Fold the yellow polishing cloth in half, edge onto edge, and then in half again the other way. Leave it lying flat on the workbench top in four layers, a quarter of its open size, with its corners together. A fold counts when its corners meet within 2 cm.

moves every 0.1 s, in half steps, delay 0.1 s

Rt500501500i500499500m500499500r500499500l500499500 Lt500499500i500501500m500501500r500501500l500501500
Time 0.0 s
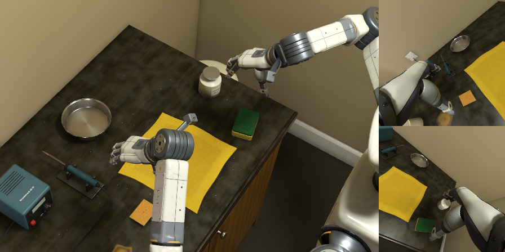C554 R560833533500600500417500555096t515488623i521606624m504606625r487607622l472604602e646809566 L490841469500600500584500445096t515512623i521394624m504394625r487393622l472396602e510832382

R490512499t500512501i500488501m500488500r500488500l500491505 L509508506t500489501i500512501m500512500r500512500l500509505
R473532501500498500500t500511501i500487501l500492504 L523522516500498500500i500513501l500508504
R452558502500496500500t500515501i500487501m500488500r500489500 L540540529500496500500t500485501i500513501m500512500r500512500
R437576502500494500500t500513500i500488500m500488500r500489500l501490504 L552554537499494502500t500487500i500512500m500512500r500512500l501510504
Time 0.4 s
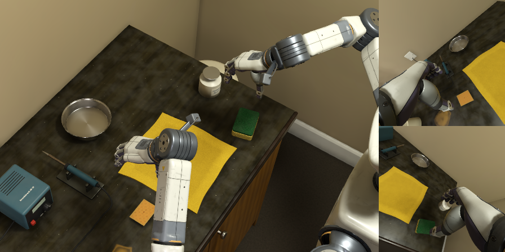C554 R557837533500600500416500554081t515498624i521594625m504596625r487596622l472596607e644810566 L492844471500600500584500446082t515502624i521406625m504404625r488404622l472404607e510833383

R431586502502494501500t500513500i500489500m500488500r500488500l500487502 L561562543499494502500t500487500i500512500m500512500r500512500l500513502
R429588502501492502500t500512500i500490500m500488500r500488500l500487501 L563562544502494501500t500488500i500510500m500512500r500512500l500513501
R435580502t500512500i500489500m500488500r500488500l500490500e463532492 L556554540502494501500t500488500i500511500m500512500r500512500l500510500
R446568500501494502500t500499500i500499500m500499500r500494500l500497499 L548546531t499500500i500501500m500501500r500506500l500503499e508520533
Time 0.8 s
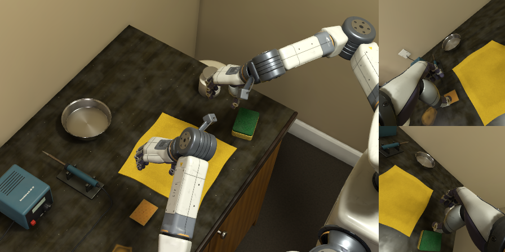C554 R544853533500600500414500550053t515513624i521581626m504582625r488582622l473581609e636818565 L504856479499600501586501450053t515487624i521420626m504418625r488418622l473419609e512839390

R463542500t500508499i500495499m500498499r500494500l500497500 L532532521500498500500t500492499i500505499m500502499r500506500l500503500e505512520
R484520500t500502500i500496500m500495500r500495500l500496500 L514512508500498500500t500498500i500504500m500505500r500504500l500504500
R496504501m500495500 L504502501m500505500
Rt500502500i500497500m500496500 Lt500498500m500504500
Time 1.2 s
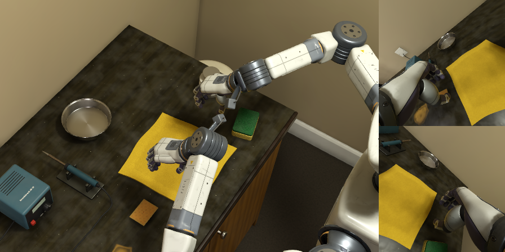C554 R537861533499600501413499549041t515519624i521574625m504576625r488574622l473576609e631821564 L509861483499600501587501451041t515481624i521426625m504424625r488426622l473424609e513843394

Rt500508499i500496499 Lt500492499i500504499
R498506501t500501500i500499500 L498506501t500499500i500501500
R491528504t501507499i500496500m500497500 L490528506t501493499i500504499m500503500
R481554508t500497500i500501500m500498500 L483556510t500502500i500498500m500502500
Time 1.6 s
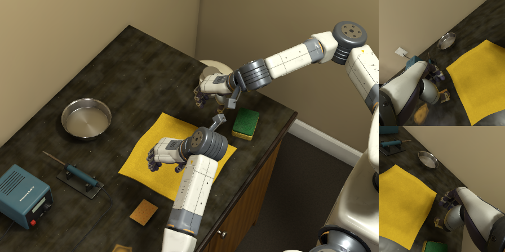C554 R537861533499600501413498549035t515523624i521571625m504574625r488573622l473575609e631821564 L509861483499600501587501451034t515477624i521429625m504426625r488427622l473425609e513843394

R474578512 L476580514m500501500
R471590515 L473590516
R478598513 L478598513
R483596508500498500500 L483596508
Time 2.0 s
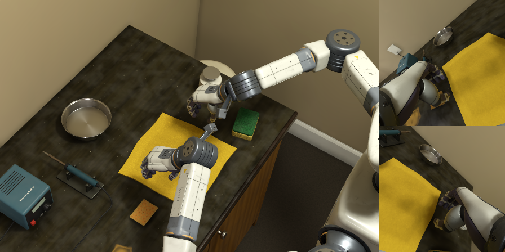C554 R532877536499600501413499549036t515521624i521572625m504572625r488573622l473575609e629828563 L504877486499600500587501451035t515478624i521428625m504428625r488427622l473425609e515849393

R493584504 L493584504e513530491
R497566503 L498566501
R500546500 L500546500
R500530500 L500528500
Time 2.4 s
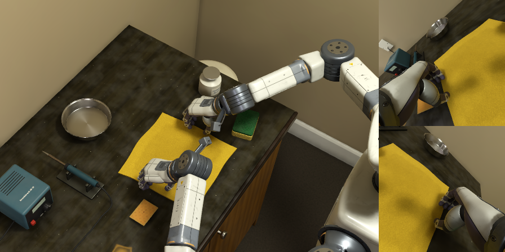C554 R531892537499600501412499548036t515521624i521572625m504572625r488573622l473575609e628836561 L503892486499600500587501451035t515478624i521427625m504428625r488427622l473425609e517855391

R501514498 L500512500
Rt500500501 Lt500501501
Rt500503500r500495500l500495500 Lt500498500i500501500r500505500l500505500
Rt501507499i500497500m500498500 Lt501493499i500503500m500502500
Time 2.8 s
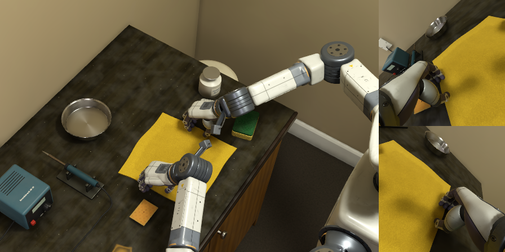C554 R531894537499600501412498548036t514521624i521572625m504572625r488573622l473575609e628838560 L503894486499600501587502451035t515478624i521428625m504428625r488427622l473425609e518857391

Rt501506499r500495500l500495500 Lt501494499r500505500
Rt502512498i500494499m500496499 Lt501489498i500506499m500503500l500502500
Rt502518496i500490498m500494499r500498500l500498500 Lt501483496i500510498m500505499r500502500l500502500
R500498500t502518495i500489498m500494499r500498500l500498500e498490501 L500498500t501482495i500511498m500506499r500502500l500502500
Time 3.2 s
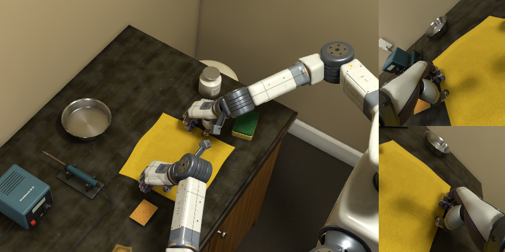C554 R531894536499600501412498548025t516529623i521569625m504569624r488567622l472569609e628838560 L503894486498600501587502451025t516470623i521431625m504430625r488432622l473430609e518857391

R498484499499500498500t501514496i500490498m500494499r500497500l500497500 L499484502499498498500t501486496i500509498m500506499r500503500l500503500
R496462501t500509497i500492498m500495499r500496500l500495500 L497460505t501491497i500508498m500505499r500504500l500504500
R489440501m500496500r500496500 L494440509t501494498m500504499r500504500l500505500
R481422508t500507498i500494499m500496500r500496500l500496500 L484424512t501494498i499506499m500504500r500504500
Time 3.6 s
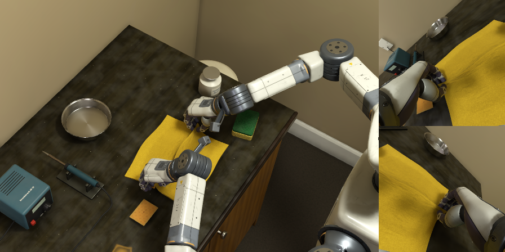C554 R530890536500600501412500548004t517543620i521560623m504563623r488563622l472565609e627836561 L502890487500600500588501452004t517457620i521439623m504437624r488436622l472434609e518856392

R471414515i499493499m500496500r500497500l500497500 L471414515t500493498i499507499m500504500r500503500l500503500
R458410524t500508497m500496499r500497500l500497500e472454495 L457408522l500502500e482446530
R452412527t500509497i499491498m500495499r500497500l500497500e463454490 L452412527t501491497i500508498m500505499r500503500l500503500
R449422528t501510496r500497500l500497500e464458488 L449424528t501490497i500509498r500503500
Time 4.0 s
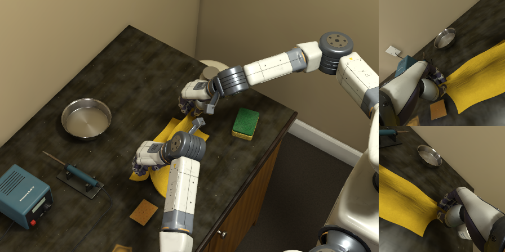C554 R524873540500600501412500548003t517542620i520560624m504560624r488559622l472561609e624829561 L496873491500600500588500452003t516457620i520440624m504439624r488440622l472438609e515848397

R451440528t501511496i500491497m500495499 L451440528t501490496i500509497l500502500
R461462523t501512496i500490497r500498500l500498500 L463462521t501489496i500510497m500505499r500502500l500502500
Rm501495499r500498500 L480480511500500500500t501488495i500511496m500506498r500502500l500502500
R495496503500500500500t501512495i500489496m501494498r500498500l500498500 Ll500502500
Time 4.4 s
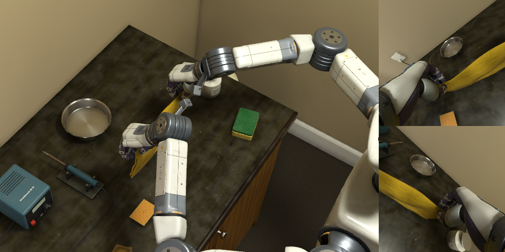C554 R515863544500600500412500548002t517542621i521559625m504559625r488556622l472558609e617822558 L488862495500600500588500452002t516457621i521440625m504440625r488443622l472441609e513840403

Rt501513495r500498500 Lr500502500
Ri500488496
Rl501499500
Ri499488496m500493498r500499500
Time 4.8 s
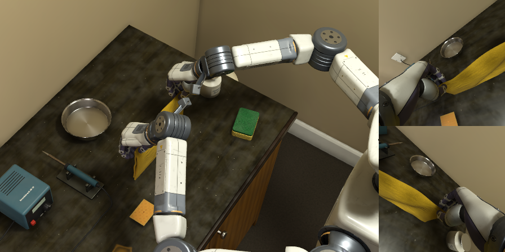C554 R515862544500600500412500548002t517543622i521559625m504559625r488554622l472556609e616822558 L488862495500600500588500452002t517457621i521440625m504441625r488445622l472442609e513840404

Rt500514495l500499500
Rt500514494m500493497r500499500l500499500 Ll500501500
Rt500515494i499487496m500493497r500499500l500499500
Rr500499500l500499500
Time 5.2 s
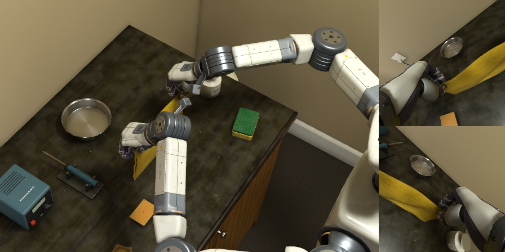C554 R515862544500600500412500548002t517543622i521559625m504558626r488553622l472555609e616822558 L488862495500600500588500452002t517457621i521440625m504441625r488445622l472443609e513840404

hold
Ri499486495m500492497r500499500l500499500
hold
Rt501516493r500499500l500499500
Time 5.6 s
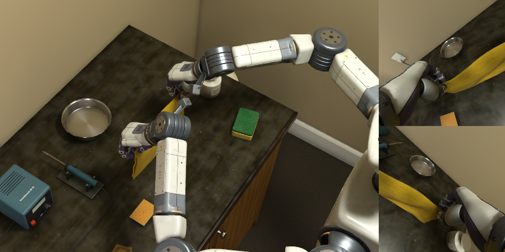C554 R515862544500600500412500548001t517542622i520559626m504558626r488552622l472554609e616822558 L488862495500600500588500452002t517457621i521440625m504441625r488445622l472443609e513840404

Ri500486495
hold
hold
Rt501517493r500499500
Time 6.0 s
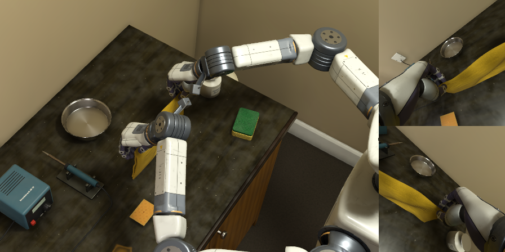C554 R515862544500600500412500548001t517542622i521559626m503557626r488552622l472554609e616822558 L488862495500600500588500452002t517457621i521440625m504441625r488445622l472443609e513840404

hold
Rl500499500
hold
hold
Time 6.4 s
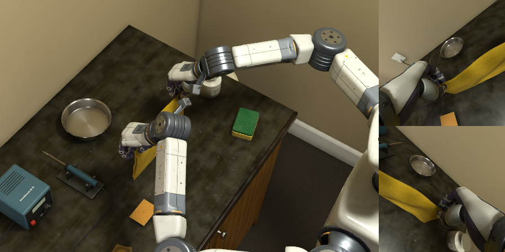C554 R515862544500600500412500548001t517542622i521559626m503557626r488551622l472553609e616822558 L488862495500600500588500452002t517457621i521440625m504441625r488445622l472443609e513840404

hold
hold
hold
hold
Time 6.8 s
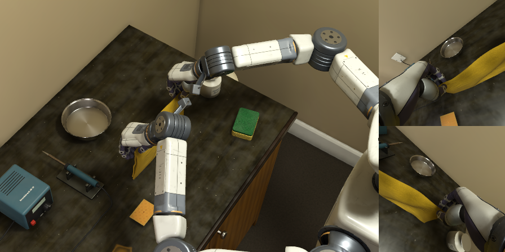C554 R515862544500600500412500548001t517542622i521559626m503557626r488551622l472553609e616822558 L488862495500600500588500452002t517457621i521440625m504441625r488445622l472443609e513840404

hold
R519514491501500504500 L517516490501500504500
R539532479504500507500 L537534479504500507500
R563552467507500512500 L559554466507500512500
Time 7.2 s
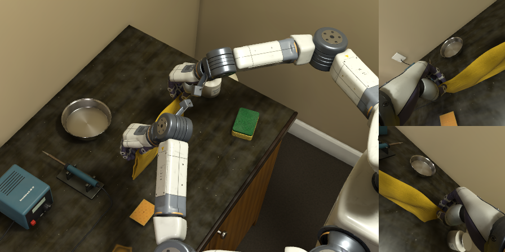C554 R517864543498600501412498548001t517542622i521559626m503558626r488551622l472553609e617822558 L489864494498600501588502452002t517457621i521440625m504441625r488445622l472443609e513840403

R572564461509500515500 L571562459509500515500
R575572458508500517500m501492496 L575570458508500517500t501488495e515548444
R573574459508500517500 L575574458508500517500e518546447
R575576458510500517500 L575576460510500517500e521546452
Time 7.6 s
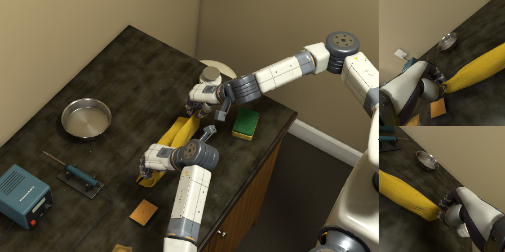C554 R530876536488599507413486548001t517542622i521559626m503558626r488551622l472553609e629830562 L503876487488599506587514452002t517457621i521440625m504441625r488445622l472443609e515850393

R575574460510500515500 L573574459510500515500i499512496
R568556462507500512500i499485494 L567556464507500512500
R556536467 L558538468
R543522476501500502500 L544522474m501506498
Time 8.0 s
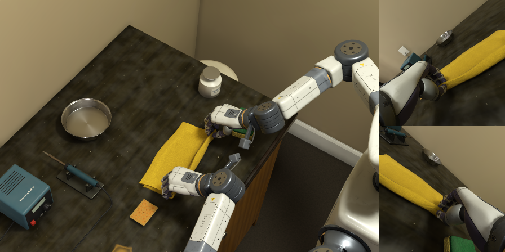C554 R544889529478597512415475547001t517543622i521559626m504558626r488551622l472553609e640839563 L516889480478597512585525454002t517457621i521439625m504441625r488445622l472443609e519859384

R531514483 L532516482499500502500
R517508490e508500502 L517508490t501488495
R507504496500500500500e501494502
Re499494502 Lr500501500
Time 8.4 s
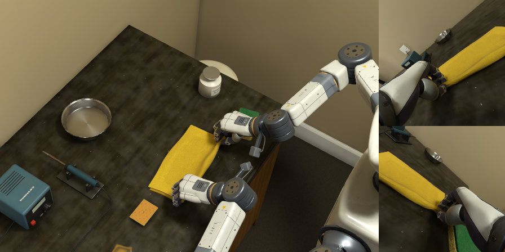C554 R549891526478597513415474546001t517543622i520559626m504558626r488551622l472553609e644841563 L522891476477596513585526454001t517457621i521439625m504441625r488445622l472443609e522862382

Lt501487495
hold
Rt501514494i500487495m501493497r500502500l500502500 L502500499t500490496i499511496m500504498r500499500l500499500
R503502497t500501499i500496498m500501499r500508500l500507500 L505502497t499502500i499503498m500499499r500493500l500493500
R508504492t499487501i501507499m500509499r500516501l500516500 L510504494t498514503i500495500m500492500r500487500l500490500
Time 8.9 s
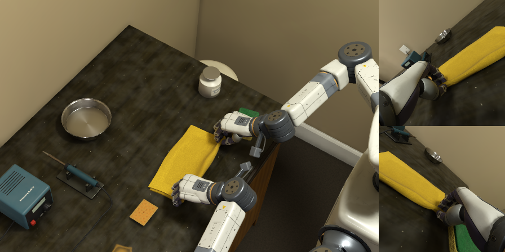C554 R549891526477597512415474546001t517542622i520559626m504558626r488551622l472553609e644841564 L522891476477597512585526454001t517457621i521439625m504441625r488446622l472443609e522862382

R516506486t498482502i500510499m500511499r500512500 L515506490t498519503i500492500m500491500r500490500l499488500
R521506483t498481502i500512500m500510500r500508499l500508500 L522506487t499518503i500490501m500491501r500491500l501491500
R525506482t499490501i500506500m500505500r500506499l501506500 L529506485t500509501i500495500m500496500r500495500l501494500e502504494
R528504480t500497500 L531506483
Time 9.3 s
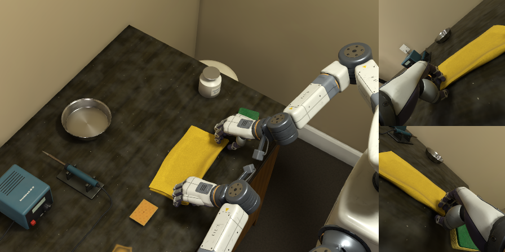C554 R552892524477597513415474546026t515527624i521568625m504568625r488565622l472568609e644842563 L525892475477597512585526454026t515473624i521432625m504432625r488434622l472431609e522863382

R530502481i500499500 L529502483l500499500
R529500483t500501500 L529500485
R524494486 L526494486
R520482489 L521482489
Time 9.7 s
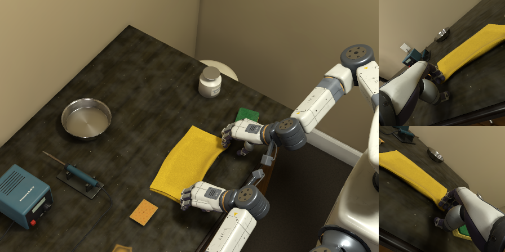C554 R558893520477597513415474546031t515524624i521569625m504570625r488570621l473571609e647843563 L531893471477597512585526454030t515476624i521431625m504431625r488430622l473428609e523865381

R515466491 L515466491
R504450499499494498500 L503448497499506498500
R493438511496486491500e511448513 L493436504494516492500e473458501
R480434520495476486500e514434516 L476432514491524487500
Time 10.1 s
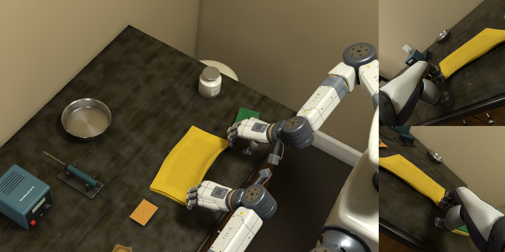C554 R561887518478597512415475546031t515524624i521569625m504570625r488570621l473572609e648841564 L534887470478597512584526453030t515476624i521431625m504431625r488430622l473428609e523864382

R473438524494470484500 L461434521490530485500
R467444524494466482500 L450442526490532485500
R463452523494466482500 L440452532487534486500
R461460521494466484500 L435462536489534487500
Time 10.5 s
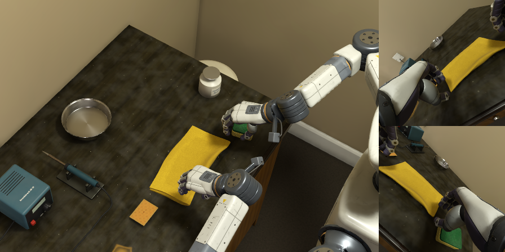C554 R556875522487599506406486529031t515524624i521569625m504570625r488570621l473572609e650829567 L528874473488599509576515436030t515476624i521431625m504431625r488430622l473428609e517853380

R462470519495470486500 L435470536490530489500
R471476515497478489500 L449480528494522492500
R483488508500488494500 L473490516497512497500
hold
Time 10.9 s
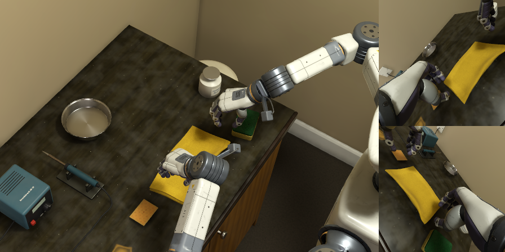C554 R550868526496600501401496510031t515524624i521569625m504570625r488570621l473572609e647823567 L516868480497600503562504422030t515476624i521431625m504431625r488430622l473428609e514846381

hold
hold
hold
hold
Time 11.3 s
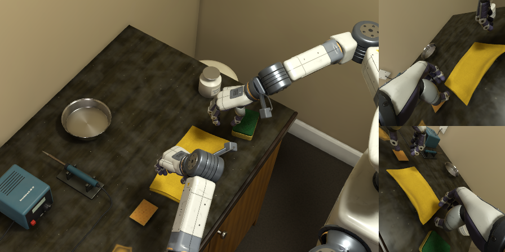C554 R549868526497600501400497508031t515524624i521569625m504570625r488570621l473572609e646823567 L515868480498600503561504420030t515476624i521431625m504431625r488430622l473428609e514846381

hold
L500502500
hold
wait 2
R496502493500490500500t500494500i500507500m500506500r500507500l500507500 L497502510500510500500t500506500i500494500m500494500r500493500l500494500
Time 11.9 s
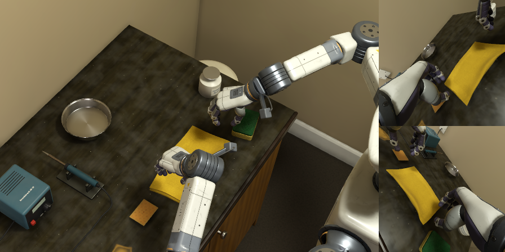C554 R549868526497600501400497508031t515524624i521569625m504570625r488570621l473572609e646823567 L515868480497600503561504421030t515476624i521431625m504431625r488430622l473428609e514846381

R491504487502478501500t500493500m500507500 L492504523500522500500i500493500m500493500l500493500
R484508481504468501500 L489504534500532500500t500506500
R483510479506464502500 L488506538498536499500
R483510477506462502500e480498497 L487506540498538499500
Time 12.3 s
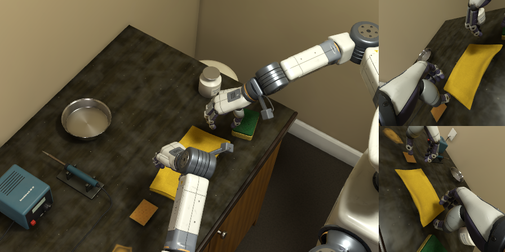C554 R547869523496600502400496493043t515518624i521576625m504576625r488576621l473578610e645823567 L513869485498600503548503412043t515482624i521424625m504424625r488424622l473422609e514846382

R483510477508462502500e478498496 L489508541500540500500
R481508478506462502500e476500496 L489508541500540500500
R483510477506462502500e478504496 L492510539500538500500
R483512477506462502500e476502496 L492512537500538500500
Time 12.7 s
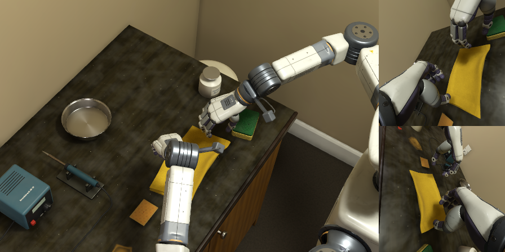C554 R543871519494600505406496467044t515517624i521576625m504576625r488577621l473578610e641823566 L511870493499600502523502403044t515483624i521424625m504424625r488423622l473421609e513845388

R485512479506462502500 L495512536501538498500
R483512479506462502500 L495512536500538500500
R485514479506462502500 L497514534500538500500
R483516477506462502500 L501518535500540500500
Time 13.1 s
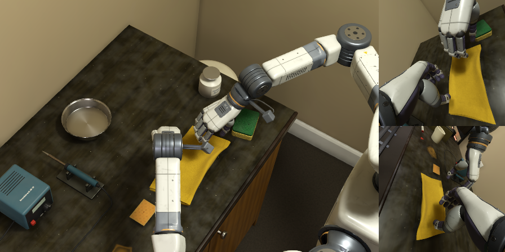C554 R540873515492599508417498444044t515517624i521576625m504576625r488577621l473578610e636824565 L510873500500600502497502400044t515483624i521424625m504424625r488423622l473421609e514845395

R483518477506462502500 L503522534500540500500
R479528472505460503500 L509530537500540500500
R476538467505462505500 L514538541500538500500
R475546462505462505500 L520546542500538500500
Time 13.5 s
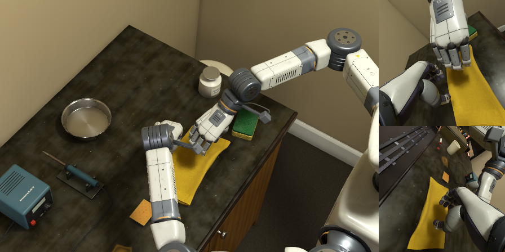C554 R536878510488599509435499424044t515517624i521576625m504576625r488577621l473578610e630827563 L511878507501600501470502405044t515483624i521424625m504424625r488423622l473421609e515846404

R476548465505464505500 L523548539499536502500
R486544476503476505500e476520488 L521546522499524502500
R497540489 L517540507e507510506
R507532496 L515534491e501514488
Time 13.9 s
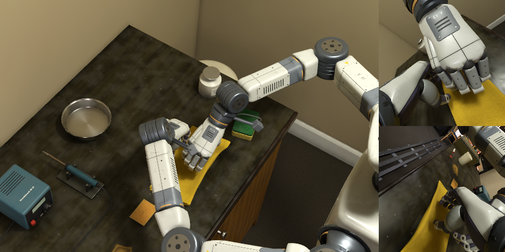C554 R532887504483598508451499413044t515517624i521576625m504576625r488577621l473578610e622833559 L515887513500600501451501413044t515483624i521424625m504424625r488423622l473421609e519849415

R512528493500500500500 L515526490e502514484
R512524493 L513524491e504516486
R507518496 L510518494
R504514499 L505516497
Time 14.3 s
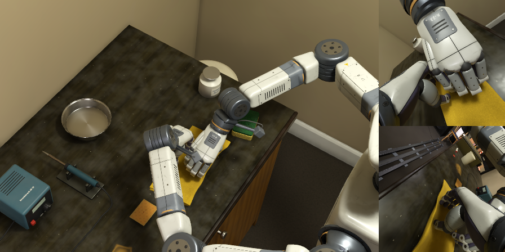C554 R534892503483598508452499413044t515517624i521576625m504576625r488577621l473578610e623835559 L518892512500600501451501413044t515483624i521424625m504424625r488423622l473421609e519851412

R502514501 L502512499
L500510500
hold
Rt502500501i500501501 Li500500501
Lt501500500
Lm499499501
Rt502505500i500495500m500495500r500495500l500497500 Lt501495500i500506500m500504500r500505500l500504500
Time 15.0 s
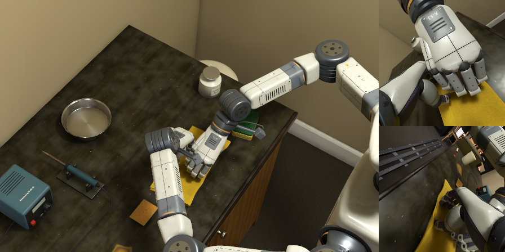C554 R535893502482598508452499412043t514518625i521576626m504576625r488577621l473578610e623835559 L519893511500600501452501412044t514483624i521424626m504424625r488423622l473421609e520852412

Ri500494500
Rt501505500i500494500m500495500r500495500l500497500 Li500507500m500505500r500505500l500504500
Rt501505500i500494500m500495500r500495500l500496500 Lt500495500i500507499m500505500r500505500l500504500
Ri500494500m500495500r500495500 Li500507499r500505500l500504500
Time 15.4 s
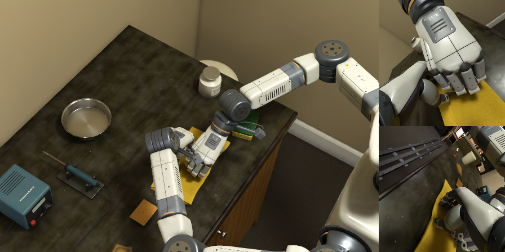C554 R535893502482598508452499412035t514522625i521572626m504571625r488571621l473575609e623836559 L519893511500600501452501413036t515480624i521429626m504428625r488429622l473425609e520852412

Rt501505500i500493500m500495500r500495500l500496500 Lt500495500i500507499m500505500r500505500l500505500
Rt500505500i500492499m500495500r500495500l500496500 Lt501495500i500505500m500505500r500505500l500505500
Rt500506500i500491499m500495500r500495500l500495500 Lt501494500i500505500r500505500l500505500
Rt500506499i500491499m500495500r500495500l500495500 Lt501494500i500505500m500505500r500505500l500505500
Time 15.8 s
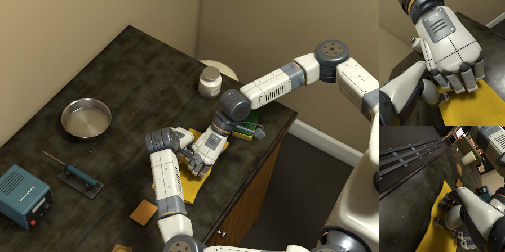C554 R535893502482598508452498413026t514526625i521567626m504565625r488565622l473570610e623836559 L519893511500600501452501413028t514477625i521434626m504434625r488435622l472431609e520852412

Rt501507499i500495499m500495500r500495500l500495500 Lt500493500i500506500r500506500l500505500
Rt501507499i500499499m500495500r500495500l500495500 Lt500493499i500506499m500505500r500506500l500506500
Rt501505500m500495500r500495500l500494500 Lt500492499i500507499m500505500r500506500l500506500
Rt501505500m500495500r500495500l500494500 Lt500492499i500507499m500505500r500506500l500506500
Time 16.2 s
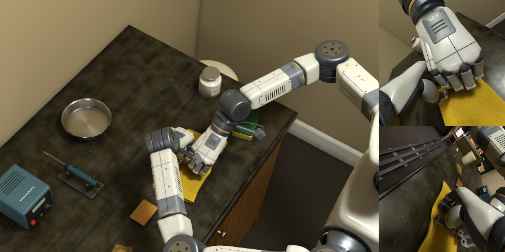C554 R535893502482598508452498413017t514530624i520564626m504559625r488559622l472564610e623836559 L519893511500600501452501413019t515473625i521439626m504439625r488442622l472438609e520852412

Rt501506500m500495500r500495500l500494500 Lm500505500r500506500l500506500
Rt501507500i501500500m500494500r500495500l500494500 Lt500493500i500506500m500505500r500506500l500506500
Rt501506499m500494499r500495500l500494500 Lt500493500i500506500m500505500r500506499l500506500
Rt501503499m500493499r500495500l500494500 Lt500492499i500507499m500506499r500506499l500506500
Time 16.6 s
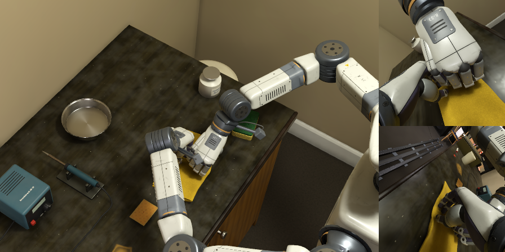C554 R535893503482598508451499413013t514532626i521565625m504555626r487553622l472556610e624836559 L519893511500600501452501413011t515469625i521443626m504443626r487448622l472445610e520852412

Rt501502499m500493499r500495500l500494500 Lt500497499i500508498m500506499l501505500
Rt501505499m501498499r500502500l500498500 Li500508498m500507499r500502500
Rt502514496i500495499m501497498l501503499 Li500503499
Rt503523492i500491497m501495496 Lm500506499
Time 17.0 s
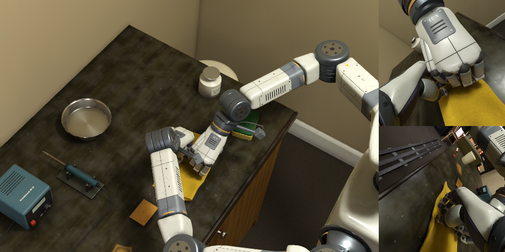C554 R534893503482598508452499413011t514532625i521565625m504552626r487550622l472551610e623835559 L519893512500600501451501413006t515469625i522447626m504447626r487453622l473451610e520852412

Rt504526490i499488496m501493496 Lt500489497i499505498m500502498
Lt501481494i499510496m500504497
R502508501 Lt503473491i498514495m501506496
R502502501i500492498 L496502499t503473490i498515494
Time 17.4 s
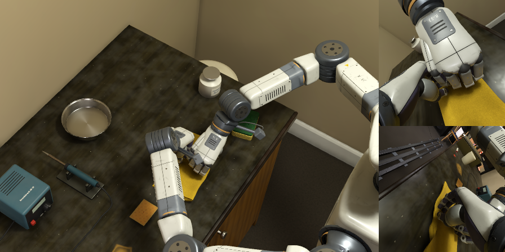C554 R534893502482598508452499413003t514540623i521561624m505554626r487553622l473555609e623836559 L519893511500600501451501413004t515467625i522448626m504448626r487453622l473451610e520852412

R502494501 L496494499i498514494
R502480501m500491496 L496480499t503474490i499514494m500508496
R501464502 L496462501500500500500
R503454505 L499452504
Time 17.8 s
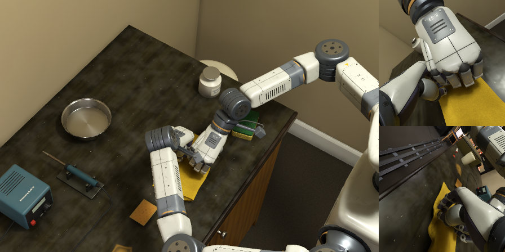C554 R535891503482598508452499412001t514541623i521559624m505555626r487553622l473555609e624835559 L519891511501600501452501413002t514465625i520449626m504448626r487453622l473451610e519852412

R506454508l500499500 L502452507
R506466508 L504462509
R503482505
hold
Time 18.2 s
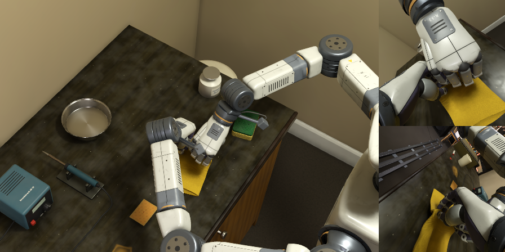C554 R535883504482598508452499413001t514541623i521558624m504555626r487553622l473554609e625831561 L519883513500600501451501413002t514465625i520448626m504448626r487453622l473451610e518848413

hold
R501500498
R502498501 L500498500
R505486505 L502484507
R509470513 L507468514
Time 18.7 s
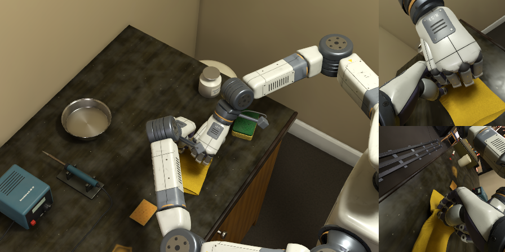C554 R535882504483598508452499413001t514541623i521558624m504555626r487553622l473554609e625831561 L519882513501600501451501413002t514465625i520448626m504448626r487453622l473451610e518848414

R513452522 L512452524
R517446529 L517446529
R517450529 L517448531
R516462525 L514460526
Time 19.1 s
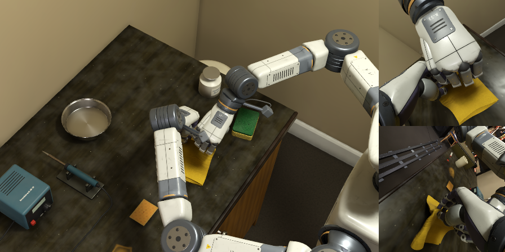C554 R538873509482598508452499413000t514541623i521558624m504555626r487553622l473554609e628828562 L522873517500600501452501413002t514465625i520448626m504448626r487453622l473451610e518844418

R509478515 L508478517
hold
hold
R500500500
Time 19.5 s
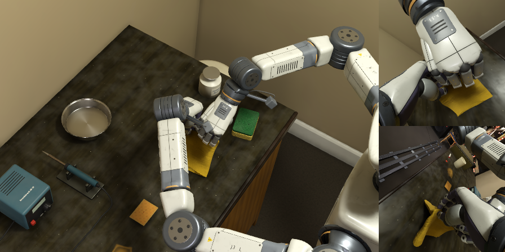C554 R539869511482598508452499412000t514541623i521558624m504555626r487553622l473554609e631826563 L524869520500600501451501413002t514465625i520448626m504448626r487453622l473451610e519841422

hold
R502500501
hold
L498500499
R501500498
R497490489e490490497 L494490490
R492478477e481482495 L492476477
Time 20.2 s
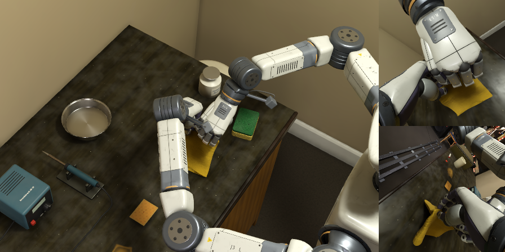C554 R539869511483598508452499413000t514541623i521558624m504555626r487553622l473554609e631826563 L523869520500600501451501413002t514465625i520448626m504448626r487453622l473451610e519841422

R487466455498500501500e475482493 L485464455498500501500
R483464438493500504500e470486490 L481462437493500504500e474474456
R483470423488500507500 L481470425488500507500
R484480419483500508500 L482480419485500509500
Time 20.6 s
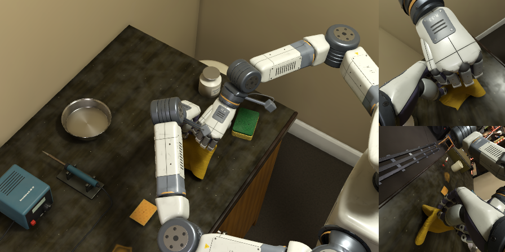C554 R537863502481598506452495413000t514541623i521558624m504555626r487553622l473554609e626823562 L521863511499600498452498413002t514465625i520448626m504448626r487453622l473451610e516838416

R485492417481500509500t503519492 L483492417480500511500
R485498417476500512500 L482496419476500512500
R485502430478500513500 L485502432476500512500
R490502446481500509500r500499500 L489502447481500509500i500514494
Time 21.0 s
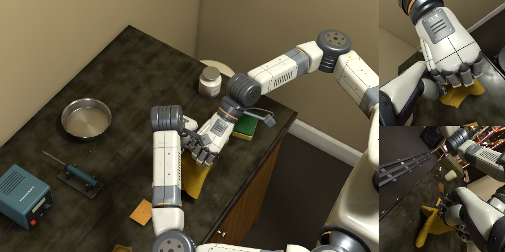C554 R533861486474596492453481414000t514541623i521558624m504555627r487553622l473554609e621826560 L517861494492599485452483414002t514465625i520449626m504448626r487453622l473451610e512834406

R494502469488500505500 L492500469488500505500
R498500485495500503500
hold
Rm500489495
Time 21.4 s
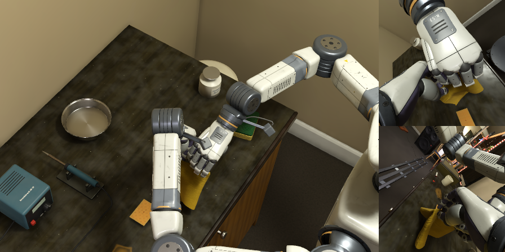C554 R532861480471595486453474416000t514542623i521558624m504555627r487552622l473554609e619829558 L516861489488597479453476415002t515466625i523449626m504448626r487453622l473451610e511833403

hold
hold
hold
hold
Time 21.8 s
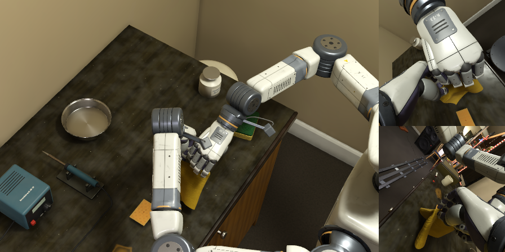C554 R532861480471595486453473416000t514542623i521559624m503555626r487552622l473554609e619829558 L516861489488597478453476415002t515466625i523449626m504448626r487453622l473451610e511833403

hold
hold
hold
hold
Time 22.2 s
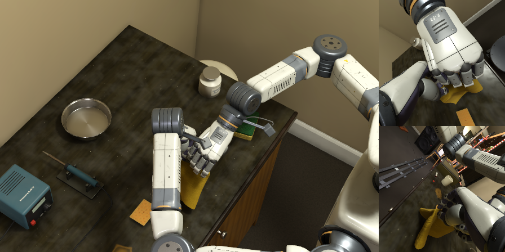C554 R532861480471595486453473416000t514542623i521559624m503555626r487552622l473554609e619829558 L516861489488597478453476415002t515466625i523449626m504448626r487453622l473451610e511833403

hold
hold
hold
hold
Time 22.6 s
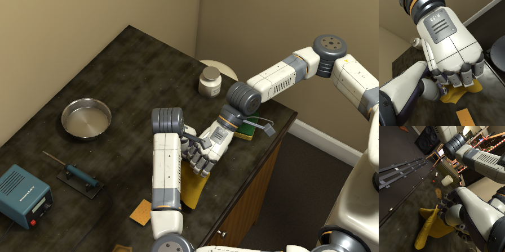C554 R532861480471595486453473416000t514542623i521559624m503555626r487552622l473554609e619829558 L516861489488597478453476415002t515466625i523449626m504448626r487453622l473451610e511833403

hold
hold
hold
hold
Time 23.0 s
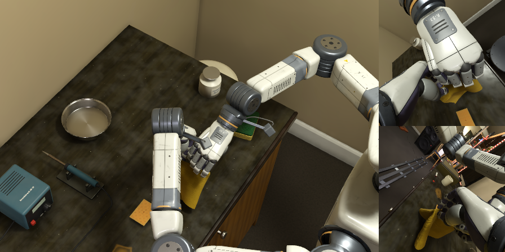C554 R532861480471595486453473416000t514542623i521559624m503555626r487552622l473554609e619829558 L516861489488597478453476415002t515466625i523449626m504448626r487453622l473451610e511833403

hold
hold
hold
hold
hold
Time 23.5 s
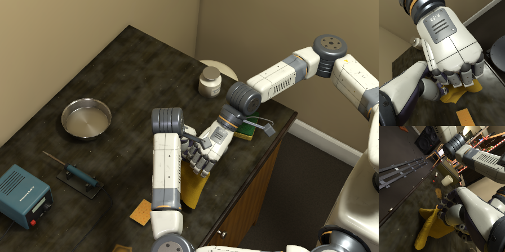C554 R532861480471595486453473416000t514542623i521559624m503555626r487552622l473554609e619829558 L516861489488597478453476415002t515466625i523449626m504448626r487453622l473451610e511833403

hold
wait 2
R497504495488500507500e512516503 L498502493488500507500
R495508488476500514500 L493504488476500514500
R495516488469500517500 L493512488468500518500
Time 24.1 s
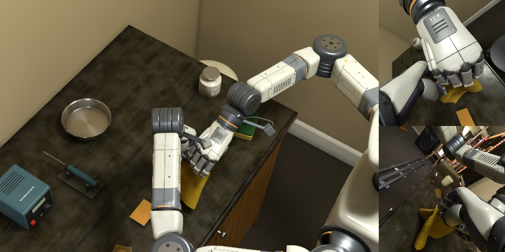C554 R532861479469594484454471416000t514542623i521559624m503555626r487552622l473554609e620830559 L516862488487596476453473416002t515466625i523450626m504448626r487453622l473451610e511832403

R495520495469500517500 L495518495468502518500
R502528507474500514500 L502526507473502516500
R511532521480502511500 L511532521480500511500
R523532539488500507500i499493497 L523532539
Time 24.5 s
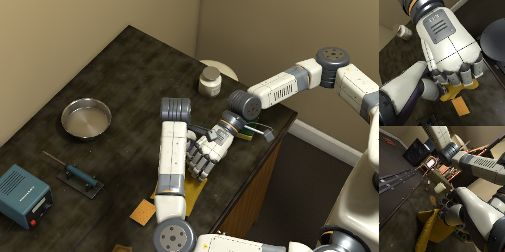C554 R531865477460585466458450424000t514542623i521559624m503555627r487552622l473554609e626843558 L514865486476587457457451424002t515466625i523450625m504448625r487453622l473451610e513828411

R526526552 L526526552495500503500
R513516559 L513514559
R497506559 L496508561
R482504561502500499500e505494503 L482502561504500499500
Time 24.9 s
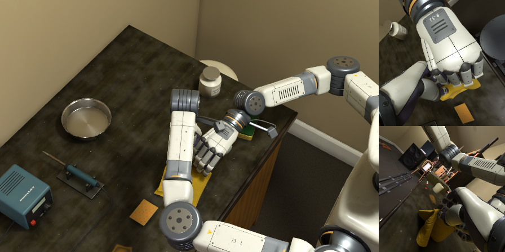C554 R534870486457582461460445427000t513542623i520559624m503555627r487552622l473554609e636851559 L518870495474584453459446427002t515466625i523450625m504448625r487453622l473451610e517829422

R476504560505500497500e496494501 L475504562
R480508561507502496500e496494501 L480508561507500498500
R489516557507500496500e499496502 L487516557507500496500
R496514538505500497500 L495512536507502498500
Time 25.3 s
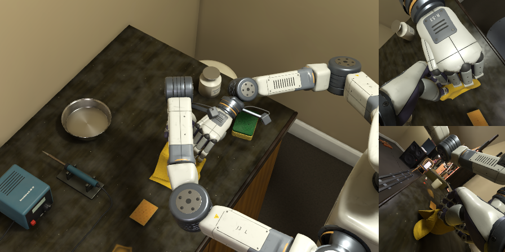C554 R530871498458583464459447426000t513542623i520559624m503555627r487552622l473554609e636850559 L514871507475586455459448425002t515466625i523450625m504448625r487453622l473451610e522827433

Ri500493498 L498506516
hold
R501498498
Rt504519492
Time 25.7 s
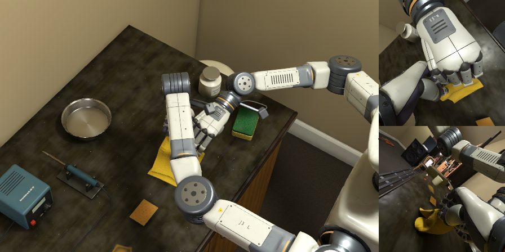C554 R530873503459584465458449425000t514542623i521559624m503555627r487552622l473554609e636850559 L514872512476587457457451424002t515466625i523450625m504448625r487453622l473451610e525827437

hold
hold
R508500519 L508500519
R515502537 L515502537e525480538
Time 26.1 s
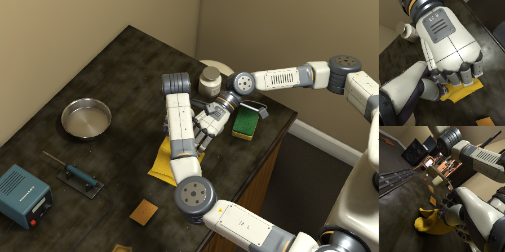C554 R530872503459584465458449425000t514542623i521559624m503555627r487552622l473554609e636850559 L514872512476587457457451424002t515466625i523450625m504448625r487453622l473451610e524827436

R521508553501500498500 L521508553502500499500e533472546
R523516556502500499500 L523514556e539470548
R523528554505500497500 L523528554505500497500e544492553
R523540554505500497500 L523538554505500497500e553508549
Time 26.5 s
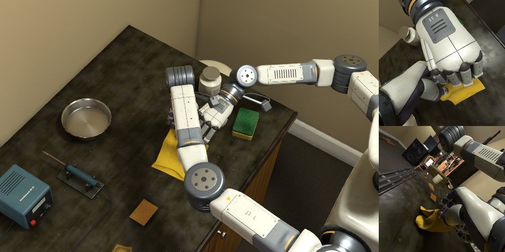C554 R533874512460585466458450424000t514542623i521559624m503555627r487552622l473554609e640850560 L517874521477588458457452424002t515466625i523450625m504448625r487453622l473451610e530823445

R524548550505500497500 L523548547505500497500e553520549
R524552543505500497500 L522550543504500499500e553518543
R520548534505500497500 L518548534504500499500
R515542523505500497500 L514542524506500500500
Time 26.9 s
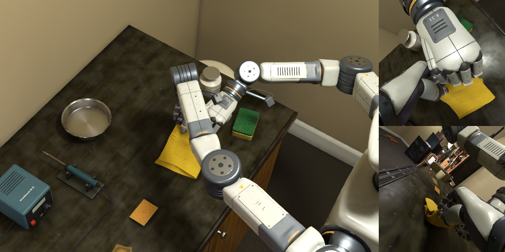C554 R538883522461587469457453423000t514542623i521559624m503555627r487552622l473554609e645851560 L522883530478589460456455422002t515466625i523450625m504448626r487453622l473451610e541826454

R508530517505500497500 L508530517507500498500
R506522510505500497500 L504520509505500497500
L503510505
hold
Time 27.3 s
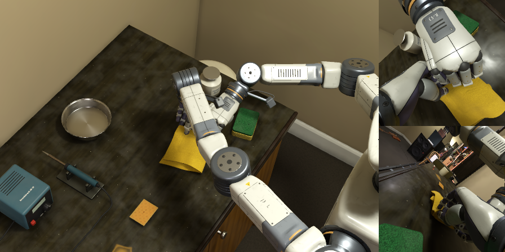C554 R540889526462588471457456421000t514542623i521559624m503555627r487552622l473554609e647853560 L524889534480591464456458421002t515466625i523450625m504448626r487453622l473451610e546828458

hold
hold
hold
hold
R497482495510500492500 L497478497510500494500
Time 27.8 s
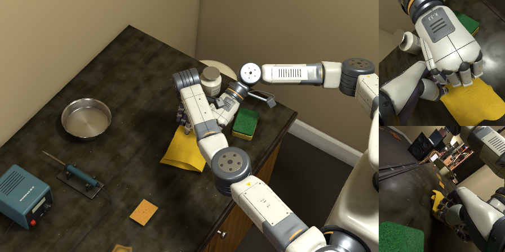C554 R540889526462588472457456421000t514542623i521559624m503555627r487552622l473554609e647853560 L524890534480591464456459420002t515466625i523450625m504448626r487453622l473451610e546829458

R494458490522500487500 L494454492522500487500
R493430486531500483500e474428522 L490428485531500483500e403488414
R496416482534500480500e468418520 L494416482534500480500e413482413
R504408486534502480500e465416516 L502408486537500479500e428484421
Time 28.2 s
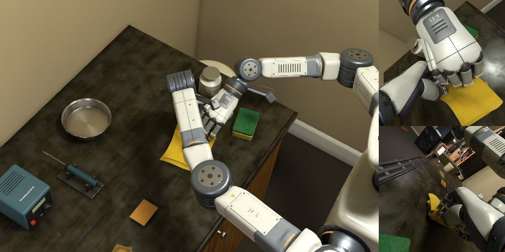C554 R539880525470594486454472416000t514542623i521559624m503555627r487552622l473554609e644845562 L523880533487597478453474416002t515466625i523449626m504447626r487453622l473451610e534828448

R507412489535500478500e460422510 L509410490537500479500e444498429
R510424494534500480500 L510422494537500479500m501509496e457506437
R509438496537500479500 L509438496537500479500
R511458499537500479500 L509458498537500477500
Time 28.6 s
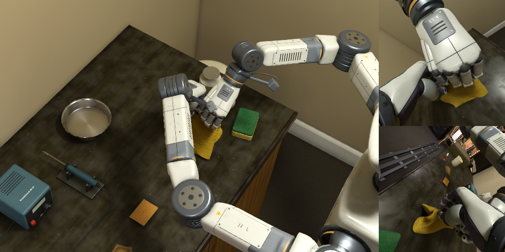C554 R542864524483598509452499413000t514542623i521559624m503554626r487552622l473554609e637830565 L525864533500600502451502413002t516465625i523449626m504447627r487453622l473451610e523827434

R508474500537500479500 L508474500537500477500
R508490500537500479500 L508490502537500479500
R506498500537500479500 L506502502537500479500
R504506499537500479500 L502508499537500479500
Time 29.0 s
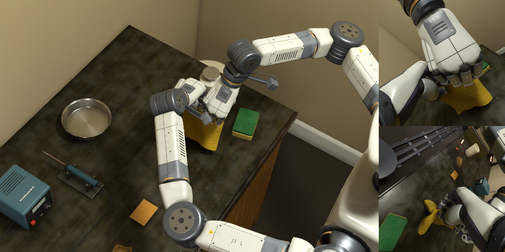C554 R544860525497594533453528416000t515542623i521559624m503554626r487552622l473554609e628820563 L528860534514595526453530417002t516465625i523449626m504446627r487453622l473451610e519835424

R501508498536500481500 L499510498534500480500
R499506498524500488500 L499506498524500486500
hold
Rm502490496 L500500500
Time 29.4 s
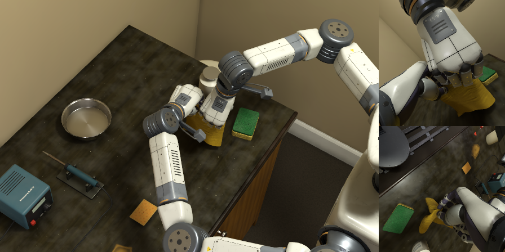C554 R544861525507585551458549424000t515542623i521558624m503554626r487552622l473554609e619815559 L528861534525586545458551425002t516464625i524448626m504446627r487453622l473451610e520848418

R502500501500500500500
Rl500499500
Rr500499500
hold
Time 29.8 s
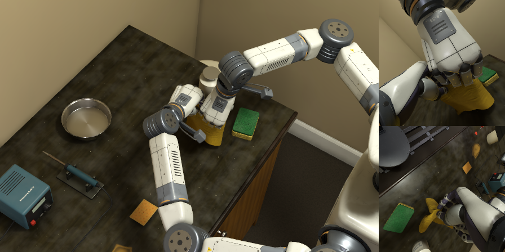C554 R544861525507585552458549424000t515541623i521558624m504554627r487552622l473553609e619815559 L528861534525586545458551425002t516464625i524448626m504446627r487453622l473451610e520848418

hold
hold
hold
hold
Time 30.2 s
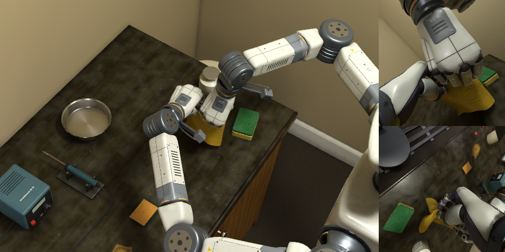C554 R544861525507585552458549424000t515541623i521558624m504554627r487551622l473553609e619815559 L528861534525586545458551425002t516464625i524448626m504446627r487453622l473451610e520848418

hold
hold
hold
hold
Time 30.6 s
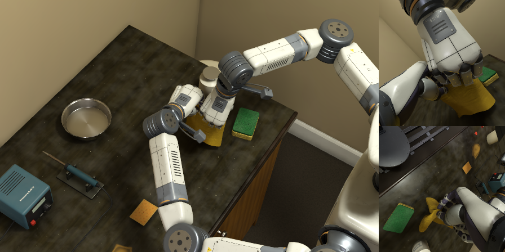C554 R544861525507585552458549424000t515541623i521558624m504554627r487551622l473553609e619815559 L528861534525586545458551425002t516464625i524448626m504446627r487453622l473451610e520848418

hold
hold
hold
hold
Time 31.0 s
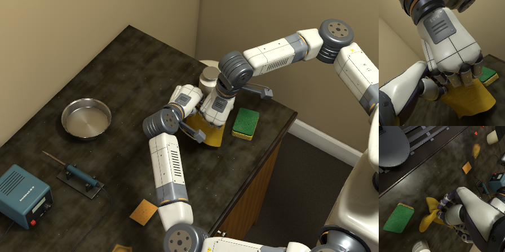C554 R544861525507585552458549424000t515541623i521558624m504554627r487551622l473553609e619815559 L528861534525586545458551425002t516464625i524448626m504446627r487453622l473451610e520848418

hold
hold
hold
hold
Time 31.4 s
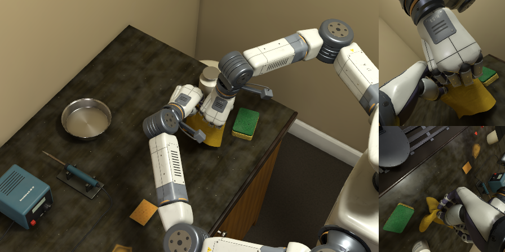C554 R544861525507585552458549424000t515541623i521558624m504554627r487551622l473553609e619815559 L528861534525586545458551425002t516464625i524448626m504446627r487453622l473451610e520848418

hold
hold
hold
hold
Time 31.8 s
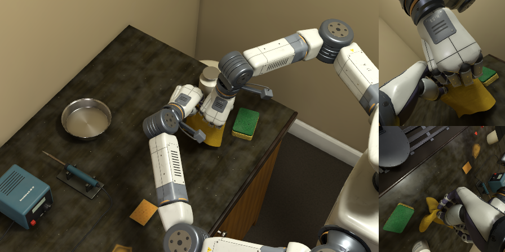C554 R544861525507585552458549424000t515541623i521558624m504554627r487551622l473553609e619815559 L528861534525586545458551425002t516464625i524448626m504446627r487453622l473451610e520848418

hold
hold
hold
hold
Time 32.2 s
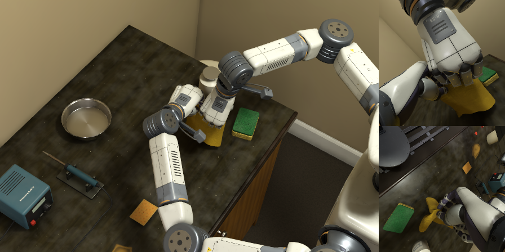C554 R544861525507585552458549424000t515541623i521558624m504554627r487551622l473553609e619815559 L528861534525586545458551425002t516464625i524448626m504446627r487453622l473451610e520848418

hold
hold
R498514493507500496500 L497514495507500498500
R493528486512500493500e469494484 L491528485512500493500
R484538467515500491500 L483538469515500491500
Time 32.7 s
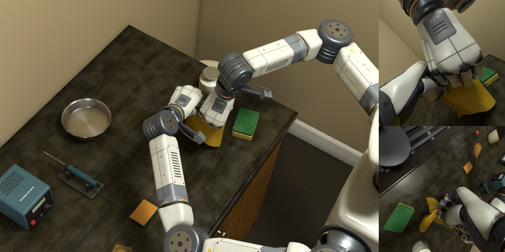C554 R544862525508584554458552425000t515541623i521558624m504554627r487551622l473553609e618815559 L528862534526585547459553426002t516464625i524448626m504446627r487453622l473451610e520849418

R475534452512500495500 L475534452512500493500
R472530435 L469530436
R468528425502500499500 L466528425
R465530420498500499500 L465528420
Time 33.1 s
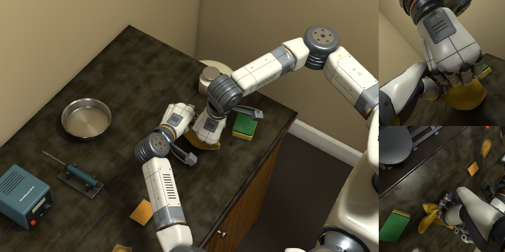C554 R540869515510580559460558429000t515541623i521558624m504554627r487551622l473553609e609816553 L523869524529580552461560430002t516464624i524448626m504446627r487453622l473451610e522859409

R464536418496500501500 L463536420498500501500
R465544420495500503500 L463544422495500503500e500508436
R465550422495500503500 L462548426493500502500
R466554431495500505500 L465552431493502502500
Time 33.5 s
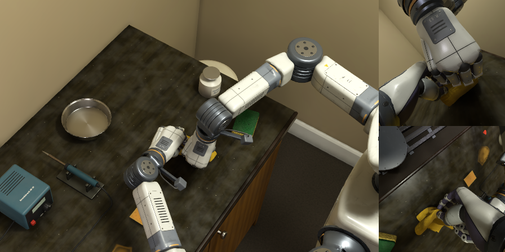C554 R533876500510581557460556427000t515541623i521558624m504554627r487551622l473553609e598820545 L516876508528582551461558429002t516464624i524448626m504446627r487453622l473451610e521862396

R467556436493500504500 L467556437493502504500
R471550447493500504500 L470548449493500504500
R477542455493502504500 L474540456493500504500
R483530469495502505500 L482528468495500503500
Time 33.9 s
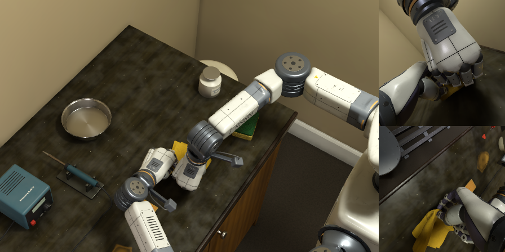C554 R526886488508584554459552425000t515541623i521558624m504553627r487551622l473553609e590826536 L510886497526584547459554426002t516464625i524448626m504446627r487453622l473451610e522864387

R489520479495500503500 L489520480495500503500
R494512490 L494510492
R499506496498500501500 L497504497
hold
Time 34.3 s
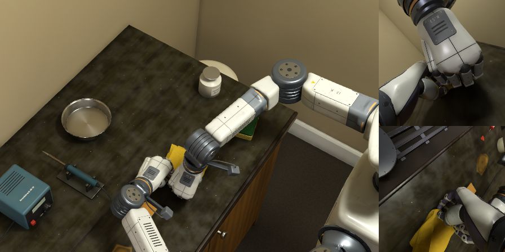C554 R524890484507585552458550424000t515541623i521558624m504554627r487551622l473553609e588829533 L508890493525586545458551425002t516464625i524448626m504446627r487453622l473451610e523864384

R500500500
hold
hold
hold
hold
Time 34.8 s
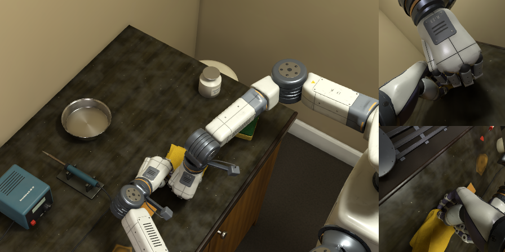C554 R524890484507586551458549424000t515541623i521558624m504554627r487551622l473553609e589830533 L508890493525586545458551425002t516464625i524448626m504446627r487453622l473451610e523864384

hold
R502496501 L499498502
R504482507503500497500 L502482509504500499500
R508462517507500496500e498468506 L506464518507500496500e494490509
R511442530509500496500e503456511 L511442530510500494500
R516432540509500496500e511454520 L516430541510500494500
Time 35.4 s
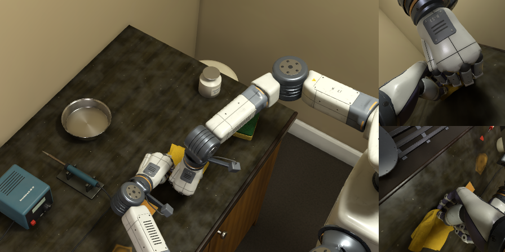C554 R525885486508584554459552425000t515541623i521558624m504554627r487551622l473553609e589827534 L509885495526584547459554426002t516464625i524448626m504446627r487453622l473451610e522864385

R519432553508500494500e518456525 L519428553509500496500
R520438559508502494500 L520436559507500496500
R516450558507502496500 L516450558507500496500
R510464548505500497500 L508464550
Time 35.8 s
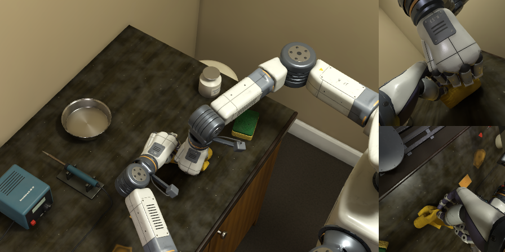C554 R529872497510580559460557428000t515541623i521558624m504554627r487551622l473553609e592818539 L513872505529581552461559429002t516464624i524448626m504446627r487453622l473451610e520861391

R501480535503500497500 L499480535505500497500
R492492521 L492492521502500499500
R492500508 L491500510
hold
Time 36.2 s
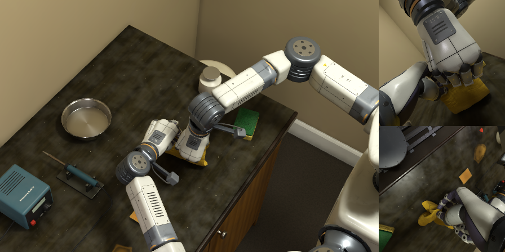C554 R529868503512579560461559429000t516541623i521558624m504553627r487551622l473553609e594816541 L513868512530579553462561431002t516464624i524448626m504446627r487453622l473451610e520859399

hold
hold
hold
R500500500
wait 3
R511480511490500506500 L510480511490500506500
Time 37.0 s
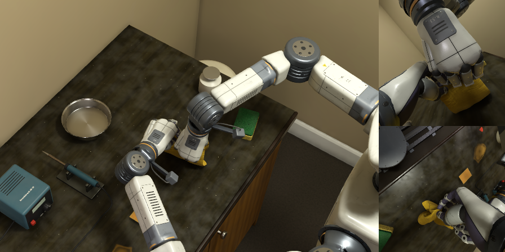C554 R528869503512579560461559429000t516541623i521558624m504553627r487551622l473553609e594816541 L512868512530579554462561431002t516464624i524448626m504446627r487453622l473451610e520859399

R522462526480500511500 L522462526480500511500
R541450548473500516500 L539448548473500518500
R555458564471500517500 L555456564468500518500
R565472575468500518500 L565468575468500518500e493422583
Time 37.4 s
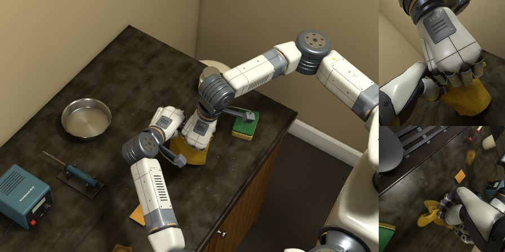C554 R533862509505587549457546422000t515542623i521558624m504554627r487551622l473553609e602816549 L517862518523588542457548423002t516464625i524448626m504446627r487453622l473451610e517852404

R566488579469500517500i499493497e627524567 L566486578471500517500e505430590
R559500567474502514500 L555500566476500514500
R545504549479502509500 L543504549480500511500
R524506525488500505500m501489495 L522504525488500507500
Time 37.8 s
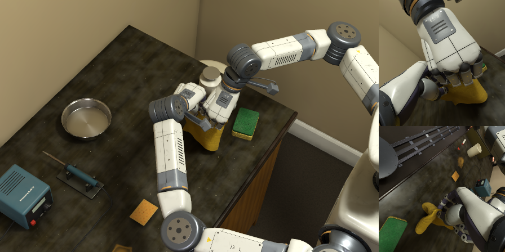C554 R545860522495595531453525415000t515542623i521559624m504554627r487551622l473553609e626820562 L529860531514596524453528416002t516464625i524448626m504446627r487453622l473451610e518839420

L506502508
Lt502475490
hold
hold
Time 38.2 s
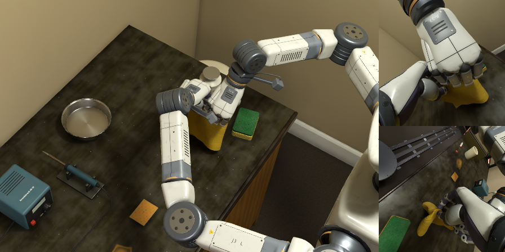C554 R546860524493596528453521414000t515542623i521559624m504554627r487551622l473553609e632822564 L531860533512597521453524415002t516465625i524448626m504446627r487453622l473451610e519836425

hold
hold
hold
hold
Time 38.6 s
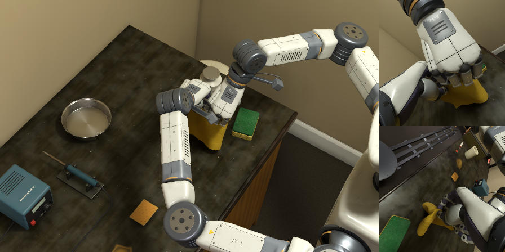C554 R547860524493596528453522414000t515542623i521559624m504554627r487551622l473553609e632822564 L531860533512597521453524415002t516465625i524448626m504446627r487453622l473451610e519836425

hold
hold
hold
hold
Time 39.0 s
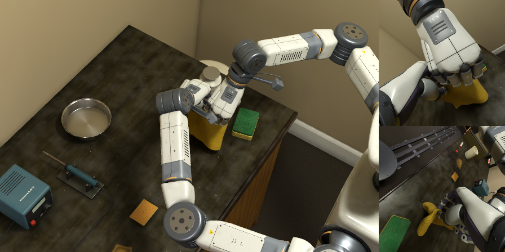C554 R547860524494596528453522414000t515542623i521559624m504554627r487551622l473553609e632822564 L531860533512597521453524415002t516465625i524448626m504446627r487453622l473451610e519836425

hold
hold
hold
hold
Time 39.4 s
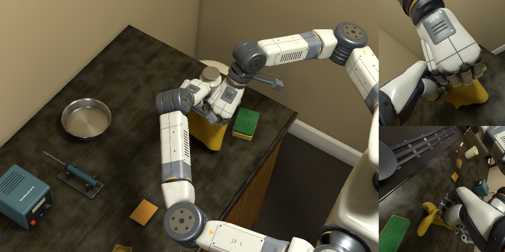C554 R546860524494596528453522414000t515542623i521559624m504554627r487551622l473553609e632822564 L531860533512597521453524415002t516465625i524448626m504446627r487453622l473451610e519836425

hold
hold
R499506496512500493500 L497506497514500493500
R496514491526500486500 L494514492527500484500
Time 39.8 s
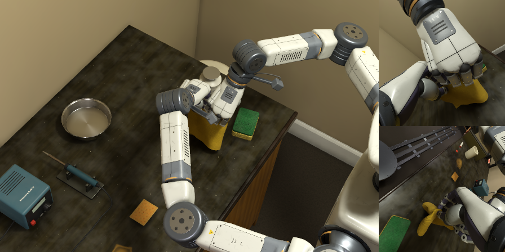C554 R547860524494596528453522415000t515542623i521559624m504554627r487551622l473553609e632822564 L531860533512597521453524415002t516465625i524448626m504446627r487453622l473451610e519836425

R488522482532500482500 L486526482532500482500
R481528476529502483500 L478528475529500483500
R469530467520502489500 L467530467520500489500
R459532458510500494500 L457532458510500494500
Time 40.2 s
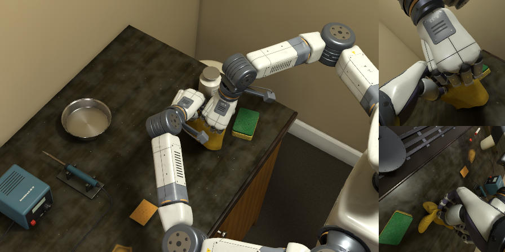C554 R544865522504589546456543421000t515542623i521559624m504554627r487551622l473553609e622820560 L528865530522589539456545422002t516464625i524448626m504446627r487453622l473451610e520848417

R450532447500500500500 L447530449500500500500e491512454
R445534442495500503500 L443532442495500503500e487502455
R442534437495500505500 L440534439495500503500
R443540435495500503500e441514457 L440538437495500503500
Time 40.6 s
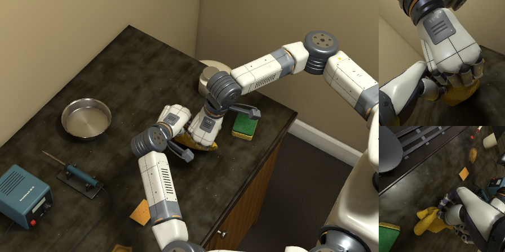C554 R534871512504589546456543421000t515542623i521559624m504554627r487551622l473553609e610822554 L519871520522589540457545422002t516464625i524448626m504446627r487453622l473451610e519852409

R445546436 L443544435
R448550437502500499500 L445548436502500499500
R455552436507500498500 L450552437507500496500
R460552440509500496500 L458552441507500496500
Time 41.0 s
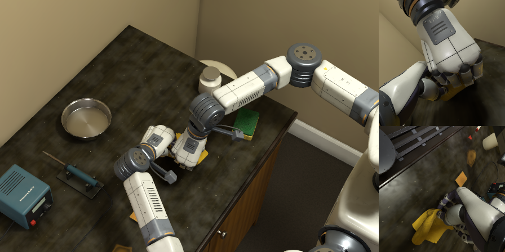C554 R524880499504589546457543421000t515542623i521559624m504554627r487551622l473553609e598825545 L508880508522589539457545422002t516464625i524448626m504446627r487453622l473451610e518855400

R469548446509500496500 L466546448509500496500
R475540454509500496500 L471540453509500496500
R483530464507500496500 L480530466507500496500e506514477
R488522476 L486520476505500497500
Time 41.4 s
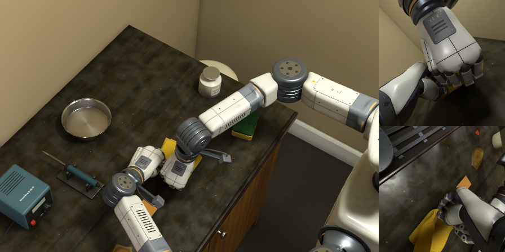C554 R518888490506586551458549424000t515542623i521559624m504554627r487551622l473553609e589829534 L502888498524586544458551425002t516464625i524448626m504446627r487453622l473451610e521861393

R493512488502502499500 L491510487
hold
hold
hold
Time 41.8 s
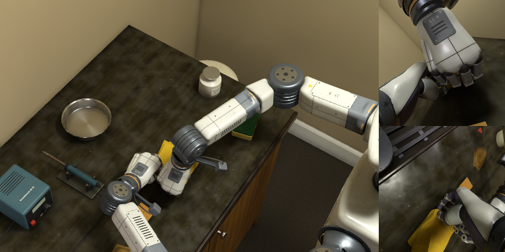C554 R517890488507585553458551425000t515542623i521559624m504554627r487551622l473553609e586830529 L501890496525585546459552425002t516464625i524448626m504446627r487453622l473451610e521862391

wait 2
Ri500493498
Rt502514494i500495499m500494496r500503500l499503501 Lt501481493i497510496m500506496r500497500l499496500
Rt500500499i500502501m500504498r500510500l499510501 Lt500495497i497497499m500496498r500489501l498489501
Rt499487501i500508501m500514500r500516501l500511500 Lt499507499i498487500m500488498r500485500l499482500
Rt499484501i500509501m500513499r500511500l500512500 Lt500510500i499486499m500489499r500484500l500484500
Rt500485501m500511499r500508500l500509500 Lt500512501i499486499m500489499
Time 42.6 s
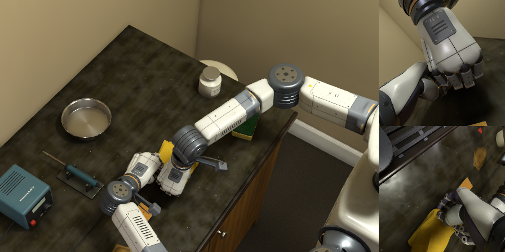C554 R517890487508585553458551425005t515540623i521561625m504558626r487560622l472561610e586830529 L501890496525585546459552425006t515464623i521444626m504441626r487444622l471442610e521862391

R500500500t500493500m500503499l500506500 Lt500506501i499494500m500496500r500493500l501495499
Rt500498500
Ri500499500 Li500501500
R499494496 L497494495t500499500l500499500
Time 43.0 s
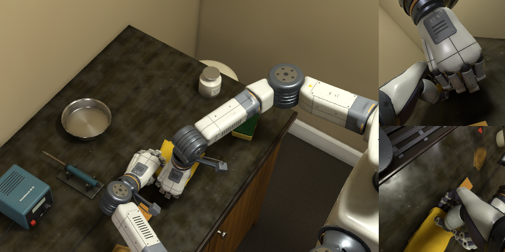C554 R517890487508585553458551425027t515526624i521568625m504568625r487567622l472570609e586830529 L501890496525585546459552425027t515475625i520432626m504432625r487432622l472431609e521862391

R497486489 L492486490
R499474481495508503500 L481470485495500503500
R504466478490518506500 L473458485488500505500
R511458482486526507500 L467450483481500509500
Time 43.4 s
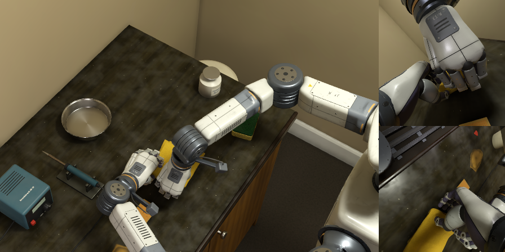C554 R517887485508586551455549425027t515526624i521567625m504568625r487567622l472570609e585829529 L498886494524586544458550425026t515474624i521433625m504432625r487432622l472430609e520861390

R513452489483530508500e514480524 L470452482479498511500
R513456497483534508500 L474456481476496512500
R513460506483536508500 L478464480476496512500
R512468516483536508500 L482468481476496512500
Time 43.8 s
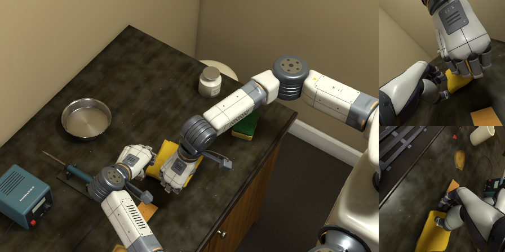C554 R519878482513591539437538432027t515526624i521567625m504568625r487567622l472570609e588826533 L492877490517594531456535417026t515474624i521433625m504432625r487432622l472430609e516851390

R513468522485534509500 L484470481476494512500
R512472526485534509500 L484470481476494512500
R513474528485534509500 L485472479476494512500
R512478532485536510500 L487472480477496510500
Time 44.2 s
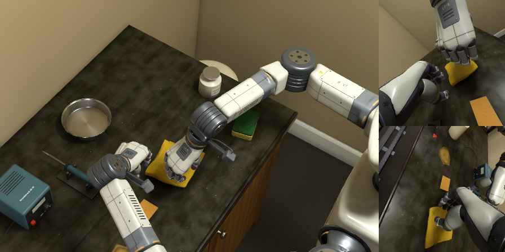C554 R522872486515595526421527445027t515526624i521567625m504568625r487567622l472570609e594825540 L489872485508598516457518411026t515474624i521433625m504432625r487432622l472430609e513843389

R512482534489534511500 L488476482479496511500e491462502
R511488536491534512500 L490480485483496508500e491464502
R509492536491534512500 L491484487486498507500
R509496537490536514500 L494490490491498504500
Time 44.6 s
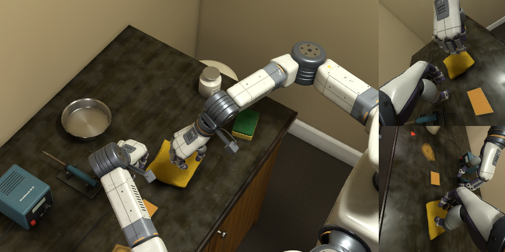C554 R524869493512598515408517464027t515526624i521567625m504568625r487567622l472570609e602826547 L486867481501600503459503409026t515474624i521433625m504432625r487432622l472430609e511836390

R508498539490536514500
R508500541490534514500
R506500539491534512500
R505502536491532510500e532506519
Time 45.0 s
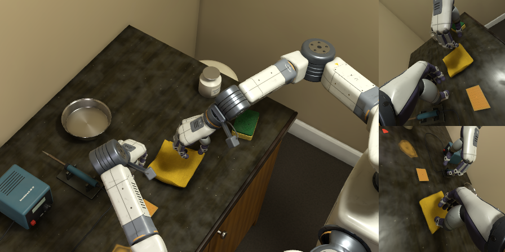C554 R525869500505600505401506486027t515526624i521567625m504568625r487567622l472570609e610828553 L486866480500600500460500409026t515474624i521433625m504432625r487432622l472430609e510834390

R504504532492528508500
R503504521494518507500
hold
hold
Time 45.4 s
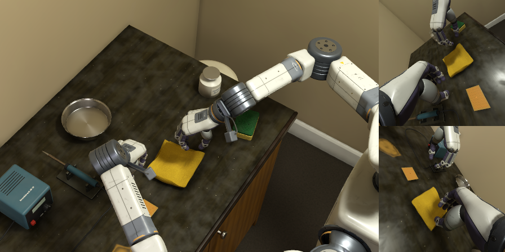C554 R526869505500600500400500503027t515526624i521567625m504568625r487567622l472570609e615830556 L486867481500600500460500409026t515474624i521433625m504432625r487432622l472430609e510834390

L500500500
hold
R498502506499496502500t500491500i500510500m500509500r500510500l500510500 L501502502502498501500t500507500i500493500m500493500r500493500l500493500
R491506518498488506500 L506510508508490500500
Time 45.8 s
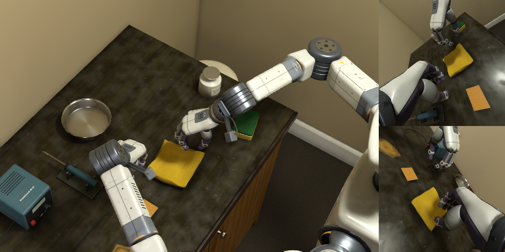C554 R526869505500600500400500502027t515526624i521567625m504568625r487568622l472570609e615830556 L486867481500600500460500409026t515474624i521433625m504432625r487432622l472430609e510834390

R486512531497478510500 L509520513517482498500
R479516540496472514500 L512528518521474497500
R476520543493466517500 L511532520524472496500
R476520545493466519500 L513532520526470496500
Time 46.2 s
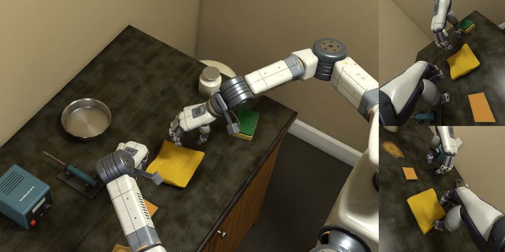C554 R522872511493600497401493487045t515517624i521577625m504576625r487577622l472580609e620832558 L488871484500599511472510405040t515480624i521426625m504426625r487425622l472423609e511838385

R476522545493466519500 L513534520526470496500
R477524541495466517500 L513534520525470498500
R478526538495466517500 L513534520525470498500
R481530532495466519500 L511534520526470496500
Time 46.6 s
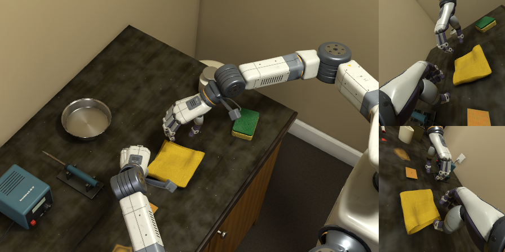C554 R517876519483598490408480465045t515517624i521577625m504577625r487577622l472580609e624837559 L490877488498596527492527404040t515480624i521426625m504425625r487425622l472423609e514846378

R482534528495466519500 L512536518526470496500
R482538522495466519500 L510536517526470496500
R484542514493466517500 L511538520523472498500
R487546509492470514500 L511540521521474499500
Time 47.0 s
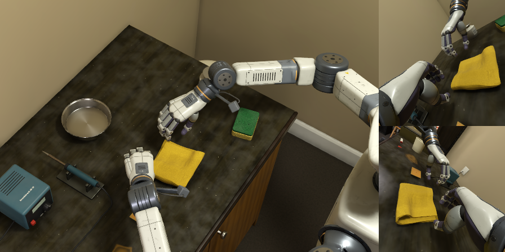C554 R513882524474595481422468447045t515517624i521577625m504577625r487577622l472580609e624845557 L492884493493590543512543411040t515480624i521426625m504425625r487425622l472423609e518853372

R489546503493474513500 L511538521518478503500
R492540500496480509500 L508532517514484504500
R493530496497486505500e482516483 L505524514510488503500
R492516492e486504490 L503514513506494502500e514524510
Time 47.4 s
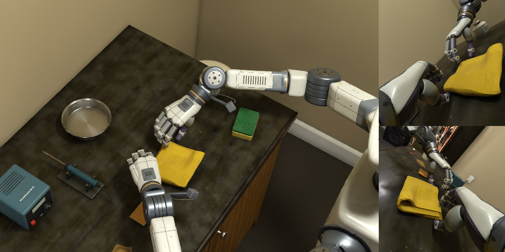C554 R511891524471592472434460437045t515517624i521577625m504577625r487577622l472580609e620854551 L493890497486585551523553418040t515480624i521426625m504425625r487425622l472423609e524864372

R491508487499498502500e489502493 L503508511e504510509
R490506485 Le498500506
R490506485
R488506482
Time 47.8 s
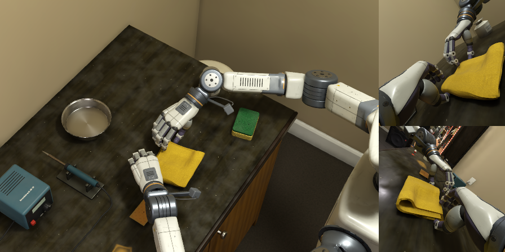C554 R509892522470591471435459436044t515518624i521577625m504577625r487577622l472580609e618855549 L494891498485584552524555420039t515480624i521426625m504425625r487425622l472423609e526867374

R490506483t500498501 Lt500502500
R490506483
R491506487t501498501
hold
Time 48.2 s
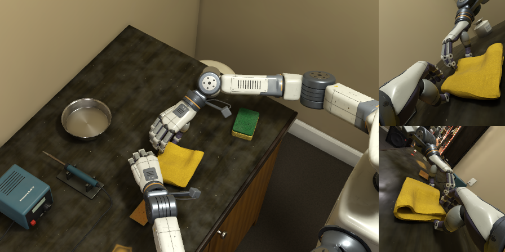C554 R507891519470591471435459436045t514517625i521577625m504577625r487577622l472580609e616855548 L494891498485584552524554420039t515480624i521426625m504425625r487425622l472423609e526867374

hold
L499502502
Lt500503500
Rt501503500i500497500m500497500r500496499l500497500
R505502503498502501500t501502500i500498500m500499500r500494500l500494500
R513494514495504503500t501509499i500496500m500498500r500494500 Lt501503501
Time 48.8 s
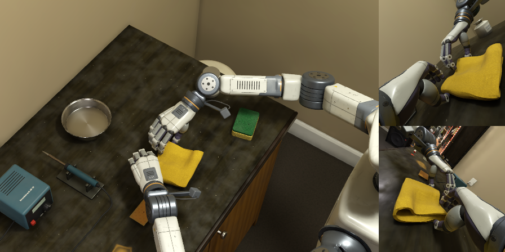C554 R507891519471591471435459436043t515518625i521575625m504575625r487576622l472578609e615855548 L494891499485584552524554420040t515480624i521426625m504425625r487425622l472423609e526867374

R519486522494506507500t501517497i500492499m500496499r500495500l501495500
R519482522494508509500t502524494i500488498m500493499l501496500
R521486516492510508500t501520494i500488497m500492498r500496500l500496500
R517490513492510506500t501513496i500491498m500493499r500495500l500495500
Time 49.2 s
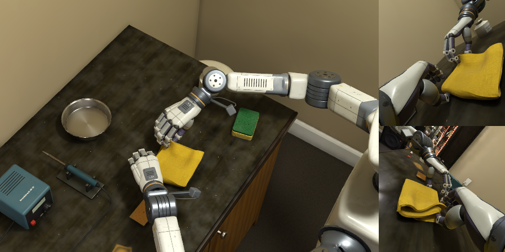C554 R510889522465589469434454440017t516537621i521566624m504570624r487570622l473572609e621856550 L494891499485584552524554420040t515480625i521426625m504425625r487425622l472423609e526867374

R518502511494510507500t500507498i500493499m500494499r500495500l500495500
R514512510494506509500t500504499r500496500l500495500
R511522505t500502500i499495499m500498500r500496500l500496500
R502522501497502503500t500499501i499497500m500499501r500496500l500496500
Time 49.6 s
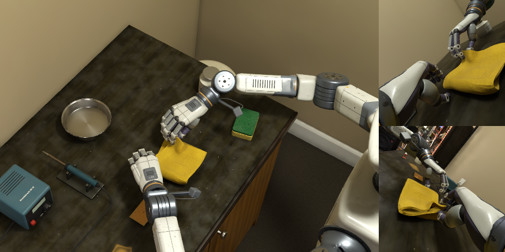C554 R513889524459585467434448446006t516542620i521562624m504563623r487564622l472566609e628859551 L494891499485584552524554420040t515480625i521426625m504425625r487425622l472423609e526867374

R498518493t500496502i500499500
R494512490t500494502m500500501r500498500l500498500
R491504487t500495502i500500501r500498500l500498500e490496497
R490502485t500496502i500501501e490494499
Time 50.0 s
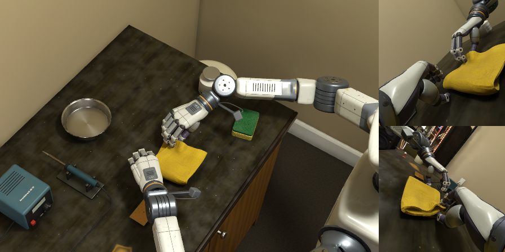C554 R513892523458585467434447447010t515537622i521561624m504563624r487560622l472562609e628862550 L494891499485584552524554420040t515481625i521426625m504425625r487425622l472423609e526867374

R490500485t500496502
R491502485t500498501r500499500l500499500 Lt500503500
Rr500498500l500498500
R497502497t500499500
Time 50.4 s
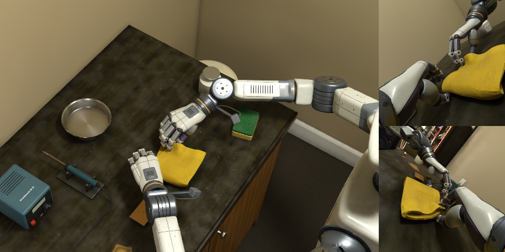C554 R511892520458585467434447447014t515534624i521562625m504563624r487559622l472561609e626861550 L494891499485584552524554420040t515480624i521426625m504425625r487425622l472423609e526867374

R498502499m500500501
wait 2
Rt500498501
hold
Lt501504500
R498498499t500497500i500502500m500501500r500502500l500502500
R497496497t500493500i500506500m500505500r500509500l500508500
R495494495500498500500t500489500i500509500m500508500r500514500l500512500
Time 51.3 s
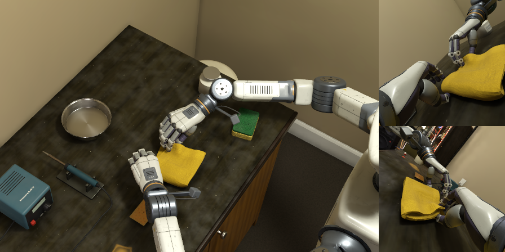C554 R511892520459585467434447447015t515533624i521562625m504563625r487558622l472559609e626861550 L494891499485584552524554420040t515481624i521426625m504425625r487425622l472423609e526867374

R498494493500496500500t500490501i500508501m500508500l501511500
R502494494500494500500t500491501r500508500l500509500
R506496493500492500500t500493501i500502500l500505500
R509498490500492500500t501494500
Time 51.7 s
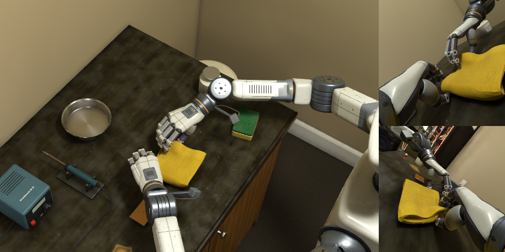C554 R511891519459585466435447445033t514524624i521572626m504572625r487571622l473572609e625861550 L494891499485584552524554420040t515481624i521426625m504425625r487425622l472423609e526867374

R511498490500492500500 Lt500504501
R508500492
hold
hold
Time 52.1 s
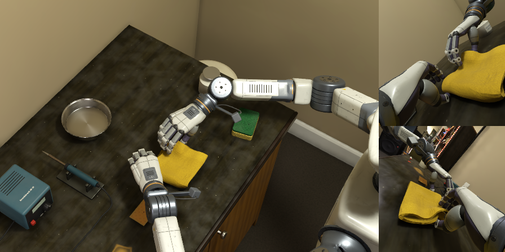C554 R512890517461585465438447442038t515519624i521572625m504572625r487573622l472575609e625861550 L494891499485584552524554420040t515481624i521426625m504425625r487425622l472423609e526867374

Rt501499500
Rt501500500
R500498500
R498494499498500501500t501501500
R495488497495500503500
R493484494495500505500t500502500
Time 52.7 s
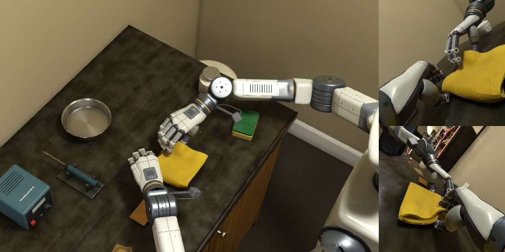C554 R512889517460584464438446443038t515519624i521572625m504572625r487573622l472575609e625861550 L494891499485584552524554420040t515481624i521426625m504425625r487425622l472423609e526867374

R493480496494500507500
R495480497496500507500
R495484497497500505500 Lt501503500
R497490497
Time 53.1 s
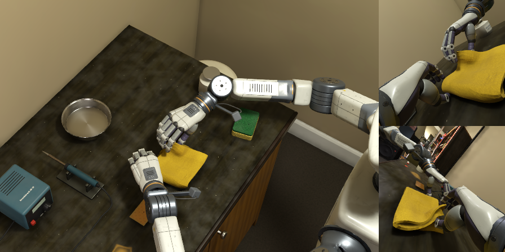C554 R511886516457581461440442444037t515521624i521572625m504572625r487573622l472575609e625862549 L494891499485584552524554420040t515481624i521426625m504425625r487425622l472423609e526867374

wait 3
Lt501504501
Rt500504500i500495500m500495500r500495500l500496500 L497498497500498500500t500501500r500505500l500505500
R499500502501496498500 L491484487498496499500t500494500i500503500m500502500
R499502502501492498500t500504500i500495500m500495500r500495500l500495500 L494466478496492499500t501487497i500506499m500504499r500505500
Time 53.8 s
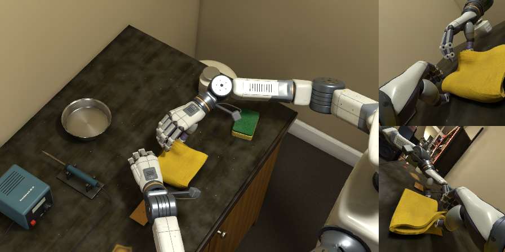C554 R511885515457581461441441445035t515522624i521571625m504571625r487572622l472574609e625862549 L494891498485584552524554420040t515481624i521426625m504425625r487426622l472424609e526867374

R499500502501490498500t499504500i500495500m500494500r500495500l500495500 L512444472496482499500t501481496i500509499m500505499l500502500
R499502502502492499500i500495500m500495500r500495500l500495500 L542436476494472498500t500503500i500499500m500501500r500500499l500499500
R499500502502492501500t500504500i500495500m500494500r500495500l500494500 L572442486494466498500t499509502m500499501r500497500l500497500
R499502502501492498500t500504500i500495500m500494500r500494500l501494500 L590454497494464498500i500495501
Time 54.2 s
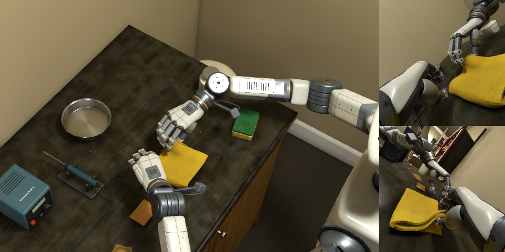C554 R511885516460582459443442441023t515527624i521564625m504564626r487565622l472568609e623861548 L496882494480586548533552421021t516467622i521433624m504430624r487431622l472428609e528870372

R499502502501490498500t500504500i500495500m500494500r500495500l501494500 L602472506497462497500
R497502503502490499500t500504500i500495500m500494500r500494500l500494500 L603484511497460497500e552560578
R498502501502490499500t500504500i500495500m500494500r500494500l500494500 L599500516497460497500
R499502502502492499500t500504500i500495500m500494500r500494500l500494500 L591514522496462499500
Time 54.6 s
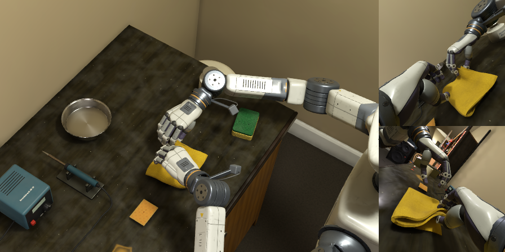C554 R511885516463582457446443437012t515531624i521559626m504557626r487559622l473560610e620860547 L514876493471587539553549431036t515478624i521427625m504428625r487428622l472425609e538882382

R499504502501492498500t500505500i500494500m500494500r500494500l500494500 L584530533496462499500
R499502502500492500500t500505500i500494500m500494500r500494500l500494500 L576540541496464499500
R499500502501490498500t500506500i500493499m500494499r500494500l500494500 L561546545499470498500
R499502502502490499500t500508499i500493498 L545546543499478498500
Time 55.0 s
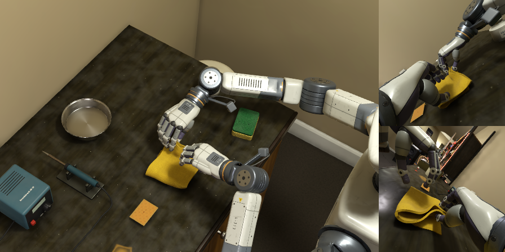C554 R511886516466583456450444434005t515533625i521554626m504551626r487551622l472553610e617859546 L530880499463588529570547446036t515478624i521427625m504428625r487428622l472425609e551891400

R498502501502492499500t500512497i499493498m501495498 L531542539499482498500e537506547
R498502501502492499500t501521493i499488495m501493496 L522534533498488499500
R499500502t502529489i498484494m501490495
R500500500500498500500 L505508505500498500500
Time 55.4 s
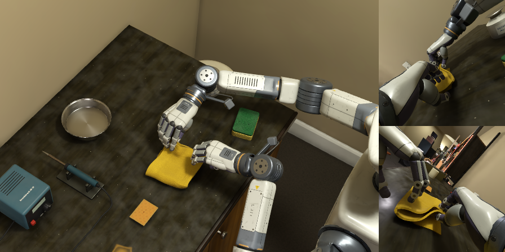C554 R511886517470584455453446430003t516533626i521552626m504550627r487547622l472549610e613857545 L537888506460589523577546456036t515478624i521427625m504428625r487428622l472425609e560893410

L500500500
Ri497484493
hold
L491504510501500502500
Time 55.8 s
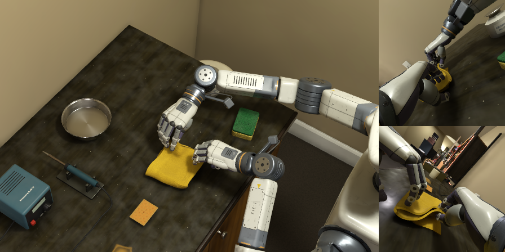C554 R511886517470584455454446430002t515534626i521552626m502549627r487547622l472549610e613857545 L537889507460589522578546457036t515478624i521427625m504428625r487428622l472425609e560893411

L479510523504500507500
L473510530507500512500
L472504528507500514500
L474496520506500510500
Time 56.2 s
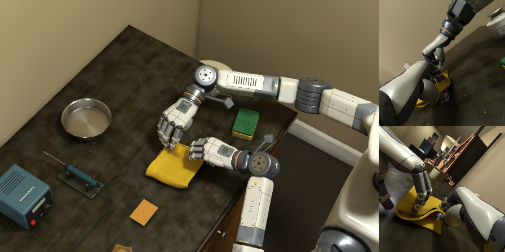C554 R511886517470584455454446430002t515534626i520552626m502549627r487547622l472549610e613857545 L533891511455586525575551458036t515478624i521427625m504428625r487428622l472425609e560893412

L474488512
L481488508
hold
hold
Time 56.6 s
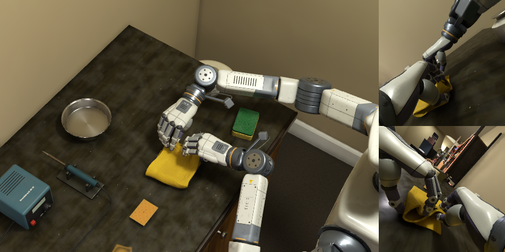C554 R511886517470584455454446430002t515534626i520552626m502549627r487547622l472549610e613857545 L529889514453584526573554459036t515479624i521427625m504428625r487428622l472425609e558891413

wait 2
L515502491
L529504485
L539508479e510510484
L535508478
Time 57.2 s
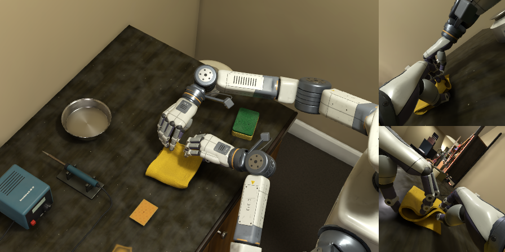C554 R511886517470584455454446430002t515534626i520552626m502549627r487547622l472549610e613857545 L531889512453584527573554459036t515479624i521427625m504428625r487428622l472425609e559892412

L523506485
hold
hold
hold
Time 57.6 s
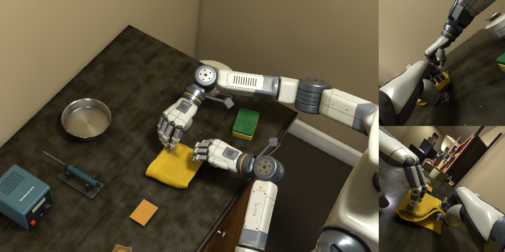C554 R511886517470584455454446430002t515534626i520552626m502549627r487547622l472549610e613857545 L536890509453584527573554459036t515479624i521427625m504428625r487428622l472425609e560893410

hold
L492504500509500515500t500495500i500505500m500505500r500506500l500505500
L485508500516500527500
L485512502515500529500t500495500i500505500m500505500r500506500l500505500
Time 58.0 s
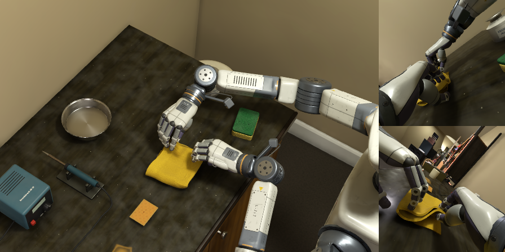C554 R511886517470584455454446430002t515534626i520552626m502549627r487547622l472549610e613857545 L535890510448580529570560461032t515477624i521430625m504430625r487430622l472428609e560893409

L488506505511502521500t500496500i500505500m500505500r500506500l500505500
L495502505507502512500t500496500i500505500m500505500r500506500l500505500
L495500503t500496500i500505500m500505500r500506500l500505500
L495496503497500495500t500496500i500505500m500505500r500506500l500505500
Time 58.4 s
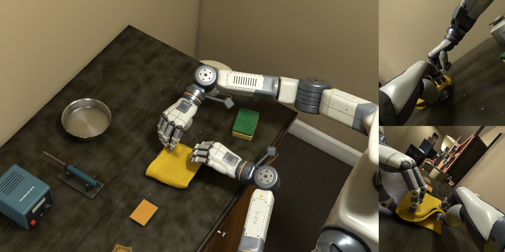C554 R511886517470584455454446430002t515534626i520552626m502549627r487547622l472549610e613857545 L533891511438571535561571465020t515471624i521436625m504437625r487438622l472434609e559894405

L493494502494498490500t500496500i500505500m500505500r500506500l500505500
L495490503493500486500t500496500i500505500m500505500r500506500l500505500
L495490503493500486500t500496500i500506500m500506500r500506500l501505500
L493488504493500486500t500495500i500506500m500506500r500506500l501505500
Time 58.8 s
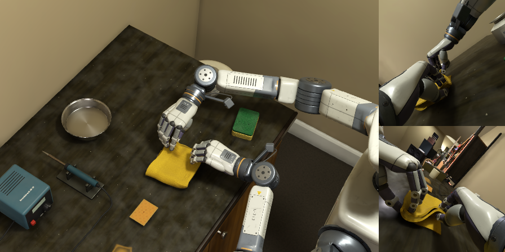C554 R511886517470584455454446430002t515534626i520552626m502549627r487547622l472549610e613857545 L532890511443576532566565463010t515467624i521442626m504443626r487445622l472440609e559893407

L495488505491500487500t500495500i500506500m500506500r500506499l500505500
L495488503492500490500t500495500i500507500m500506500r500505499l500505500
L500490500494500490500t500493499i500507498m500507499l500505500
Lt500495499i500505499m500503499l500506500
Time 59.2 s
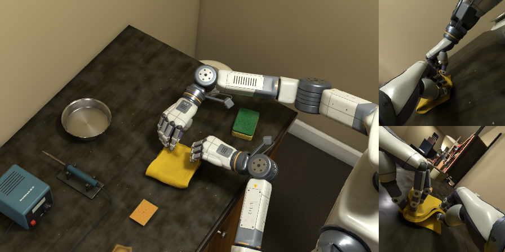C554 R511886517470584455454446430002t515534626i520552626m502549627r487547622l472549610e613857545 L531888511450582528571558460004t515466626i521446627m504448627r487452621l472446609e559892410

Lt501484495i499508497m501505497
Lt502475492i499512496m501507496
Lt503470488i499515494m501509495
hold
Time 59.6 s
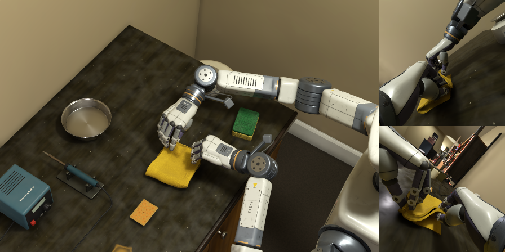C554 R511886517470584455454446430002t515534626i520552626m502549627r487547622l472549610e613857545 L531888511451583528572556460002t515465626i521449626m504449626r487453621l472451609e559892411

Lt502471488m501510495
Lm501507497
Li492513494
Li492512495
R498494499502500499500 L498494499502500499500i493513494e492498500
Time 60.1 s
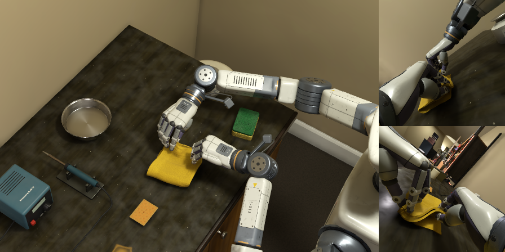C554 R511886517470584455454446430002t515534626i520552626m502549627r487547622l472549610e613857545 L531888511451583528572556460000t518465626i527450626m504452625r487453621l472451609e559892411

R496482499505498497500 L497482497509496498500i496515494e494498498
R492464498510498494500 L494466492519494497500e499500496
R491452496513496491500 L495454486528492495500i497516493e506504493
R488442491517496490500e476444512 L492446481533490494500e506506491
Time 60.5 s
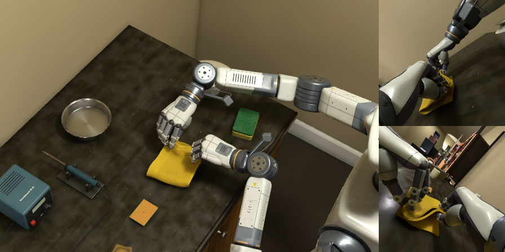C554 R510883517472586457454449428002t515534626i520552626m502549627r487547622l472549610e612855545 L531884511451582532574558464000t516464625i522448626m504452625r487453621l472451609e558892411

R485436488518496488500 L491442481535488493500e508506494
R483436485520498489500t503529489 L487442478535488493500
R482436483520500489500 L486440476537488493500
R481438478520500489500 L483442471537488493500
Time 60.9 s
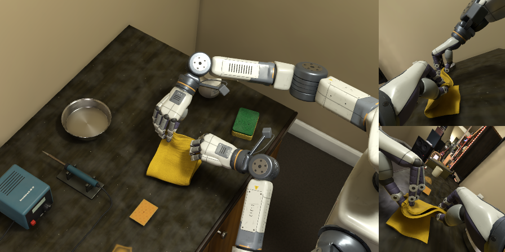C554 R508871515480592467452461421002t515534626i520552626m502549627r487547622l472549610e607843547 L529873508452575546578560484000t516464625i517447626m504452625r487453621l472451609e559893409

R479436476518500488500 L482442468537488493500
R481440476518500486500 L482442468535488493500e504504493
R483444479520500489500 L483442471535488493500e483494495
R484446481520500489500 L482442473537488493500e470488496
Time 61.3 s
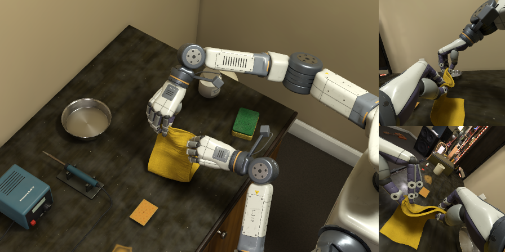C554 R504860511488597479449476417002t515534626i520552626m502549627r487547622l472549610e599832545 L526861502451564560582558505000t515463625i517447626m504451625r487453621l472451609e561895407

R486448484520500489500 L484442475537488493500e463482499
R489450487520500489500 L485446479535488493500e470482504
R490456489517500490500 L488450482531490494500e483488510
R494466492513500491500 L491460487524492496500e493494513
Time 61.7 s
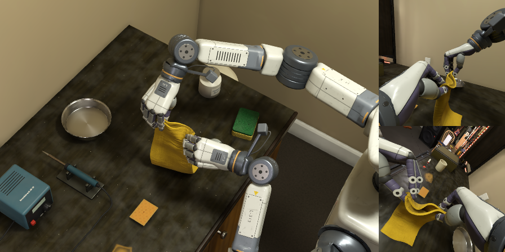C554 R502849508495600492448491415002t515533626i520551626m502549626r487547622l472549610e593821539 L522849498449550570583550525000t515463625i517447626m504451626r487453621l472451609e555892407

R495474495510500494500 L494468490519494497500e493494511
R497482497507500496500 L495478495513496497500e490492508
R499492498 Le493494502
hold
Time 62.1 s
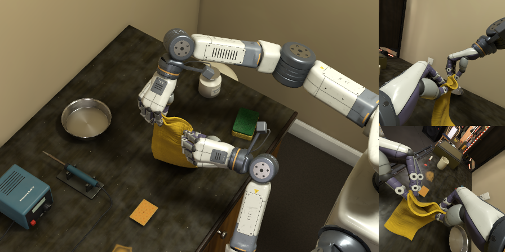C554 R501844507500600500448500415002t515533626i520551626m502548626r487547622l472549610e589814535 L521842496447541574583543535000t515463625i517447626m504451626r487453621l472451609e553890409

hold
hold
hold
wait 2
R499486504 L504486501
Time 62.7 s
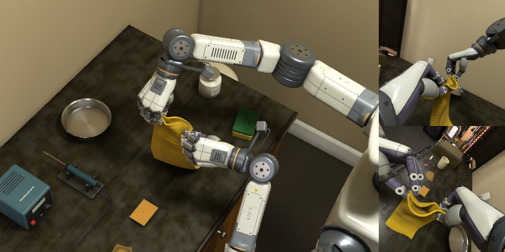C554 R501843507500600500448500415002t515533626i520551626m502548626r487547622l472549610e589814535 L521842496447541574583543535000t515463625i517447626m504451626r487453621l472451609e553890409

R500470508 L507472504
R504454518 L515454514
R511448530 L522450526
R519456546 L529458541e493468564
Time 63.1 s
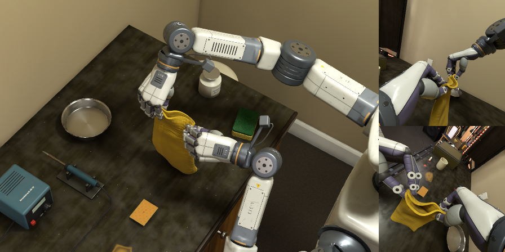C554 R501837509500600500448500415002t515533626i520551626m502548626r487547622l472549610e589811534 L523836497447541574583543535000t515463625i517447626m504451626r487453621l472451609e553888413

R527474555 L532476552e479460555
R526490550 L529490547e469458539
R521496537 L521496537e470464527
R514500524 L513500522e483478518
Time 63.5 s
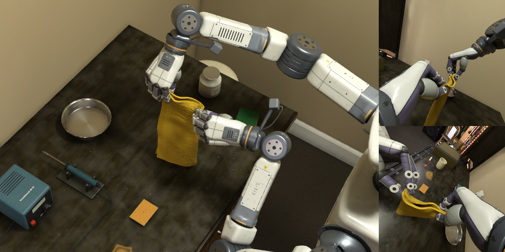C554 R506832519500600500448500415002t515533626i520551626m502548626r487547622l472549610e592809538 L528831506447541574583543536000t515463625i517447626m503451626r487453621l472451609e550881424

R510500515 L509500515e496490514
R506500510 L506500510e502496507
hold
hold
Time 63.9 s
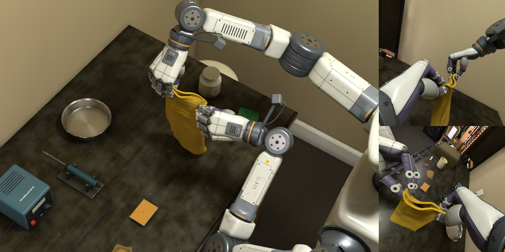C554 R508832522500600500448500415002t515533626i520551626m502548626r487547622l472549610e594809540 L530831509447541574583543535000t515463625i517447626m503451626r487453621l472451609e548878427

hold
hold
hold
hold
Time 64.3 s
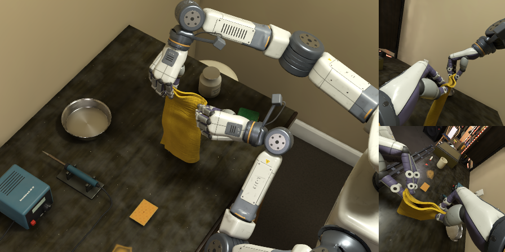C554 R508832522500600500448500415002t515533626i520551626m502548626r487547622l472549610e594809540 L530831509447541574583543535000t515463625i517447626m503451626r487453621l472451609e548878427

hold
hold
hold
hold
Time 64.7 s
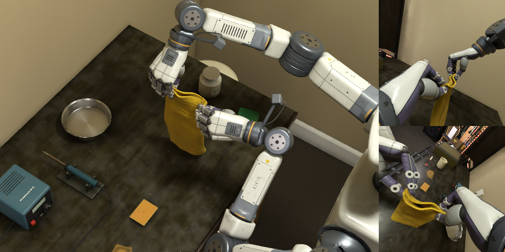C554 R508832522500600500448500415002t515533626i520551626m502548626r487547622l472549610e594809540 L530831509447541574583543535000t515463625i517447626m503451626r487453621l472451609e548878427

hold
hold
hold
hold
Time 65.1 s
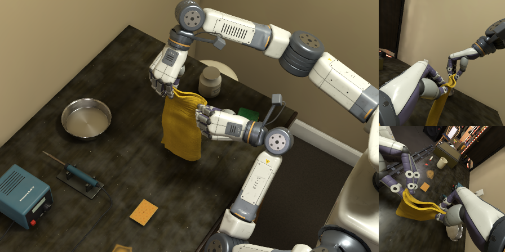C554 R508832522500600500448500415002t515533626i520551626m502548626r487547622l472549610e594809540 L530831509447541574583543535000t515463625i517447626m503451626r487453621l472451609e548878427

hold
hold
hold
hold
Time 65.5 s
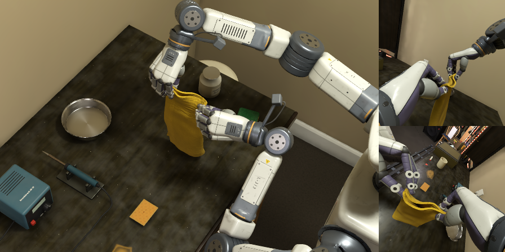C554 R508832522500600500448500415002t515533626i520551626m502548626r487547622l472549610e594809540 L530831509447541574583543535000t515463625i517447626m503451626r487453621l472451609e548878427

hold
hold
hold
hold
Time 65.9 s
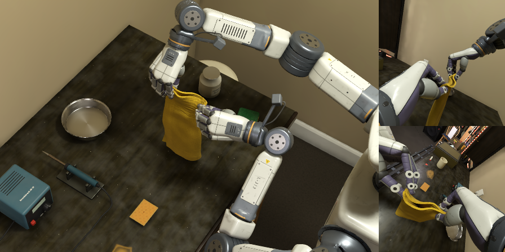C554 R508832522500600500448500415002t515533626i520551626m502548626r487547622l472549610e594809540 L530831509447541574583543535000t515463625i517447626m503451626r487453621l472451609e548878427

hold
hold
hold
hold
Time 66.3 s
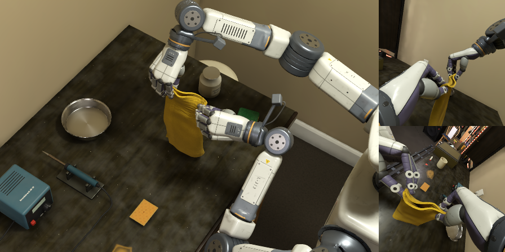C554 R508832522500600500448500415002t515533626i520551626m502548626r487547622l472549610e594809540 L530831509447541574583543535000t515463625i517447626m503451626r487453621l472451609e548878427

hold
hold
hold
hold
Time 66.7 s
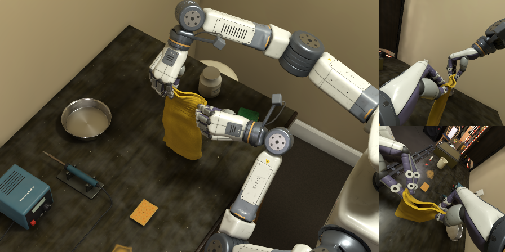C554 R508832522500600500448500415002t515533626i520551626m502548626r487547622l472549610e594809540 L530831509447541574583543535000t515463625i517447626m503451626r487453621l472451609e548878427

hold
hold
hold
hold
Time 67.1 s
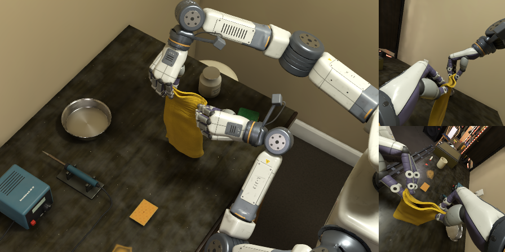C554 R508832522500600500448500415002t515533626i520551626m502548626r487547622l472549610e594809540 L530831509447541574583543535000t515463625i517447626m503451626r487453621l472451609e548878427

hold
hold
R497510497 L499514496
R494522492 L496526491
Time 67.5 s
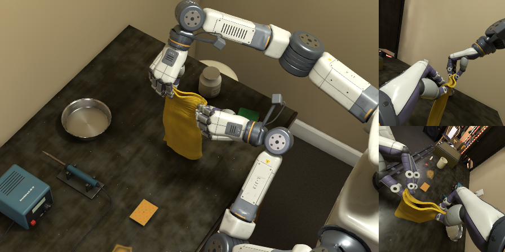C554 R508832522500600500448500415002t515533626i520551626m502548626r487547622l472549610e594809540 L530831509447541574583543535000t515463625i517447626m503451626r487453621l472451609e548878427

R490528483 L490532483
R486526476 L486528474
R479522463e486504484 L481524462
R473520454e481502478 L475520452e483514446
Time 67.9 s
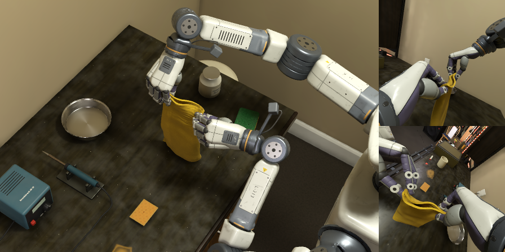C554 R505838518500600500448500415002t515533626i520551626m502548626r487547622l472549610e593811539 L528837505447541574583543535000t515463625i517447626m503451626r487453621l472451609e548882421

R469518446e475502471 L469520446e479512437
R468522442e472506466 L466522441e483512429
R468528442 L466526441e487514422
R468530442 L468528442e490510421
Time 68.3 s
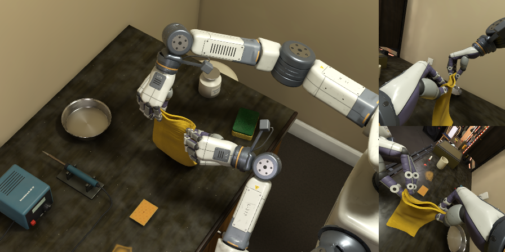C554 R500842508500600500448500415002t515533626i520551626m502548626r487547622l472549610e588812534 L522841495447541574583543535000t515463625i517447626m503451626r487453621l472451609e545885409

R469530446 L469530444e494508420
R472530451 L473532452e497506425
R477528461 L477530461e498504435
R483524469 L483524471e501502451
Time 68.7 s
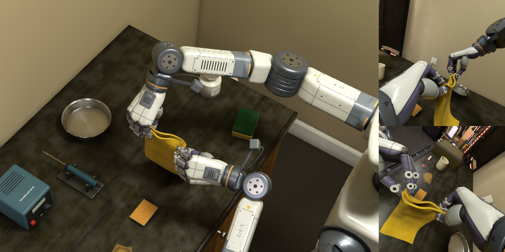C554 R494848497500600500448500415002t515533626i520551626m502548626r487547622l472549610e583814526 L516847484447541574583543535000t515463625i517447626m503451626r487453621l472451609e543886393

R492514483 L490514483e501502471
R497506495 L498504493e501500490
hold
hold
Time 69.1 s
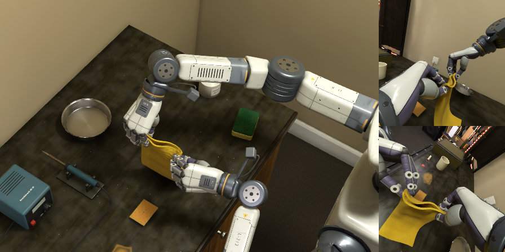C554 R492850494500600500448500415002t515533626i520551626m502548626r487547622l472549610e581815523 L514850481447541574583543535000t515463625i517447626m503451626r487453621l472451609e543887387

hold
hold
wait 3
R497512497498500501500 L497516495493502502500
R495528495493500504500 L494532492482504504500
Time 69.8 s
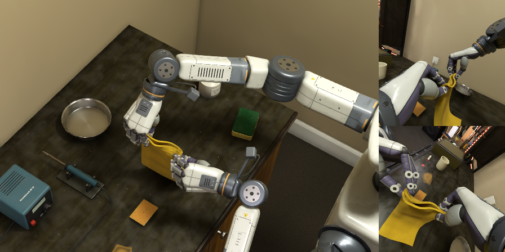C554 R492850494500600500448500415002t515533626i520551626m502548626r487547622l472549610e581815523 L514850481447541574583543535000t515463625i517447626m503451626r487453621l472451609e543887387

R494546492490500508500 L492550492474508505500
R495554497487500509500 L492556498467510506500e485484463
R500556506485500509500 L499558510465512505500e483484477
R505554514483498510500 L507552520465512507500
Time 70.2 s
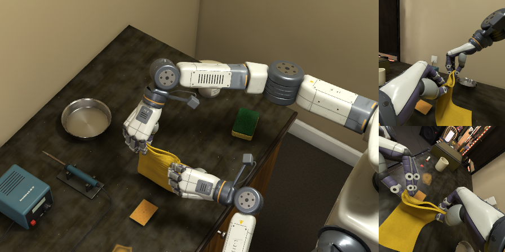C554 R491859493495600493448492415002t515533626i520551626m502549626r487547622l472549610e583822525 L513860480449552568583552522000t515463625i517447626m503451626r487453621l472451609e542885380

R510554523480498511500 L515550531463512507500
R515552531480498511500 L517548538463512507500
R519550538483498510500 L518544542465512505500
R519548538483498510500 L518540540465512507500e488492538
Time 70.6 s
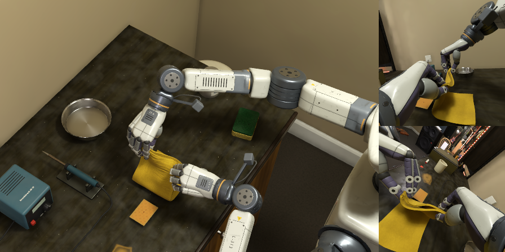C554 R493869497489597480450477416002t515534626i520552626m502549627r487547622l472549610e587833531 L516870486451566558581559502000t516463625i517447626m503451626r487453621l472451609e540884382

R519546536483498510500 L517538538465512507500e487490540
R517544536482498512500 L515536537463512507500e489490541
R519542536482496512500 L517534538464512505500e493490544
R518540534481496509500 L517532536465510505500e493490544
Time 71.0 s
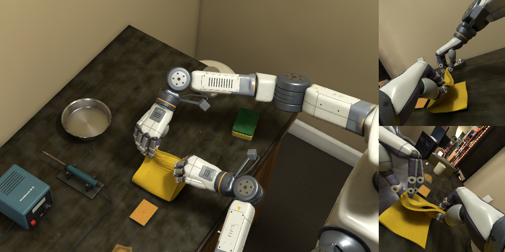C554 R496878504482593469454464419002t515534626i520552626m502549627r487547622l472549610e593842535 L519878493452576544578560481000t516463625i517447626m504451626r487453621l472451609e538882389

R517536529483498508500 L514528533469510506500
R512532524486498507500 L511524528474508505500
R511524520490498506500 L509516521478508505500
R509518513493498504500 L509512515483506502500
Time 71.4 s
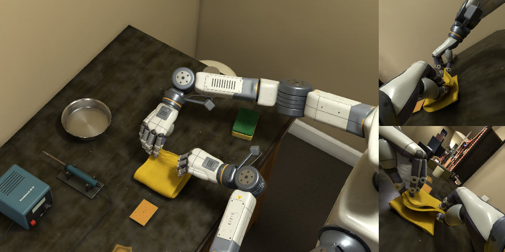C554 R499885509477588459458453423002t515534626i520552626m502549627r487547622l472549610e596849535 L521884499451582531574558464000t516463625i517447626m504451626r487453621l472451609e537881397

R504510507495500503500
R501504502i499483493
L500500500500500500500
hold
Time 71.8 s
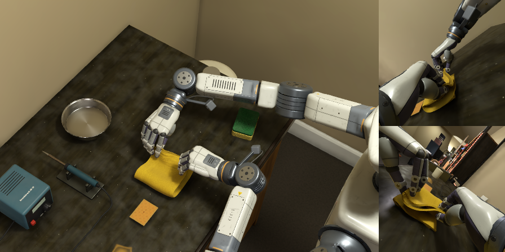C554 R500887511476587456459450424002t515534626i521552626m502549627r487547622l472549610e596851534 L522885500451583528572556459000t516463625i517447626m504451626r487453621l472451609e537880400

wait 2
R502504501t502525490i498486494m502493495r500502500l500502500 L503506497t501476490i503515494m501505496r500498501l500498500
R504510501t501512495i499498498m501504498r499510501l498509501 L506510493t500490496i504504498m500495499r500491501l499492501
R506510502t500497498i500511499m502510498r499515500l499517501 L508510492t499506499i502489500m500488500r499484501l499482501
R503506503t500491499i501515499m500519501r500515500l500516500 L508506494t497512499i501486500m500485500r500483500l500479500
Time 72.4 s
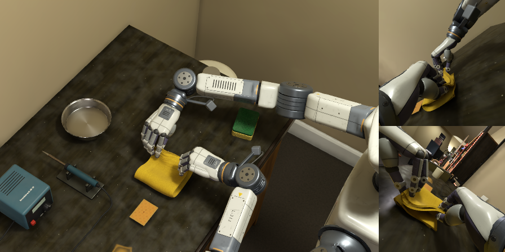C554 R500887511476587456459450424002t515535625i520553626m502551626r487550622l472551610e597851534 L523886499451583527572556459000t518463625i520447626m504450625r487450622l472449609e537880399

R501504504t500488500i501515499m502516499r501509499l501511499 L508504494t497514500i501484500m501488500r501488500l501486499
R500506506m501510500r501509500l501505499 L512502495t499509500i501491499m500491500r501492499
R500504508t500497500i500503500m501502499l501505499 L516498494t500503500i501497499m500495500
R501502513r500504500 L519496492r500498500
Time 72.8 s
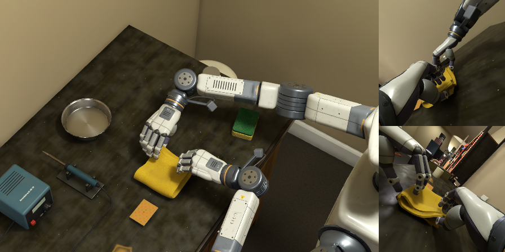C554 R501889512476587456459450424029t515525624i521569625m504569625r487565622l472567610e597851534 L524887498451583528572556459028t515475624i521431626m504435625r488433622l472430609e538881398

R501500519 L521492491t500499500i500501500
R500498523i500499500 L521490491
R502496525 L520484493e498498506
R501494527 L520482493
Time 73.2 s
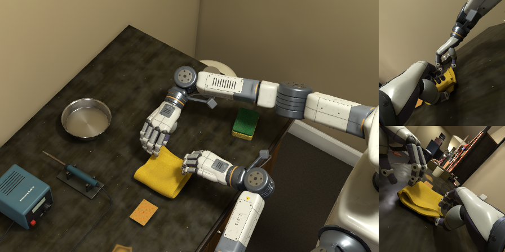C554 R501889515476587456459450424029t515525624i521569625m504569625r487569622l473571609e596850534 L528886497451583528572556459028t515475624i521431625m504432625r488431622l472430609e539882398

R504490530 L520480493
R506486533 L520482493
R507480529 L516484496
R506480522 L511488497
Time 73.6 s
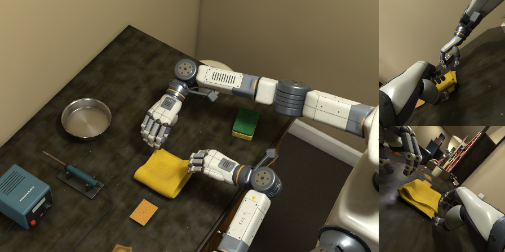C554 R502887521476587456459450424029t515525624i521568625m504569625r487569622l473571609e594847534 L532882495451583528572556459028t515475624i521432625m504432625r488431622l472430609e539882400

R505486512 L506494500
hold
hold
hold
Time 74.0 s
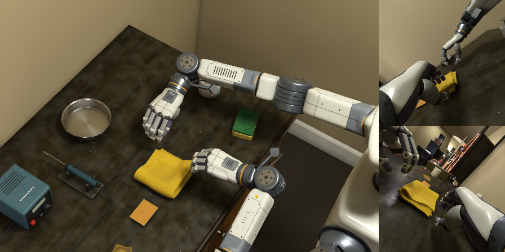C554 R503884524476587456459450424029t515525624i521568625m504569625r487569622l473571609e595845535 L534881495451583528572556459028t515475624i521432625m504432625r488431622l472430609e539882401

L481510518495500495500
L463518532493500488500
R499502502 L458526534490500483500e491488518
L467526522491500481500
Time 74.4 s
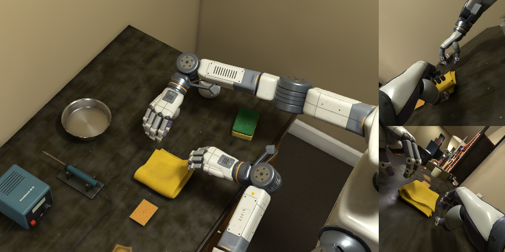C554 R503884523476587456459450424029t515525624i521568625m504569625r487569622l473571609e595845535 L531882498454585525574552458028t515475624i521432625m504432625r488431622l472430609e539882403

L485522510491500485500
L498518501494500490500
L509514496497500495500
L510512492
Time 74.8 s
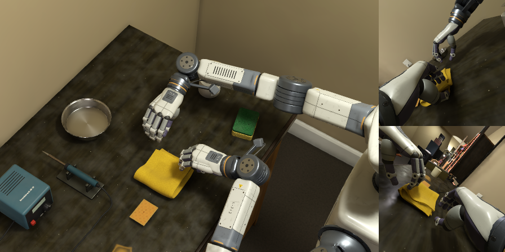C554 R502884524476587456459450424029t515525624i521568625m504569625r487569622l473571609e594845535 L527887500463591520579542455028t515475624i521432625m504432625r488431622l472430609e539881405

L513510491
L511510490
L508506494
hold
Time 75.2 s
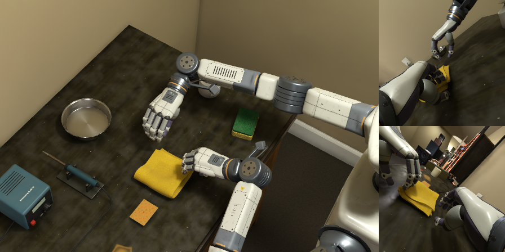C554 R502884524476587456459450424029t515525624i521568625m504569625r487569622l473571609e594845535 L529889499464591520580541455028t515475624i521432625m504432625r488431622l472430609e540882403

hold
hold
R501506482512500493500
R504516462522500487500e529506524
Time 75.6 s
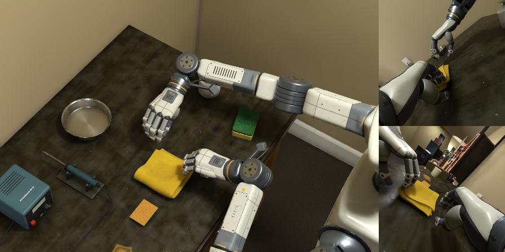C554 R502884524476587456458450424029t515525624i521568625m504569625r487569622l473571609e594845535 L530890499464591520580541455028t515475624i521432625m504432625r488431622l472430609e540882403

R507526456529502485500
R507532467527502484500
R503528480517502490500
R501522490
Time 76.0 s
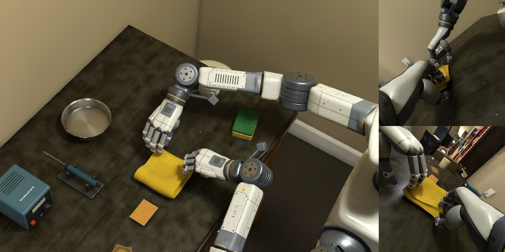C554 R504890517485595473454470417029t515525624i521568625m504569625r487569622l473571609e599846539 L530890499464591520580541455028t515475624i521432625m504432625r488431622l472430609e540882403

R501516498
R500512500500500500500
hold
hold
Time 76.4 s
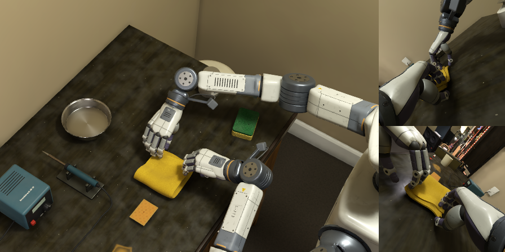C554 R504893516486596474453471417029t515525624i521568625m504569625r487569622l473571609e598847538 L530890499464591520580541455028t515475624i521432625m504432625r488431622l472430609e540882403

Ri500500501
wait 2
R500502500498492501500t500504500i500494500m500495500r500495500l500495500
R501502502495482503500
R503502503493478502500t500504500m500495500r500495500l500495500
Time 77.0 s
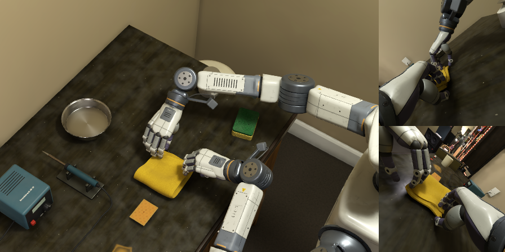C554 R504893516486595473456470415025t515526624i521566626m504567625r487567622l472569609e598847537 L530890499464591520580541455028t515475624i521432625m504432625r488431622l472430609e540882403

R503502505493480502500t500502500i500497499m500499500r500496500l500496500
R503502503493482502500t500508498i500493498m500498499r500493500l500493500
R503502503495482503500t501516496i500489497m500496499
R503490503498488501500t501517494i500488496m500495498
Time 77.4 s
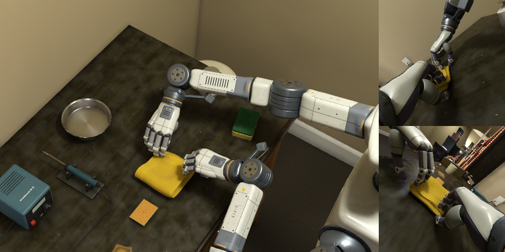C554 R505893517488593467469464412017t515531624i521562625m504563625r487560622l472562609e590844530 L530890499464591520580541455028t515475624i521432625m504432625r488431622l472430609e540882403

R501476502t501512497i500491498l500498500 L500500500
R504464516t500504499i500496499m500497499r500498500l500498500
R507458529500500500500t500500501i500499500m500498500
R505464526t499498501i500499500r500498500l500498500
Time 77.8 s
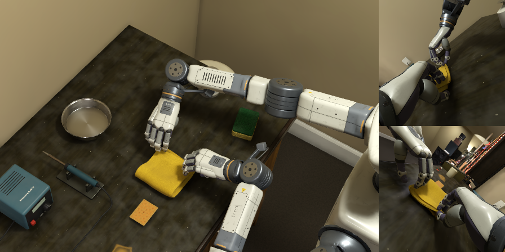C554 R505888519489593466472464411002t516541621i521555624m504560624r487556622l472558609e586839527 L530890499464591520580541455028t515475624i521432625m504432625r488431622l472430609e540882403

Rt499497501r500498500l500498500
Rt499496501i500500501r500498500
Rt499492502i500508501m500503501r500507500l500507500
Rr500507500l500507500
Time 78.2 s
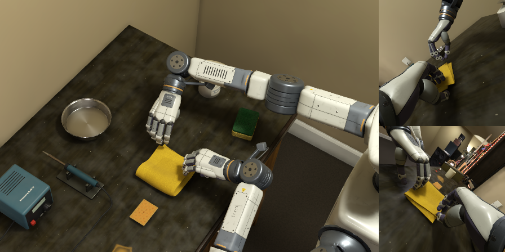C554 R506884521489593465472464411005t515537623i521555624m504559624r487554622l472556609e586837528 L530890499464591520580541455028t515475624i521432625m504432625r488431622l472430609e540882403

Ri500506501r500507500l500507500
Rr500503500
Rr500502500
R502502501t500493500i500507500m500507500r500508500l500508500 L502498499
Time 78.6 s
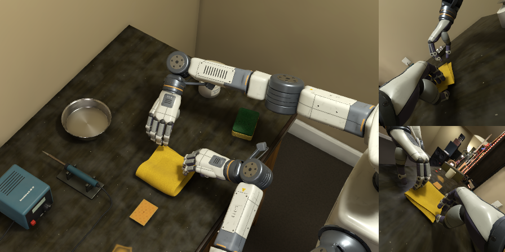C554 R506884521489593465472464411016t515532624i521562626m504562625r487562622l472564609e586837528 L530890499464591520580541455028t515475624i521432625m504432625r488431622l472430609e540882403

R510502501498506501500 L507494496
R519502499496510501500e567540567 L512488493
R532506498491516502500 L517484492
R537510491488522505500 L520480489
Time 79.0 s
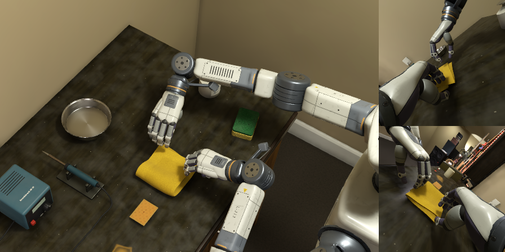C554 R508885521487593465469462413029t514525624i521569626m504569625r487570622l472572609e593842535 L531888498464591520580541455028t515475624i521432625m504432625r488431622l472430609e540882403

R540518488486526507500 L521480485
R533522486488522507500 L521480485
R521526483488518505500 L518482488
R511528482490514506500
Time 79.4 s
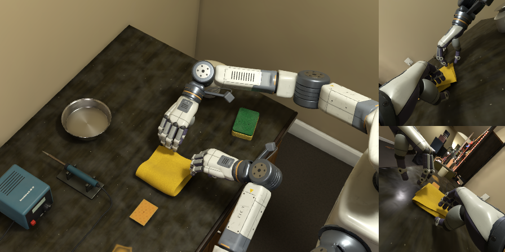C554 R515888519478589460458454422030t514525624i521569626m504569625r487570622l472572609e611852546 L535884495464591520579541455028t515475624i521432625m504432625r488431622l472430609e541883404

R505524483493510504500 L502498499
R496514482497506503500
R491502481
R491492481
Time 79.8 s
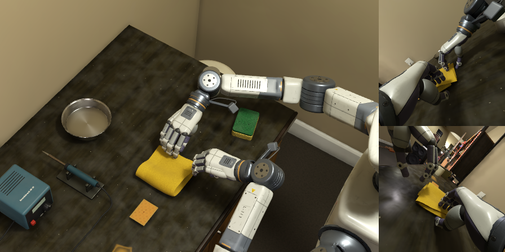C554 R515892515473587458454450427029t514525624i521569626m504569625r487570622l472572609e617858547 L536883495464591520580541455028t515475624i521432625m504432625r488431622l472430609e541883404

R491484485
R491480487
R490482485
R487488480e488490499
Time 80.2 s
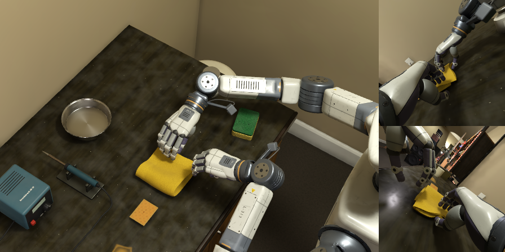C554 R513889512473587458454450427030t514525624i521569626m504569625r487570622l472572609e615858546 L536884495464591520580541455028t515475624i521432625m504432625r488431622l472430609e541883404

R488492482 Le494494500
R492496490
hold
hold
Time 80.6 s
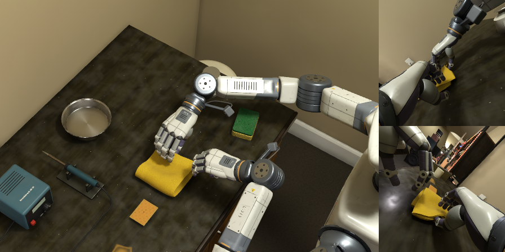C554 R511888509473587458454450427030t514525624i521569626m504569625r487570622l472572609e613856546 L536884495464591520580541455028t515475624i521432625m504432625r488431622l472430609e540882404

hold
hold
R503502505513500491500t501505500i500494500m500495500r500494500l501495500
R506502508525500482500
R506500510535500478500i500494500m500495500r500494500l500495500
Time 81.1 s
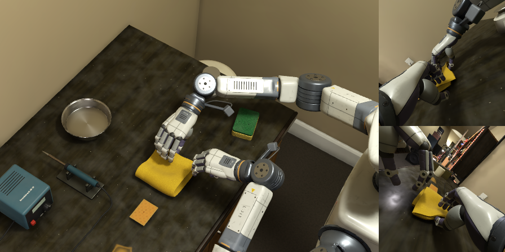C554 R512888510476590462452455424025t515527624i521567626m504567625r487567622l472570609e613855546 L536884495464591520580541455028t515475624i521432625m504432625r488431622l472430609e540882404

R505504505535500478500t500503500i500494500m500495500r500494500l500495500
R501506502535500478500t500503500i500494500m500495500r500494500l500495500
R498508499532500480500i500494500m500495500r500494500l500495500
R497508497524500486500t500503501i500494500m500495500r500494500l500495500
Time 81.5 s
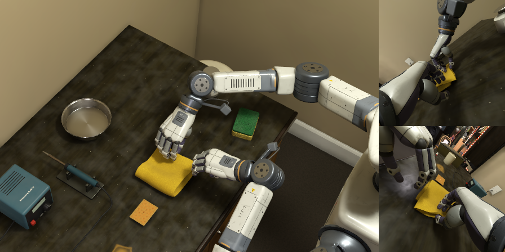C554 R513889512490598485448482417014t515531624i521559626m504561625r487559622l472563609e609846548 L536884495464591520580541455028t515475624i521432625m504432625r488431622l472430609e540882404

R499510498t500504500i500494500m500495500r500494500l500495500
R500510500496500501500t500505500i500493500m500495500r500494500l500495500
R499508502485500509500t500506500i500493499m500494500r500494500l500495500
R501504502480500511500t500506500i500492498m500494500r500494499l500495500e519522505
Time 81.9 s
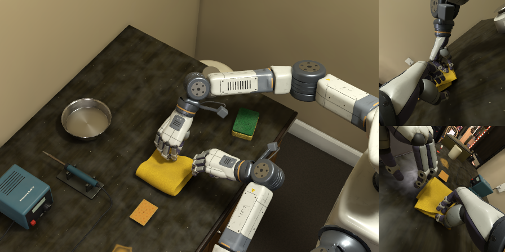C554 R513891511494599490447488416007t515534625i521555627m504556626r487552622l472557609e606844547 L536883495464591520580541455028t515475624i521432625m504432625r488431622l472430609e540882404

R503502503482500512500t500507499m500493499l500495500
R503498503482500512500t500503499i499496499m500493499l500495500
R503498505483500510500t500513496i499492497m500496498l501496500
R501496502488500507500t501522492i498487495m501494496
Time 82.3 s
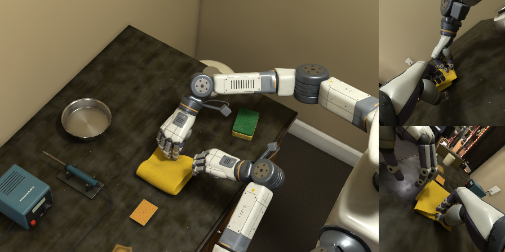C554 R513890511486596478449473419003t515534626i522552626m504551627r487548621l472551609e610848548 L536884495464591520580541455028t515475624i521432625m504432625r488431622l472430609e540882404

Rt503529489i498484493m501493495
R500500500l500499500
hold
hold
R505496503t502524491i498487495m500495497r500501501l500501500
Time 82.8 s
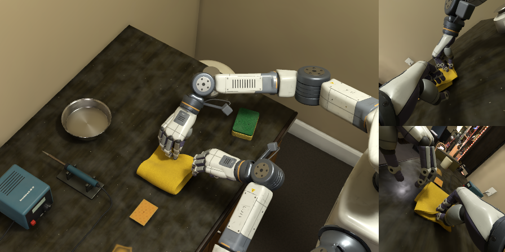C554 R513890512484595474449469420000t515536625i521551626m504551626r487548621l472549609e611850548 L536883495464591520580541455028t515475624i521432625m504432625r488431622l472430609e540882404

R509492504t501512495i499498498m500502498r500508501l499505500
R513490506502500499500t500498499i500509500m500511500r499516502l499515500
R511490507t501493500i501513500m500511500r500512500l500517500 L498498499
R509486506505500497500t501492500i500509498m500511500r501507499l501512500 L486494492
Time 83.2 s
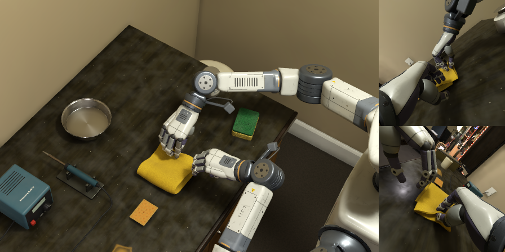C554 R515889513484595475449470419005t515536624i521554626m504557625r487558623l471558609e613849549 L536883495464591520580541455028t515475624i521432625m504432625r488431622l472430609e540882404

R503482505505500497500i500509499m500506500r501505499l501506500 L470490482499502498500
R490470497505500497500t500498500i500504500m500502500 L454490471499504496500
R472464482507500496500i500502501r500503500 L443492464497506495500
R445474459508498494500 L440506461497506495500
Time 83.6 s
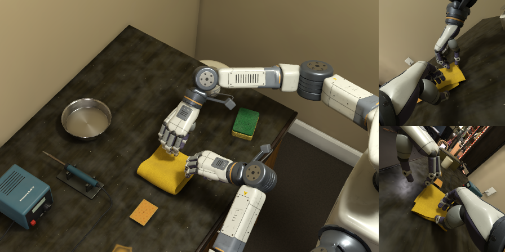C554 R515884513486596478448474419021t515529625i521565625m504565625r488565622l472567609e613847550 L530882491466592520579539454028t515475624i521432625m504432625r488431622l472430609e538881400

R427496441508496494500e415472445 L441518464497506495500e476482434
R432520443 L454528471497506495500
R455530459504498499500 L468526479497506495500
R479532476 L485524486
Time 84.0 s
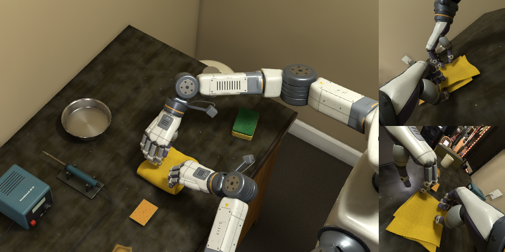C554 R502884503490598482449479417021t515529625i521564626m504565625r488565622l472567609e599842541 L519885484470594519579535449028t515475624i521432625m504432625r488431622l472430609e533878387

R490522485 L493518488
R492514483 L494512484
R491508479 L493508480
R492506477 L492506477
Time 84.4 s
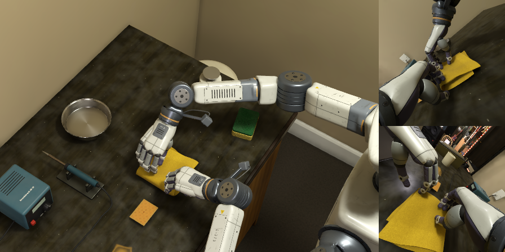C554 R500888499489598482449480416021t515529625i521564626m504564625r488565622l472567609e595844536 L518888481471594519578535448028t515475624i521432625m504432625r488431622l472430609e533878382

R492504481 L492504481
R495502488 L495500488
hold
L500500500
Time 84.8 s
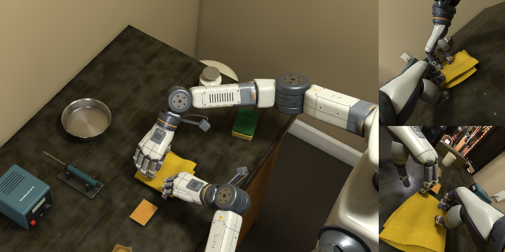C554 R499889496490598483449480416021t515529625i521564626m504564625r488565622l472567609e594844534 L516889478471594519578535448028t515475624i521432625m504432625r488431622l472430609e533877377

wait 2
R498500493 L496502491
R495502486 L492502481
R495502480 L490504477
R494502482t500501499 L491504479
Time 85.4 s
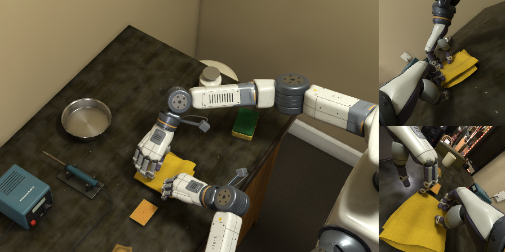C554 R498889495489598482449479416021t515529625i521564626m504564625r488565622l472567609e593844534 L516889477471594519578535448028t515475624i521432625m504432625r488431622l472430609e534877375

hold
R499502498
L500500500
hold
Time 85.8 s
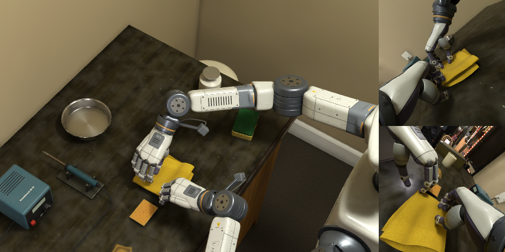C554 R497889493489598483449480416020t515530624i521564626m504564625r488565622l472567609e592844533 L515890474471594519578535448028t515475624i521432625m504432625r488431622l472430609e534876372

hold
R501482504498500501500t500489501i500510500m500510500r500510500l500510500 L503482505501498502500t500503500i500497500m500497500r500497500l500496500
R504466516t500487501 L509466513503496505500
R512456542493500504500t500486500 L523458539506496510500e495506559
R519466567490498506500t500495500 L533468564506494510500e502514585
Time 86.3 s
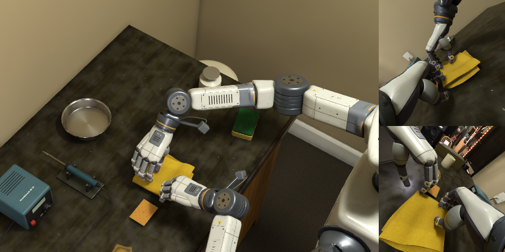C554 R498886494489598482449478416034t515522624i521571626m504571625r488572622l472574610e593843534 L515887475470593520578536450032t515476624i521430625m504430625r488429622l472427609e533876374

R525492585488498507500t500501500 L538492584506494510500e513520599
R525520585488498507500 L537514586506494510500e525524593
R519542567488498505500 L533526573504496509500e526522573
R512546542491498504500 L527526555504498507500e525516554
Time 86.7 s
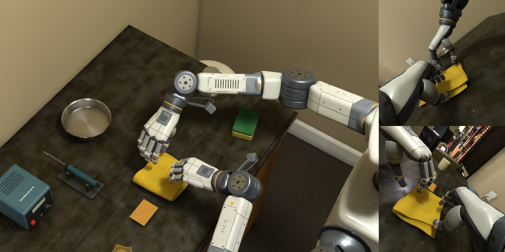C554 R502884508485595475451470418041t515518625i521574626m504574625r488575622l472577609e599845540 L522884489463590522578543454034t515477624i521429625m504429625r488428622l472426609e535880392

R505542522495500505500 L521524539503498503500
R503532513497500503500 L514520526
R502518507 L508510517
L502504507501500502500
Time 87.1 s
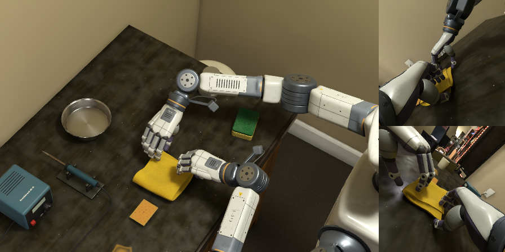C554 R503892514482594470453465419040t515519625i521574626m504574625r488575622l472577609e600849539 L526889498460589523577546456034t515478624i521429625m504429625r488428622l472426609e539883400

L500500500
L499500498500500500500
Rt500499500
hold
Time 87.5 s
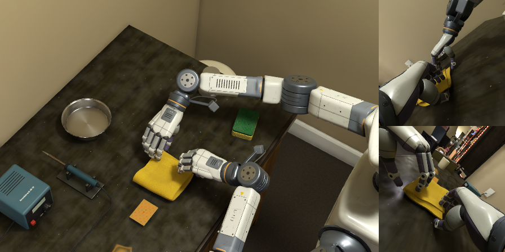C554 R503892515482594470453465419040t515520624i521574626m504574625r488575622l472577609e600849539 L526889499459588523577547457034t515478624i521429625m504429625r488428622l472426609e540883400

R499502498t500505500i500494500m500495500r500495500l500496500 L498502499t500495500i500504500m500505500r500506500l500505500
R495502495 L496506499501500502500
R494498490505502495500i500493500m500495500r500495500l500496500 L494508498t500495500i500504500m500505500r500506500l500505500
R493494488520502489500t500504500i500493500m500495500r500495500l500495500 L494504500503500505500t500496500i500504500m500505500r500506500l501505500
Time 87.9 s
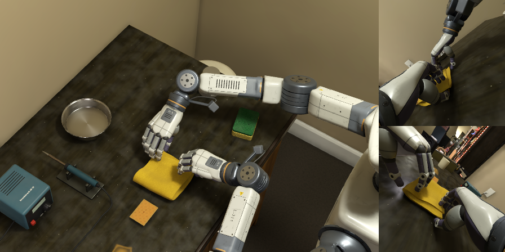C554 R503892514482594470453465419033t515523624i521571626m504571625r488571622l472574609e600849538 L526889499459588523577547457027t515474624i521431625m504432625r488432622l472429609e540883400

R492490490524500486500t500504500i500493500m500495500r500495500 L493500502t500496500i500504500m500505500r500506500l500505500
R492492490520500489500t500504500i500493500m500495500r500495500l500495500e480466497 L495500503500500500500t500496500i500504500m500505500r500506500l500505500
R494498492510500494500t500505500i500492499m500495500r500495500l500495500 L493498504496500493500t500496500i500505500m500506500r500506500l500505500
R495500495500500500500t500505500i500492499m500495500r500495500l500494500 L492496506490500485500t500496500i500505500m500506500r500506500l500505500
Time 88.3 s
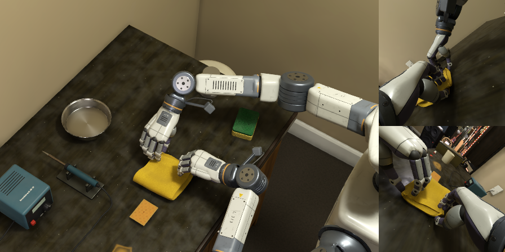C554 R502891513489598482450479416022t515527625i521563626m504565625r488566622l472569609e597844538 L525890499457587524576549457018t515470624i521436625m504438626r488439622l472435609e540883399

R497500497493500504500t500505500i500493500m500495500r500495500l500494500 L492494506490500483500t500496500i500505500m500506500r500506500l500505500
R497502497490500506500t500505500i500494500m500495500r500495500l500494500 L495496505t500496500i500505500m500506500r500506500l500505500
R497502497487500509500t500505500i500493500m500495500r500495500l500494500 L497498503501500502500t500496500i500505500m500506500r500506500l500505500
R497500495480500511500t500506500i500492499m500494500r500495500l500494500 L499498502507500514500t500496500i500505500m500506500r500506499l500505500
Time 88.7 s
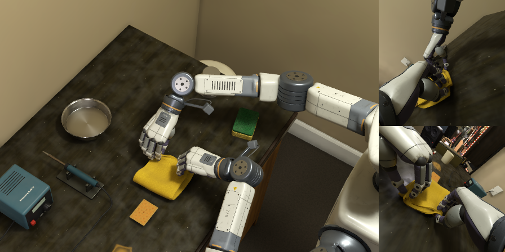C554 R501891512488597479451476416011t515532625i521556626m504559626r488560622l472562609e596845537 L524889500465592520580540455007t515465624i521442625m504445626r488446622l472441609e539882402

R499500498478500513500t500507500i500491498m500494500r500495500l501494500 L502498501509500515500t500495500i500505500m500506499r500505499l500506500
R500498500480500511500t500508499m500494500r500495500l501494500 L502498499506500510500t500494500i500506500m500506499l501506500
R500498500488500507500t500509499m500494500r500495500l501494500 Lt500493499i500507499l501505500
Rt500505498i500497499m500494499r500495500l500495500 Lt500497499i500508498
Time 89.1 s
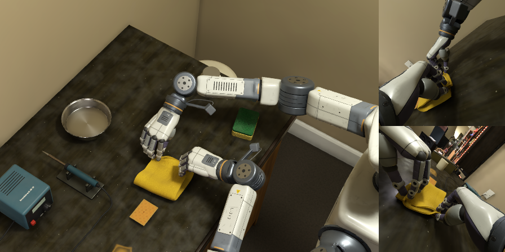C554 R501890511481592467453462420003t515534626i522551626m504552626r488553622l472554610e598849537 L523888500458588523576548457002t515464625i521446626m503449627r487453621l472448609e539882401

R499494496495500503500t501515496i499492498m500497498r500495500 L498498499502500501500t501486496i499508497m501507497e494496498
R497486495493500504500t502525491i498488495m501495496 L497494497505500505500t502477492i498511496m501509496e491494494
R494476492493500504500t503531488i498484493m501494496 L496484493506500508500t503469488i498513494m502510494
R491466487495500503500 L493474488506500510500
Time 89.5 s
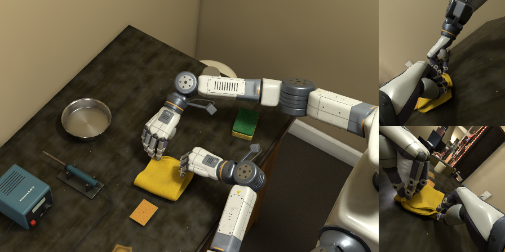C554 R500889510478590463454457422001t515536626i521551626m504551626r488548622l472549610e599850537 L523888500457587525576550457000t515464626i521449626m503450627r488453621l473451609e539882400

R491468485 L493474488
L496484493501500504500i498515494m500511494
R499496498
hold
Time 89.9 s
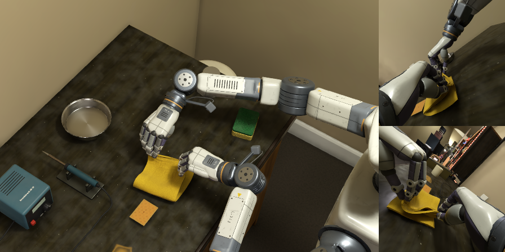C554 R499884508477589461455455423000t513537625i517552626m504551626r488547622l472549610e598849537 L522884498453584527573554459000t516462626i521448626m505448627r488453621l473451609e537881398

hold
R500500500
hold
hold
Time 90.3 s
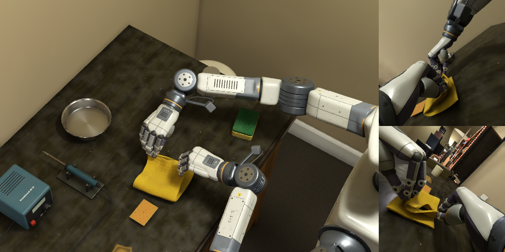C554 R499884508477589461455455423000t513537625i517552626m504551626r488547622l472549610e598849537 L522884498452584527573555459000t517460625i519451625m505448628r488453621l473451609e537881399

hold
R503498497505494497500 L504500493500498500500
R506498493509490496500 L506502485500496500500
R512504493514484493500 L510510484501494498500
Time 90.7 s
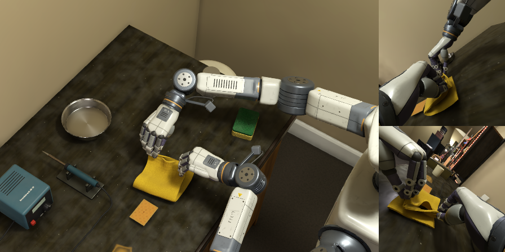C554 R499884507479590462456457421000t514537625i517552626m504551626r488547622l472549610e598848537 L522884497452584526573555459000t517460625i519451625m505448628r488453621l473451609e537881398

R519512499515482491500 L514520487499492498500
R520518503513484491500 L514520495499494498500
R514516508510490494500 L508516500499496498500
R508512508 L504508501
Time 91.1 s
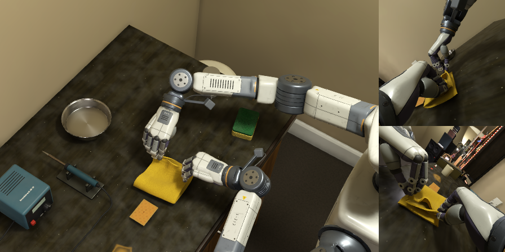C554 R503886508487594469463466414000t514537625i517552626m504551626r488547622l472549610e595845535 L525887495452585524575553462000t517460625i519451625m505448628r488453621l473451609e540883398

hold
R502502501500498500500
hold
hold
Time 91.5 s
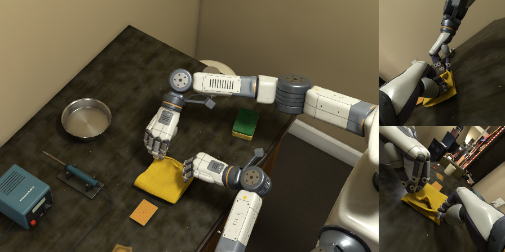C554 R504887508488595470464468412000t514537625i517552626m504551626r488547622l472549610e595845535 L525887495453585524576553462000t516460625i519451625m505448628r488453621l473451609e540884398

hold
R497500503 L504500501
R495502505 L506502500
R494502507 L510502501
R495502505 L510502501
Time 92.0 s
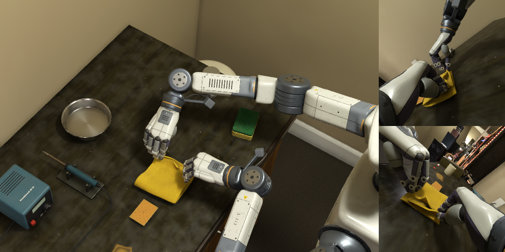C554 R503887509488595470464467412000t514537625i517552626m504551626r488547622l472549610e594845534 L526887495453585524576553462000t517460625i519451625m505448628r488453621l473451609e541884399

R497500505 L510502503
R497502505 L508502502
R497502505
hold
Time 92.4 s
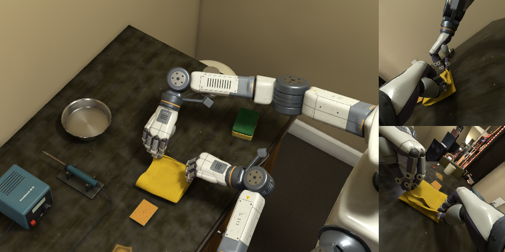C554 R502888510488595470464467412000t514537625i517552626m504551626r488547622l472549610e592844533 L527888496453585524576553462000t517460625i519451625m505448628r488453621l473451609e542884399

hold
hold
hold
R507500498 L507500496
R512502495 L511500490
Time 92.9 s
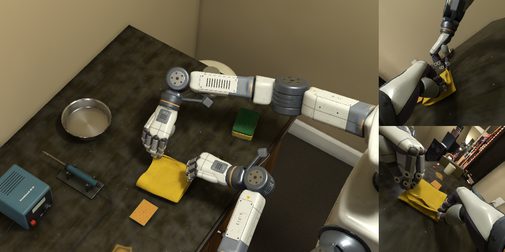C554 R502888510488595470464467412000t514537625i517551626m504551626r488547622l472549610e592844532 L527888496453585524576553462000t517460625i519451625m505448628r488453621l473451609e542884399

R513508499 L510504492
R510512503 L505508497
R507514506 L502512501
R505512505 L502512501e498500499
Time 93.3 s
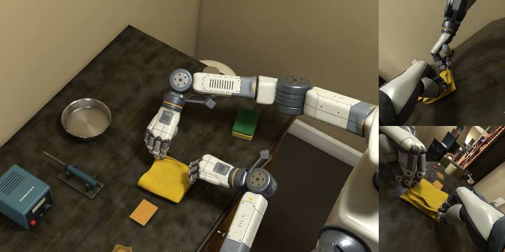C554 R504889510488595470464467412000t514537625i517551626m504551626r488547622l472549610e595846535 L529889494453585524576553462000t516460625i519451625m505448628r488453621l473451609e542885399

R503508505e505498505 L502508501e498498499
Le498498501
L500502500
hold
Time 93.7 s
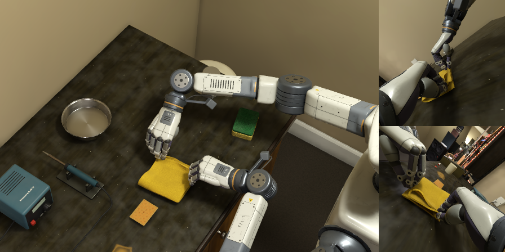C554 R505890511488595470464467412000t514538625i517552626m504551626r488547622l472549610e595846535 L529890495453585524576553462000t515458624i519449626m505453625r488453621l473451609e542885398

R500502500 Lt502477490
Lm500506497
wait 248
Lt502483492i501510496m500502498r500497501l499497500
L502500501t501499498i502498499m499493501r500493500l498488501
Lt500514500i502487500m499482500r499481502l498481501
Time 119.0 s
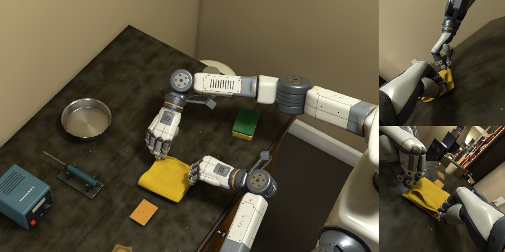C554 R505890511488595470464467412000t514538625i517552626m504551626r488547622l472549610e595846535 L529890495453585524576553462000t515457624i519448626m504453625r488452622l472450609e542885398

Lt499518501i501485501m500482501r500479501l500482500
Li500486500m500488499r500485500
Li500492500m500491500l502494499
Lt500503500i500496499r500498499
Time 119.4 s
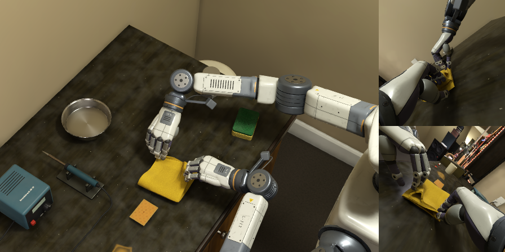C554 R505890511488595470464467412000t514538625i517552626m504551626r488547622l472549610e595846535 L530890495453585524576553462024t515474625i521433626m504435625r487431622l472430610e542885398

hold
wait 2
L501500498
L503498497
L505498495
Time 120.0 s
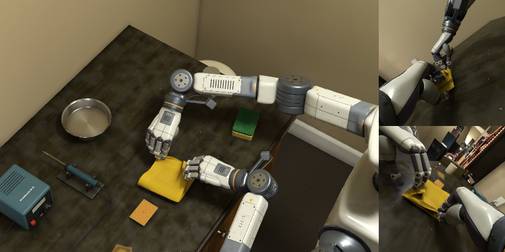C554 R505890511488595470464467412000t514538625i517552626m504551626r488547622l472549610e595846535 L530890494453585524576553462030t515475625i521431625m504431625r487430622l473428609e542885398

L507496496
L510492494
L513484491
L515476491
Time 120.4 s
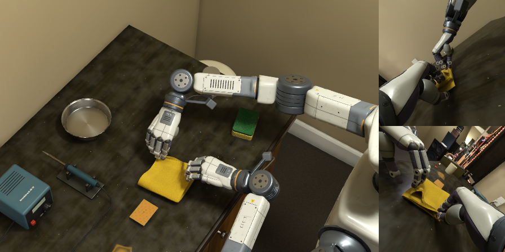C554 R505890511488595470464467412000t514538625i517552626m504551626r488547622l472549610e595846535 L531889493453585524576553462030t515475625i521430625m504430625r487430622l473428609e543886398

L515468491
L510472494
hold
hold
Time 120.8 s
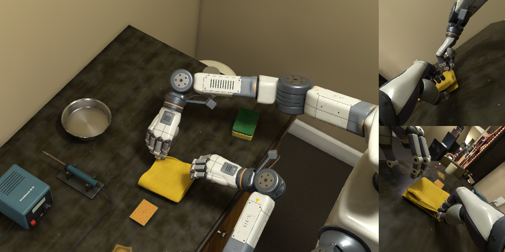C554 R505890511488595470464467412000t514538625i517552626m504551626r488547622l472549610e595846535 L534884492453585524576553462030t515475625i521430625m504430625r487430622l473428609e543885400

hold
Rt500503498
Rt499493499
Rt499492499
Rt497491500
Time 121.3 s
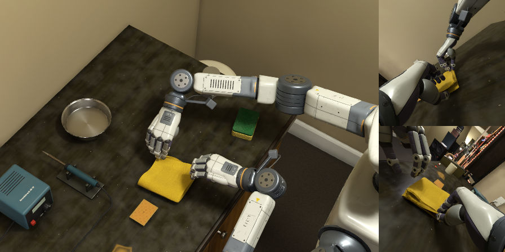C554 R505890511488595470464467412000t514533625i517547624m505548625r488547622l472549610e595846535 L534883492453585524576553462030t515475625i521430625m504430625r487430622l473428609e543885400

Rt497490499
R500500500
hold
hold
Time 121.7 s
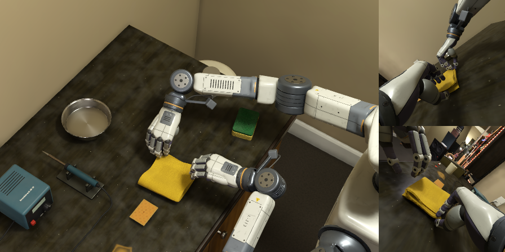C554 R505891511488595470464468412006t511519625i519536619m505544622r488547622l472549610e595846535 L534884492453585524576553462030t515475625i521430625m504430625r487430622l473428609e543885400

hold
Rt500501500
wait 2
R500492500
R500482500
R498466501
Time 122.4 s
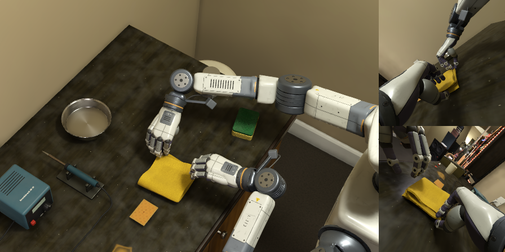C554 R505890511488595470464467412006t511518624i520535619m505544622r488547622l472549610e595846535 L534884492453585524576553462030t515475625i521430625m504430625r487430622l473428609e543885400

R495456503
R493452502
R491458502
R494472500
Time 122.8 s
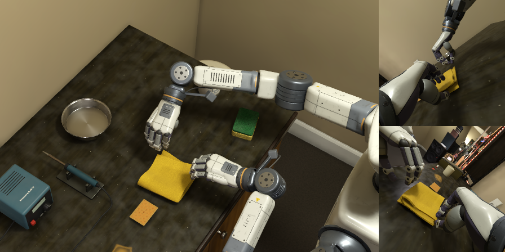C554 R504882511488595470464468412006t511518624i520535619m505544622r488547622l472549610e595843537 L534884492453585524576553462030t515475625i521430625m504430625r487430622l473428609e543885400

hold
hold
hold
Rt501508499i500503501m500505500r501505500l500504500
Rt501508500i500504502
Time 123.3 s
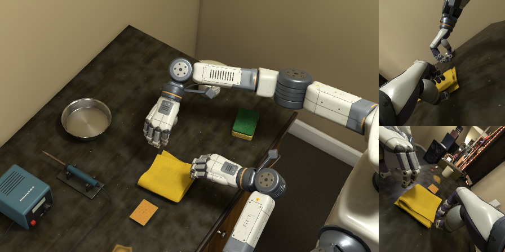C554 R503879511488595470464467412006t511519624i520535619m505544622r488547622l472549610e594841536 L534884492453585524576553462030t515475625i521430625m504430625r487430622l473428609e543885400

hold
Ri500504501m500505500r500505500l500504500
Ri500504501m500505500r500504500l500504500
Rm500505501r500504500l500504500
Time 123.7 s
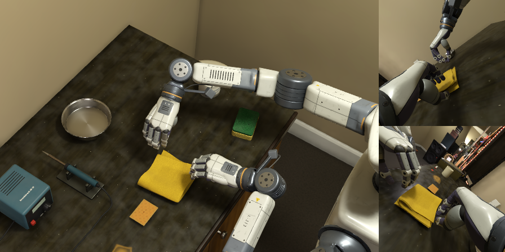C554 R503879511488595470464467412004t512526624i520539620m505550622r488553622l472554610e594841536 L534884492453585524576553462030t515475625i521430625m504430625r487430622l473428609e543885400

Ri500504501m500506502r500504500l500504500
Ri500504501m499507502r500504500l501504500
Ri500504501m499507502r499504500l501504500
Ri500504501m499507501r499504499l501504500
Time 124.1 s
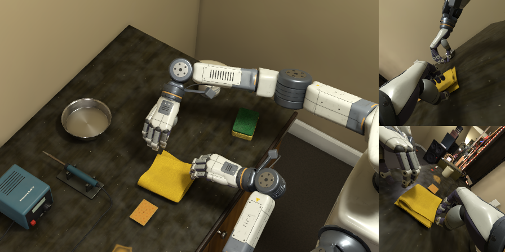C554 R503879511488595470464467412010t512526624i520544622m504558624r488558622l473559610e594841536 L534884492453585524576553462030t515475625i521430625m504430625r487430622l473428609e543885400

Ri501504501m500506501r499505500l500504500
Ri501504501r500505500l499504500
Ri501504501
R502506501500504500500i500504501r500502500
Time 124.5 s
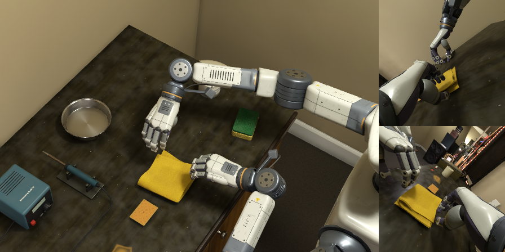C554 R503879511488595470464467412016t512526624i520549623m504565625r488564621l473564610e594841536 L534884492453585524576553462030t515475625i521430625m504430625r487430622l473428609e543885400

R503514503502512501500i500504501
R507526506502520499500i500504501
R509536506502528499500i500504500
R509540506500530500500i500504500e549526534
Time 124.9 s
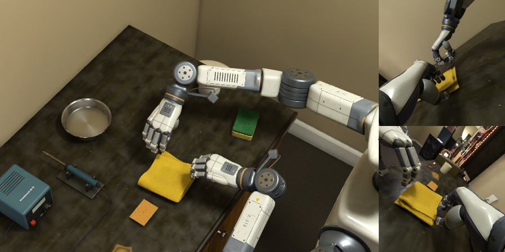C554 R504883512486595472456469416018t512526624i521554624m504565625r488565621l472565610e598843539 L534884492453585524576553462030t515475625i521430625m504430625r487430622l473428609e543885400

R509536504500528500500i500504500
R507526504500522500500i500506501
R506522502500516500500i500507501 L500500500
R501514502500510500500i500506501
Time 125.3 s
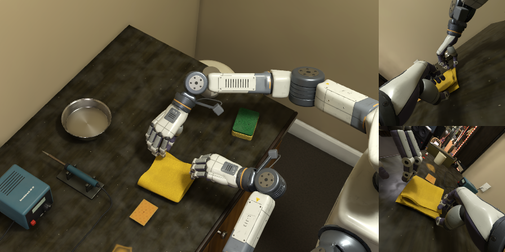C554 R505889513481595475442469425021t512526624i521560625m504565625r488565621l472565610e606848545 L534884492453585524576553462030t515475625i521430625m504430625r487430622l473428609e543885400

hold
hold
hold
R501506498
R499512498
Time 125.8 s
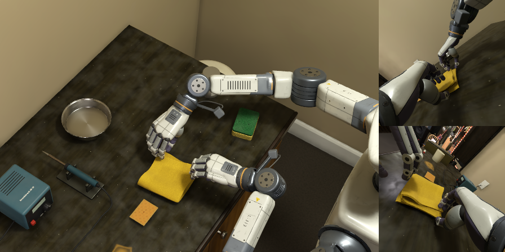C554 R506890513481595476440469426023t512526624i521564625m504565625r488565621l472565610e608849546 L534883492453585524576553462030t515475625i521430625m504430625r487430622l473428609e543885400

hold
R498504499
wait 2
Ri501496500m500495501
hold
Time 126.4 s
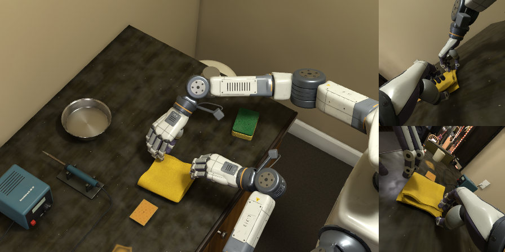C554 R505892513481595476440469426023t512526624i521564625m504565625r488565621l472565610e608850545 L534883492453585524576553462030t515475625i521430625m504430625r487430622l473428609e543885400

Ri501496500m500495500
Ri500496500m500493498
Ri500496500m500493498
Ri500495500m500493498
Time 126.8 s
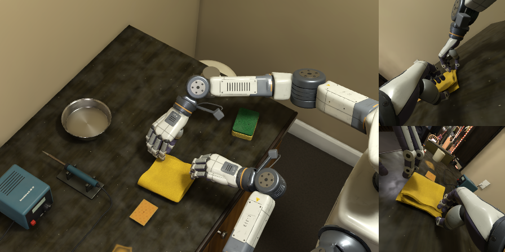C554 R505892513481595476440469426018t512526624i522560626m504558625r488565621l472565610e608850545 L534883492453585524576553462030t515475625i521430625m504430625r487430622l473428609e543885400

Ri499494499
Ri499493498
hold
hold
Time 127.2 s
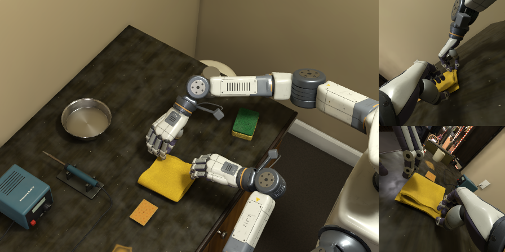C554 R505892513481595476440469426013t512526624i521555625m504552624r488565621l472565610e608850545 L534883492453585524576553462030t515475625i521430625m504430625r487430622l473428609e543885400

hold
hold
R501502502491500510500
R501504502481500516500
R503506503484500514500
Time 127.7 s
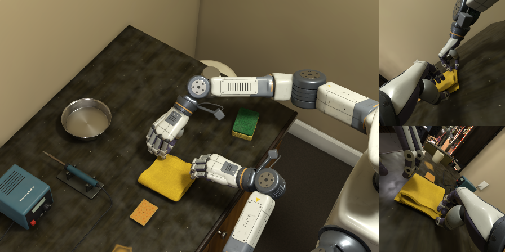C554 R505892513477593473441464427012t512526624i521554625m504552624r488565621l472565610e608851545 L534883492453585524576553462030t515475625i521430625m504430625r487430622l473428609e543885400

R501504502492500506500
R500502500
hold
hold
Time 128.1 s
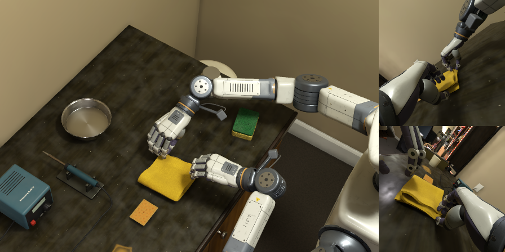C554 R505892513473591468443458430011t512527624i521554625m504552624r488565621l472565610e610855545 L534883492453585524576553462030t515475625i521430625m504430625r487430622l473428609e543885400

R500502500497500503500
R500502500495500505500
hold
R500504500498500501500
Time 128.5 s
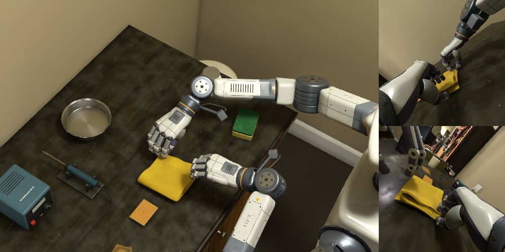C554 R505892513471590466443455431011t512527624i521553624m504552624r488565621l472565610e611855544 L534883492453585524576553462030t515475625i521430625m504430625r487430622l473428609e543885400

hold
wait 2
Ri500495498m501494496
hold
hold
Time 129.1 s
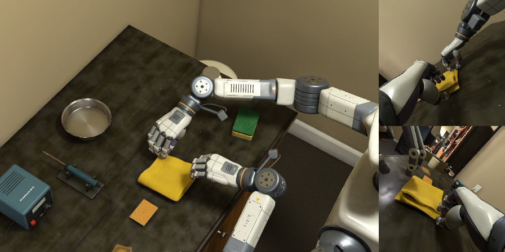C554 R506892513471589465443455431011t512527624i521553624m504551623r488565621l472565610e611856544 L534883492453585524576553462030t515475625i521430625m504430625r487430622l473428609e543885400

Ri500496498m500497497
Rm500498497
hold
Ri499496498m500498497
Rm500498497
hold
Ri500497498
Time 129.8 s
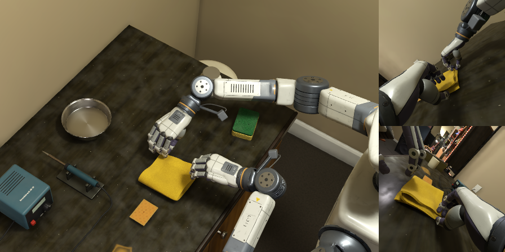C554 R506892513471589465443455431004t512527624i520548622m505543615r488565621l472565610e611856544 L534883492453585524576553462030t515475625i521430625m504430625r487430622l473428609e543885400

hold
hold
Ri500498498
Ri500498498
Ri500499500
Ri500497498
hold
Ri500498498
Ri500498498
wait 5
R498496499
R498490499
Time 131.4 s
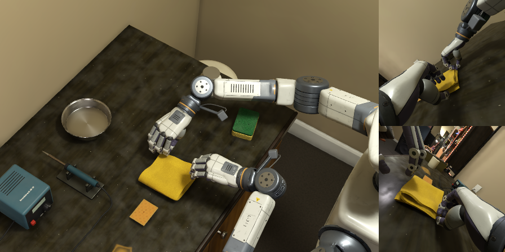C554 R506892513471589465443455431000t512528624i521542616m505543614r488565621l472565610e611856544 L534883492453585524576553462030t515475625i521430625m504430625r487430622l473428609e543885400

R499482498501498498500
R499474498503494497500
R495462497507486496500
R493454496510476492500
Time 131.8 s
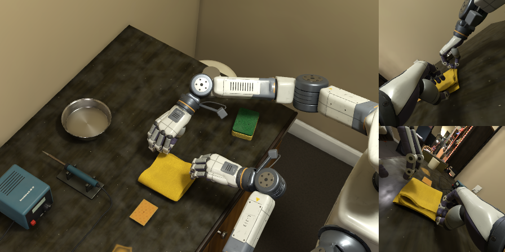C554 R505889513473590466444456430000t512527624i521541616m505543614r488565621l472565610e610854545 L534883492453585524576553462030t515475625i521430625m504430625r487430622l473428609e543885400

R488452491513470491500
R487458488512470493500
R489470493510472494500
R495482503507478496500
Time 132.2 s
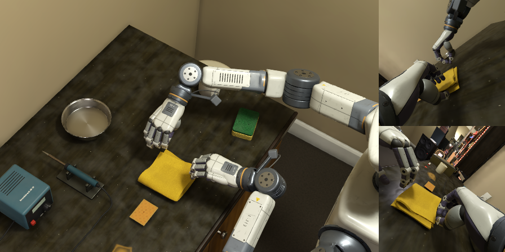C554 R504881511483593469456464418000t512527624i521541616m505543614r488565621l472565610e600845541 L534883492453585524576553462030t515475625i521430625m504430625r487430622l473428609e543885400

R498492506
R501498504500496500500
R501500502500498500500
R500500500
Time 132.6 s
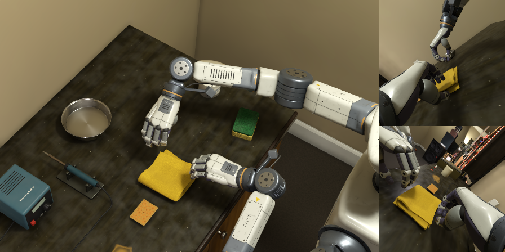C554 R503878512488595470464468413000t512527624i521541616m505543614r488565621l472565610e594841537 L534883492453585524576553462030t515475625i521430625m504430625r487430622l473428609e543885400

hold
hold
hold
Ri500506504m499508506
Ri501509505
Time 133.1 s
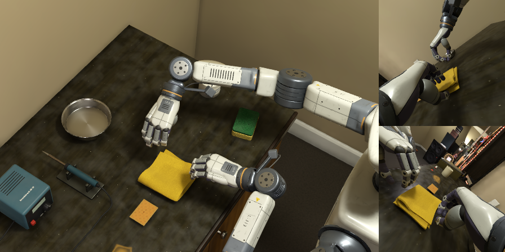C554 R503878512488595470464468412000t512527624i521541616m505543614r488565621l472565610e594841537 L534883492453585524576553462030t515475625i521430625m504430625r487430622l473428609e543885400

Rm500508505
Ri500509504m500509505
Ri500509504m500509505
Ri499508503m499508504
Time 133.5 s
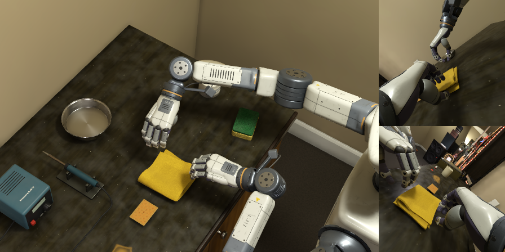C554 R503878512488595470464468412010t512527624i521551622m505552621r488565621l472565610e594841537 L534883492453585524576553462030t515475625i521430625m504430625r487430622l473428609e543885400

Ri500506502
Rm500502501
Ri500502501
hold
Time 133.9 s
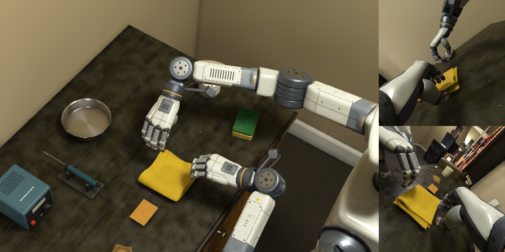C554 R503878512488595470464468412019t512526624i521560625m504561625r488565621l472565610e594841537 L534883492453585524576553462030t515475625i521430625m504430625r487430622l473428609e543885400

hold
R502506501499510502500
R504514501498520501500e537518533
R508522502495530503500
R508524502495536503500
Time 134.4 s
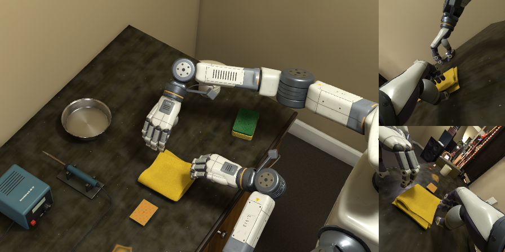C554 R504880512485594471459467415020t512526624i521561626m504561625r488565621l472565610e597842539 L534884492453585524576553462030t515475625i521430625m504430625r487430622l473428609e543885400

R510526501495540505500
R510526501495540505500
R508526500495538503500
R506524502495534503500
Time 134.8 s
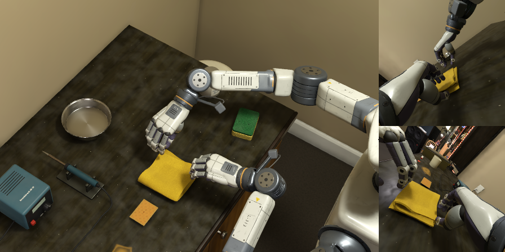C554 R505884512476593472440463429019t512526624i521561626m504561625r488565621l472565610e610849547 L534883492453585524576553462030t515475625i521430625m504430625r487430622l473428609e543885400

R504526501497520503500
R502532501499508502500
R500530500
R498524499
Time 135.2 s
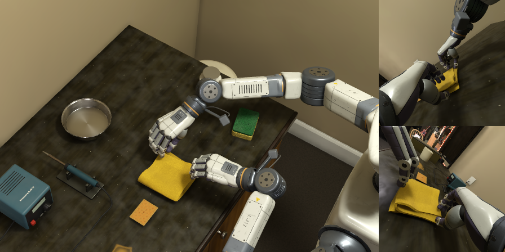C554 R506890513470592475430461440019t512526624i521561626m504561625r488565621l472565610e616853549 L534883492453585524576553462030t515475625i521430625m504430625r487430622l473428609e543885400

R500512500
hold
hold
hold
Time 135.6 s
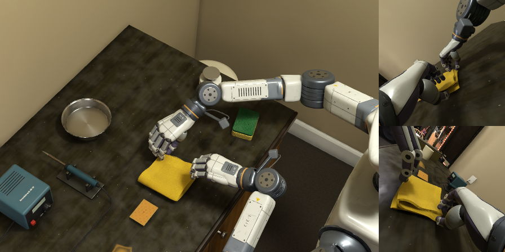C554 R506892513470592475430461440018t512528624i521561626m504561625r488565621l472565610e616854549 L534883492453585524576553462030t515475625i521430625m504430625r487430622l473428609e543885400

R502504501495500503500
R502504501492500506500
R501506502494500507500
hold
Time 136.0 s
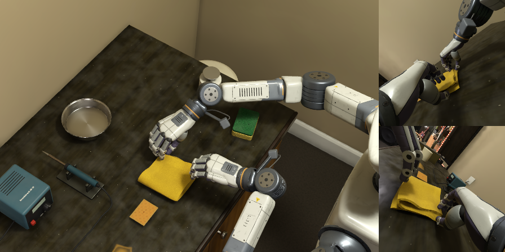C554 R506892513468590472431457441018t512528624i521561626m504561625r488565621l472565610e617856548 L534883492453585524576553462030t515475625i521430625m504430625r487430622l473428609e543885400

R500504500
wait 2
Ri500495500m500495500
hold
Ri500494499m500495500
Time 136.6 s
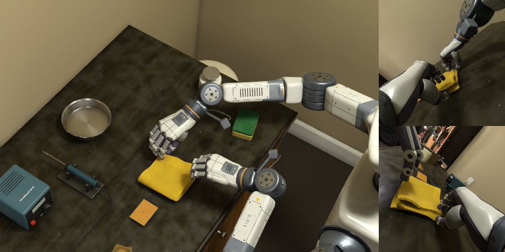C554 R506892513467590472432456441017t512528624i521560626m504560626r488565621l472565610e617856548 L534883492453585524576553462030t515475625i521430625m504430625r487430622l473428609e543885400

Ri500493498
hold
Rm500499500
hold
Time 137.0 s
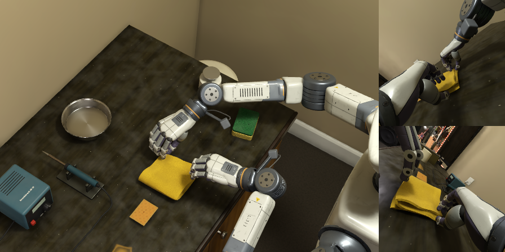C554 R506892513467590472432456441012t512528624i521554625m504555626r488565621l472565610e617856548 L534883492453585524576553462030t515475625i521430625m504430625r487430622l473428609e543885400

hold
hold
hold
R500502500e499494502
R500498500e499492504
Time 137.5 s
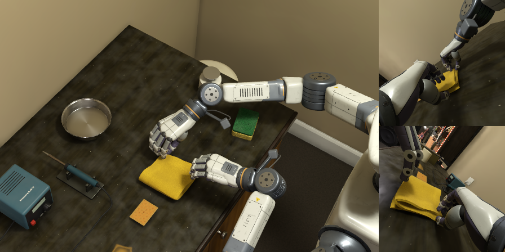C554 R506892513467590472432456442011t512528624i521553625m504554626r488565621l472565610e617856548 L534883492453585524576553462030t515475625i521430625m504430625r487430622l473428609e543885400

R500490500500498500500
R500480500501494498500
R500470500503486497500
R496462499505476495500
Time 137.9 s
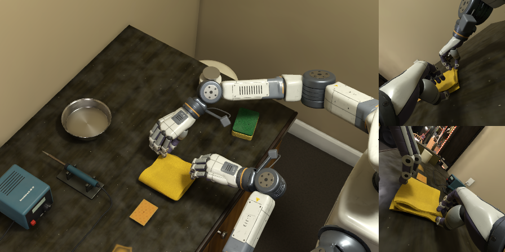C554 R506889513468590471433457440012t512527624i521552624m504554626r488565621l472565610e617855549 L534884492453585524576553462030t515475625i521430625m504430625r487430622l473428609e543885400

R493456496506466493500
R489456495506460493500
R489462495508458494500
R488474497510458494500
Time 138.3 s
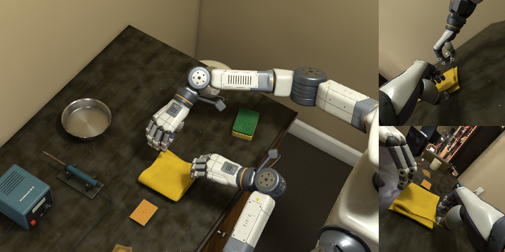C554 R505882512478593469447462424011t512527624i521552624m504554626r488565621l472565610e608849546 L534883492453585524576553462030t515475625i521430625m504430625r487430622l473428609e543885400

R489482501510462494500
R492492500505474497500
R498498501502490499500
hold
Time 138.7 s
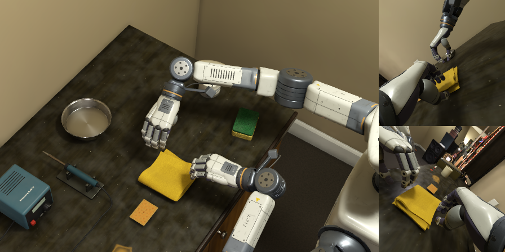C554 R503879512488594470464467413011t512527624i521552624m504554626r488565621l472565610e595841537 L534883492453585524576553462030t515475625i521430625m504430625r487430622l473428609e543885400

hold
hold
R498502499501508498500
R499504502503518497500
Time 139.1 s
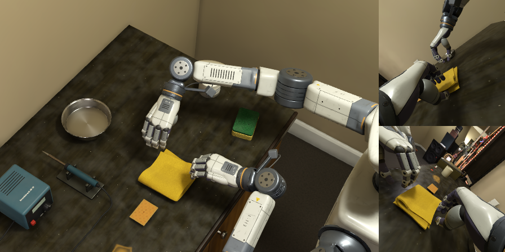C554 R503879512488595470464468413011t512527624i521552624m504554626r488565621l472565610e594841537 L534883492453585524576553462030t515475625i521430625m504430625r487430622l473428609e543885400

R501506504503530495500e536506536
R501506504503536495500
R501508504504540493500
R499508504504540493500
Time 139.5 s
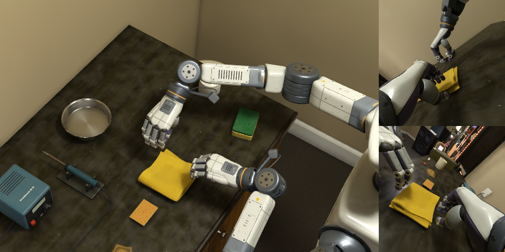C554 R503880513486596475446471421011t512527624i521552624m504554626r488565621l472565610e600842542 L534883492453585524576553462030t515475625i521430625m504430625r487430622l473428609e543885400

R499508504504540493500
R499508504503540495500
R501506504503540495500
R501506504503538495500e519476522
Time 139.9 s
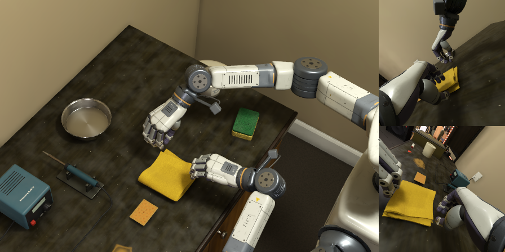C554 R503881514484597482425476438011t512527624i521552624m504554626r488565621l472565610e607842548 L534883492453585524576553462030t515475625i521430625m504430625r487430622l473428609e543885400

R499508504504538493500
R499508504504540493500
R499508502504540493500
R499506504504540493500
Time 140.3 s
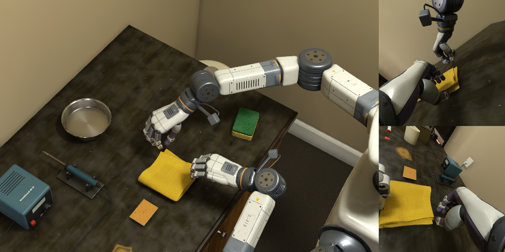C554 R503883515485598489410482460011t512527624i521552624m504554626r488565621l472565610e610837552 L534883492453585524576553462030t515475625i521430625m504430625r487430622l473428609e543885400

R498508506504540493500
R497508503504540493500
R497508503504540493500e487486494
R497508503504540493500e486490492
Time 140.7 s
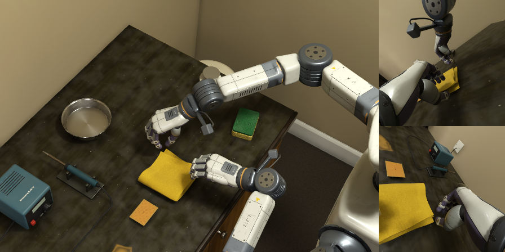C554 R503884516487599495402487484011t512527624i521552624m504554626r488565621l472565610e610833552 L534883492453585524576553462030t515475625i521430625m504430625r487430622l473428609e543885400

R498508506504540493500e482496489
R499506504503540495500e479500486
R499506504503540495500
R497506503504540493500
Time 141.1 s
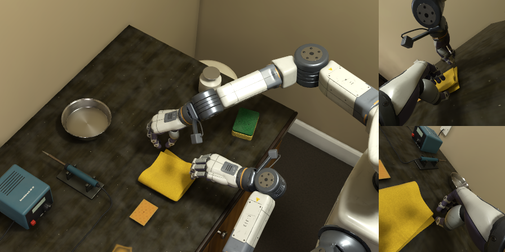C554 R503886517491600501401491511011t512527624i521552624m504554626r488565621l472565610e606831550 L534883492453585524576553462030t515475625i521430625m504430625r487430622l473428609e543885400

R497508505504538493500
R497510505504534493500
R499520502503522497500
R500526500
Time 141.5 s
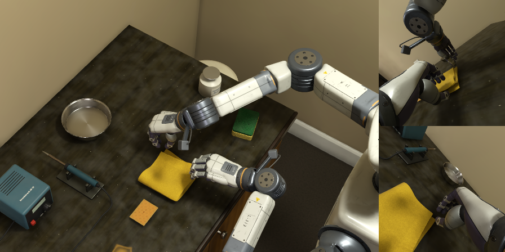C554 R502888519496600505406495535011t512527624i521552624m504554626r488565621l472565610e602832547 L534883492453585524576553462030t515475625i521430625m504430625r487430622l473428609e543885400

R502522501
hold
R500502500
hold
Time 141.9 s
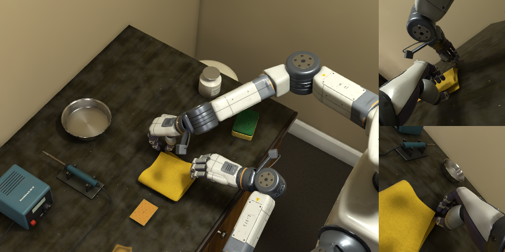C554 R502891519496600505407495536011t512527624i521552624m504554626r488565621l472565610e601834546 L534883492453585524576553462030t515475625i521430625m504430625r487430622l473428609e543885400

hold
R501508498e498494499
R501514498e495500497
R501516498
R501514498
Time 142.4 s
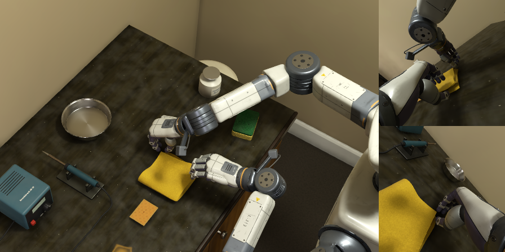C554 R502893518497600505407495536011t512527624i521552624m504554626r488565621l472565610e601834545 L534883492453585524576553462030t515475625i521430625m504430625r487430622l473428609e543885400

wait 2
R500504500
R500504500
hold
R499504502498500493500
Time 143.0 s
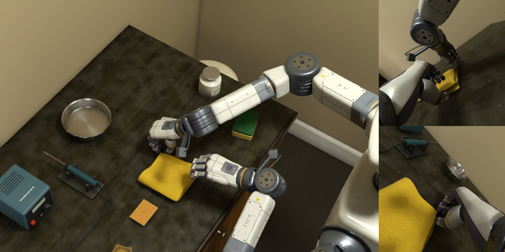C554 R502894518497600505407495536011t512527624i521552624m504554626r488565621l472565610e601835545 L534883492453585524576553462030t515475625i521430625m504430625r487430622l473428609e543885400

R498506501494502484500
R496506501492502481500
hold
R500502500
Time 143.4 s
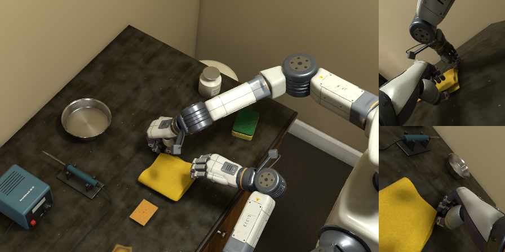C554 R502894518506600502407505537010t512528624i521552624m504554626r488565621l472565610e598834543 L534883492453585524576553462030t515475625i521430625m504430625r487430622l473428609e543885400

hold
hold
Rt501507500
hold
hold
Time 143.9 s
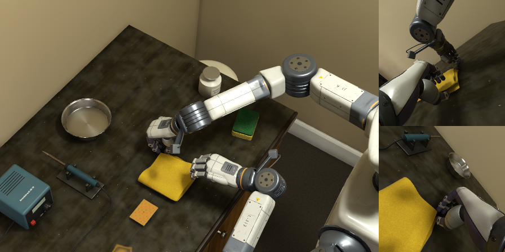C554 R502894518506600502407505537009t512529624i521552624m504554626r488565621l472565610e598834543 L534883492453585524576553462030t515475625i521430625m504430625r487430622l473428609e543885400

hold
Rt501502500
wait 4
R500502500500512500500
R500502500500526500500
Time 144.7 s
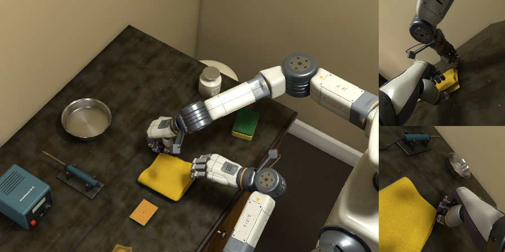C554 R503894518506600502407505537005t512533625i521552624m504554626r488565621l472565610e598834543 L534883492453585524576553462030t515475625i521430625m504430625r487430622l473428609e543885400

R501502498500536500500
R501502498500534500500
R500502500502524501500
hold
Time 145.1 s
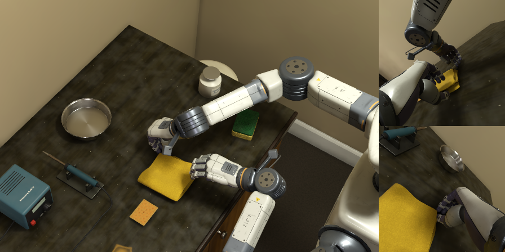C554 R503894518506600500417505556004t512534624i521552624m504554626r488565621l472565610e596834540 L534883492453585524576553462030t515475625i521430625m504430625r487430622l473428609e543885400

hold
hold
R500498500
R500492500
R498484499
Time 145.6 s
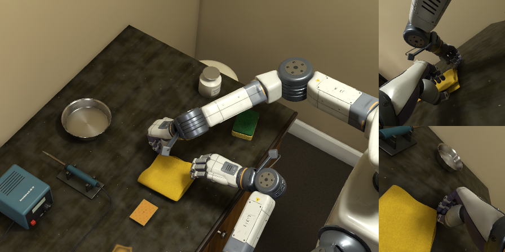C554 R503894518506600501419505558004t512535624i521552624m504554626r488565621l472565610e595834540 L534883492453585524576553462030t515475625i521430625m504430625r487430622l473428609e543885400

R498478501e501480504
R500472500
R500466500
R500462500
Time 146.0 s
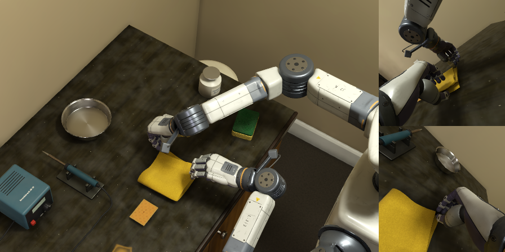C554 R503889518506600501419505558004t513534624i521552624m504554626r488565621l472565610e595831540 L534883492453585524576553462030t515475625i521430625m504430625r487430622l473428609e543885400

R499462502
R500472500
hold
hold
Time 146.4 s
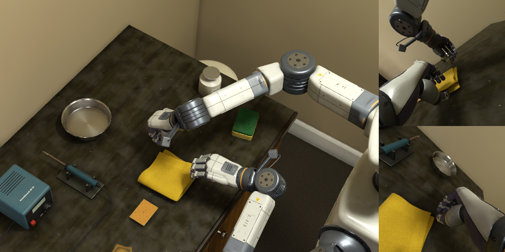C554 R503883518506600501419504558004t513534624i521552624m504554626r488565621l472565610e595828541 L534883492453585524576553462030t515475625i521430625m504430625r487430622l473428609e543885400

hold
Rt499489500
hold
Rt499489500
Rt499493500
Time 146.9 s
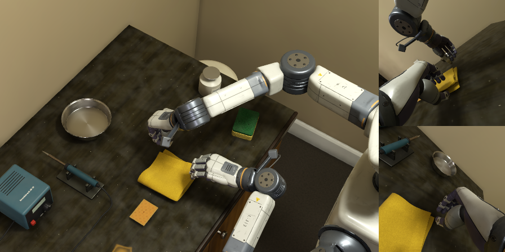C554 R503883518506600501419505558013t512526624i521552624m504554626r488565621l472565610e595828541 L534883492453585524576553462030t515475625i521430625m504430625r487430622l473428609e543885400

hold
hold
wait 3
R499504502499490502500
R499506502501480504500
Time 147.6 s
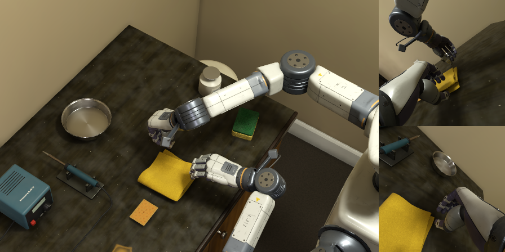C554 R503883518506600501419505558018t511520624i521552624m504554626r488565621l472565610e595828541 L534883492453585524576553462030t515475625i521430625m504430625r487430622l473428609e543885400

R501510504505470505500
R499512502507462506500
R501516504506458508500
R499514502504460507500
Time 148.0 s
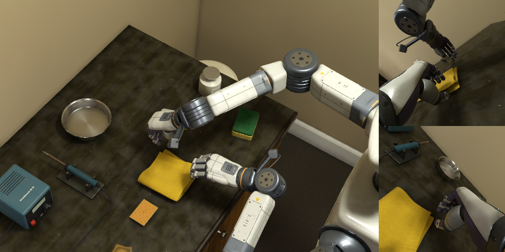C554 R503885518503600504409501542018t511520624i521552624m504554626r488565621l472565610e598830544 L534883492453585524576553462030t515475625i521430625m504430625r487430622l473428609e543885400

R501512504504464507500e520504518
R499510502505468505500e519498515
R499508502503476505500
R499506502501484502500
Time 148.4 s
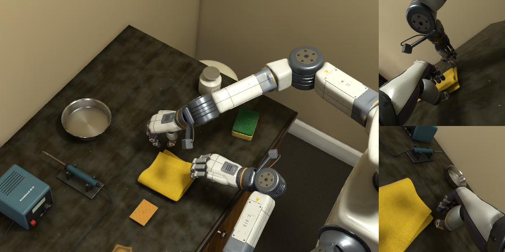C554 R502887519497600507402495518018t511520624i521552624m504554626r488565621l472565610e603831548 L534884492453585524576553462030t515475625i521430625m504430625r487430622l473428609e543885400

R499504502499490502500
hold
hold
hold
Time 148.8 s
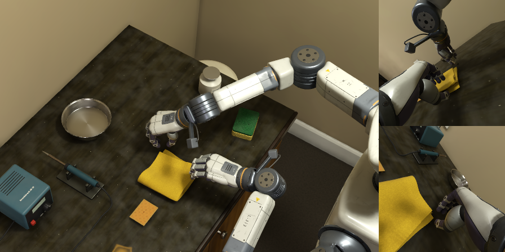C554 R502888519494600507401494510018t511520624i521552624m504554626r488565621l472565610e604831549 L534883492453585524576553462030t515475625i521430625m504430625r487430622l473428609e543885400

R502514501505502497500
R504528499507504496500
R505528497505504495500
R503516495
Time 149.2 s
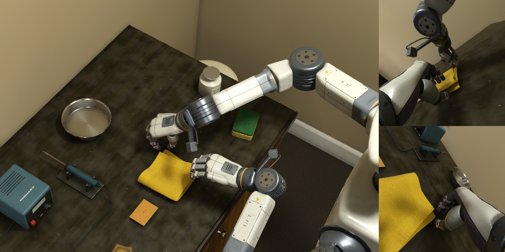C554 R503892519496599511401495511018t511520624i521552624m504554626r488565621l472565610e603832548 L534883492453585524576553462030t515475625i521430625m504430625r487430622l473428609e543885400

R501510496
R501512496
R500510500
hold
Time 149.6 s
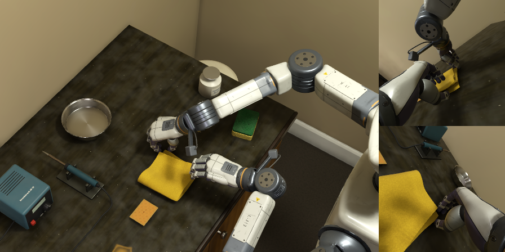C554 R503894519497599511401496512018t511520624i521552624m504554626r488565621l472565610e603834547 L534883492453585524576553462030t515475625i521430625m504430625r487430622l473428609e543885400

hold
Rt502511500
Rt502513500
Rt503512499
Rt504514498
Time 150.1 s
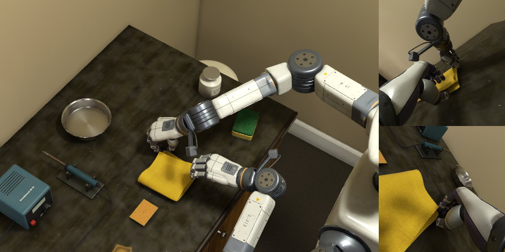C554 R503894519497599511401496512011t512527625i521551624m504554626r488565621l472565610e603834547 L534883492453585524576553462030t515475625i521430625m504430625r487430622l473428609e543885400

Rt503509498
Rt499500500
Rt498494501
Rt498493501
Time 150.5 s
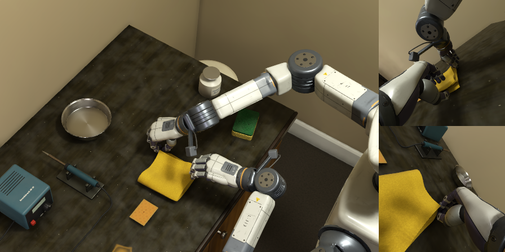C554 R503894519497599511401496512000t515538623i521551624m504554626r488565621l472565610e603834547 L534883492453585524576553462030t515475625i521430625m504430625r487430622l473428609e543885400

hold
Rt499497500
hold
hold
hold
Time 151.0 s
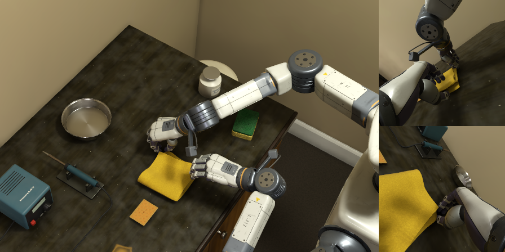C554 R503894519497599511401496512008t513530624i521551624m504554626r488565621l472565610e603834547 L534883492453585524576553462030t515475625i521430625m504430625r487430622l473428609e543885400

hold
R500496500
R501490502
R500484506
R502478509
R502468509
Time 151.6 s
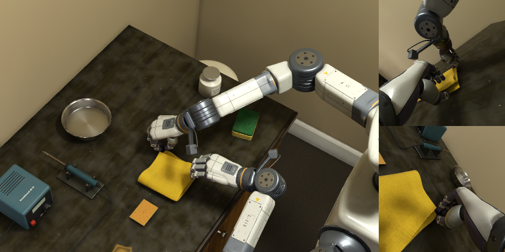C554 R503892519497599511401496512008t513530624i521551624m504554626r488565621l472565610e603833548 L534883492453585524576553462030t515475625i521430625m504430625r487430622l473428609e543885400

R503462505
R501470502
hold
hold
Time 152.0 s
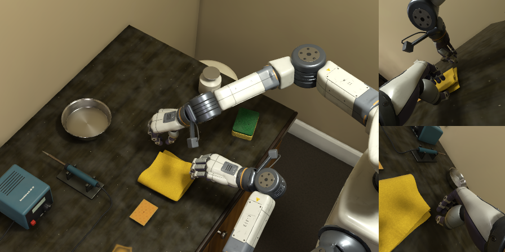C554 R504886520497599511401496512008t513530624i521551624m504554626r488565621l472565610e604830549 L534883492453585524576553462030t515475625i521430625m504430625r487430622l473428609e543885400

hold
Rt500498500i499504500m500505499r500506500l501506500
Rm500505500
Ri499504500r500506500l501506500
Rt500499500i500504500m500505499r500507500l500504500
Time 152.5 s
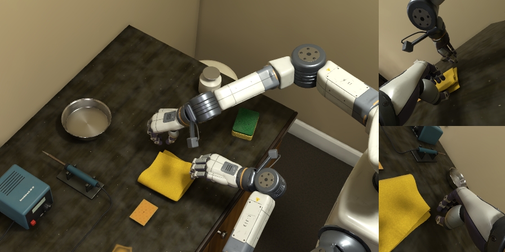C554 R504886520497599511401496512012t513529624i520554624m504558625r487569621l473569610e604830549 L534883492453585524576553462030t515475625i521430625m504430625r487430622l473428609e543885400

Ri500504500m500505499r500506500
Ri500504500m500505499
Ri500505500m500506500
Ri501506500m500506500
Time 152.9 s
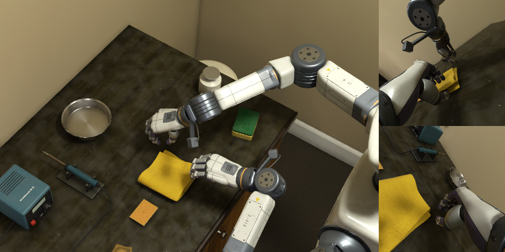C554 R504886520497599511401496512018t513528624i520558624m504563624r487576622l473573610e604830549 L534883492453585524576553462030t515475625i521430625m504430625r487430622l473428609e543885400

Ri501507501m500507501
Ri501508501m500507501
Ri500508501m500507501
Ri500508501m500505500
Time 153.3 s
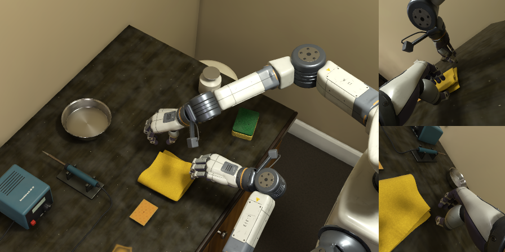C554 R504886520497599511401496512026t513528624i521566625m504571625r487577622l473573610e604830549 L534883492453585524576553462030t515475625i521430625m504430625r487430622l473428609e543885400

Ri500507500m500503500
Ri501496500m500495501
Ri501496501m500495501
hold
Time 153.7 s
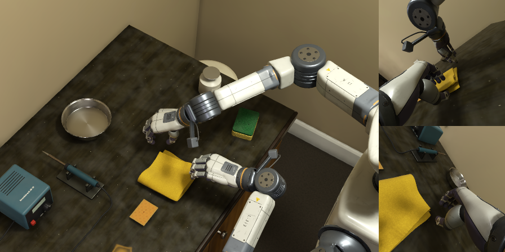C554 R504886520497599511401496512032t513528624i521574625m504575625r487577622l473573610e604830549 L534883492453585524576553462030t515475625i521430625m504430625r487430622l473428609e543885400

Ri500496500m500494500
Ri499494499m500494499
Ri499493499m500494499
Rm500495499
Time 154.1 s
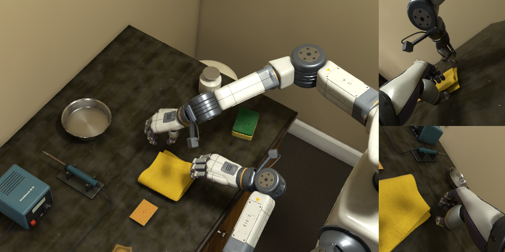C554 R504886520497599511401496512024t513528624i522567626m504567626r487577622l473573610e604830549 L534883492453585524576553462030t515475625i521430625m504430625r487430622l473428609e543885400

hold
Rm500498500
hold
hold
R501498498499492504500e507494506
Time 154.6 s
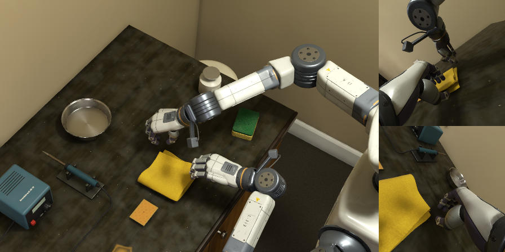C554 R504886520497599511401496512019t513528624i521562625m504562625r487577622l473573610e604830549 L534883492453585524576553462030t515475625i521430625m504430625r487430622l473428609e543885400

R501498496496482507500
R503498495493474511500
R506498493493468513500
R506498491492466514500
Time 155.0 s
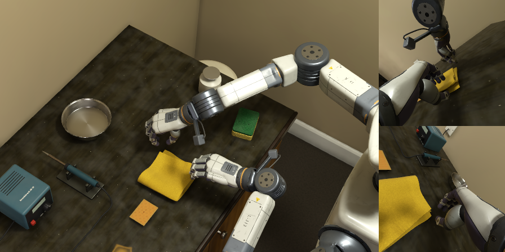C554 R504886519491599507400491499019t513528624i521562625m504562625r487577622l473573610e607830551 L534883492453585524576553462030t515475625i521430625m504430625r487430622l473428609e543885400

R504500493490464514500
R504500493490464514500
R503500495490464514500
R503500495490466514500
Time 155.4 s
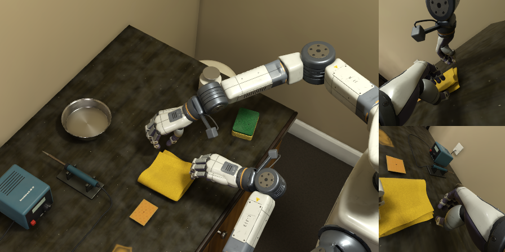C554 R504886517481598498405481476019t513528624i521562625m504562625r487577622l473573610e612832554 L534883492453585524576553462030t515475625i521430625m504430625r487430622l473428609e543885400

R503502495490466514500
R503502495492464514500
R503504497492464514500
R501504496492464514500
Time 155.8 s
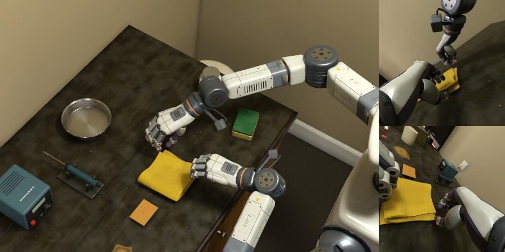C554 R505886516474595486415470456019t513528624i521562625m504562625r487577622l473573610e615837555 L534883492453585524576553462030t515475625i521430625m504430625r487430622l473428609e543885400

R501508496490464514500
R501514496491466512500
R501518496493470511500
R501522496496482507500
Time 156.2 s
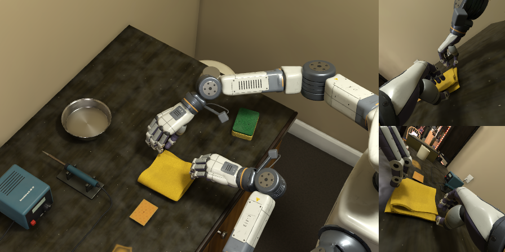C554 R505888515470592474430460441019t513528624i521562625m504562625r487577622l473573610e615848551 L534883492453585524576553462030t515475625i521430625m504430625r487430622l473428609e543885400

R501524498
R501522498e497506497
R499514498
R499508498500500500500
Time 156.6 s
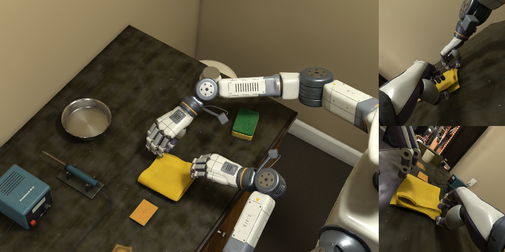C554 R505892514469591471434458437019t513528624i521562625m504562625r487577622l473573610e614852548 L534884492453585524576553462030t515475625i521430625m504430625r487430622l473428609e543885400

hold
hold
hold
R500504500497500503500
R500504500492500506500
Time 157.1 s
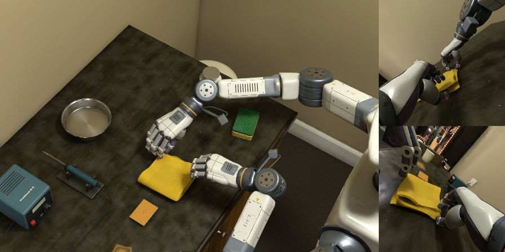C554 R505892514469591471434458437019t513529624i521562625m504562625r487577622l473573610e614852548 L534883492453585524576553462030t515475625i521430625m504430625r487430622l473428609e543885400

R500504500492500506500
R500504500
hold
hold
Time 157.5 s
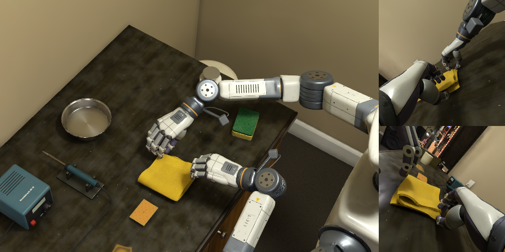C554 R505892514466588468436453439018t513530624i521562625m504562625r487577622l473573610e615855548 L534883492453585524576553462030t515475625i521430625m504430625r487430622l473428609e543885400

Ri501496500m500495501
hold
Ri500496500
Ri500496500m500495499
Ri499495499
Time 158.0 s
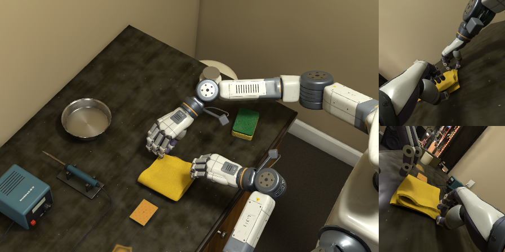C554 R505892514466588468436453439014t513530624i522559625m504558626r487577622l473573610e615855548 L534883492453585524576553462030t515475625i521430625m504430625r487430622l473428609e543885400

Ri500494499
Ri499494499
hold
hold
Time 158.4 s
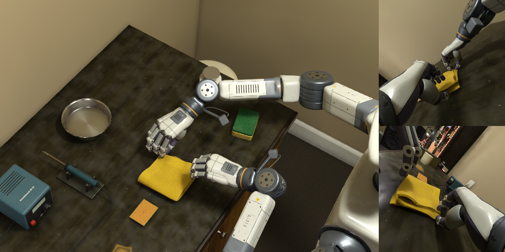C554 R505892514466588468436453439010t513530624i521555625m504554625r487577622l473573610e615855548 L534883492453585524576553462030t515475625i521430625m504430625r487430622l473428609e543885400

hold
Ri500497499
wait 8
R500502500
R499498498
R499494498
R499488498i500498499
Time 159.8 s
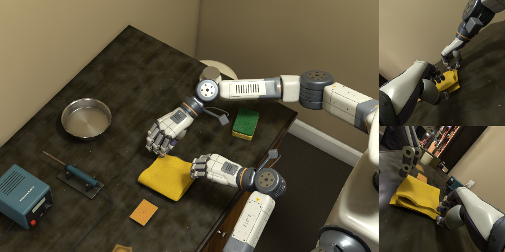C554 R505892514466588468436453439010t512529624i521553625m504554625r487577622l473573610e615855548 L534883492453585524576553462030t515475625i521430625m504430625r487430622l473428609e543885400

R500480500502496499500
R498472499505490495500i500499499
R496464499510480492500i500499499
R493458496511472490500i500498499
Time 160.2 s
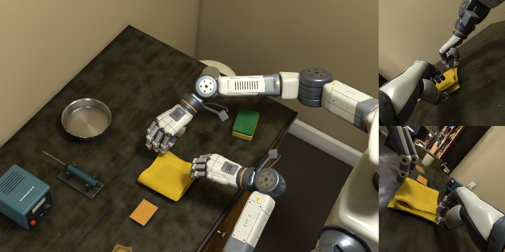C554 R504888514469590468438456435009t512528624i521551624m504554625r487577622l473573610e614852548 L534883492453585524576553462030t515475625i521430625m504430625r487430622l473428609e543885400

R493456496511466490500i500498498
R493462494508462492500i500498498
R493472494510460494500i500498498
R493482494507464496500
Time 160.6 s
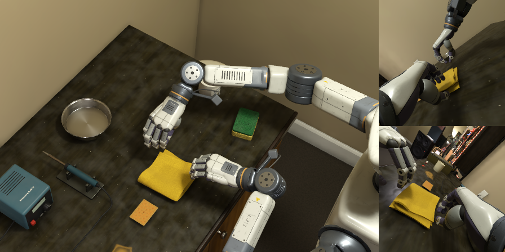C554 R504880513482593469453464419008t513528624i521548622m504554625r487577622l473573610e603844544 L534883492453585524576553462030t515475625i521430625m504430625r487430622l473428609e543885400

R497490495505476497500
hold
R502500501
R499500502
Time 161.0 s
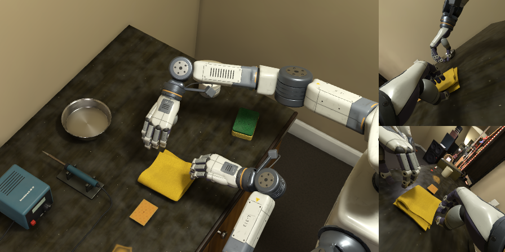C554 R503878512488594470464467413008t512528624i521547621m504554625r487577622l473573610e594839537 L534883492453585524576553462030t515475625i521430625m504430625r487430622l473428609e543885400

hold
hold
Ri500509504m500505500
hold
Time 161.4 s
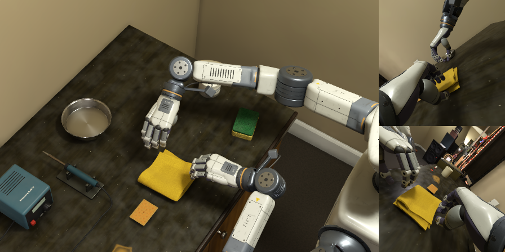C554 R503878512488594470464467413008t512528624i521547621m504554625r487577622l473573610e594839537 L534883492453585524576553462030t515475625i521430625m504430625r487430622l473428609e543885400

Ri500508503m500505500
Ri500506501m500503500
Ri500505501
hold
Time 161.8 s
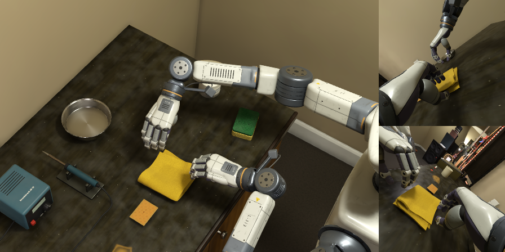C554 R503878512488594470464467413016t513528624i521558625m504560625r487577622l473573610e594839537 L534883492453585524576553462030t515475625i521430625m504430625r487430622l473428609e543885400

hold
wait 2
R502508501499508502500e518506517
R506514502495518503500e537516533
R509524504492528506500
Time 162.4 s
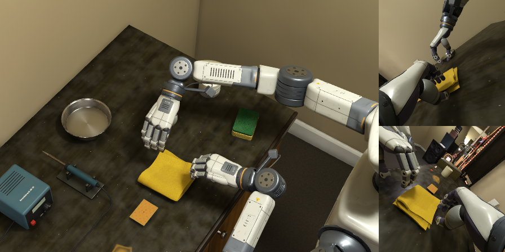C554 R503879512487594470463467413018t513528624i521561626m504561625r487577622l473573610e595839538 L534884492453585524576553462030t515475625i521430625m504430625r487430622l473428609e543885400

R511528505490534508500
R511530505489538510500
R509528504487538509500
R509528504490534508500
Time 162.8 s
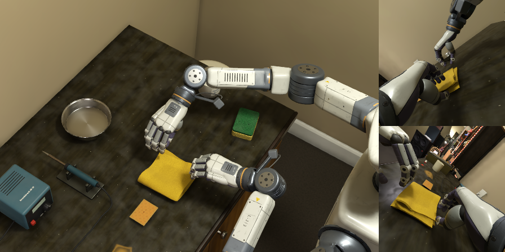C554 R505884513476592468447460425018t513528624i521561626m504561625r487577622l473573610e607847546 L534883492453585524576553462030t515475625i521430625m504430625r487430622l473428609e543885400

R508526502490530506500
R504524499495518505500
R501524498
R499522498
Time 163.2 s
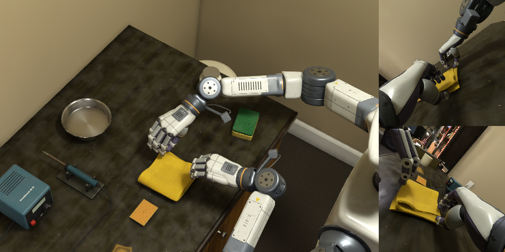C554 R506889513466589468435454440018t513528624i521561626m504561625r487577622l473573610e617853550 L534883492453585524576553462030t515475625i521430625m504430625r487430622l473428609e543885400

R497518497
hold
hold
hold
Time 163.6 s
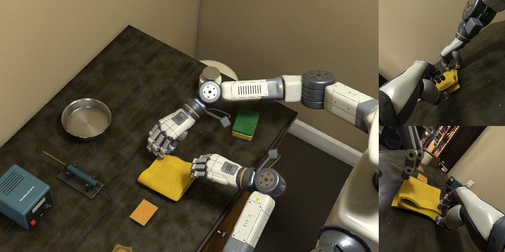C554 R505892513465588468435453440017t513529624i521561626m504561625r487577622l473573610e616855548 L534883492453585524576553462030t515475625i521430625m504430625r487430622l473428609e543885400

Ri500493498m500494499
hold
Ri500493498m500494499
Ri500494498m500496499
Ri500495499
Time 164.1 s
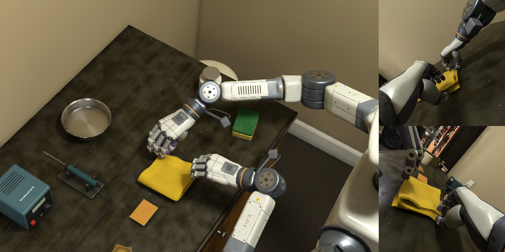C554 R505892513465588469435453440011t513529624i521555624m504555624r487577622l473573610e616855548 L534883492453585524576553462030t515475625i521430625m504430625r487430622l473428609e543885400

hold
hold
hold
hold
R499500498509500488500
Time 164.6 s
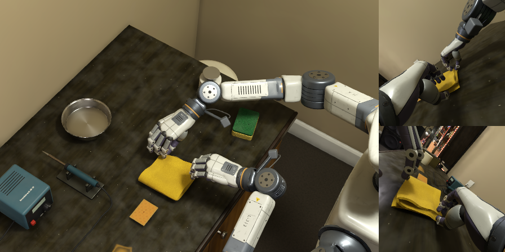C554 R505892513465588469435453440008t512529624i521551624m504552624r487577622l473573610e616855548 L534883492453585524576553462030t515475625i521430625m504430625r487430622l473428609e543885400

R497498495521500477500e470442511
R495494495527500470500
R495492495527500470500
R495490497526500472500
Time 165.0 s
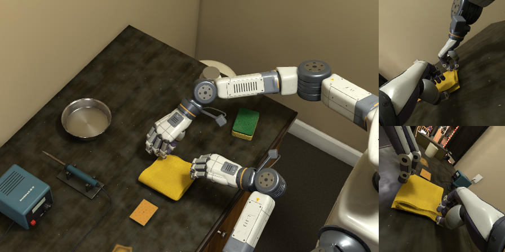C554 R505892513479596480430471435008t512529624i521551624m504552623r487577622l473573610e612846550 L534884492453585524576553462030t515475625i521430625m504430625r487430622l473428609e543885400

R495488497525500478500
R496482499528502489500
R498478499529508499500
R499482498522530502500
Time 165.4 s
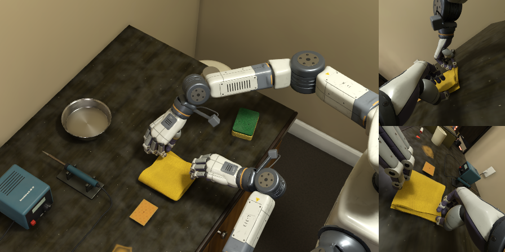C554 R505889513491600499427493432008t512528624i521550623m504552623r487577622l473573610e605836548 L534884492453585524576553462030t515475625i521430625m504430625r487430622l473428609e543885400

R501492498510554501500e507446514
R501498498502568501500e508466510
R501500498498576499500e504508501
R497500497498582501500e493554486
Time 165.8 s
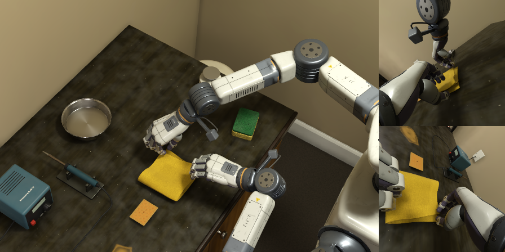C554 R505887513493599509408497462008t512528624i521550623m504552623r487577622l473573610e605827550 L534883492453585524576553462030t515475625i521430625m504430625r487430622l473428609e543886400

R495500503499584502500e488572476
R489500526501558502500
R483504547500528500500
R486504544
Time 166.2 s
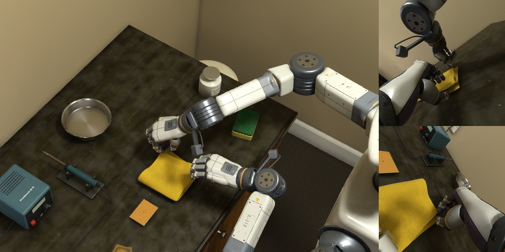C554 R504887515496599511400496506008t513528624i521550623m504552623r487577622l473573610e604837547 L534884492453585524576553462030t515475625i521430625m504430625r487430622l473428609e543885400

hold
R499500502
hold
hold
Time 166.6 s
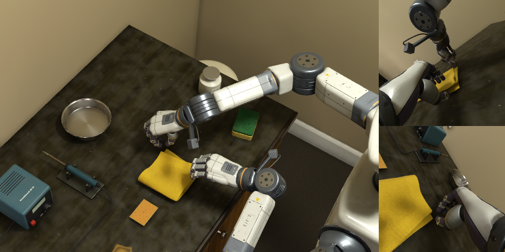C554 R503888519497599511400496507008t513528624i521550623m504552623r487577622l473573610e604837548 L534883492453585524576553462030t515475625i521430625m504430625r487430622l473428609e543885400

Rt498490500i500503502
hold
Ri500503502
Ri500502501
Ri500501500
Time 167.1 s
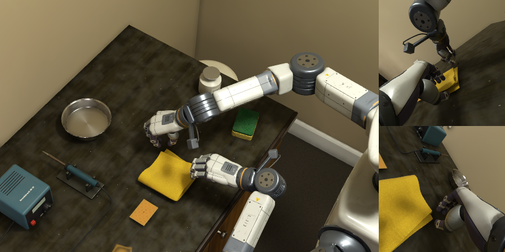C554 R503888519497599511400496507019t511519624i521553625m504552623r487577622l473573610e604837548 L534883492453585524576553462030t515475625i521430625m504430625r487430622l473428609e543885400

Rt500499500
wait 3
R506516502501492498500
R510530503501484496500
R510532501501486496500
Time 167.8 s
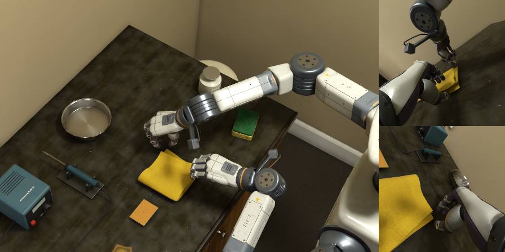C554 R503890520497599511400497504021t511518624i521554625m504552623r487577622l473573610e604837548 L534883492453585524576553462030t515475625i521430625m504430625r487430622l473428609e543885400

R505518497
R502512494
R501512496
hold
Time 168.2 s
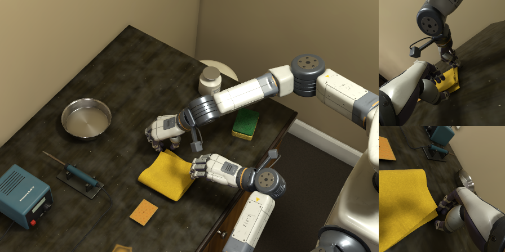C554 R504893519498599511400498500021t511518624i521554625m504552623r487577622l473573610e605839548 L534883492453585524576553462030t515475625i521430625m504430625r487430622l473428609e543885400

hold
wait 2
Rt502511500
hold
Rt502511500
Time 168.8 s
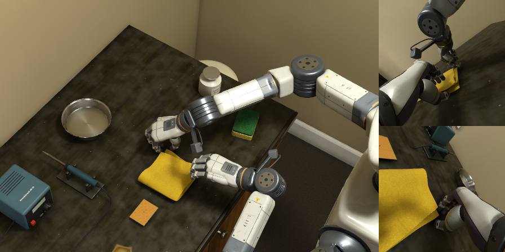C554 R504894519498599511400498500016t511522624i521554625m504552623r487577622l473573610e605840548 L534883492453585524576553462030t515475625i521430625m504430625r487430622l473428609e543885400

Rt501507500
hold
hold
hold
hold
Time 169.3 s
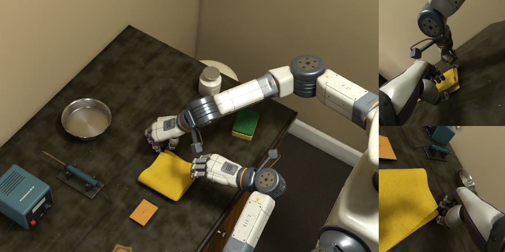C554 R504894519498599511400498500006t513532624i521554625m504552623r487577622l473573610e605840548 L534883492453585524576553462030t515475625i521430625m504430625r487430622l473428609e543885400

hold
Rt500505500
hold
hold
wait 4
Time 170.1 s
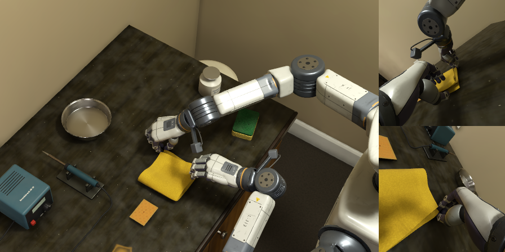C554 R504894519498599511400498500002t513537624i521554625m504552623r487577622l473573610e605840548 L534883492453585524576553462030t515475625i521430625m504430625r487430622l473428609e543885400

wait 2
Rt499490500
hold
Rt499490500
Rt499493500
hold
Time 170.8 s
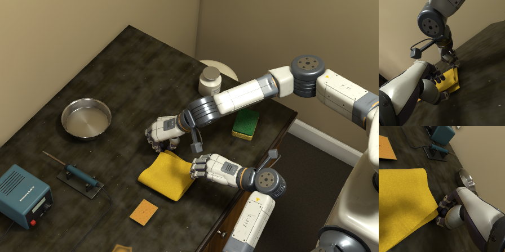C554 R504894519498599511400498500012t512527624i521554625m504552623r487577622l473573610e605840548 L534883492453585524576553462030t515475625i521430625m504430625r487430622l473428609e543885400

Rt500497500
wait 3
R499498502
R499494504
R498488508
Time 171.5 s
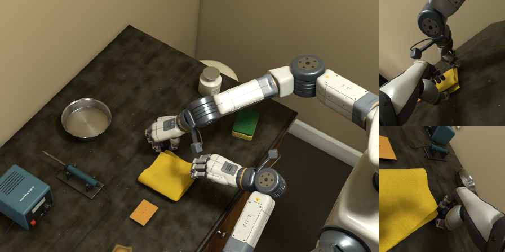C554 R504894519498599511400498500015t512523624i521554625m504552623r487577622l473573610e605839548 L534883492453585524576553462030t515475625i521430625m504430625r487430622l473428609e543885400

R499480510
R499468510
R499458510
R500468506
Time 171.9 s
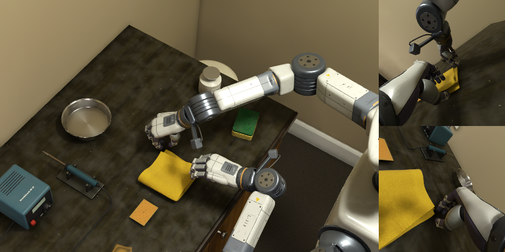C554 R504890521498599511400498500015t512523624i521554625m504552623r487577622l473573610e606838548 L534883492453585524576553462030t515475625i521430625m504430625r487430622l473428609e543885400

hold
hold
hold
R503476503497504503500t503497500i500520500m500516501r500498500l500503500 L499478489499502498500t500511500i500489500m500489500r500489500l500489500
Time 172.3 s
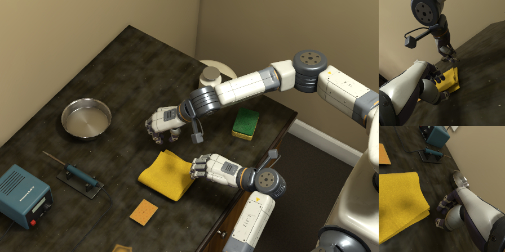C554 R504886522498599511400498500015t512523624i521554625m504552623r487577622l473573610e606836549 L534883492453585524576553462030t515475625i521430625m504430625r487430622l473428609e543885400

R509450506496508507500t503485500i500527500m500530502r500510500l500515500 L495452478497504495500t500523500i500477500m500480500r501482501l500478498e480482499
R515422512493512513500t503477500i500536500m500536502r500516501l500520498 L489426462496506491500t500524500i500477500r501482501l500478497e469474498
R526414517492516514500i500525500r500516500 L484416452494506490500m500485500r500485500l500487497e466470497
R539410523494518515500m500515500r500510500l500509497 L477418440492506490500r500491499e464470486
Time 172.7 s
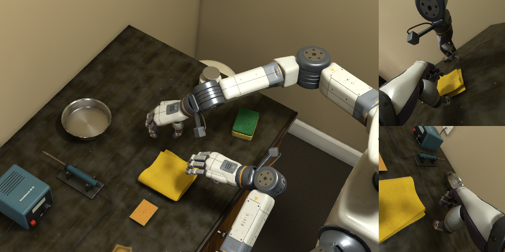C554 R506878523494599509400494504054t515511625i521580626m504579626r487585622l472587610e609833552 L533876488456587523577550460066t515494625i521411626m504414626r488414623l472408608e539883399

R551416526497518512500r500504499 L470424434492506490500e463468474
R565426529497516510500 L462432426494506490500e464468457
R572436532497516510500 L456440422496506493500
R582446534499514510500 L449446418496506493500
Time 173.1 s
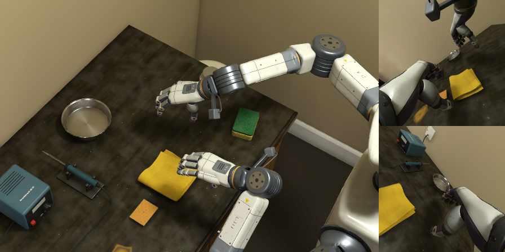C554 R515861527486599507403485517079t515500624i521594626m504594626r487594622l472596607e619828559 L528861475464591521578542454080t515501625i521406625m504406626r488405622l472405607e533877394

R582452534499514510500 L449454420494504492500
R577460531498512508500 L451462427496504493500
R568468526498512506500 L459470437495504495500
R551478520499508504500e553484512 L467478452
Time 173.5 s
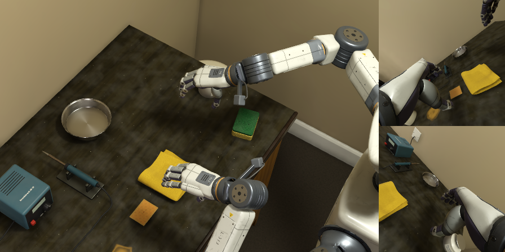C554 R530851534479598507406478526080t515500624i521594626m504594626r487594621l472596607e635826565 L518851459469593520579537450080t515501625i521406625m504406626r488405622l472404607e528871381

R535484516499506504500 L476484467497502497500
R518492509 L488492482
R507498504
hold
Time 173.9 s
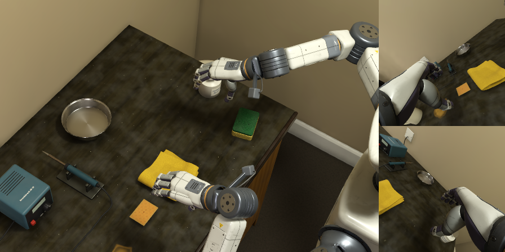C554 R538848537477597508408475531080t515500624i521594626m504594626r487594621l472596607e644824567 L514848452472594519578534448080t515501625i521406625m504406626r488405622l472404607e527869374

hold
hold
L500500500
hold
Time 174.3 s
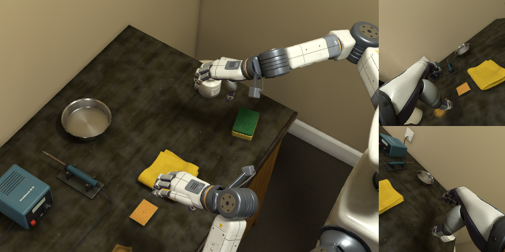C554 R538848537477597508408476531080t515500624i521594626m504594626r487594621l472596607e644824567 L514848452471594519578534448080t515501625i521406625m504406626r488405622l472404607e527869374

hold
hold
hold
hold
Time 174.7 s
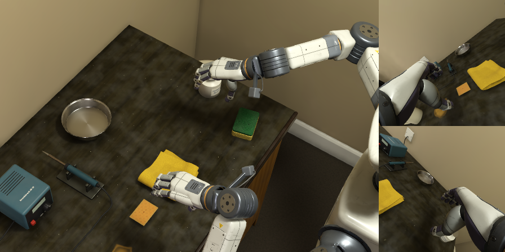C554 R538848538477597508408476530080t515500624i521594626m504594626r487594621l472596607e644824566 L514848452471594519578534448080t515501625i521406625m504406626r488405622l472404607e527869374

done
